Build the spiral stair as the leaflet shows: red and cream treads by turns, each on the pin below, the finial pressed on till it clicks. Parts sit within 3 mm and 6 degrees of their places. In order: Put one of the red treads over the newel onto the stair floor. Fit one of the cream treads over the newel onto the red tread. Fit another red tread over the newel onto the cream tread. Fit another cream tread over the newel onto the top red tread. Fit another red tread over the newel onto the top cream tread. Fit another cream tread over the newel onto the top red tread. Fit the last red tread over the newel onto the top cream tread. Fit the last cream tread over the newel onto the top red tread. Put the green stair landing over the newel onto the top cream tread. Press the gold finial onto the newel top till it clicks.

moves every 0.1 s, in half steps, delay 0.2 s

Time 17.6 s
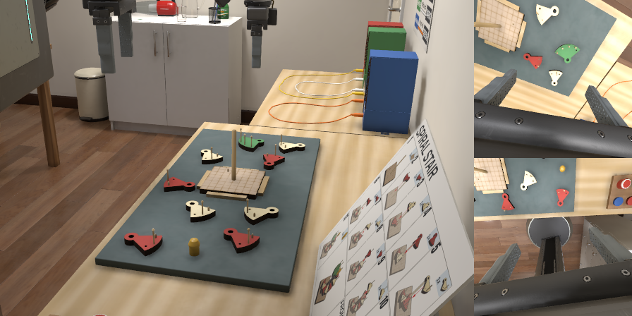C523 R447551463500600500496500400110e425456407 L508572561500600500504500600110e457488594

hold
B500500495
B500500481
R499500498 L501500497 B500500462
B500500446
R498500492 L500498491 B500500437
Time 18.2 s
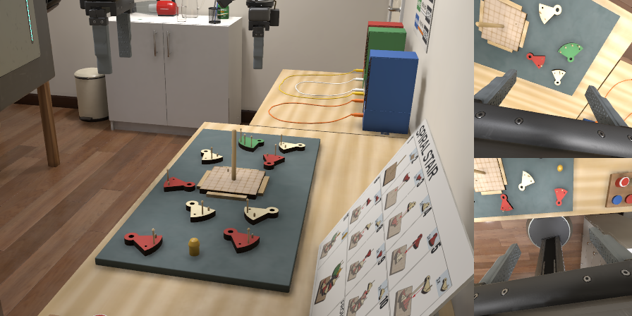C523 R446551461500600499493499400110e423456406 L510572557500600500507500600110e458488592

L499498494 B500500433
B500500439
B500500450
B500500468
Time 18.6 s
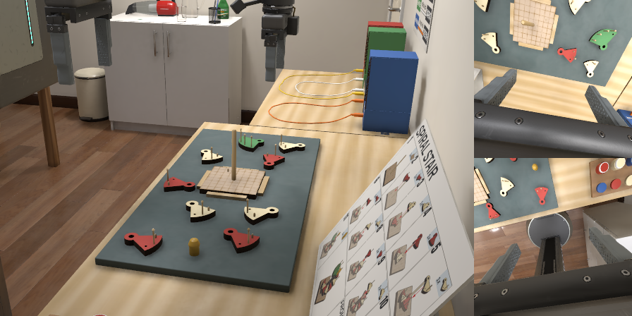C523 R438551444500600500475500403110e406456396 L518572527500600500525500597110e473488573

L501500506 B500500486
R503500505 L502500508
L501500506
hold
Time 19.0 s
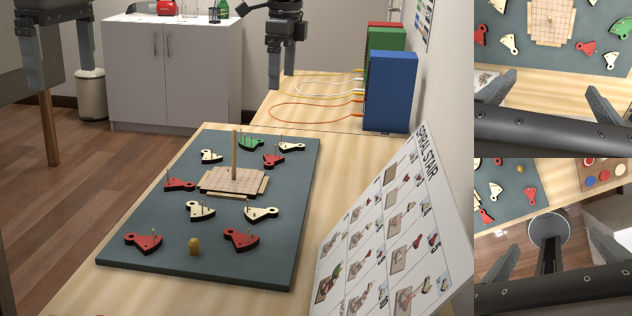C523 R433551438500600500468500405110e395456391 L519571515500600500533500594110e480488561

R499500498
hold
hold
hold
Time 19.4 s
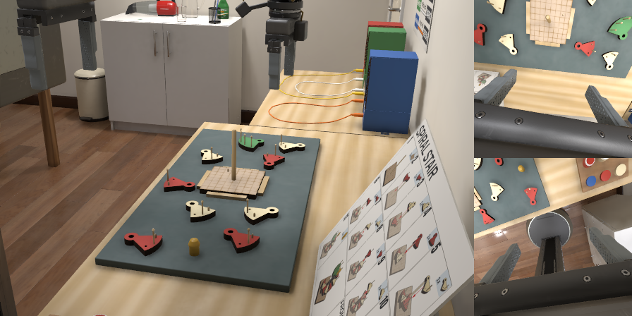C523 R433551439500600500468500405110e396456392 L519571515500600500533500595110e480488562

R500498500 L499500503500502500460
R496490493 L496502511502516504460
R494480483 L495512521505536511460
R488462468 L488548539512570519460
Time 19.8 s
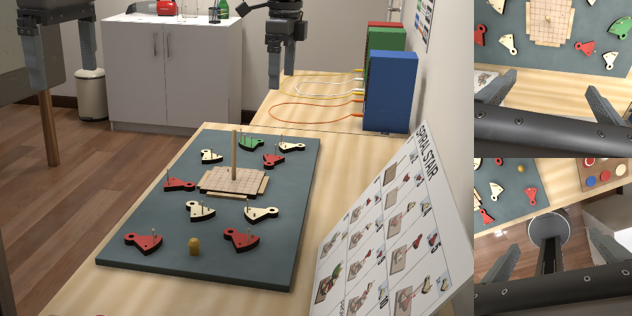C523 R433551439500600500468500405110e395456392 L519572516500600500534500594107e480488562

R485446456 L485588555518596522460
R481436449 L486624570527614522471
R482438451 L489636572531616518500e527566455
R485452461 L492640569532612511500e529580468
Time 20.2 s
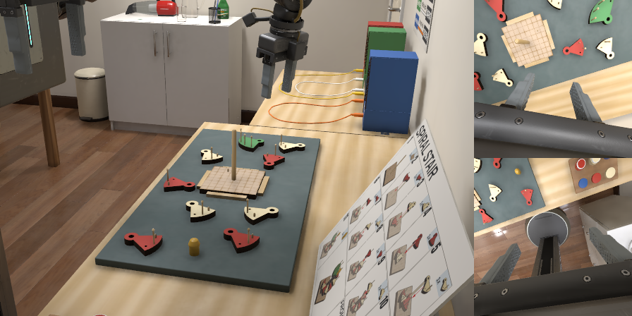C523 R431542432500600500468500405110e388455388 L517583524490599512576500565050e481491558

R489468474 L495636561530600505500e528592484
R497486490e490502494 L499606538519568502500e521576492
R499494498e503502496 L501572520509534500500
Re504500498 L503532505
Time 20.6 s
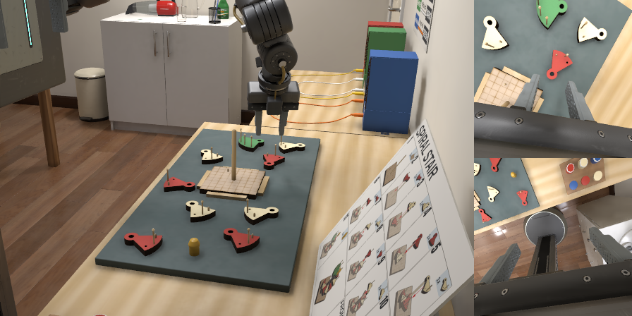C523 R428534425500600500468500405110e377453384 L515611537501593537600500498042e487506552

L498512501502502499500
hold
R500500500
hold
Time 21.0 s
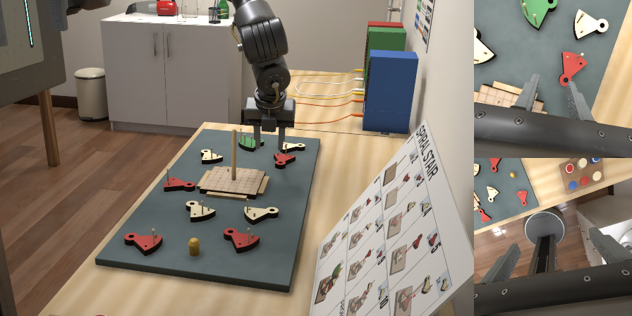C523 R428533425500600500468500405110e377453383 L516617539504592539599500489042e488513551

hold
R500500500 L505498502500514500540
L512496505500534500540e500496522
L521498512500566500540e502504553
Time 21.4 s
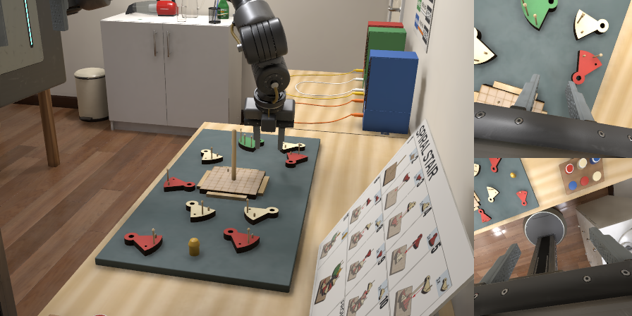C523 R428534425500600500468500405110e378453383 L516617539504592539599500489042e488513551

L529500519500594500530e501512582
L535502521499612498500e495518612
L536500518499616498500e487528631
L534498514500616500500e477526634
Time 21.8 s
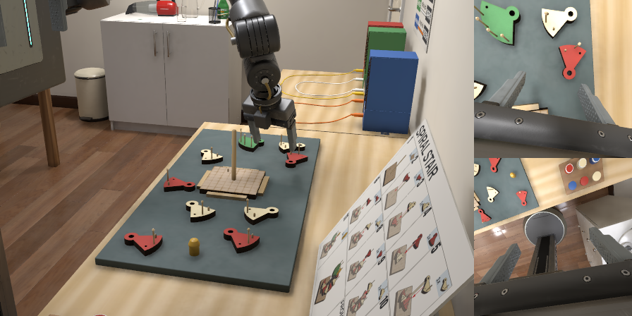C523 R428534425500600500468500405110e378453383 L520617541522592532582501442085e489514559

L532498515500616500500e466516633
L529500513500616500500e460508621
L526500512499610498500e457506606
L520498508497584499500e464516580
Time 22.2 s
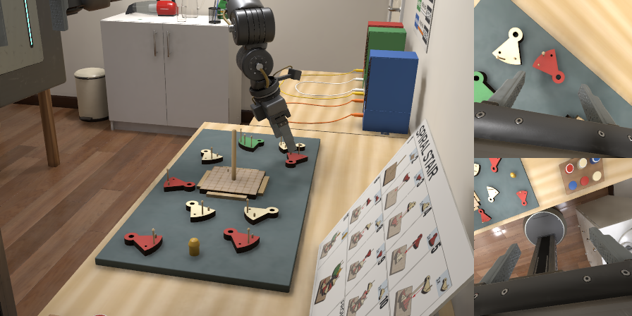C523 R428533425500600500468500405110e378453383 L527617544538592506515501401085e485518585

L513498507497558499500e474520555
L505500502498528501500e486514529
hold
L501500497500502500500
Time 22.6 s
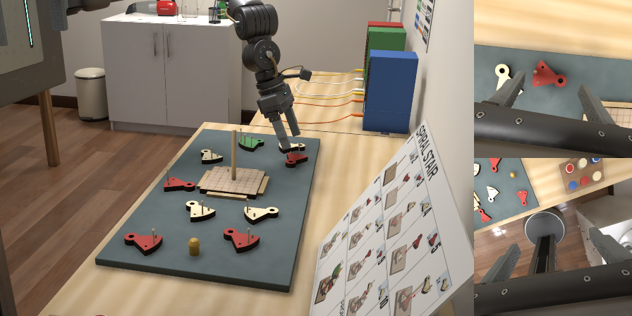C523 R428533425500600500468500405110e378454383 L530617546537592486463500407085e478521601

L500500500
hold
L503502501500502500500
L507504501500508500500e498512505
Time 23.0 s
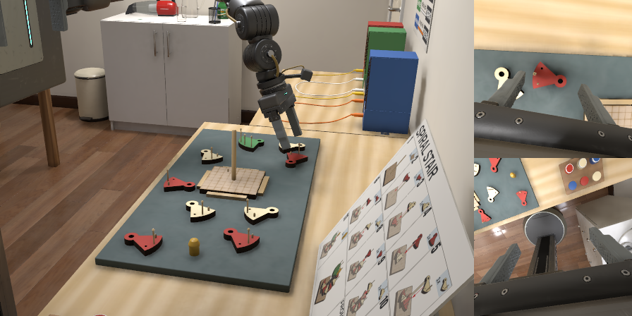C523 R428534425500600500468500405110e378453383 L531617546536592485461500408085e477522602

L509522500500510500500e497528508
L504548500e503544501
L501562502e507540492
L500550500
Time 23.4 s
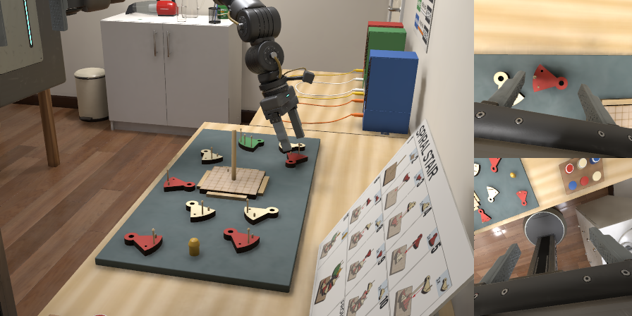C523 R428534425500600500468500405110e378453383 L532620546535592483457500410085e477524603

L500532500500500500496
L497518499
L499506498
hold
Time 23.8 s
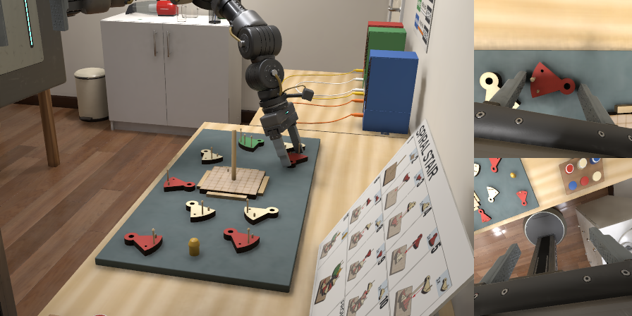C523 R428534425500600500468500405110e378453383 L532629546535592483457500410081e478531601

hold
L500500500500500500474
hold
hold
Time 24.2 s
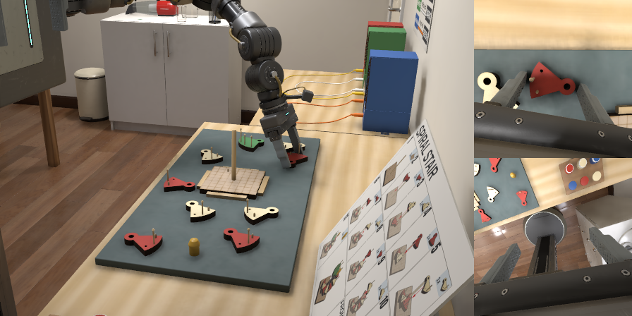C523 R428533425500600500468500405110e378453383 L532630546535592483457500410074e478531601

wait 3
L493488495500494500500
L479474486500484500500
L455442469500462500500
L432414453500444500500
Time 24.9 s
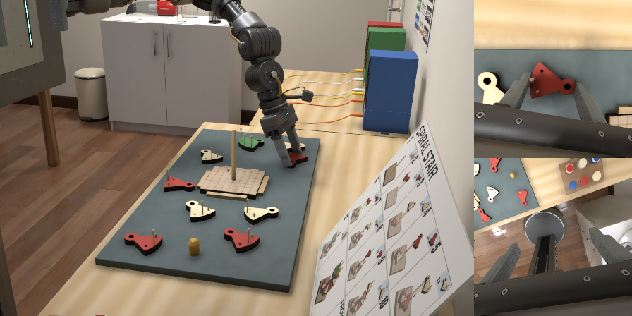C523 R428534425500600500468500405110e378453383 L531629546535592484458500409067e478531601

L420396442500434500500
L417394441503432501500
L413394438503428501500e530392362
L412400441503426501500e510358336
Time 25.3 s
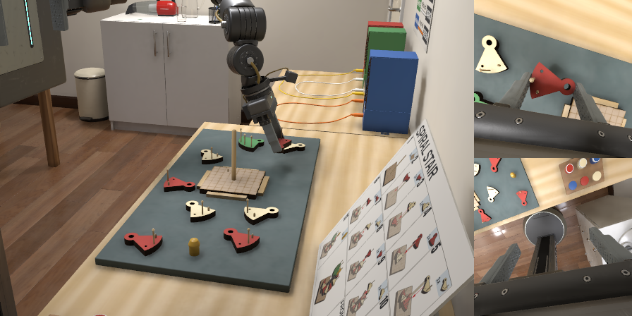C523 R428533425500600500468500405110e378453383 L520614538539592495490499401067e481523595

L412424444503426501500e489358325
L414454449503430501500e477394337
L434480461503448501500e479440381
L459494476501466502500e484466428
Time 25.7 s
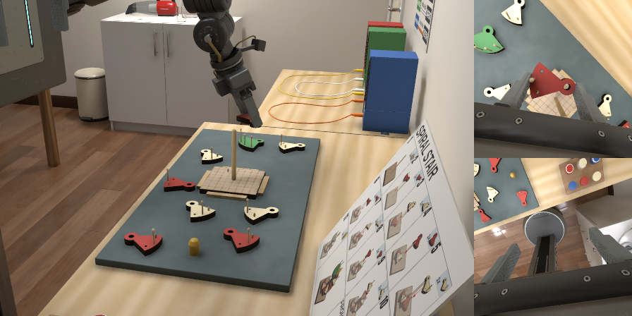C523 R428534425500600500468500405110e378453383 L503596526537592514538499407067e484499566

L482500491
L495502498501494502500
hold
hold
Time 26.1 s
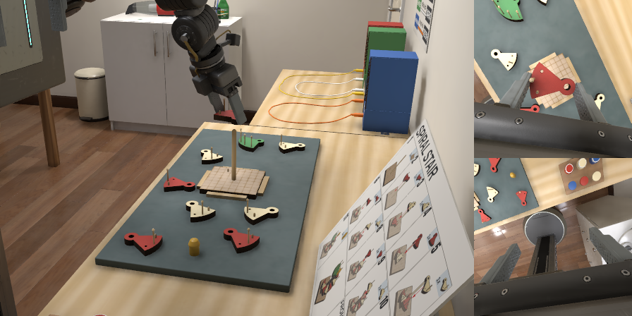C523 R428534425500600500468500405110e378453383 L493593520532592524561500420067e481490548

L500498500500500500500
L496502500
L491510500498500501500
L488518499
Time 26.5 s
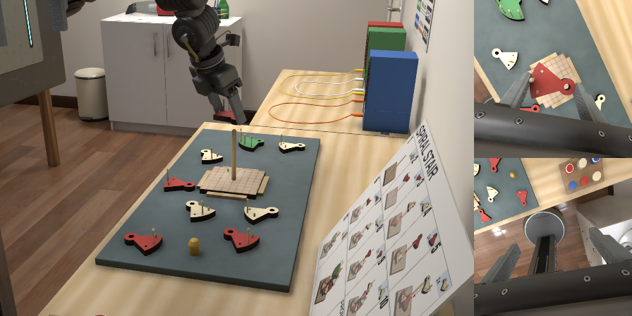C523 R428534425500600500468500405110e378453383 L493593520531592524561500421067e481490548

L493524499
L497536499
L500554500
L500576500
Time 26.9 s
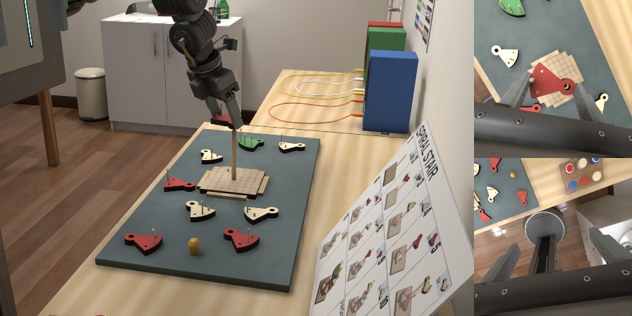C523 R428533425500600500468500405110e378453383 L492596520531592524561500421067e482492547

L500594500e523574479
L500602500e522582476
L500592500e516576479
L500570500499500498500e511560486
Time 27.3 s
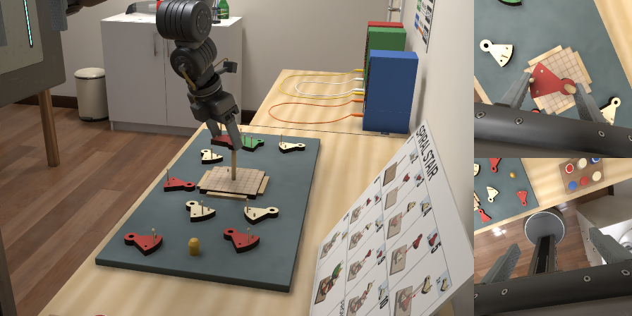C523 R428533425500600500468500405110e378453383 L492610520530592524561500421067e486504543

L498546501e506538495
L498524501e503522496
L500512500e502510499
L500504500500500500510
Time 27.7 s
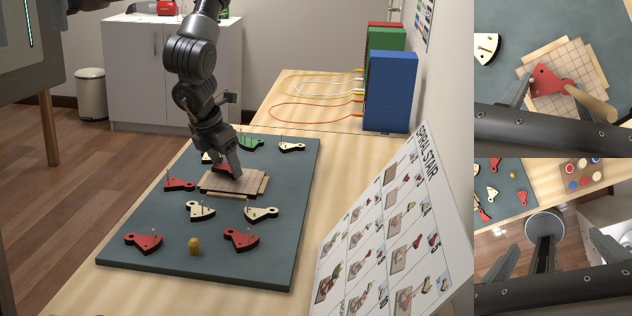C523 R428534425500600500468500405110e378454383 L492625520531592523561500421067e488517540

L500504500500500500509
hold
hold
hold
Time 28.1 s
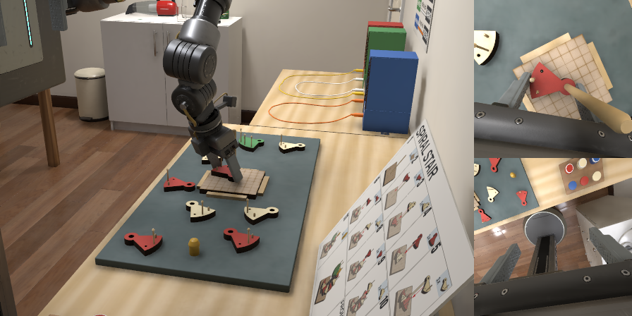C523 R428533425500600500468500405110e378453383 L492627520531592523561499421076e488518540

hold
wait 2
L500478500500500500509
L499452498500502500500
L504410491500510500500
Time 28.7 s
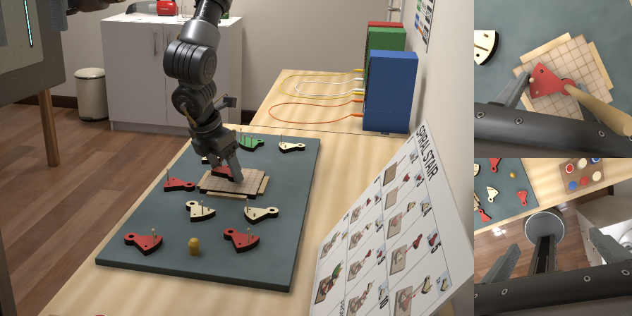C523 R428534425500600500468500405110e378453383 L492627520531592523561500421076e488518540

L511380481500526500500e478396527
L525370456500560500500e472390538
L534386429500594500500e474410551
L540430415500614500500e486458558
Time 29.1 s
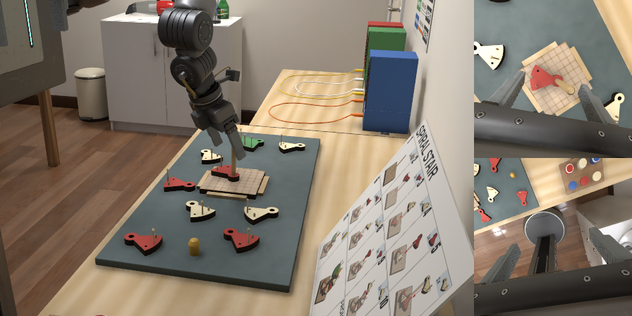C523 R428534425500600500468500405110e378453383 L493608517534592519551499414085e486505543

L540472411500618500500e502500562
L540504411500620500500e513532558
L537520412500618500500e518546549
L535554413499618498500e524570530
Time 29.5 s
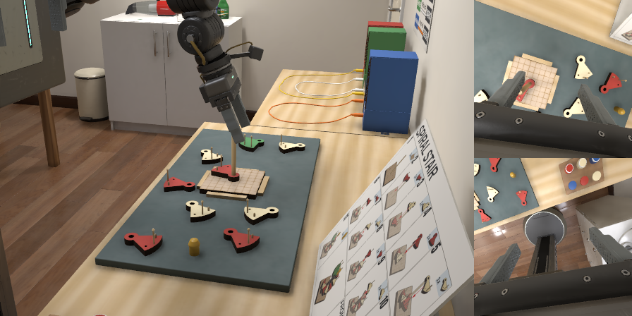C523 R428533425500600500468500405110e378454383 L501596500537592491477500403085e483494554

L531592418497614499500e528592502
L525602434497596499500e526600489
L519584453497570499500e519590488
L511552472497542499500
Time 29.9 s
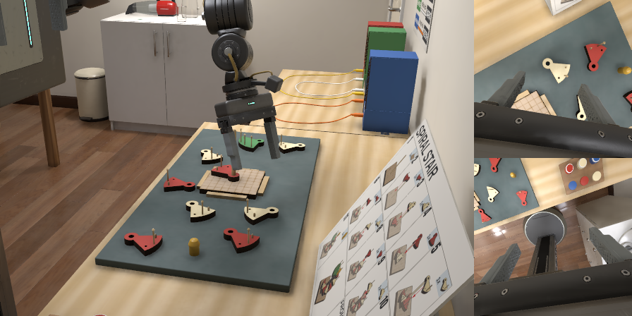C523 R428533425500600500468500405110e378453383 L507608484520592467414500448085e487507558

L503524487
hold
hold
hold
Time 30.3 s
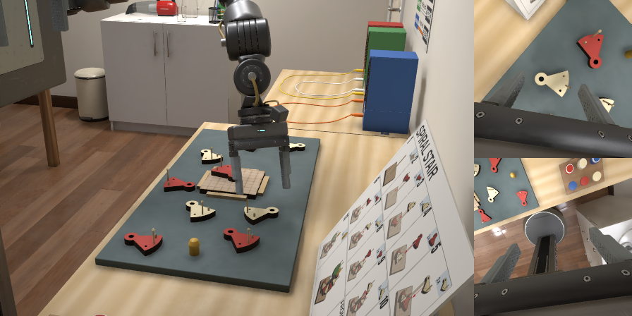C523 R428534425500600500468500405110e378453383 L510617479511592462404500472085e489519556

L498524501e503524501
L496546500e504548504
L496562502e504558500
L500556500500500500496e503548496
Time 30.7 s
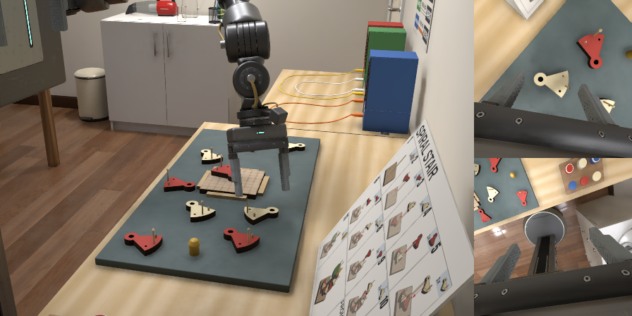C523 R428534425500600500468500405110e378453383 L509620479511592462404500472085e490520556

L500538500
L499518498
hold
hold
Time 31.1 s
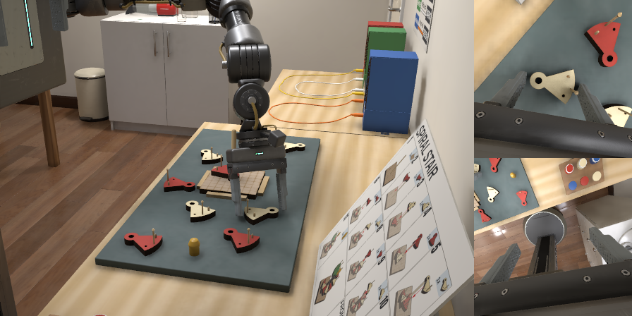C523 R428534425500600500468500405110e377454383 L509629479511592462404500472081e490530555

hold
L501500502500500500474
hold
L500500500
hold
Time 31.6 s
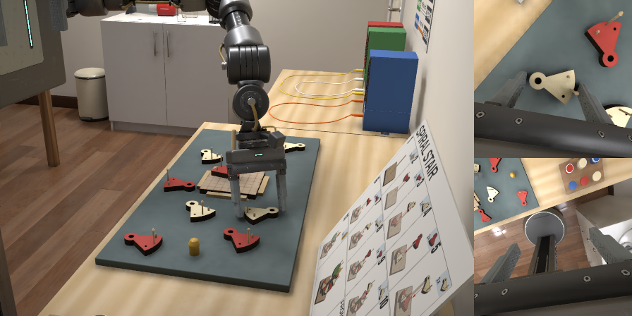C523 R428533425500600500468500405110e377454383 L509629479511592462404500472081e490530555

hold
hold
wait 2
L500478500
L500450500
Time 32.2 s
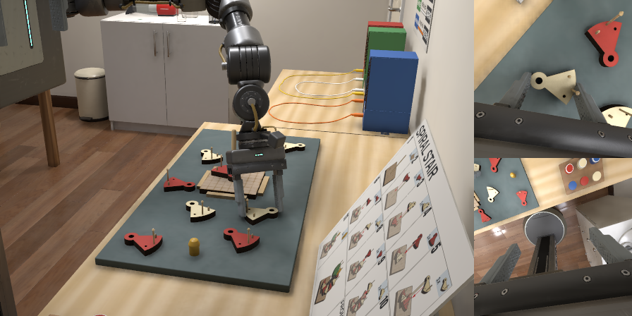C523 R428534425500600500468500405110e377454383 L509629479511592462404500472067e490530555

L500406500
L497374504500502500500
L489356523500510500500
L476362550501520502500e476400568
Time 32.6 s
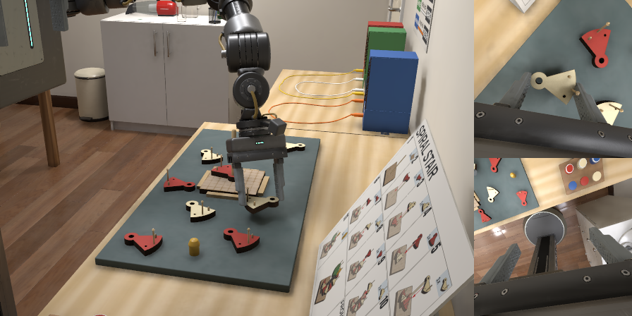C523 R428534425500600500468500405110e377454383 L509620479511592462404500472067e490524557

L457400588501532502500
L441444619501544502500
L433480634501550502500
L433496634501550502500
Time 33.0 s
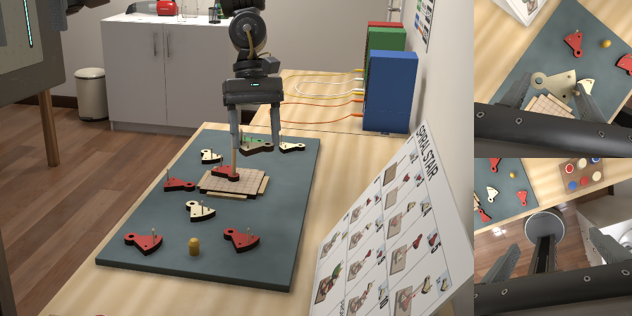C523 R428533425500600500468500405110e378453383 L505594487507592461401500484067e485506570

L445512605501540502500
L463522570501528502500
L479518535
L493510513
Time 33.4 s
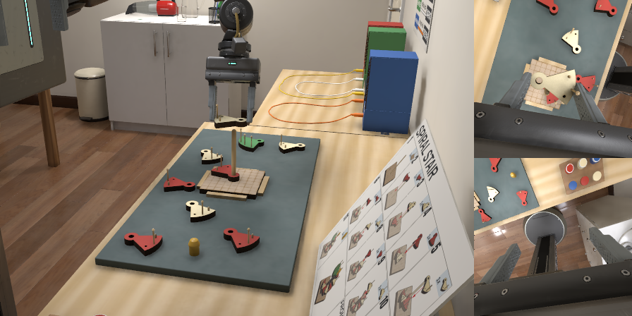C523 R428533425500600500468500405110e378453383 L492592512495592461401501515067e478505594

hold
hold
hold
L500510500501502497500
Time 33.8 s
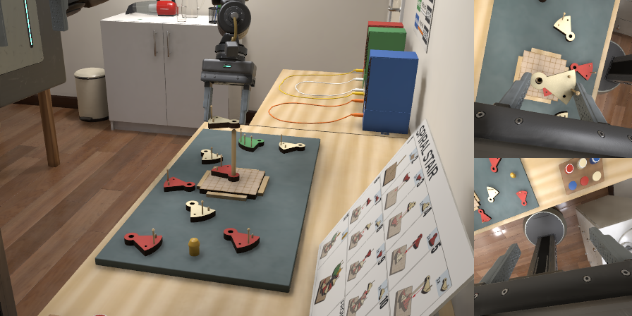C523 R428534425500600500468500405110e378453383 L490595516491592462402500521067e476507598

L501524502
L498542501501500497500
L500558500
L500580500e516560496
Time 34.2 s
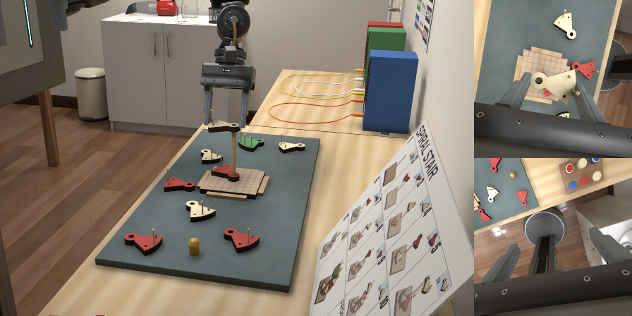C523 R428533425500600500468500405110e378453383 L490598517492592462402501522067e477508597

L500594500e517576494
L498590501
L500570500
L500548500
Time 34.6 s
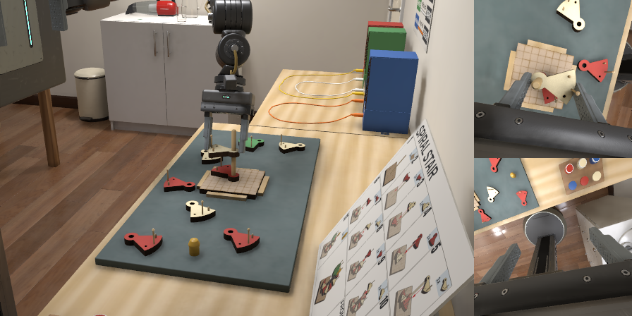C523 R428533425500600500468500405110e378453383 L490614517493592462402501521067e480519596

L500530500
L500514500
L500508500500500500510
L500502500500500500509
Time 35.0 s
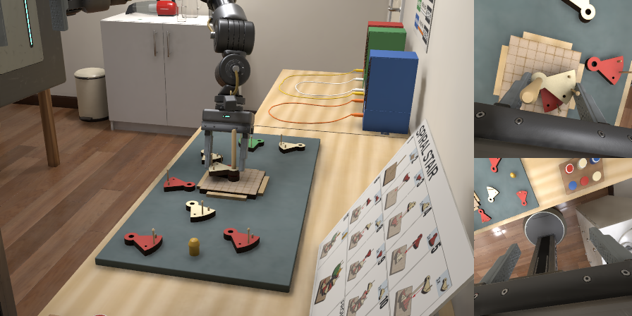C523 R428533425500600500468500405110e378453383 L490623517493592462402501521067e481526595

hold
hold
hold
hold
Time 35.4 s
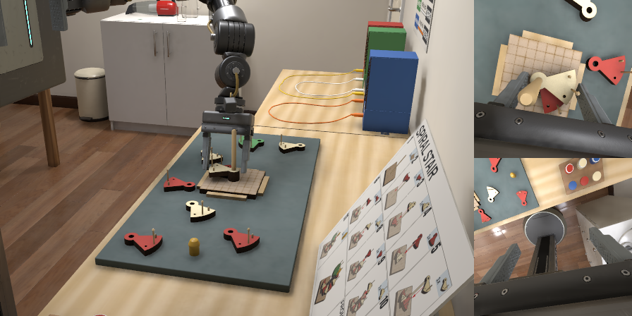C523 R428534425500600500468500405110e378453383 L490624517493592462402501521076e481527594

L498482501
L500458500
L499418498500494500500
L494388496500482500500
L481372489500452500500e477424525
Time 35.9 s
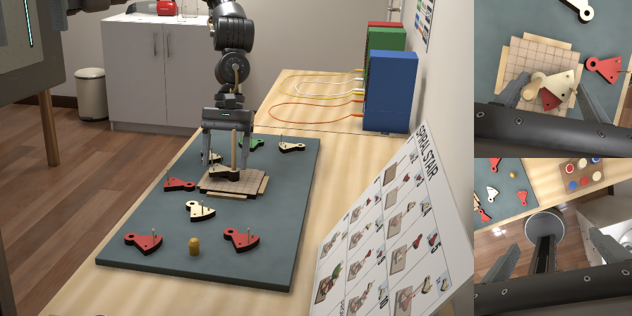C523 R428534425500600500468500405110e378453383 L490620517493592462402501521076e481525595

L470378484501422502500e480418505
L466410481501408502500e494426479
L467450483500406500500e509436446
L467490483498408501466e522450406
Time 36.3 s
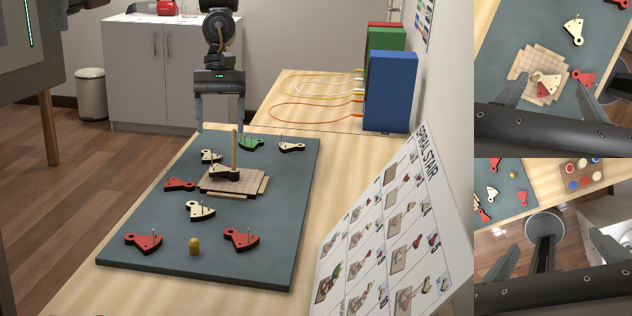C523 R428534425500600500468500405110e378453383 L487597515505592461400501491076e477511599

L468528485498412501500e534464371
L467556487498412501500
L467576487500414500500
L465590488500414500500
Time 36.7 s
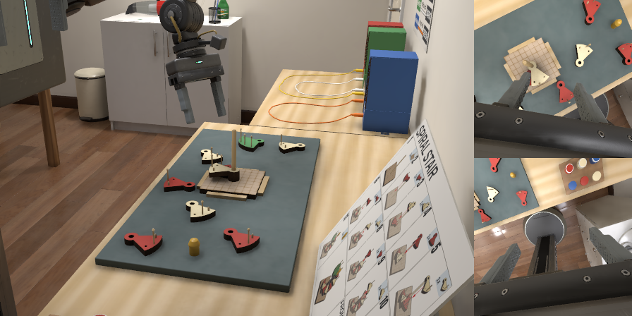C523 R428533425500600500468500405110e378453383 L480593512526592471425501434062e481501583

L465594488500418500500
L471578492500432500500
L479556495500450500500e482538384
L489528501500472500500e486518440
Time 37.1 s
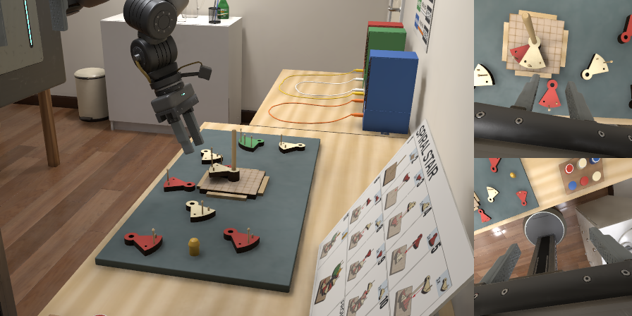C523 R428534425500600500468500405110e378453383 L473609509538592490473500404042e486505541

L495510503
hold
hold
hold
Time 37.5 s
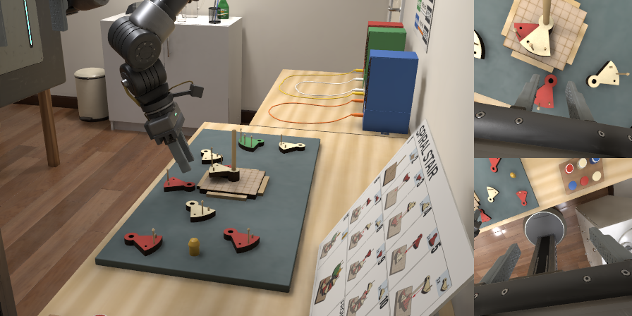C523 R428534425500600500468500405110e378454383 L470617509539592499497500400042e483510526

L500522500
L501546502
L501560502
L501554502498500501496
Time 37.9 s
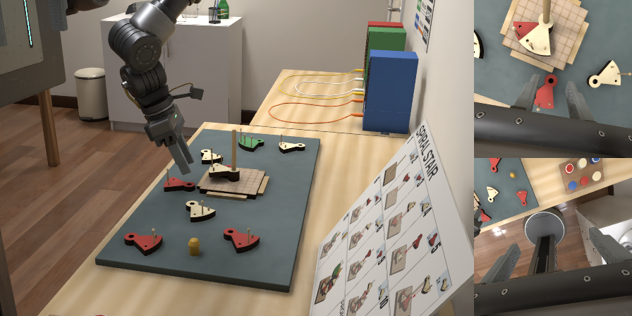C523 R428533425500600500468500405110e378453383 L470620509539592499496500400042e483511526

L498538501
L500518500
hold
hold
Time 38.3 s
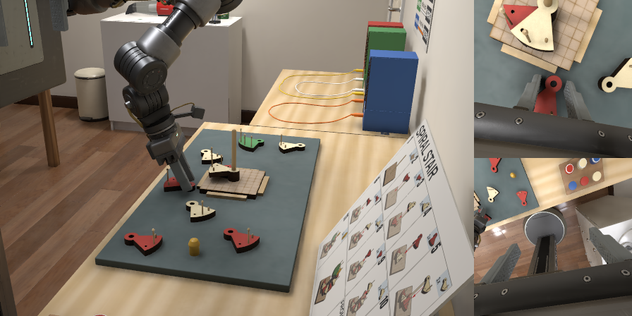C523 R428534425500600500468500405110e378454383 L471629509539592498496500400038e485523526

hold
L500500500500500500474
hold
hold
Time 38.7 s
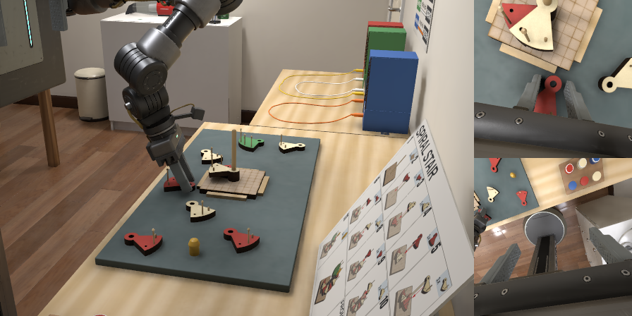C523 R428534425500600500468500405110e378453383 L471629509539592498496500400031e486523526

hold
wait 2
L500484500
L500464500
L503428501500498500500e487422500
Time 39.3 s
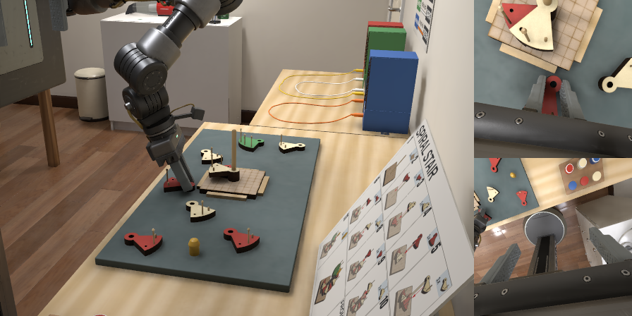C523 R428534425500600500468500405110e378453383 L471629509539592498496500400024e485524526

L512398505500490500500
L542378513500464500500
L575376521500438500500
L598388527500418500500
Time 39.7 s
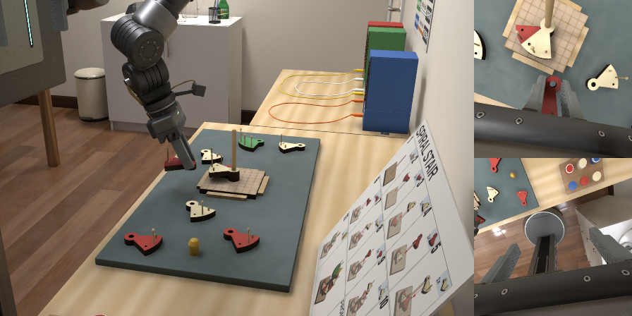C523 R428534425500600500468500405110e378453383 L472614509539592500501499400024e484510527

L601412528501414502500
L580458521501430502500e491472527
L551498513502456499500
L523512506501480497500
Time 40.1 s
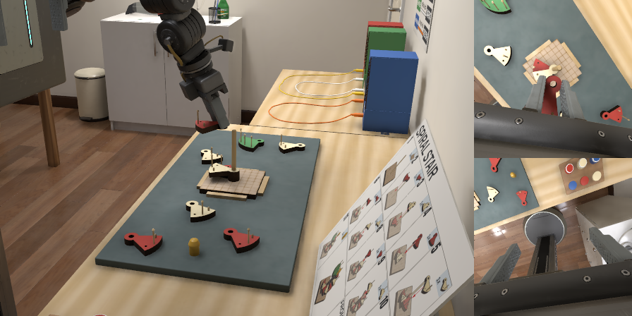C523 R428533425500600500468500405110e378453383 L491593514533592520552500415024e479489542

L507506501
L500500500500500500500
hold
hold
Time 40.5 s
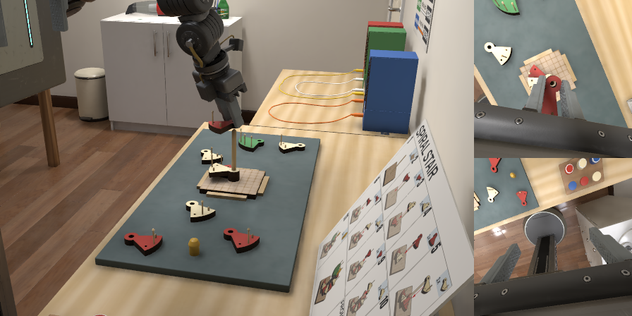C523 R428534425500600500468500405110e378453383 L495595515530592525564500423024e480490543

L498504501500504500500
L498508501500508500500
L498512501
L498516501
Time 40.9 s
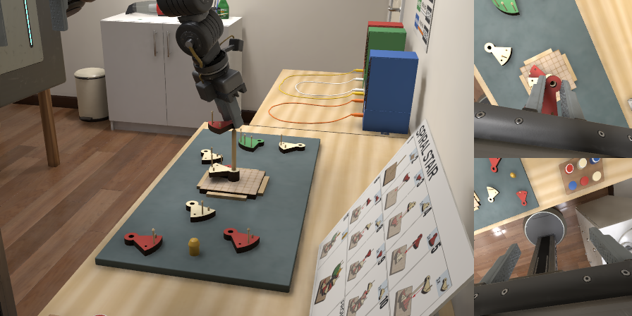C523 R428534425500600500468500405110e378453383 L495595516531592524562500422024e480490542

L500530500
L500548500
L500574500
L500586500
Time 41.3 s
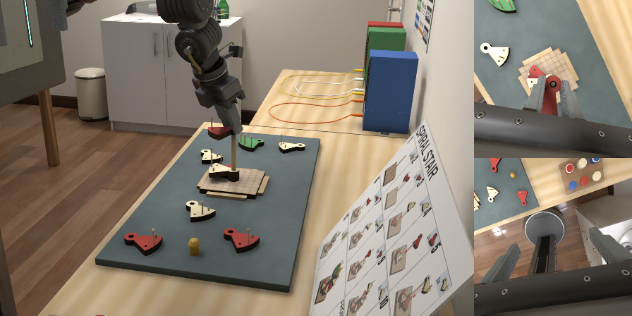C523 R428533425500600500468500405110e378453383 L495600516531592524561500421024e481492542

L500580500497502499500e525584496
L500562500e520570504
L498540501
L498526501500500500500
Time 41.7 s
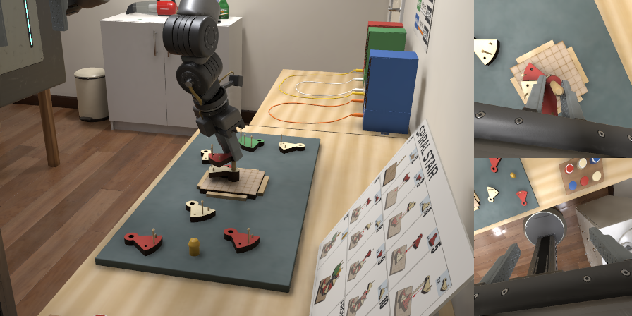C523 R428534425500600500468500405110e378453383 L495615516531592523560500420024e486506539

L500514500
L500508500501500502510
L500502500500500500509
hold
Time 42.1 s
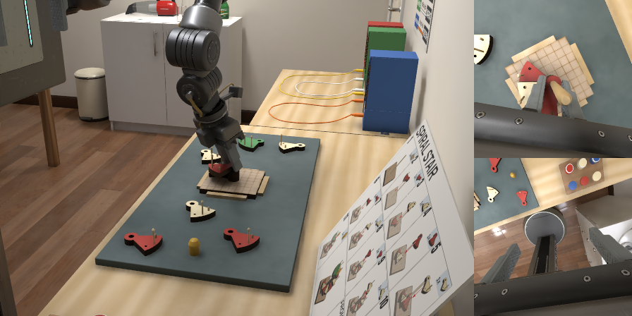C523 R428534425500600500468500405110e378453383 L495620516531592523560499420024e487513539

hold
hold
hold
L498484501
L500462500
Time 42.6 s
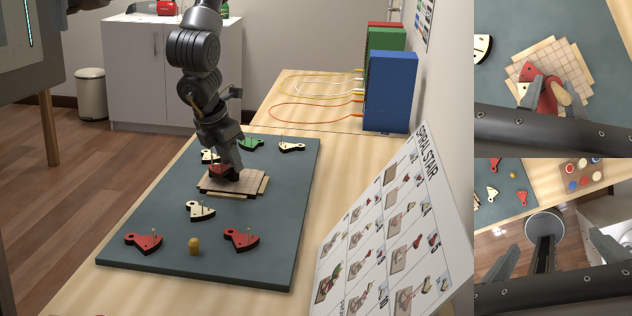C523 R428534425500600500468500405110e378453383 L495621516531592523560499420033e487513539

L500424500
L500394500500500500540
L496380509499502503540e471400541
L489386523496504506540
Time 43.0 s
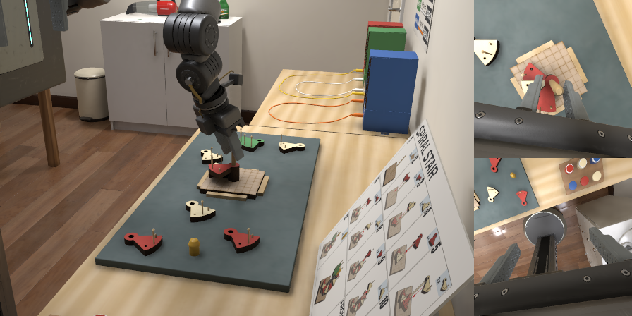C523 R428534425500600500468500405110e378453383 L495610516531592523560499420033e486507541

L477420556492510515534
L463460588486516525500
L453492613482520531500
L452512620482522531500
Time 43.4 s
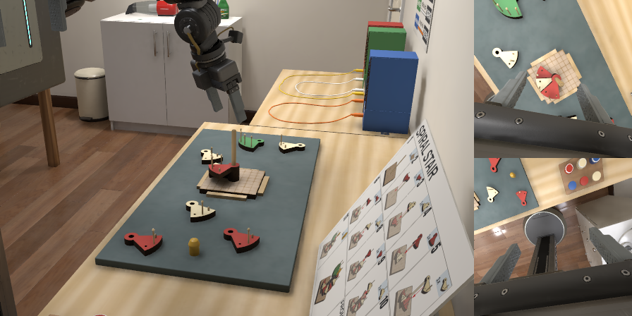C523 R428534424500600500468500405110e378453383 L492591522526595518556500417085e481490554

L450546614483522533500
L455578598486520529500e468604652
L468606565492512520500e489614595
L484616535496506511500e506610539
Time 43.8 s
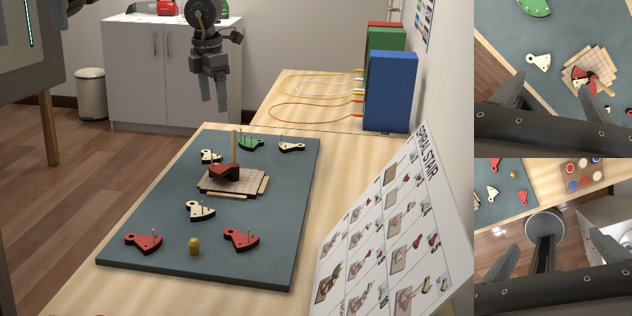C523 R428533425500600500468500405110e378453383 L482596545507600503543499410085e475496593

L495596512e514580506
L499560503
L499526498
hold
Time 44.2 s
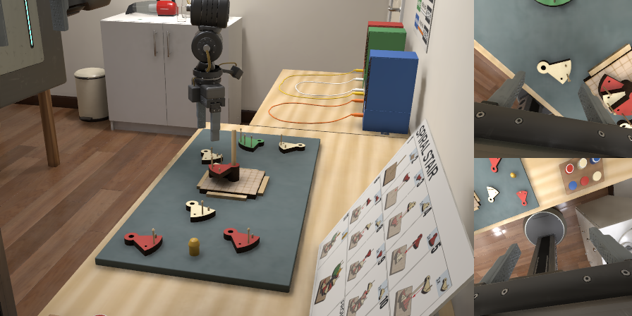C523 R429534425500600500468500405110e377454383 L479616552499600500539500408085e474517605

L500500500
hold
hold
hold
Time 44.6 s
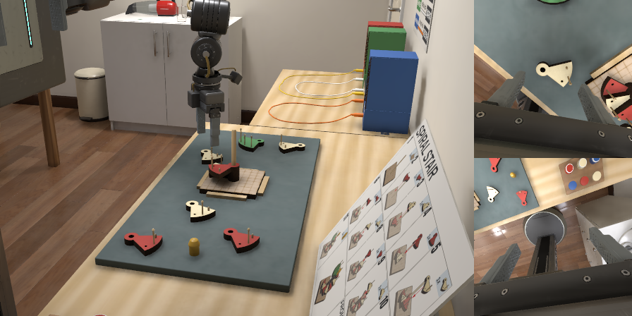C523 R428533425500600500468500405110e378453383 L479618552500600500539500408085e475519605

L500522500e504520498
L502544499e506544499
L502560499
L503556501500502500496
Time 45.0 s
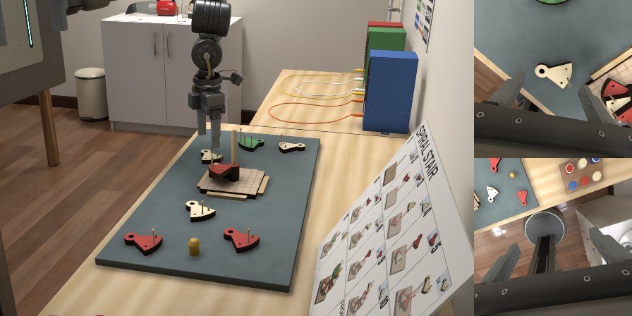C523 R428533425500600500468500405110e378453383 L479620552500600500539500408085e475520605

L500538500
L499518498
hold
hold
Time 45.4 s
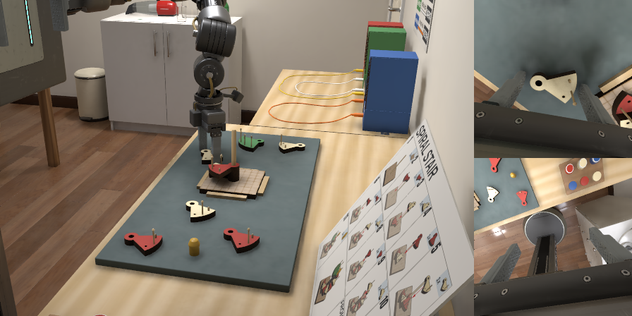C523 R429534425500600500468500405110e378453383 L479630552499600500538500408081e477529604

hold
L500500500500500500474
hold
hold
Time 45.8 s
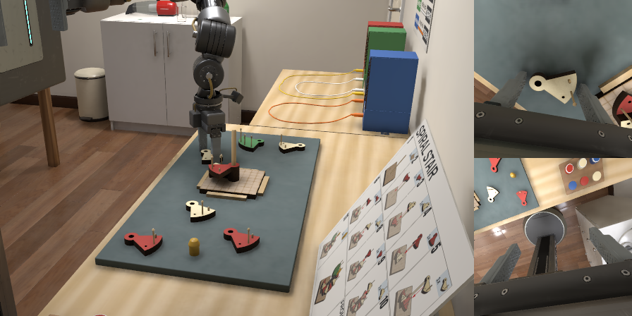C523 R428533425500600500468500405110e378453383 L479630552500600500538500408074e477529604

hold
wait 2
L500488500
L503470492500504500500
L510436470500516500500
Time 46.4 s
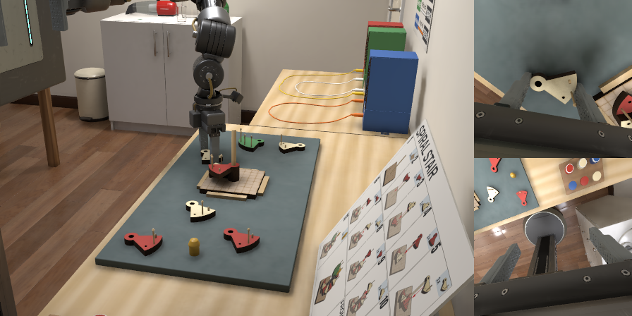C523 R428533425500600500468500405110e378453383 L479630552500600500538500408067e477529603

L518408442500530500500
L525388416502546499500
L531384402502554499500e525414411
L534384394500558500500e518410406
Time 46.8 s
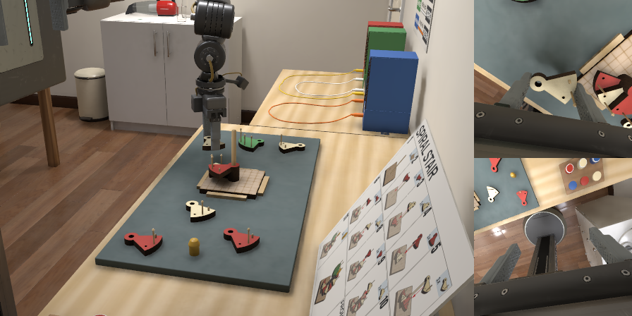C523 R428533425500600500468500405110e378453383 L482616544500600500525500403067e478522600

L532392395500558500500e511418405
L531424397500558500500e512442403
L529466405500552500500
L522506428500538500500
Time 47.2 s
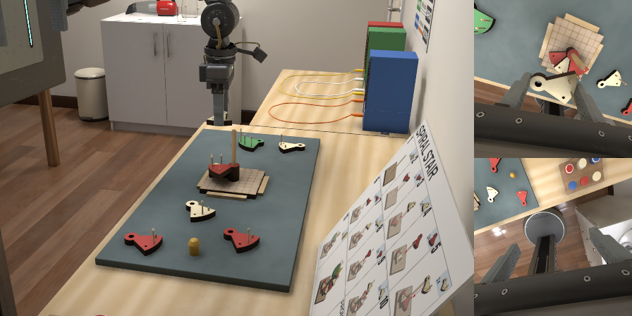C523 R428533425500600500468500405110e378453383 L488594523500600500485500401067e482505582

L515524454498524501500
L507522483498510501500
L503510496
hold
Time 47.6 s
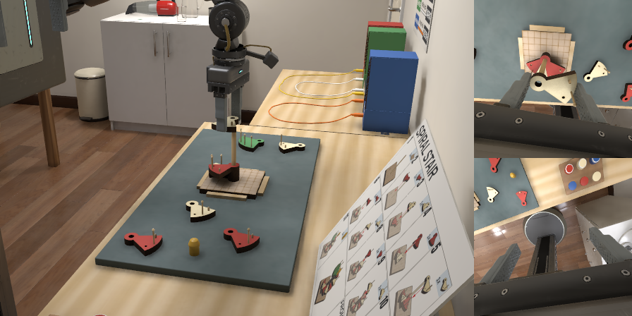C523 R428534424500600500468500405110e378453383 L492595510499600500462500408067e485503567

hold
hold
L502510499502500499500
L503522501504502498500
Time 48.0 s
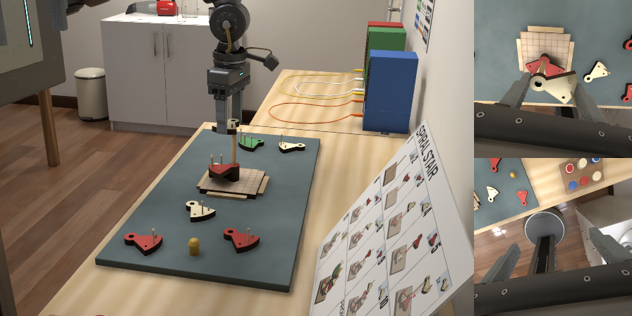C523 R428533425500600500468500405110e378453383 L493595510500600500461500408067e486504567

L501532502
L498542501500500500500
L500562500
L500578500
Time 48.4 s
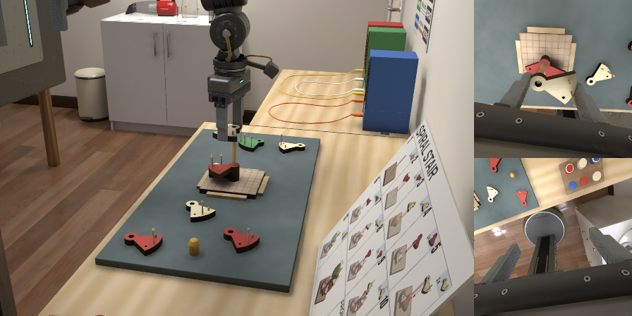C523 R428533425500600500468500405110e378453383 L493600510500600502461502408067e486506565

L500572500
L500556500
L500536500e503516492
L498522501e502512495
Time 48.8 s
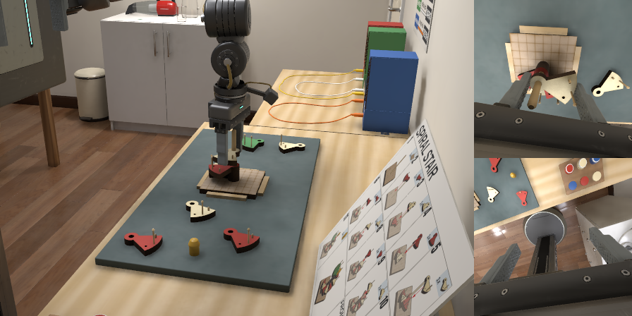C523 R428534425500600500468500405110e378453383 L493614510500600501461501408067e489516564

L500512500e501506497
L500508500500500500510
L500504500500500500509
hold
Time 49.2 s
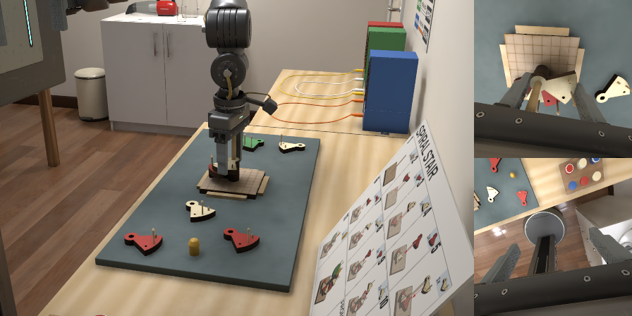C523 R428533425500600500468500405110e378453383 L493618510500600501461501408067e489519563

hold
hold
hold
L500480500500500500509
L500454500
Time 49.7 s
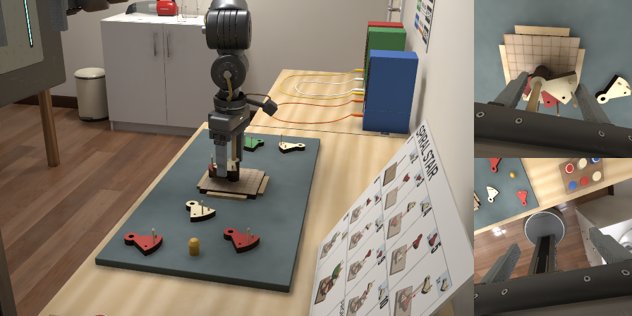C523 R428534425500600500468500405110e378453383 L493619510500600501461501408076e489519562

L499412498
L498384492500494500500
L502380459500476500500e482420478
L505404421501454502500e481424431
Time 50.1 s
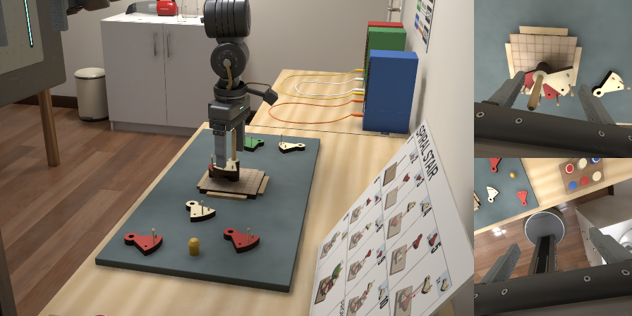C523 R428534425500600500468500405110e378453383 L493610510500600501461501408085e488514564

L509444384501434502500e486452391
L512474362500420500500e489488371
L509498357500414500500e487512361
L510508359499416498500e475514360
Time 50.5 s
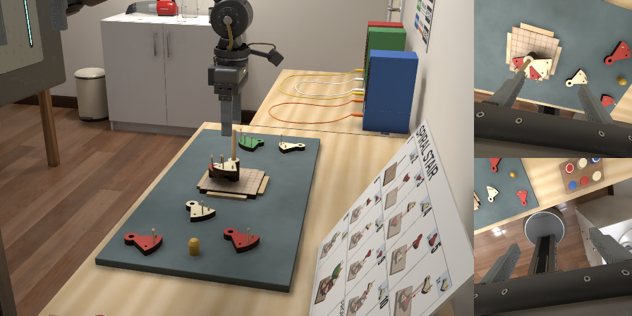C523 R428533425500600500468500405110e378453383 L494591497500600501488501401085e485499553

L512532362499418498500e472540358
L510564372499424498500e471572365
L506604405499444498500e480596396
L505624448499468498500e490598440
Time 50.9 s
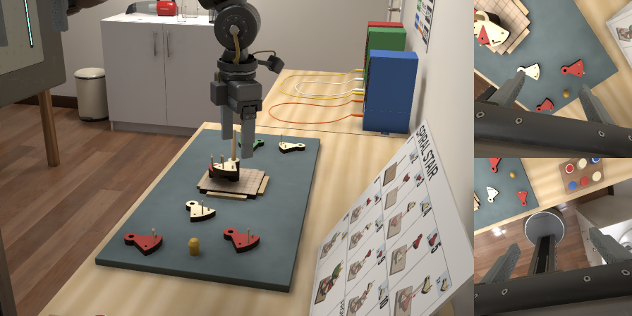C523 R428534425500600500468500405110e378453383 L497592469500600501544501410085e481503525

L504610482e502584477
L503572501
L502536504
L499512503499500498500
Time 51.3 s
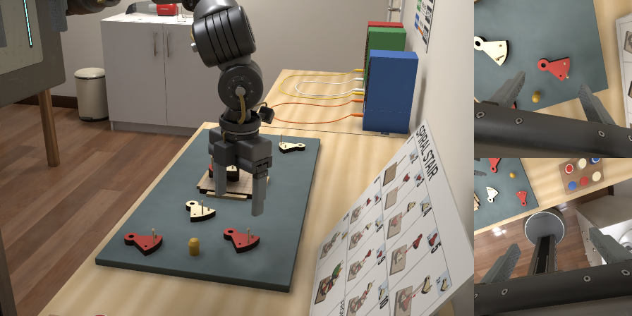C523 R428534424500600500468500405110e378453383 L497613455499600501568501426085e478522509

hold
L500500500
hold
hold
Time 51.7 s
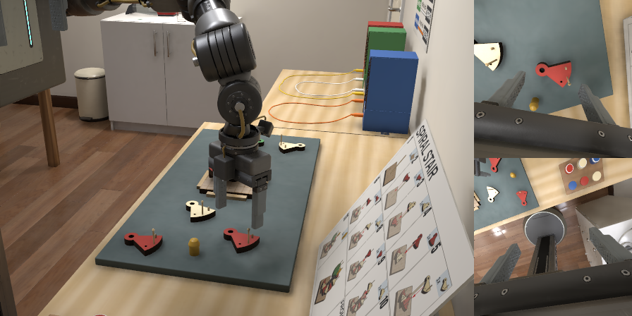C523 R428533425500600500468500405110e378453383 L497618455500600500568500426085e478525509

L501522502
L500546500
L498562501
L500556500500502500496
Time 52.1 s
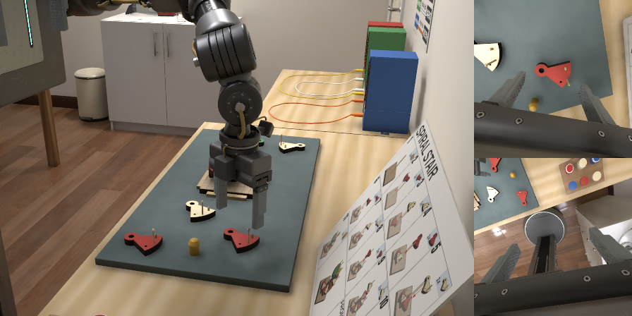C523 R428533425500600500468500405110e378453383 L498619455500600500568500426085e478526509

L501538502
L500518500
hold
hold
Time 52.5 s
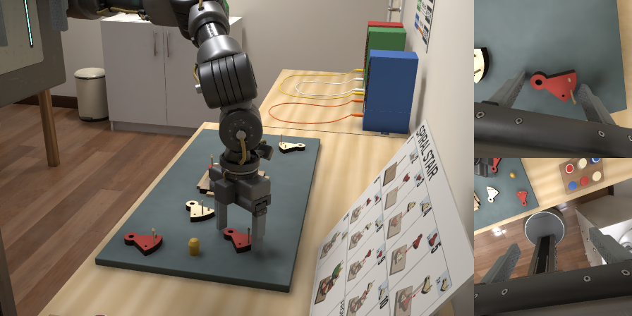C523 R428534425500600500468500405110e378453383 L498630456500600501567501426081e477534507

L500500500
L500500500500498500474
hold
hold
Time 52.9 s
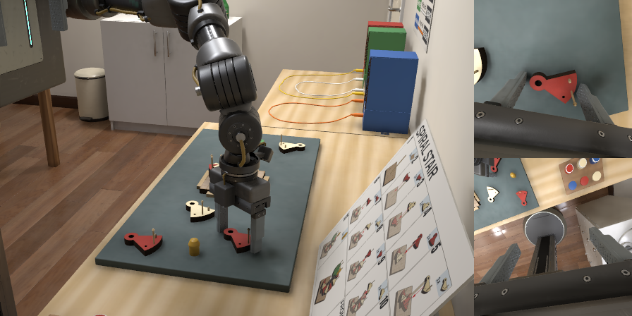C523 R428533425500600500468500405110e378453383 L498630455500600500567500426081e477534507

hold
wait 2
L500482500
L500458500
L501416502
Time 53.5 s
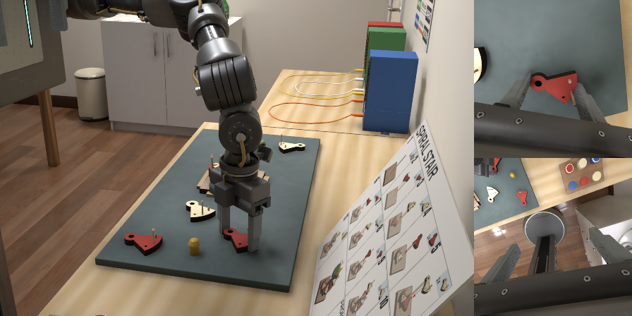C523 R428534425500600500468500405110e378453383 L498630455500600500568500426067e477534507

L500384509500502500500
L500364536500508500500
L499366570500516500500e522390585
L500392607500524500500e526398615
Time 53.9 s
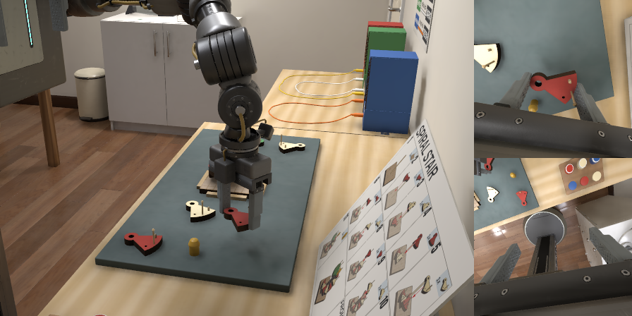C523 R428534425500600500468500405110e378453383 L498616456500600500567500426067e479524510

L499424632501530502500e520410631
L497462642502532504500e518442634
L498486644502532504500e513464634
L499500641501532502500e509482634
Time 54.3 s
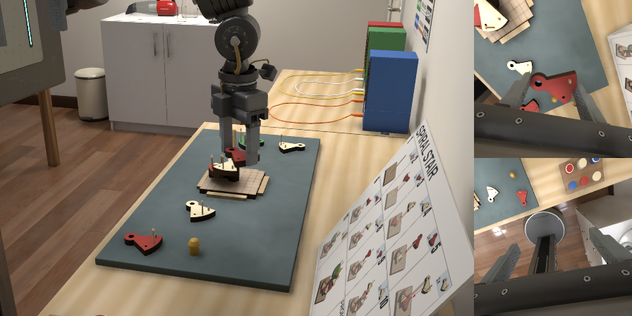C523 R428534425500600500468500405110e378453383 L497594474502600500556499417067e483504531

L497504633501530502500
L496512605501522502500
L496520569501514502500e503520565
L500518531502508499500
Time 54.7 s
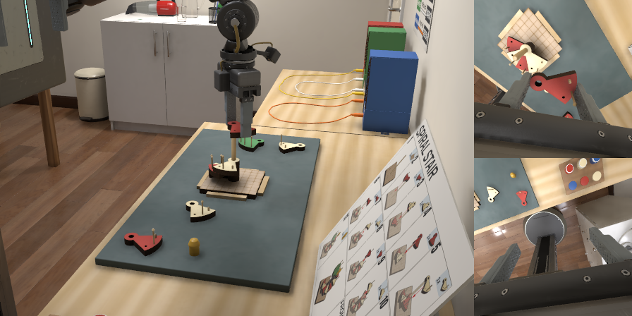C523 R428534425500600500468500405110e378453383 L497593501501600500536500407067e485499557

L500508509
hold
hold
hold
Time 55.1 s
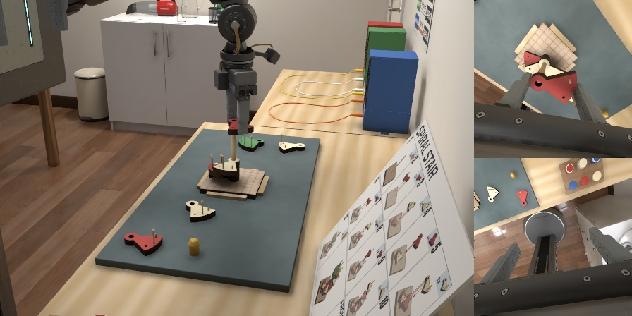C523 R428533425500600500468500405110e378453383 L497595511500600500530500404067e485502566

L500506500
L502512499501500502500
L501516497
L501518497
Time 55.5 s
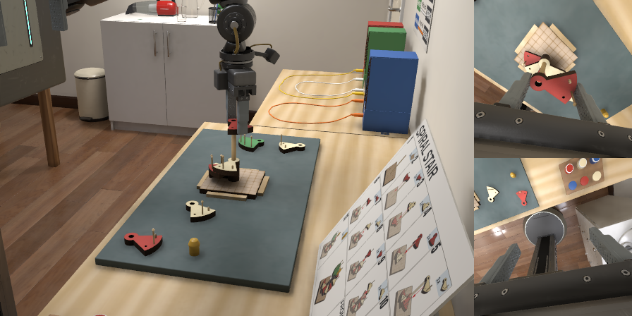C523 R428533425500600500468500405110e378453383 L496596510501600500530500405067e485502565

L500536500
L498556501
L498572501
L500570500
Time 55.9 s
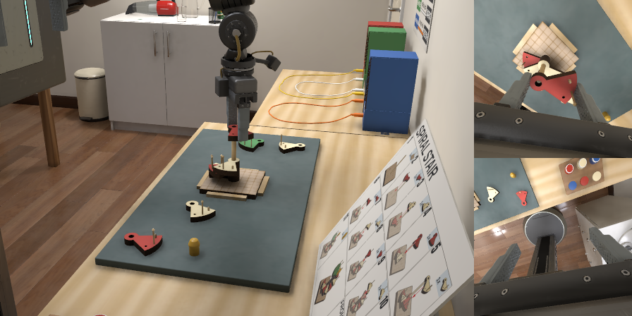C523 R428533425500600500468500405110e378453383 L497600510500600501530501404067e486505564

L500554500
L500534500
L500516500
L498508501500500500510
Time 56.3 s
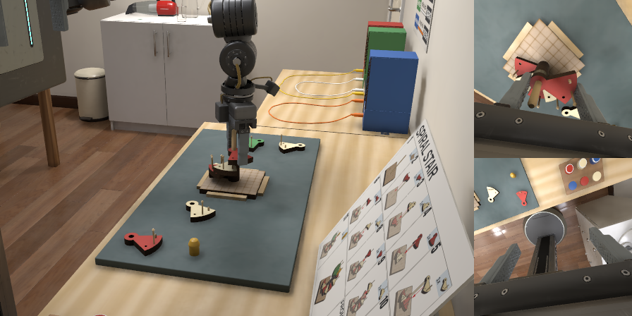C523 R428534425500600500468500405110e378453383 L497613510499600501530501405067e488514562

L500502500500500500509
hold
L500500500
hold
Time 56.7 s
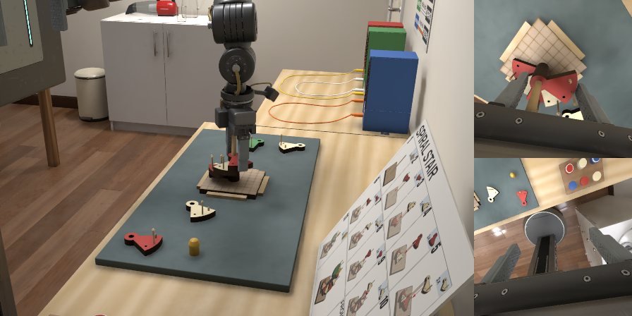C523 R428533425500600500468500405110e378453383 L496616510500600501530501404077e489516562

hold
L500478500500500500509
L500452500e492462506
L499414498e485434510
L494392492500498500500
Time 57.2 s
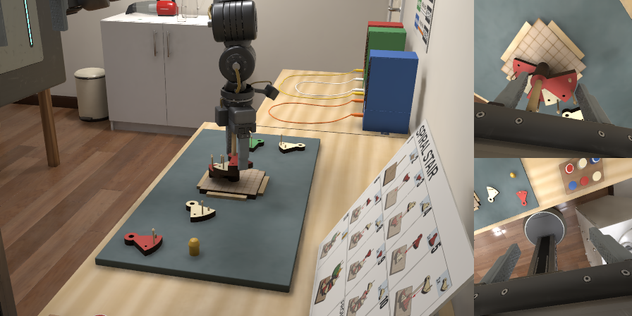C523 R428534425500600500468500405110e378453383 L497613510500600501530501404077e489515562

L472408462500490500500
L447452430500482500500
L430498401500476500500
L424532388500474500500e503520389
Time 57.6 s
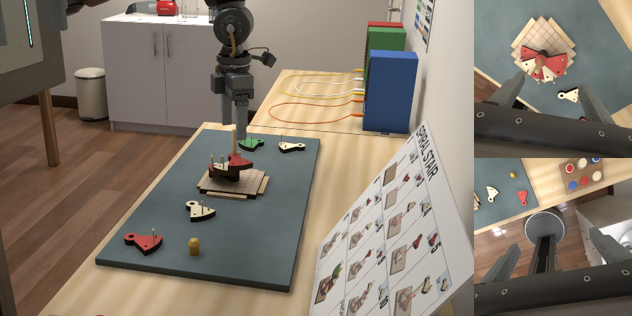C523 R428533425500600500468500405110e378453383 L493596506500600500534500406085e486503563

L430578401499476503500e505554388
L444610423498480501500
L468606458
L488572486
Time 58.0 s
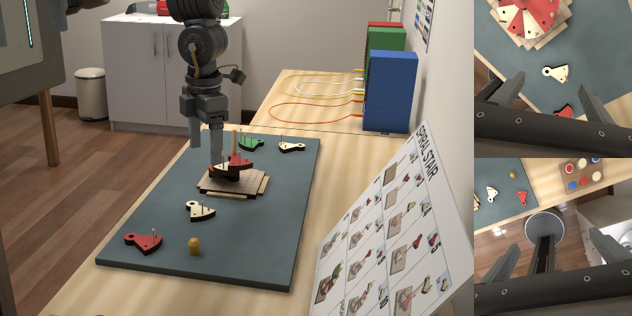C523 R428534424500600500468500405110e378453383 L479605485500600500549501413085e486506543

L500536500
L501514502
L500502500
hold
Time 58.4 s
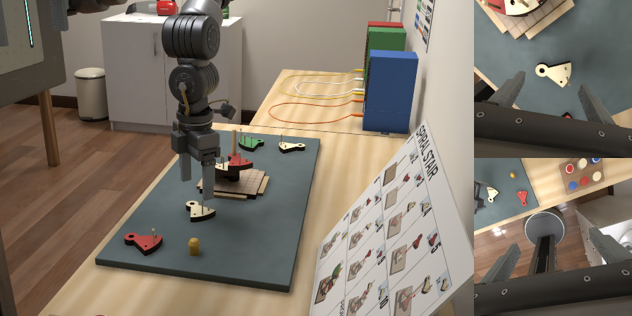C523 R428533425500600500468500405110e378453383 L477618482500600500552500414085e487519534

hold
L500522500
L498546501
L496560502
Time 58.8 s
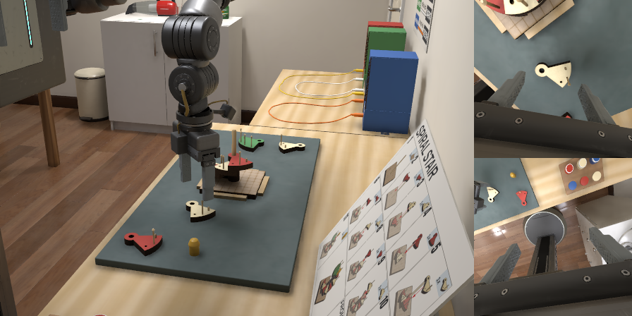C523 R428534425500600500468500405110e378453383 L477618482500600500552500414085e487519535

L500556500500500500496
L500538500
L500518500
hold
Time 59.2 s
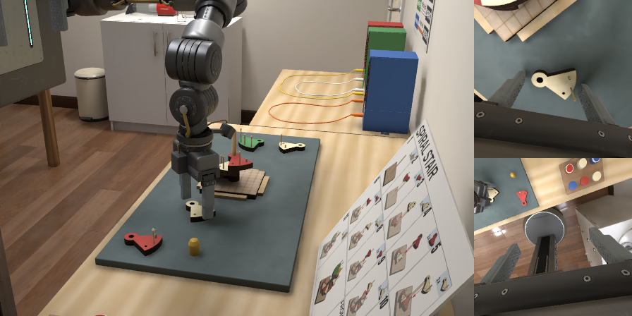C523 R428534425500600500468500405110e378453383 L477629482500600500552500414083e488527533

hold
L500500500500500500474
hold
L500500500
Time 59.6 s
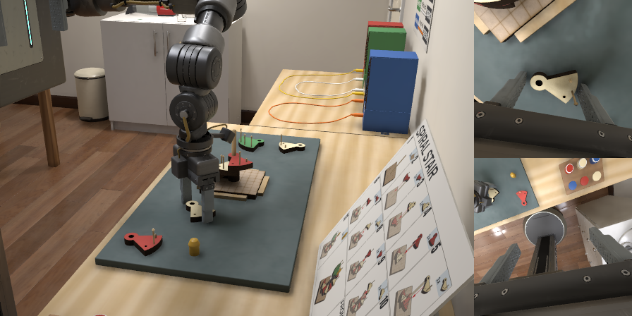C523 R428533425500600500468500405110e378453383 L476630482500600500552500414074e488529533

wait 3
L500486500
L500466500
L502432504500498500500e498442510
L507402510500496500500
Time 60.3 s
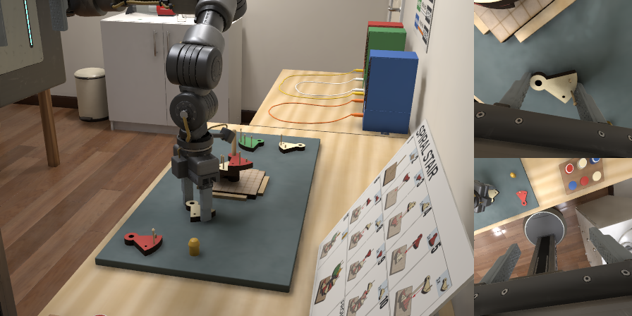C523 R428534425500600500468500405110e378453383 L476630482500600500552500414067e488529533

L526380534500486500500
L544378561501474502500
L562386585501464502500
L572404596501458502500
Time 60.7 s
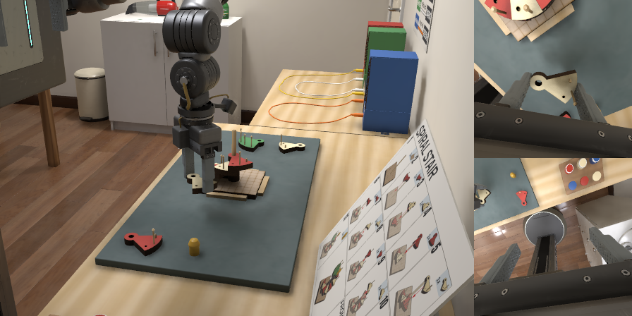C523 R428534425500600500468500405110e378454383 L478612484500600499555499416067e487515538

L573440598500458500500e489462599
L571474592502460499500
L553504570502470499500
L533520544502480499500
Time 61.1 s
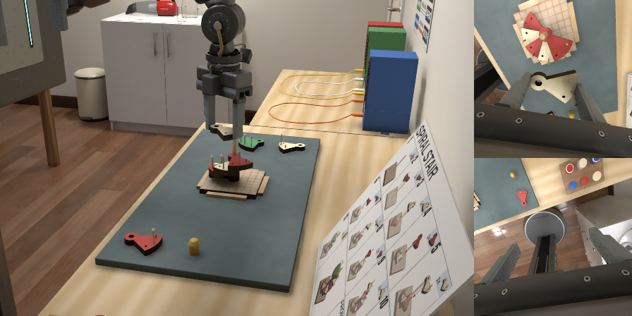C523 R428533425500600500468500405110e378454383 L492593502500600499575500434067e486503559

L514518520
L505508506
L500500500500500500500
hold
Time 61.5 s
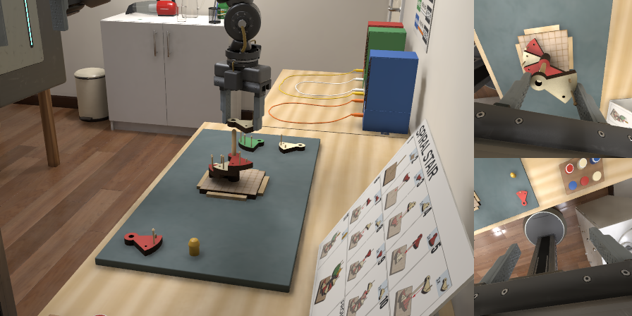C523 R428534425500600500468500405110e378453383 L499595512500600500584500446067e486505568

hold
L499510498
L501524497499502503500
L499540498
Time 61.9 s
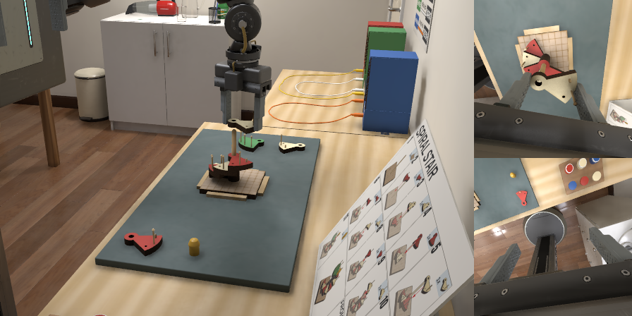C523 R428533425500600500468500405110e378453383 L499595512500600500584500446067e486505568

L500550500500500500500
L500556500
L500556500
L500544500
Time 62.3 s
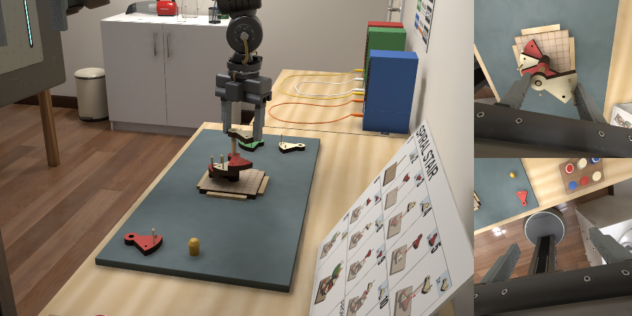C523 R428534425500600500468500405110e378453383 L499602512499600500584501446067e487510567

L500528500e503512496
L500514500
L498508501500500500510
L498504501500500500509
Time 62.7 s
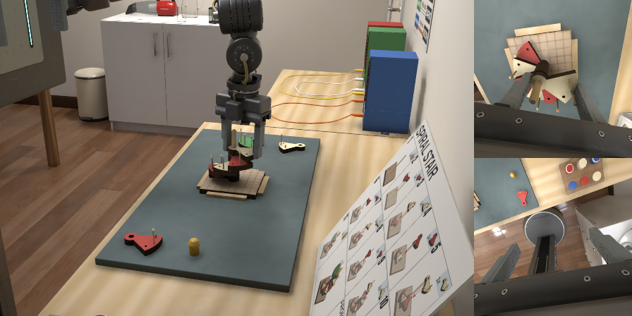C523 R428534425500600500468500405110e378453383 L499611512499600500584500446067e488516566

hold
L500500500
hold
hold
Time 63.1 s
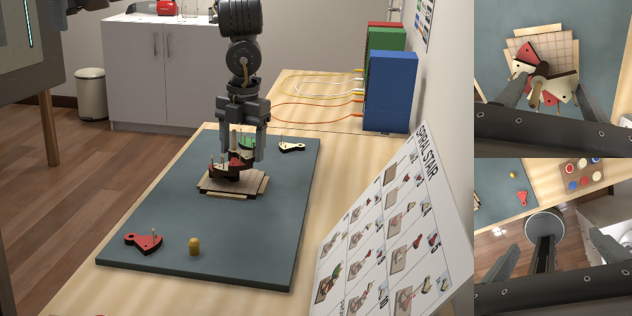C523 R428533425500600500468500405110e378454383 L499613512499600500584500446076e488516566

L499478498500500500509
L499454498
L494430492
L483422479
L457442445500496500500
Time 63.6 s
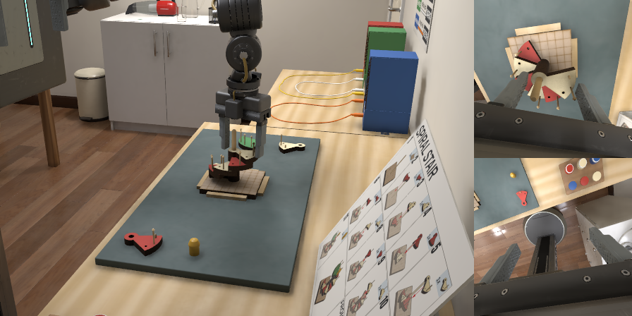C523 R428534425500600500468500405110e378453383 L499608512499600500584500446082e488513566

L435474414500494500500e499478422
L417496392501494502500
L414500386500494500500
L410500386500492500500
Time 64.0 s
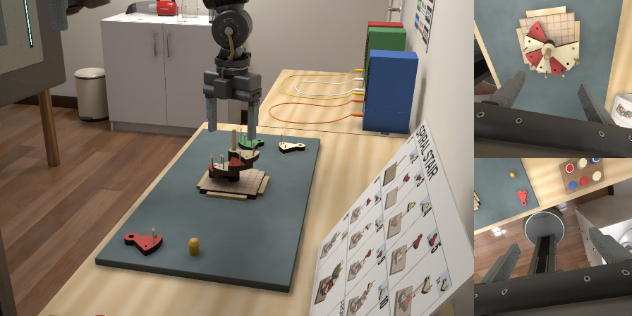C523 R428533425500600500468500405110e378453383 L492597503500600499585500448085e487506559

L411498388500492500500e480500378
L413498389500492500500e464482375
L413502387500494500500e453478374
L415508388500494500500e451498379
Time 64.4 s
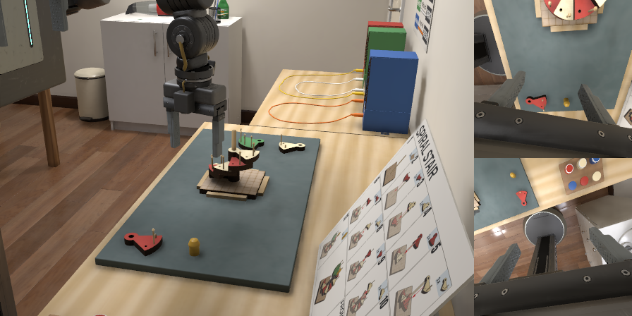C523 R428534425500600500468500405110e378453383 L475597480500600500588500452085e485506536

L420524397498494501500e452520390
L444564427
L469598460498498501500
L489596487
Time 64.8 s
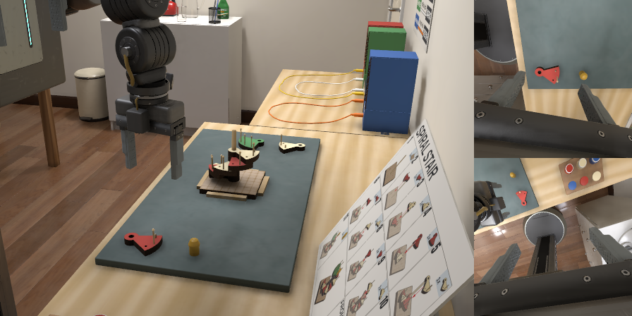C523 R428534425500600500468500405110e378453383 L458599458500600501590500456085e476506511

L499568498
L501534502e507538501
Le503518501
hold
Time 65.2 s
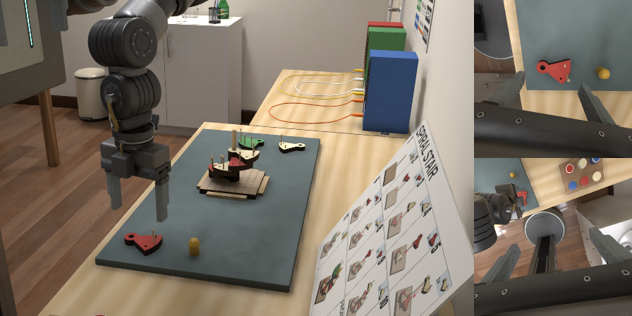C523 R429534425500600500468500405110e378453383 L454616452499600500590501457085e474519503

L501500502
hold
hold
L500522500
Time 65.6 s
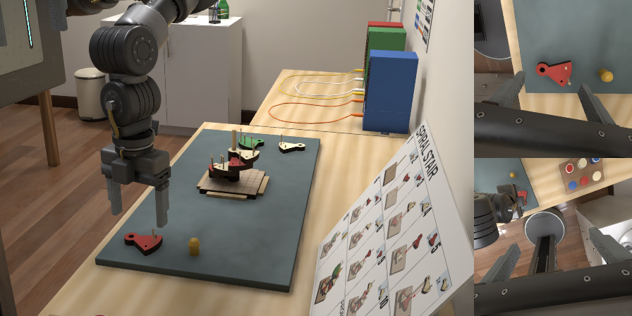C523 R428533425500600500468500405110e377454383 L454618452500600500590500457085e474521503

L500546500
L498560501502500499500
L500556500499500498496
L500538500
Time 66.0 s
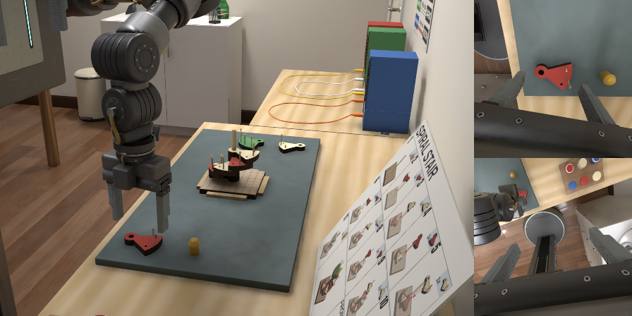C523 R428533425500600500468500405110e377454383 L454622452499600500590500457085e474524502

L500518500500500500500
hold
hold
hold
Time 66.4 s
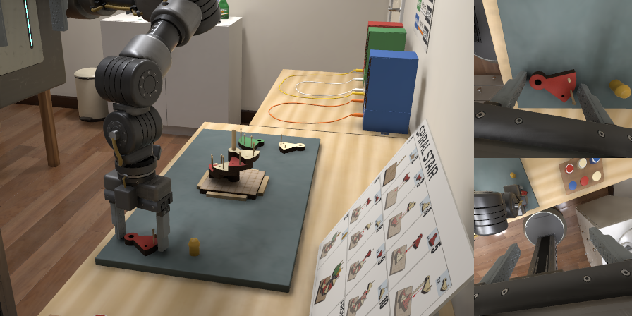C523 R428534425500600500468500405110e377454383 L454630452500600500590500457081e474530501

L500500500500500500474
hold
hold
hold
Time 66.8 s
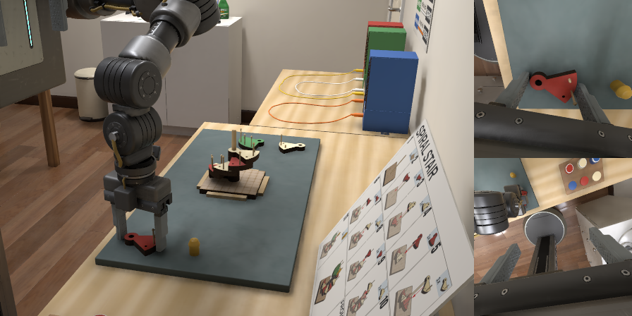C523 R428534425500600500468500405110e377454383 L454630452500600500590500457068e474530501

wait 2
L501478502
L501452502
L502408499
L501376502e500406518
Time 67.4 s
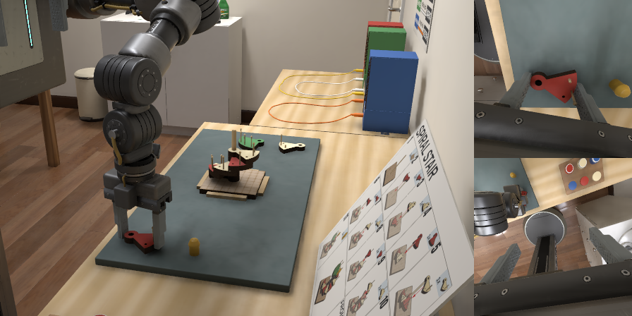C523 R428534425500600500468500405110e377454383 L454628452500600500590500457067e474530501

L513358518500494500500e505392538
L529366539500490500500e512396561
L554400573500482500500e522408589
L576438603501474502500e532432614
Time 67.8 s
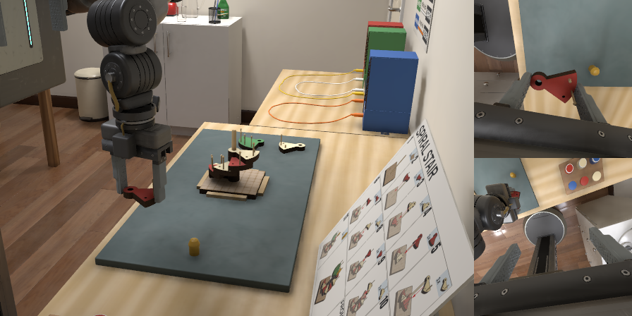C523 R428533425500600500468500405110e378453383 L455603454500600500591499459067e475513506

L588472619501468502500e539466628
L587492620501468502500e537492629
L588500619502470499500e532502627
L587500617500470500500e521504623
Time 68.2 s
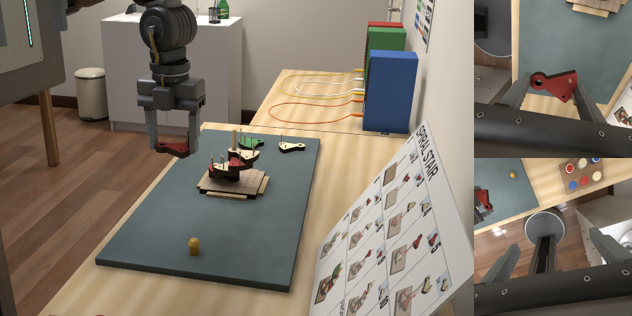C523 R428534425500600500468500405110e378453383 L470592474500600500597500476067e480499527

L586500618500470500500
L586500618502470499500
L583498613502470499500
L576502603502474499500
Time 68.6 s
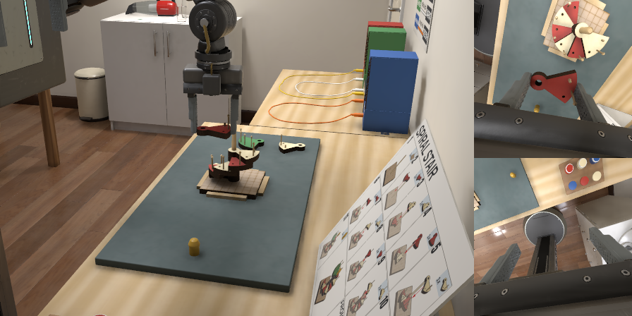C523 R428534425500600500468500405110e378454383 L487592498500600499600500497067e485500552

L549512567500482500500e496508555
L523520533
L506516508
hold
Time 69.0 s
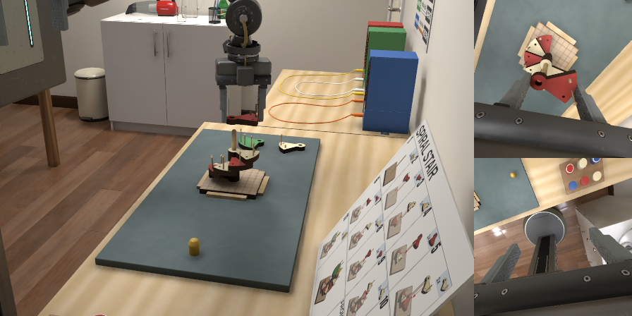C523 R428533425500600500468500405110e378453383 L500594516499600500599501512067e484502570

hold
L500500500
L500500500500498500500
hold
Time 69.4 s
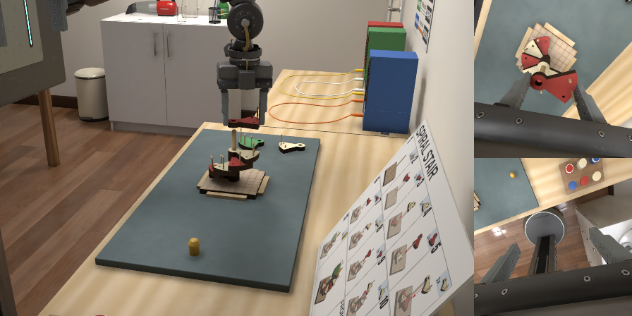C523 R428534425500600500468500405110e378453383 L500595516500600500599500512067e485503571

hold
hold
hold
L500504500
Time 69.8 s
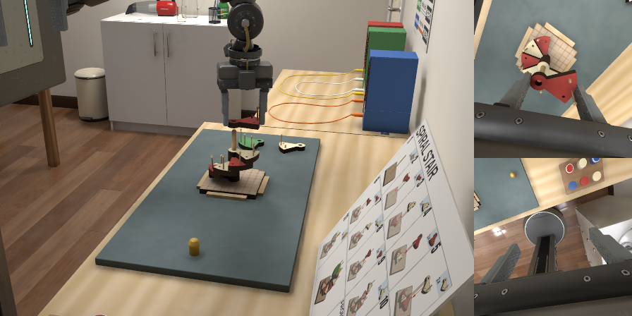C523 R428534425500600500468500405110e378453383 L500595516500600500599500513067e485503571

L502510499500502500500
L502514499
L502514499
L500524500
L498536501
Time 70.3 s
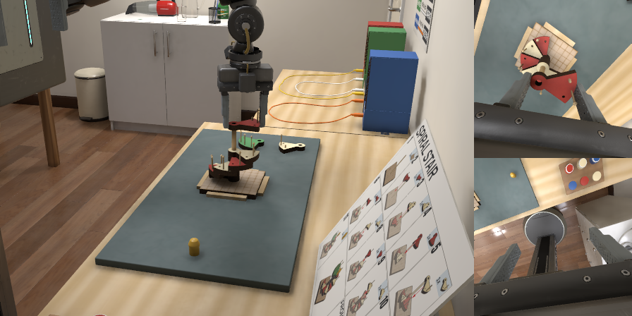C523 R428533425500600500468500405110e378453383 L500597516500600500599500512067e485504570

L500546500
L500544500
L500534500
L500524500
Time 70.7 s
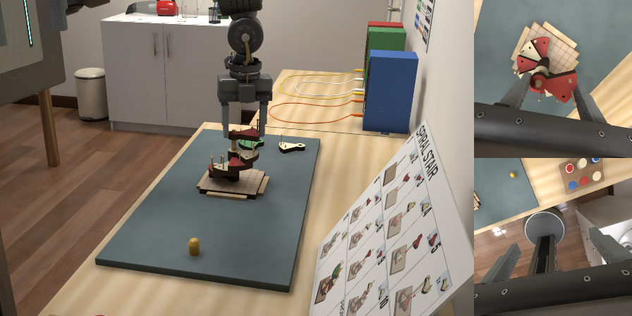C523 R428533425500600500468500405110e378453383 L500603516500600500599500512067e486509569

L500514500
L500508500500500500510
L500502500500500500509
hold
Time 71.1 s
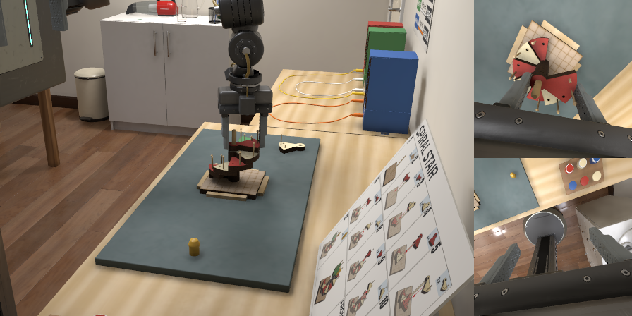C523 R428533425500600500468500405110e378453383 L500609516500600500599500512067e487513569

hold
hold
hold
L500480500500500500509
L501456502
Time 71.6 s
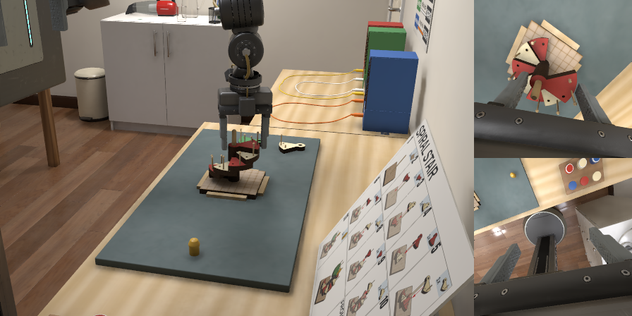C523 R428533425500600500468500405110e378453383 L500609516500600500599500512076e487513569

L504428509e486450516
L514422524e480444528
L538442559
L562476594500502500500
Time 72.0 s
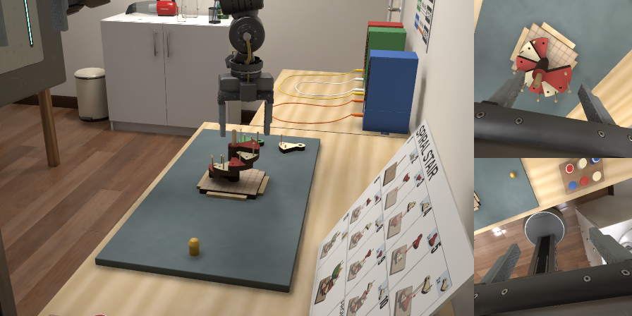C523 R428534425500600500468500405110e378453383 L501599517500600500599500512085e486508570

L576498616
L580502621500502500500
L579500622502502499500e483504551
L578502620502502499500e486504538
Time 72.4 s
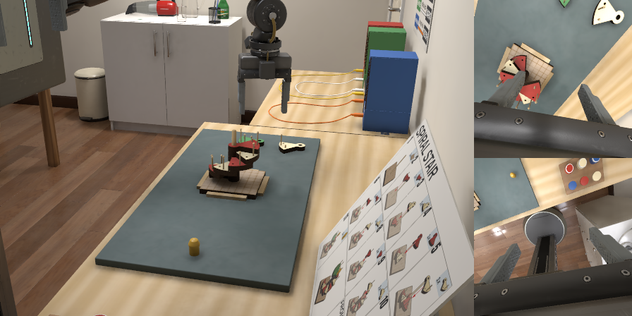C523 R428533425500600500468500405110e378453383 L513594536500600500599500511085e482504582

L578514615501502497500e495514525
L572538609501502497500
L554580582e513566509
L533614548502502499500e516592505
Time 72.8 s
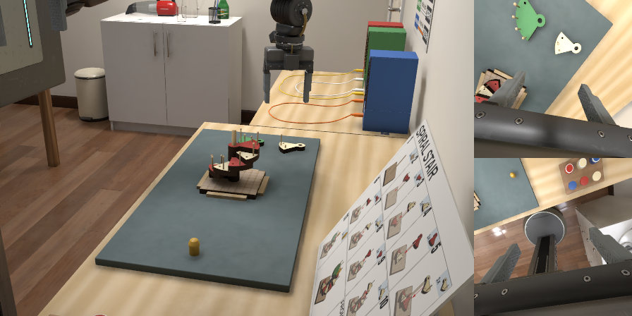C523 R428533425500600500468500405110e378454383 L528596559500600500600500510085e479506591

L514608520
L504574503
L500534496
hold
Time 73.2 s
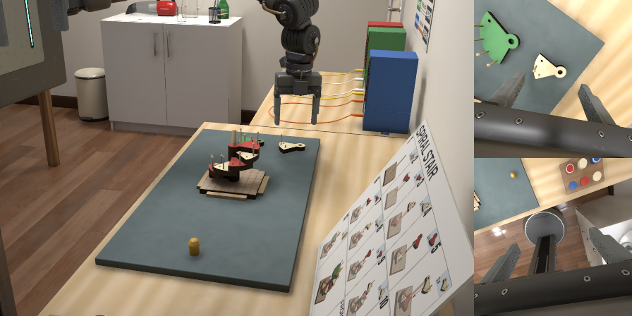C523 R429534425500600500468500405110e378454383 L535615569500600500600500509085e482520592

hold
hold
hold
L495504498
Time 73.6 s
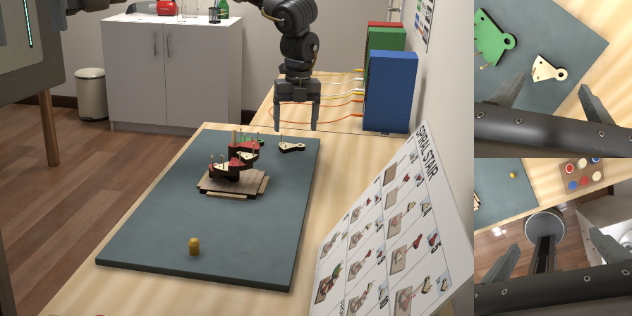C523 R428533425500600500468500405110e378454383 L534618568500600500600500509085e483523591

L489512496
L490536498
L496556500
L498556501498500501500
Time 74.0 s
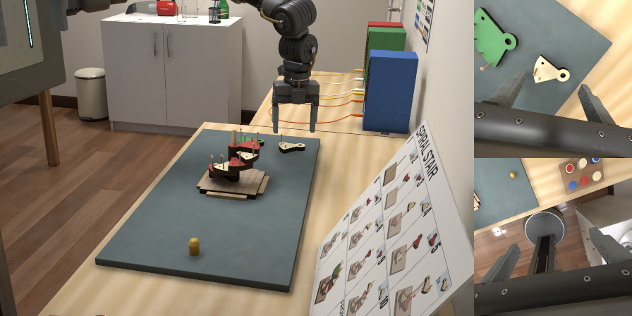C523 R428533425500600500468500405110e378454383 L533619568500600500600500509085e482524592

L500542500498500501496
L500522500
L499510498
hold
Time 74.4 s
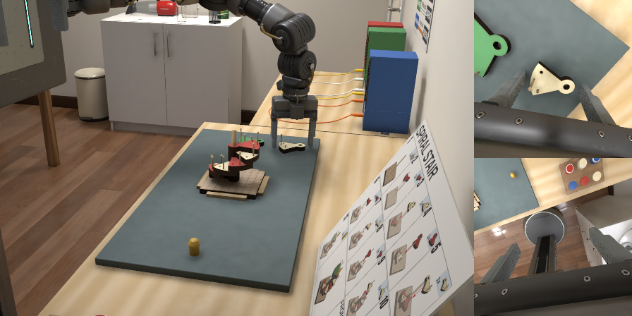C523 R429534425500600500468500405110e378454383 L533629568500600500600500509083e483530591

hold
L501500502500500500474
hold
hold
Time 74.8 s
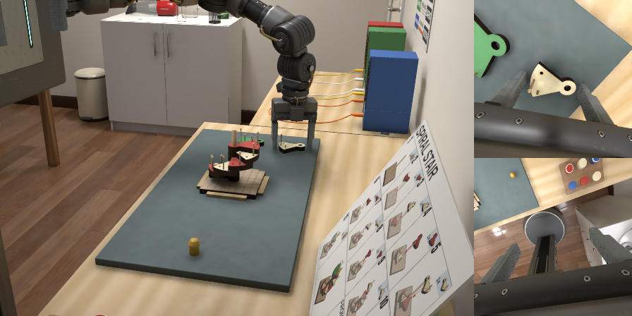C523 R428533425500600500468500405110e378454383 L533630568500600500600500509074e483531590

hold
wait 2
L493484490500514500500
L481462476500532500500
L468422453500564500500e491450518
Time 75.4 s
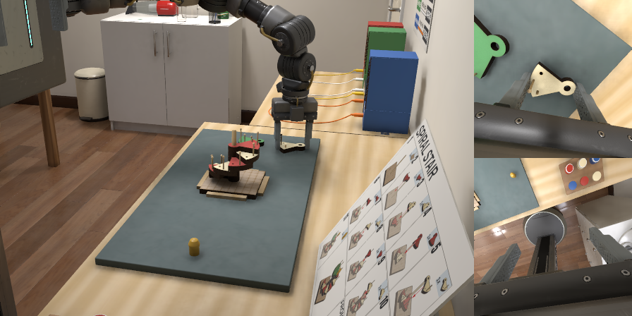C523 R428533425500600500468500405110e378454383 L533630568500600500600500509067e483531590

L454390436500590500500
L446370424500606500500
L442370419500612500500
L442388419501614502500
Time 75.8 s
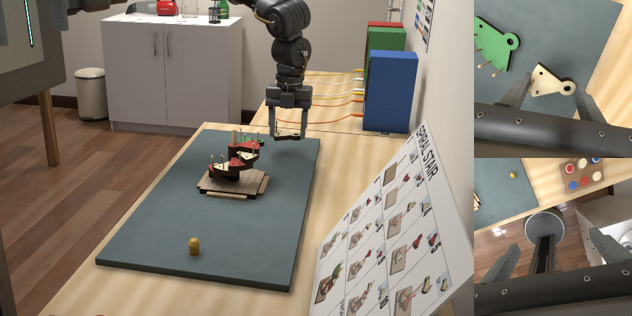C523 R428533425500600500468500405110e378453383 L527617560500600499595499469067e482522593

L441418422501614502500e495430467
L443454421501612502500
L442480419501614502500
L444496419500612500500
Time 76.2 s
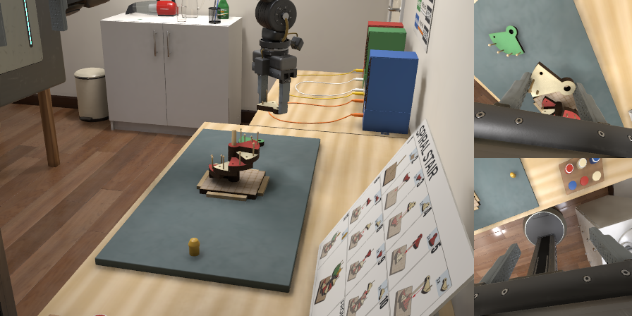C523 R428534425500600500468500405110e378453383 L516595544501600500547499412067e480506590

L445500420500610500500e509478446
L448500427500602500500e507478447
L454502438500590500500e507486452
L468512458498558501500e506498468
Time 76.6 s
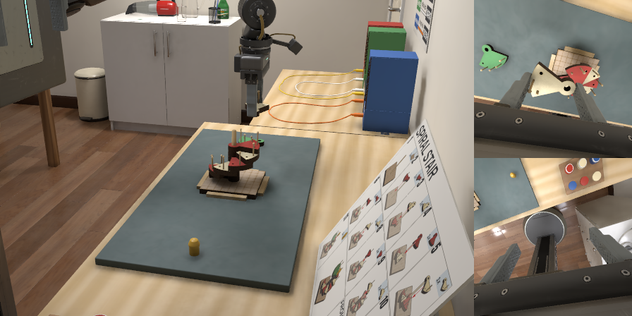C523 R428533425500600500468500405110e378453383 L505592528501600500471500404067e481500580

L484520481499528503500
L498518496
hold
L500500500
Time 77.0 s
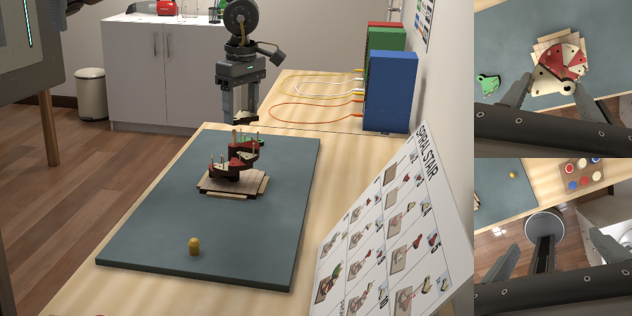C523 R428534425500600500468500405110e378453383 L498594519500600500433500426067e483499573

hold
hold
hold
L501512502
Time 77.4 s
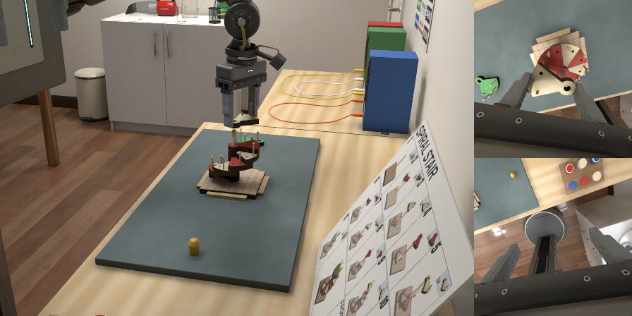C523 R428533425500600500468500405110e378453383 L498595519500600500432500426067e483500573

L499526503
L499540503
L500544500
L499540498
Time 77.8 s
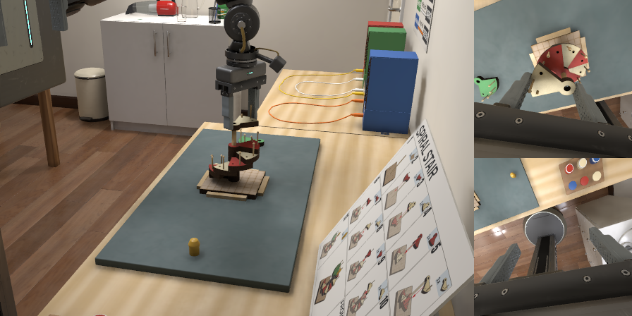C523 R428533425500600500468500405110e378453383 L498597519500600500433500426067e484501573

L499528498
L500516500
L500510500500502500510
L500504500500502500509
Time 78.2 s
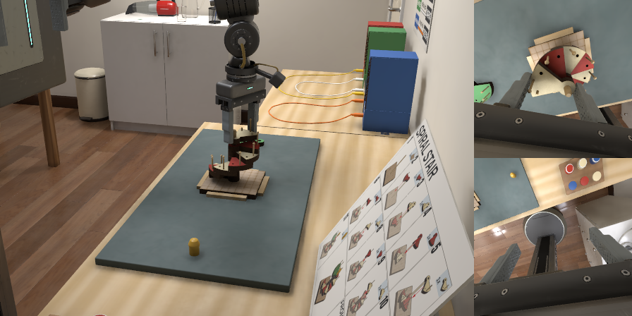C523 R428533425500600500468500405110e378453383 L498605519500600500433500426067e485506572

hold
hold
hold
hold
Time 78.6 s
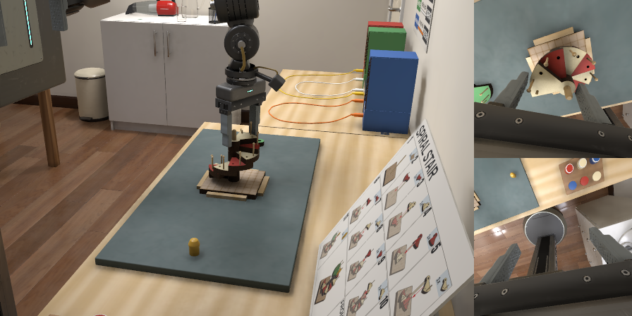C523 R428534425500600500468500405110e378453383 L498606519500600500432500427076e486507571

L499482498500500500509
L499462503
L504436521500504500500
L506422544500508500500
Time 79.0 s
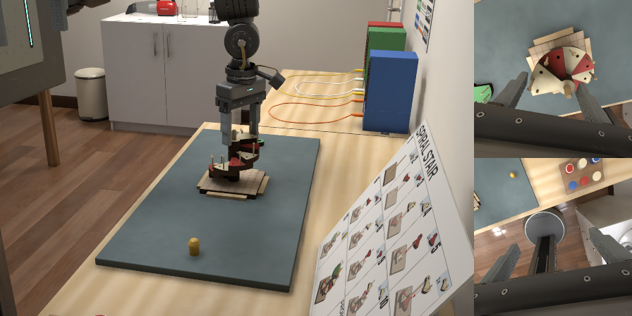C523 R428534425500600500468500405110e378453383 L499604519500600500432500427084e485507572

L512438579500514500500e466460575
L517468610500520500500e463480592
L519494629500524500500e461500602
L521508632500526500500
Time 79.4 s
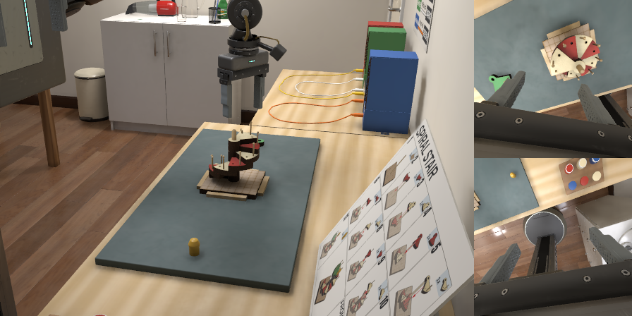C523 R428534425500600500468500405110e378453383 L500592530500600500427500432085e481499581

L521540628500526500500e467544595
L521574623502524499500e472568588
L520604615502522499500e478588576
L518614603502520499500e480596563
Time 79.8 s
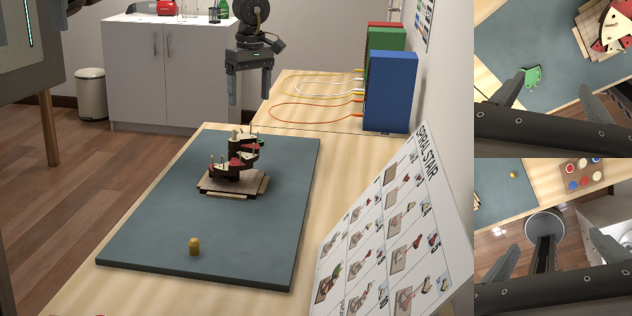C523 R428533425500600500468500405110e378453383 L504596556500600499416499446085e473502601

L511592566e489576537
L504562531502506499500e498550514
L502526504e503522501
Le502508499
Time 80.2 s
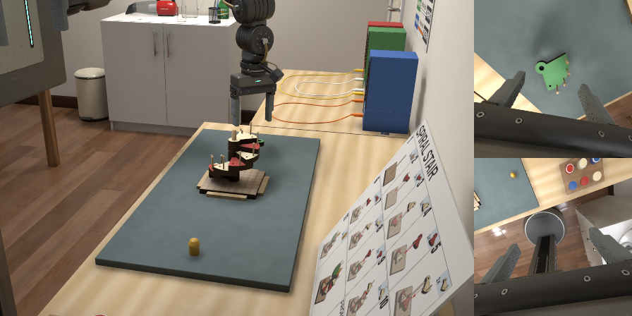C523 R428533425500600500468500405110e378454383 L507616574500600500411500455085e469519613

hold
hold
hold
L500522500
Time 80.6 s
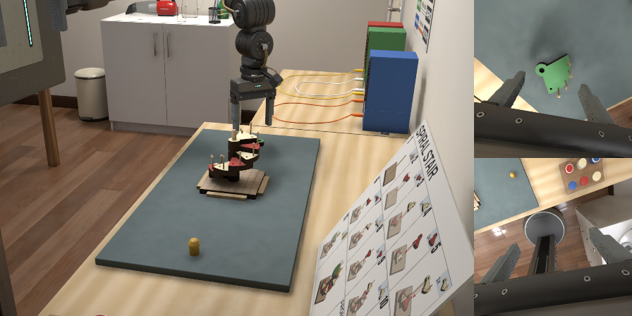C523 R428534425500600500468500405110e378453383 L507618574500600500410500456085e469522613

L501544497
L499560498e507540496
L502556499498500501496
L498540501
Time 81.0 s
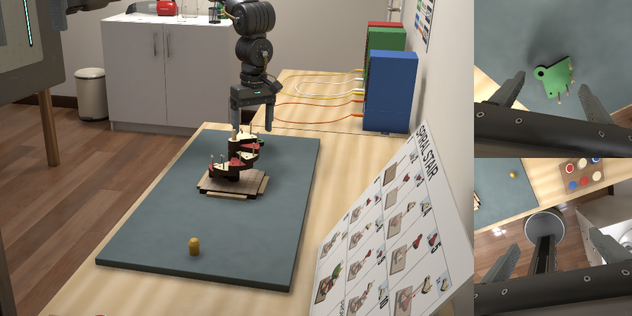C523 R428533425500600500468500405110e378453383 L507623574500600500410500456085e470524613

L500516500
hold
L499500498
L500500500500500500474
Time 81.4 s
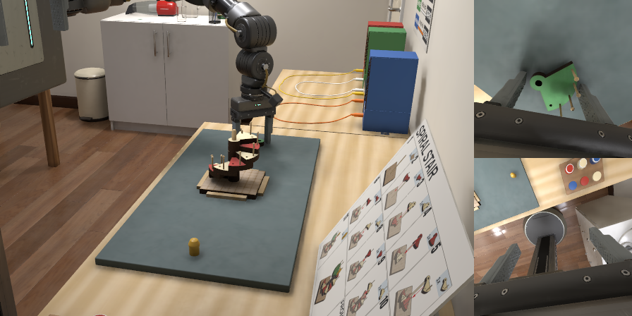C523 R428533425500600500468500405110e378454383 L507630574500600500410499456081e471529612

hold
hold
L500500500
hold
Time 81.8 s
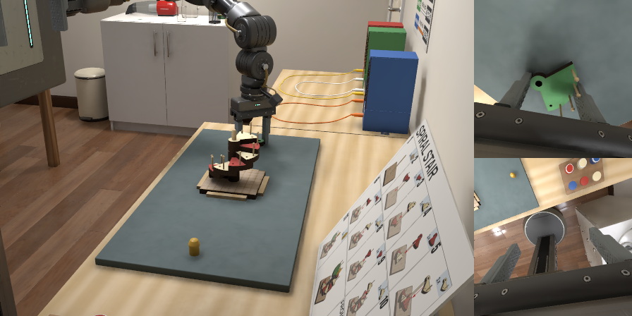C523 R428534425500600500468500405110e378454383 L507630574500600500410499456067e471529612

hold
L500478500
L500452500
L500408500
L498376496500504500500
L492354475500518500500e487422502
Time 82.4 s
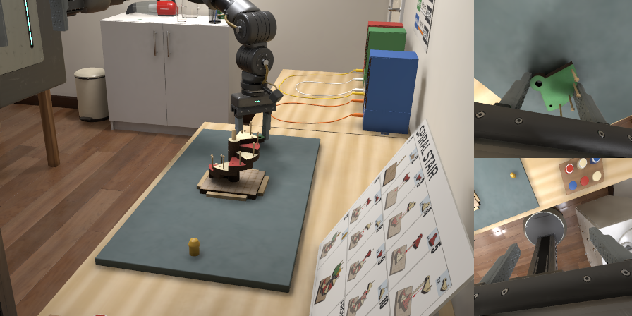C523 R428534425500600500468500405110e378454383 L507626574500600499410500456067e470527613

L486358449502538499500e500410478
L474390408503570501500e518404446
L465432377503596501500e532418421
L460468357501610502500e543440403
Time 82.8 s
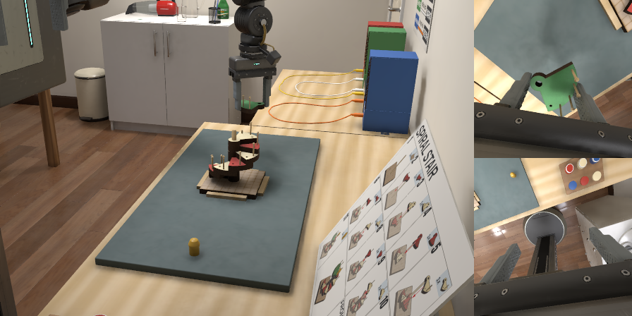C523 R428533425500600500468500405110e378453383 L506600569501600499406501467067e468514614

L458490358501612502500e546464395
L457498356499614503500e546474386
L459502364498608501500e539480385
L468512391498584501500
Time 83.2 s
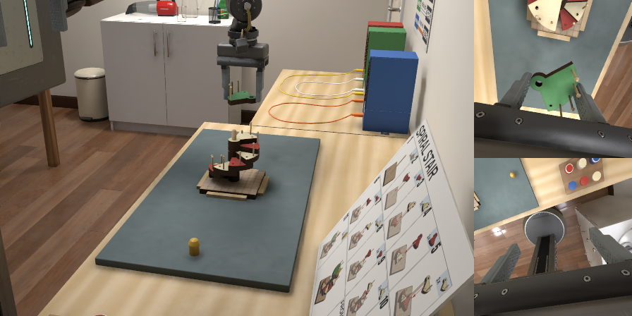C523 R428534425500600500468500405110e378454383 L499591543501600500407500536067e475501596

L480520428500556500500
L490518462498528501500e514518471
L496508488
hold
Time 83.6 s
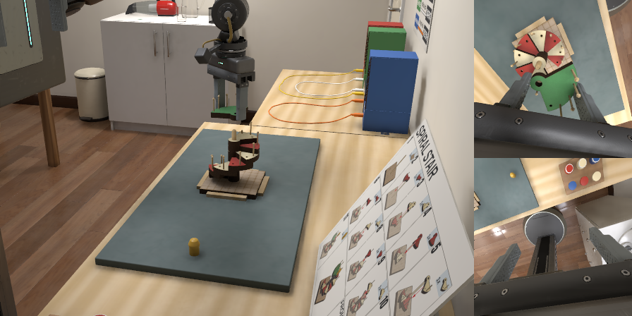C523 R428534424500600500468500405110e378453383 L492593521500600500443500582067e482499576

hold
hold
hold
hold
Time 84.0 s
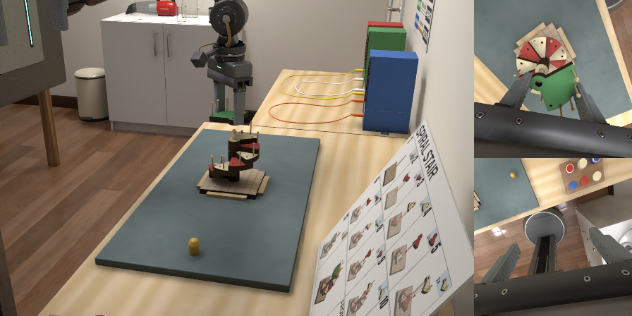C523 R428533425500600500468500405110e378453383 L492594520500600499447500585067e483501576

L500500500
hold
hold
L499498498
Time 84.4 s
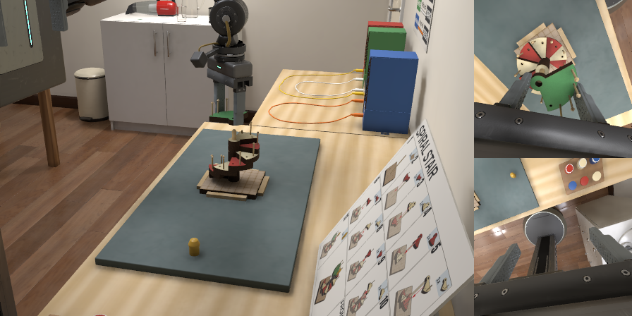C523 R428534425500600500468500405110e378453383 L492594520500600500447500585067e483501576

hold
hold
L500514500500502500500
L499528498
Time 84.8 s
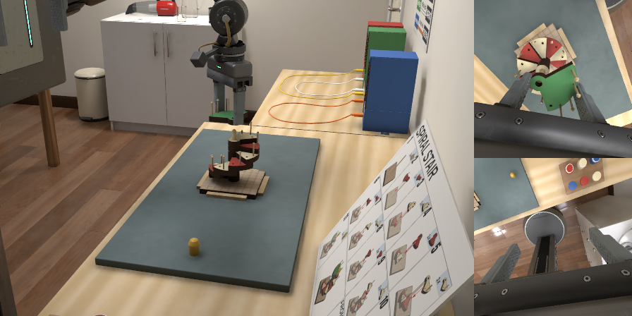C523 R428534425500600500468500405110e378453383 L492594519500600500447500585067e483501575

L499536498
L500532500
L500528500500500500500
L499522498
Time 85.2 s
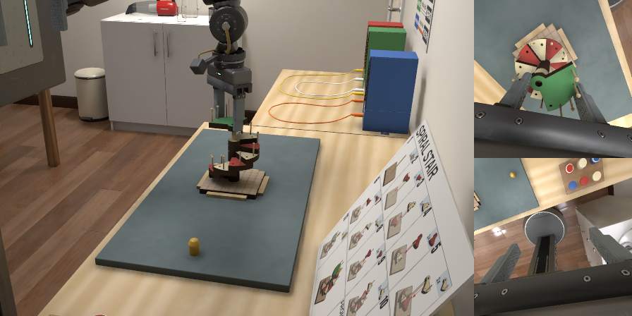C523 R428533425500600500468500405110e378453383 L492598519500600500448500585067e484503575

L499514498
L499508498500500500510
L499506498500500500509
hold
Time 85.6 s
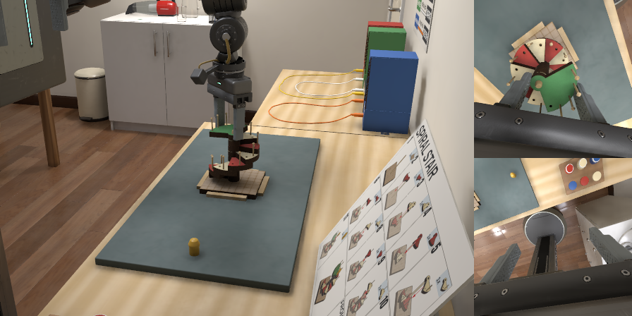C523 R428533425500600500468500405110e378453383 L492602520500600500447500585067e485506574

hold
hold
hold
hold
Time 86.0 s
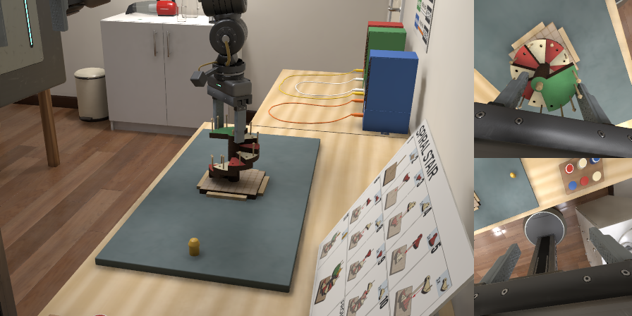C523 R428534425500600500468500405110e378453383 L492603519500600500447500585076e485507573

hold
hold
L501500502
hold
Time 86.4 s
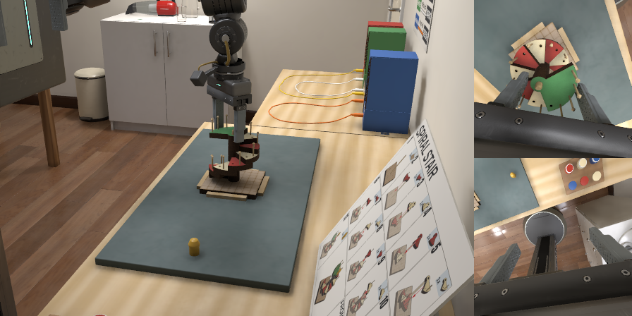C523 R428533425500600500468500405110e378453383 L492603519500600500447500585076e485507573

hold
hold
L500482500
L500460500
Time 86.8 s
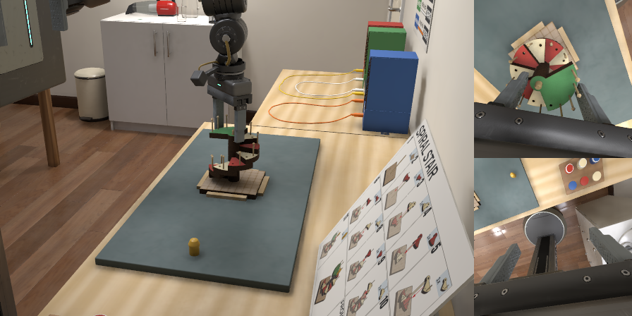C523 R428533425500600500468500405110e378453383 L492603520500600500447500585076e485507574

L499432498
L497420495500498500500
L492440470500486500500
L486472440501470502464
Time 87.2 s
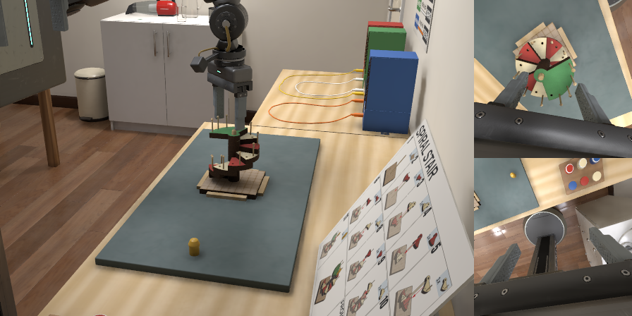C523 R428534425500600500468500405110e378453383 L492594519500600500447500585076e484503575

L481494404501452502500e510492408
L481500380500438500500e510500386
L474500368500432500500e505504375
L472500367500432500500e498508376
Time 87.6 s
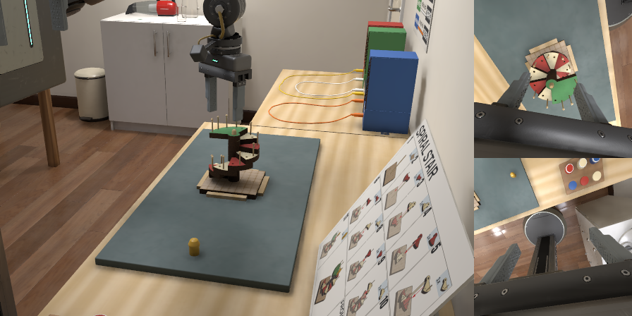C523 R428533425500600500468500405110e378453383 L489588506500600500428500570063e483498566

L472500367499432498500e484498369
L472500368499432498500e474496372
L472502368499432498500e469508375
L474512368497432499500e465526377
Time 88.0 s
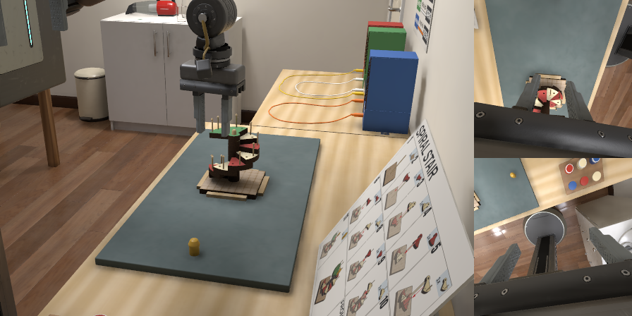C523 R428533425500600500468500405110e378453383 L484588479500600501404500530040e483498540

L475544374497434499500
L479580385499442498500
L484612423500460500500
L494618461499480498500
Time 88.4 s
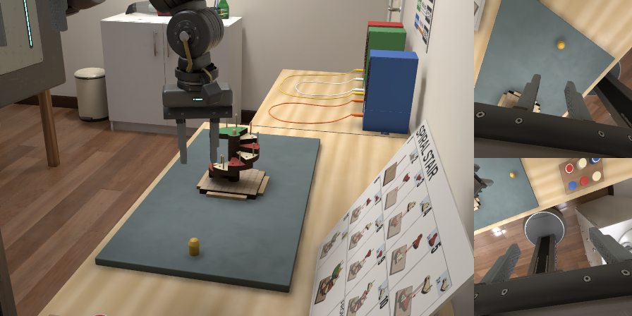C523 R428534425500600500468500405110e378454383 L479594453500600500401500484040e477503515

L499600489497492499500
L503564501
L502530504
hold
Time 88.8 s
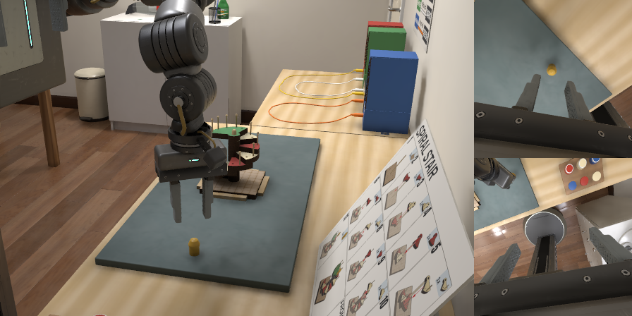C523 R428534425500600500468500405110e378454383 L478614445500600500405500470040e473520502

L500502500
hold
hold
L501522502
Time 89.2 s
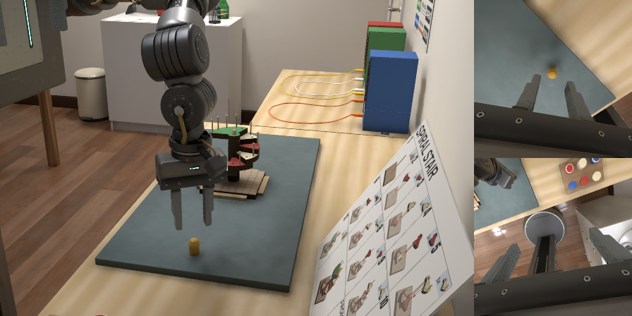C523 R428534425500600500468500405110e378454383 L478617445500600500405500470040e474523502

L501546502
L499562503
L500556500502500499496
L500538500
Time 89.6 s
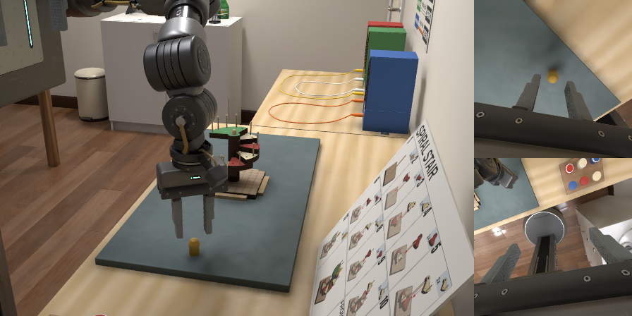C523 R428533425500600500468500405110e378454383 L478622446500600500405500470040e474526501

L500518500
hold
hold
L500500500500500500464
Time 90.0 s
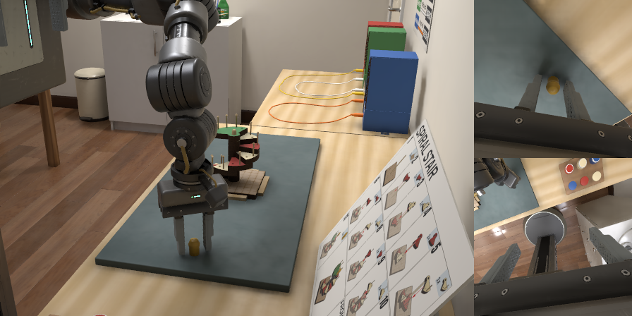C523 R428534425500600500468500405110e378454383 L478629446500600500405500470036e473532500

L500500500
hold
hold
hold
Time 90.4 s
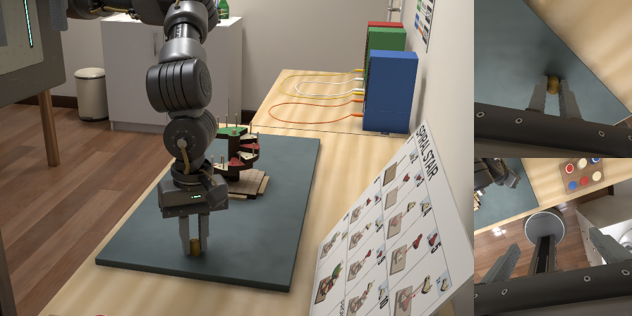C523 R428534425500600500468500405110e378454383 L478629446500600500405500470019e473532500

hold
L500478500
L500450500
L500406500
L500374504
L505356524
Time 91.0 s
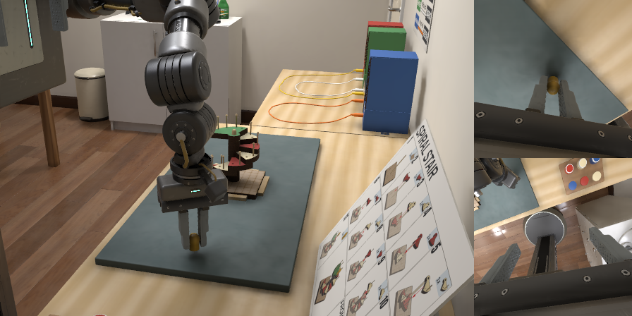C523 R428534425500600500468500405110e378454383 L478625445500600500405500470019e473529500

L512362552e513388563
L525398595e526400597
L532438627e536428623
L537476647e544466637
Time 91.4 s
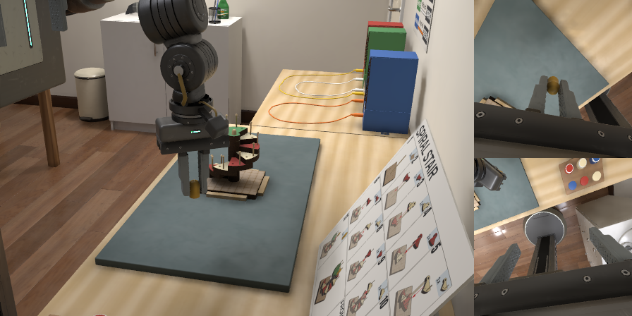C523 R428534425500600500468500405110e378454383 L479599450501600500405501470019e475510508

L538492649e539482641
L538500649e530492641
L536500648e519494640
L535500646e507496640
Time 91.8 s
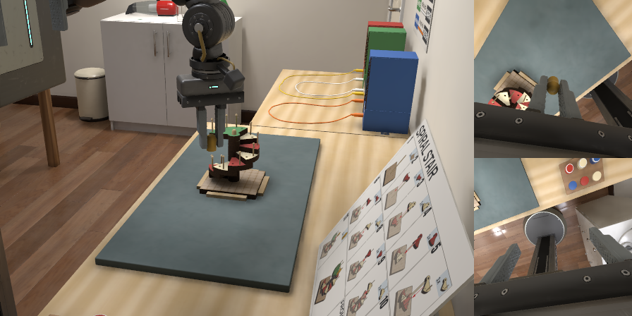C523 R428533425500600500468500405110e378453383 L486591476501600500405500470019e482500534

L534502640e499500632
L528512611e496508605
L520522575e497514566
L508518534
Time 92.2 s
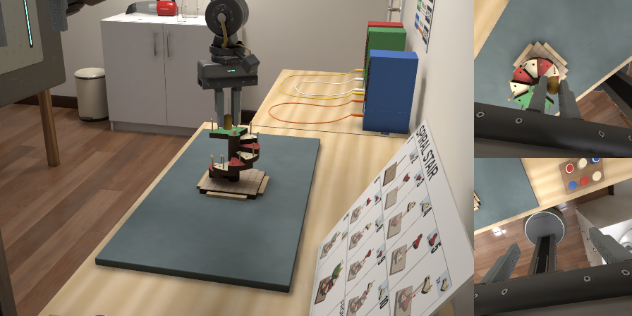C523 R428534425500600500468500405110e378454383 L492591505500600500405500470019e484499562

L503506510
hold
hold
hold
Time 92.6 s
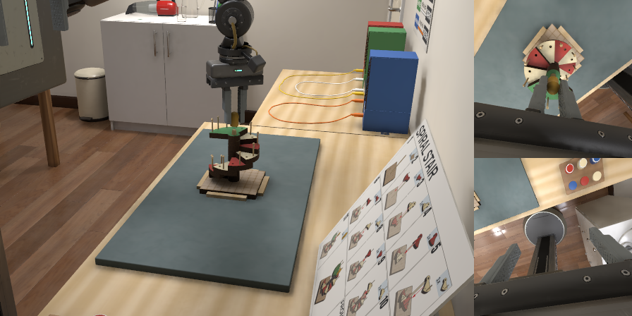C523 R428534425500600500468500405110e378454383 L495594515500600500405500470019e484501570

L501512502
L502522499498500501500
L499526498
L499522498
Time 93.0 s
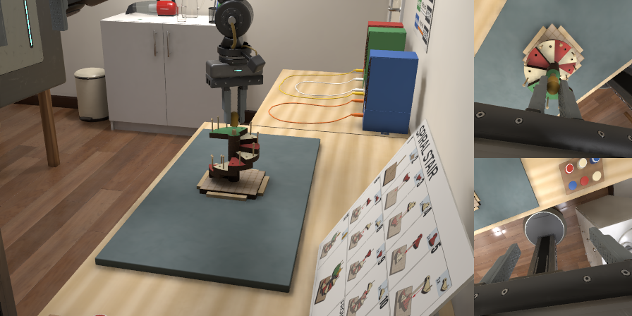C523 R428533425500600500468500405110e378454383 L495594515500600500405500470019e484501570

L500520500
L500518500
L500514500
L500512500
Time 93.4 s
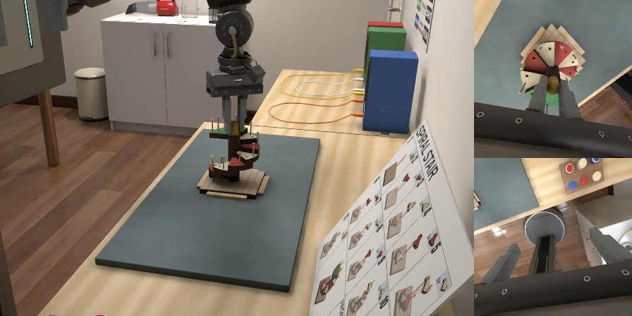C523 R428533425500600500468500405110e378454383 L495599515500600500405500470019e485504570

L500506500
L500500500
L500498500
hold
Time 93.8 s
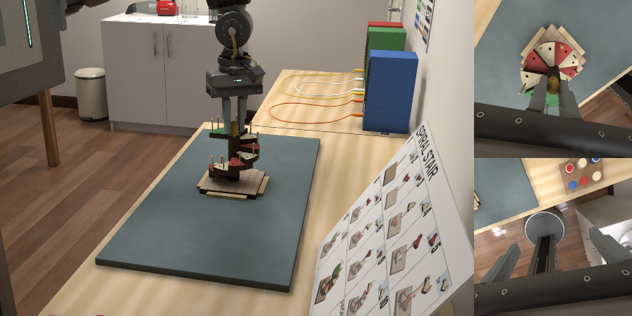C523 R428534425500600500468500405110e378454383 L495599515500600500405500470019e485505570

hold
L500500500
L500504500500500500513
hold
hold
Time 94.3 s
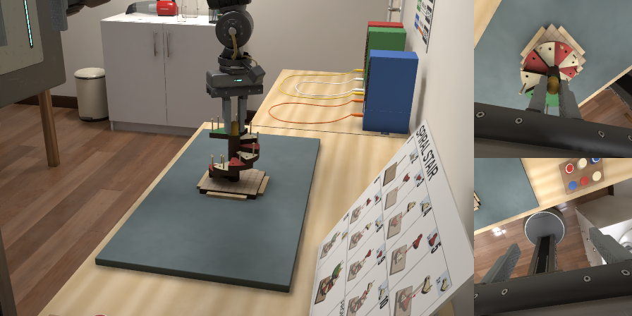C523 R428533425500600500468500405110e378454383 L495599515500600500405500470019e485505570

hold
L500498500500500500508
L498486501
L498468501
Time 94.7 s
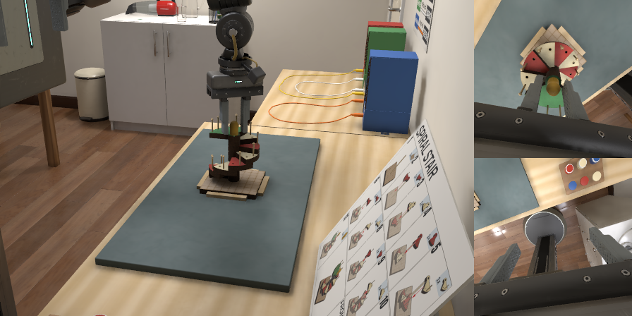C523 R428534425500600500468500405110e378454383 L495600515500600500405500470038e485505570

L496434500
L489404501
L462388508e464420522
L429390515e451404527
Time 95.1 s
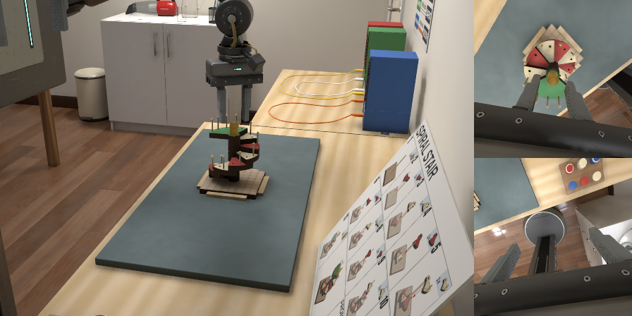C523 R428534425500600500468500405110e378454383 L495591515500600499405500470040e484501571

L402420522e452418529
L394454524e463448529
L416484520e479478521
L451496513
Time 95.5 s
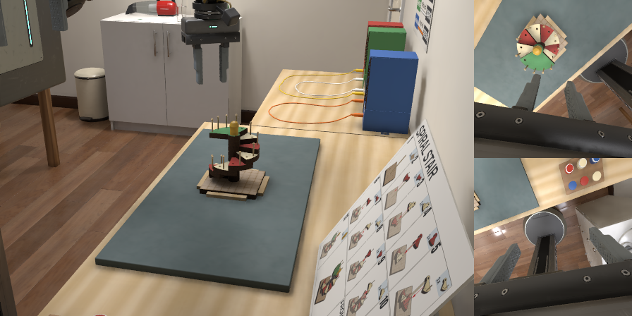C523 R428533425500600500468500405110e378453383 L480572518501600500405501470040e475484576

L479502506
hold
hold
L497500499
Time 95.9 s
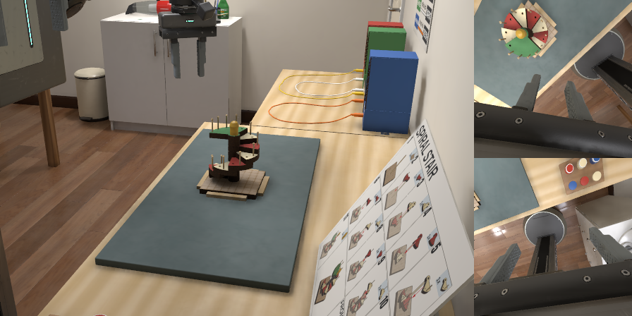C523 R428534425500600500468500405110e378453383 L471571521501600500405500470040e472481580

hold
hold
hold
hold
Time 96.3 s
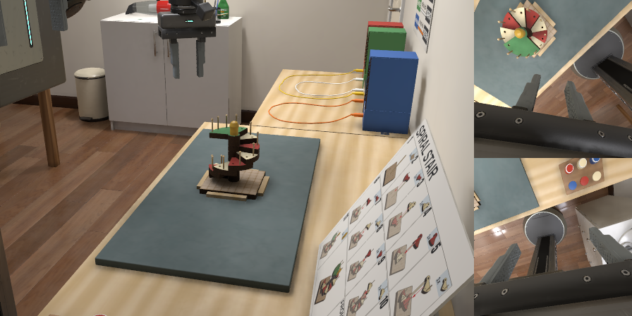C523 R428533425500600500468500405110e378453383 L470571520500600500405500470040e472481579

hold
hold
hold
hold
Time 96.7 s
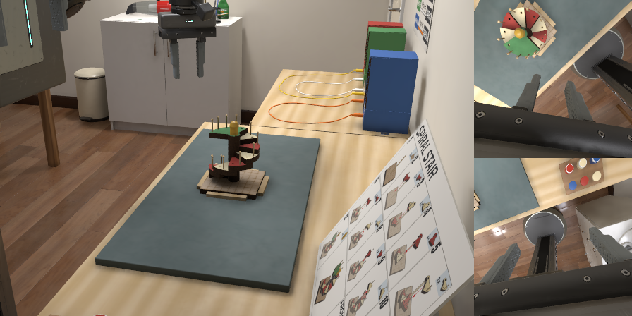C523 R428533425500600500468500405110e378453383 L471571520500600500405500470040e472481579

hold
hold
hold
hold
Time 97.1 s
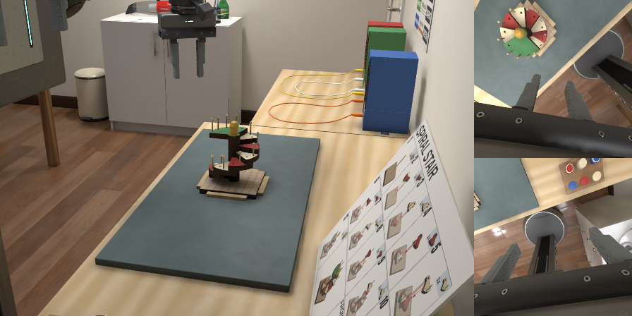C523 R428533425500600500468500405110e378453383 L471571520500600500405500470040e472481579

done
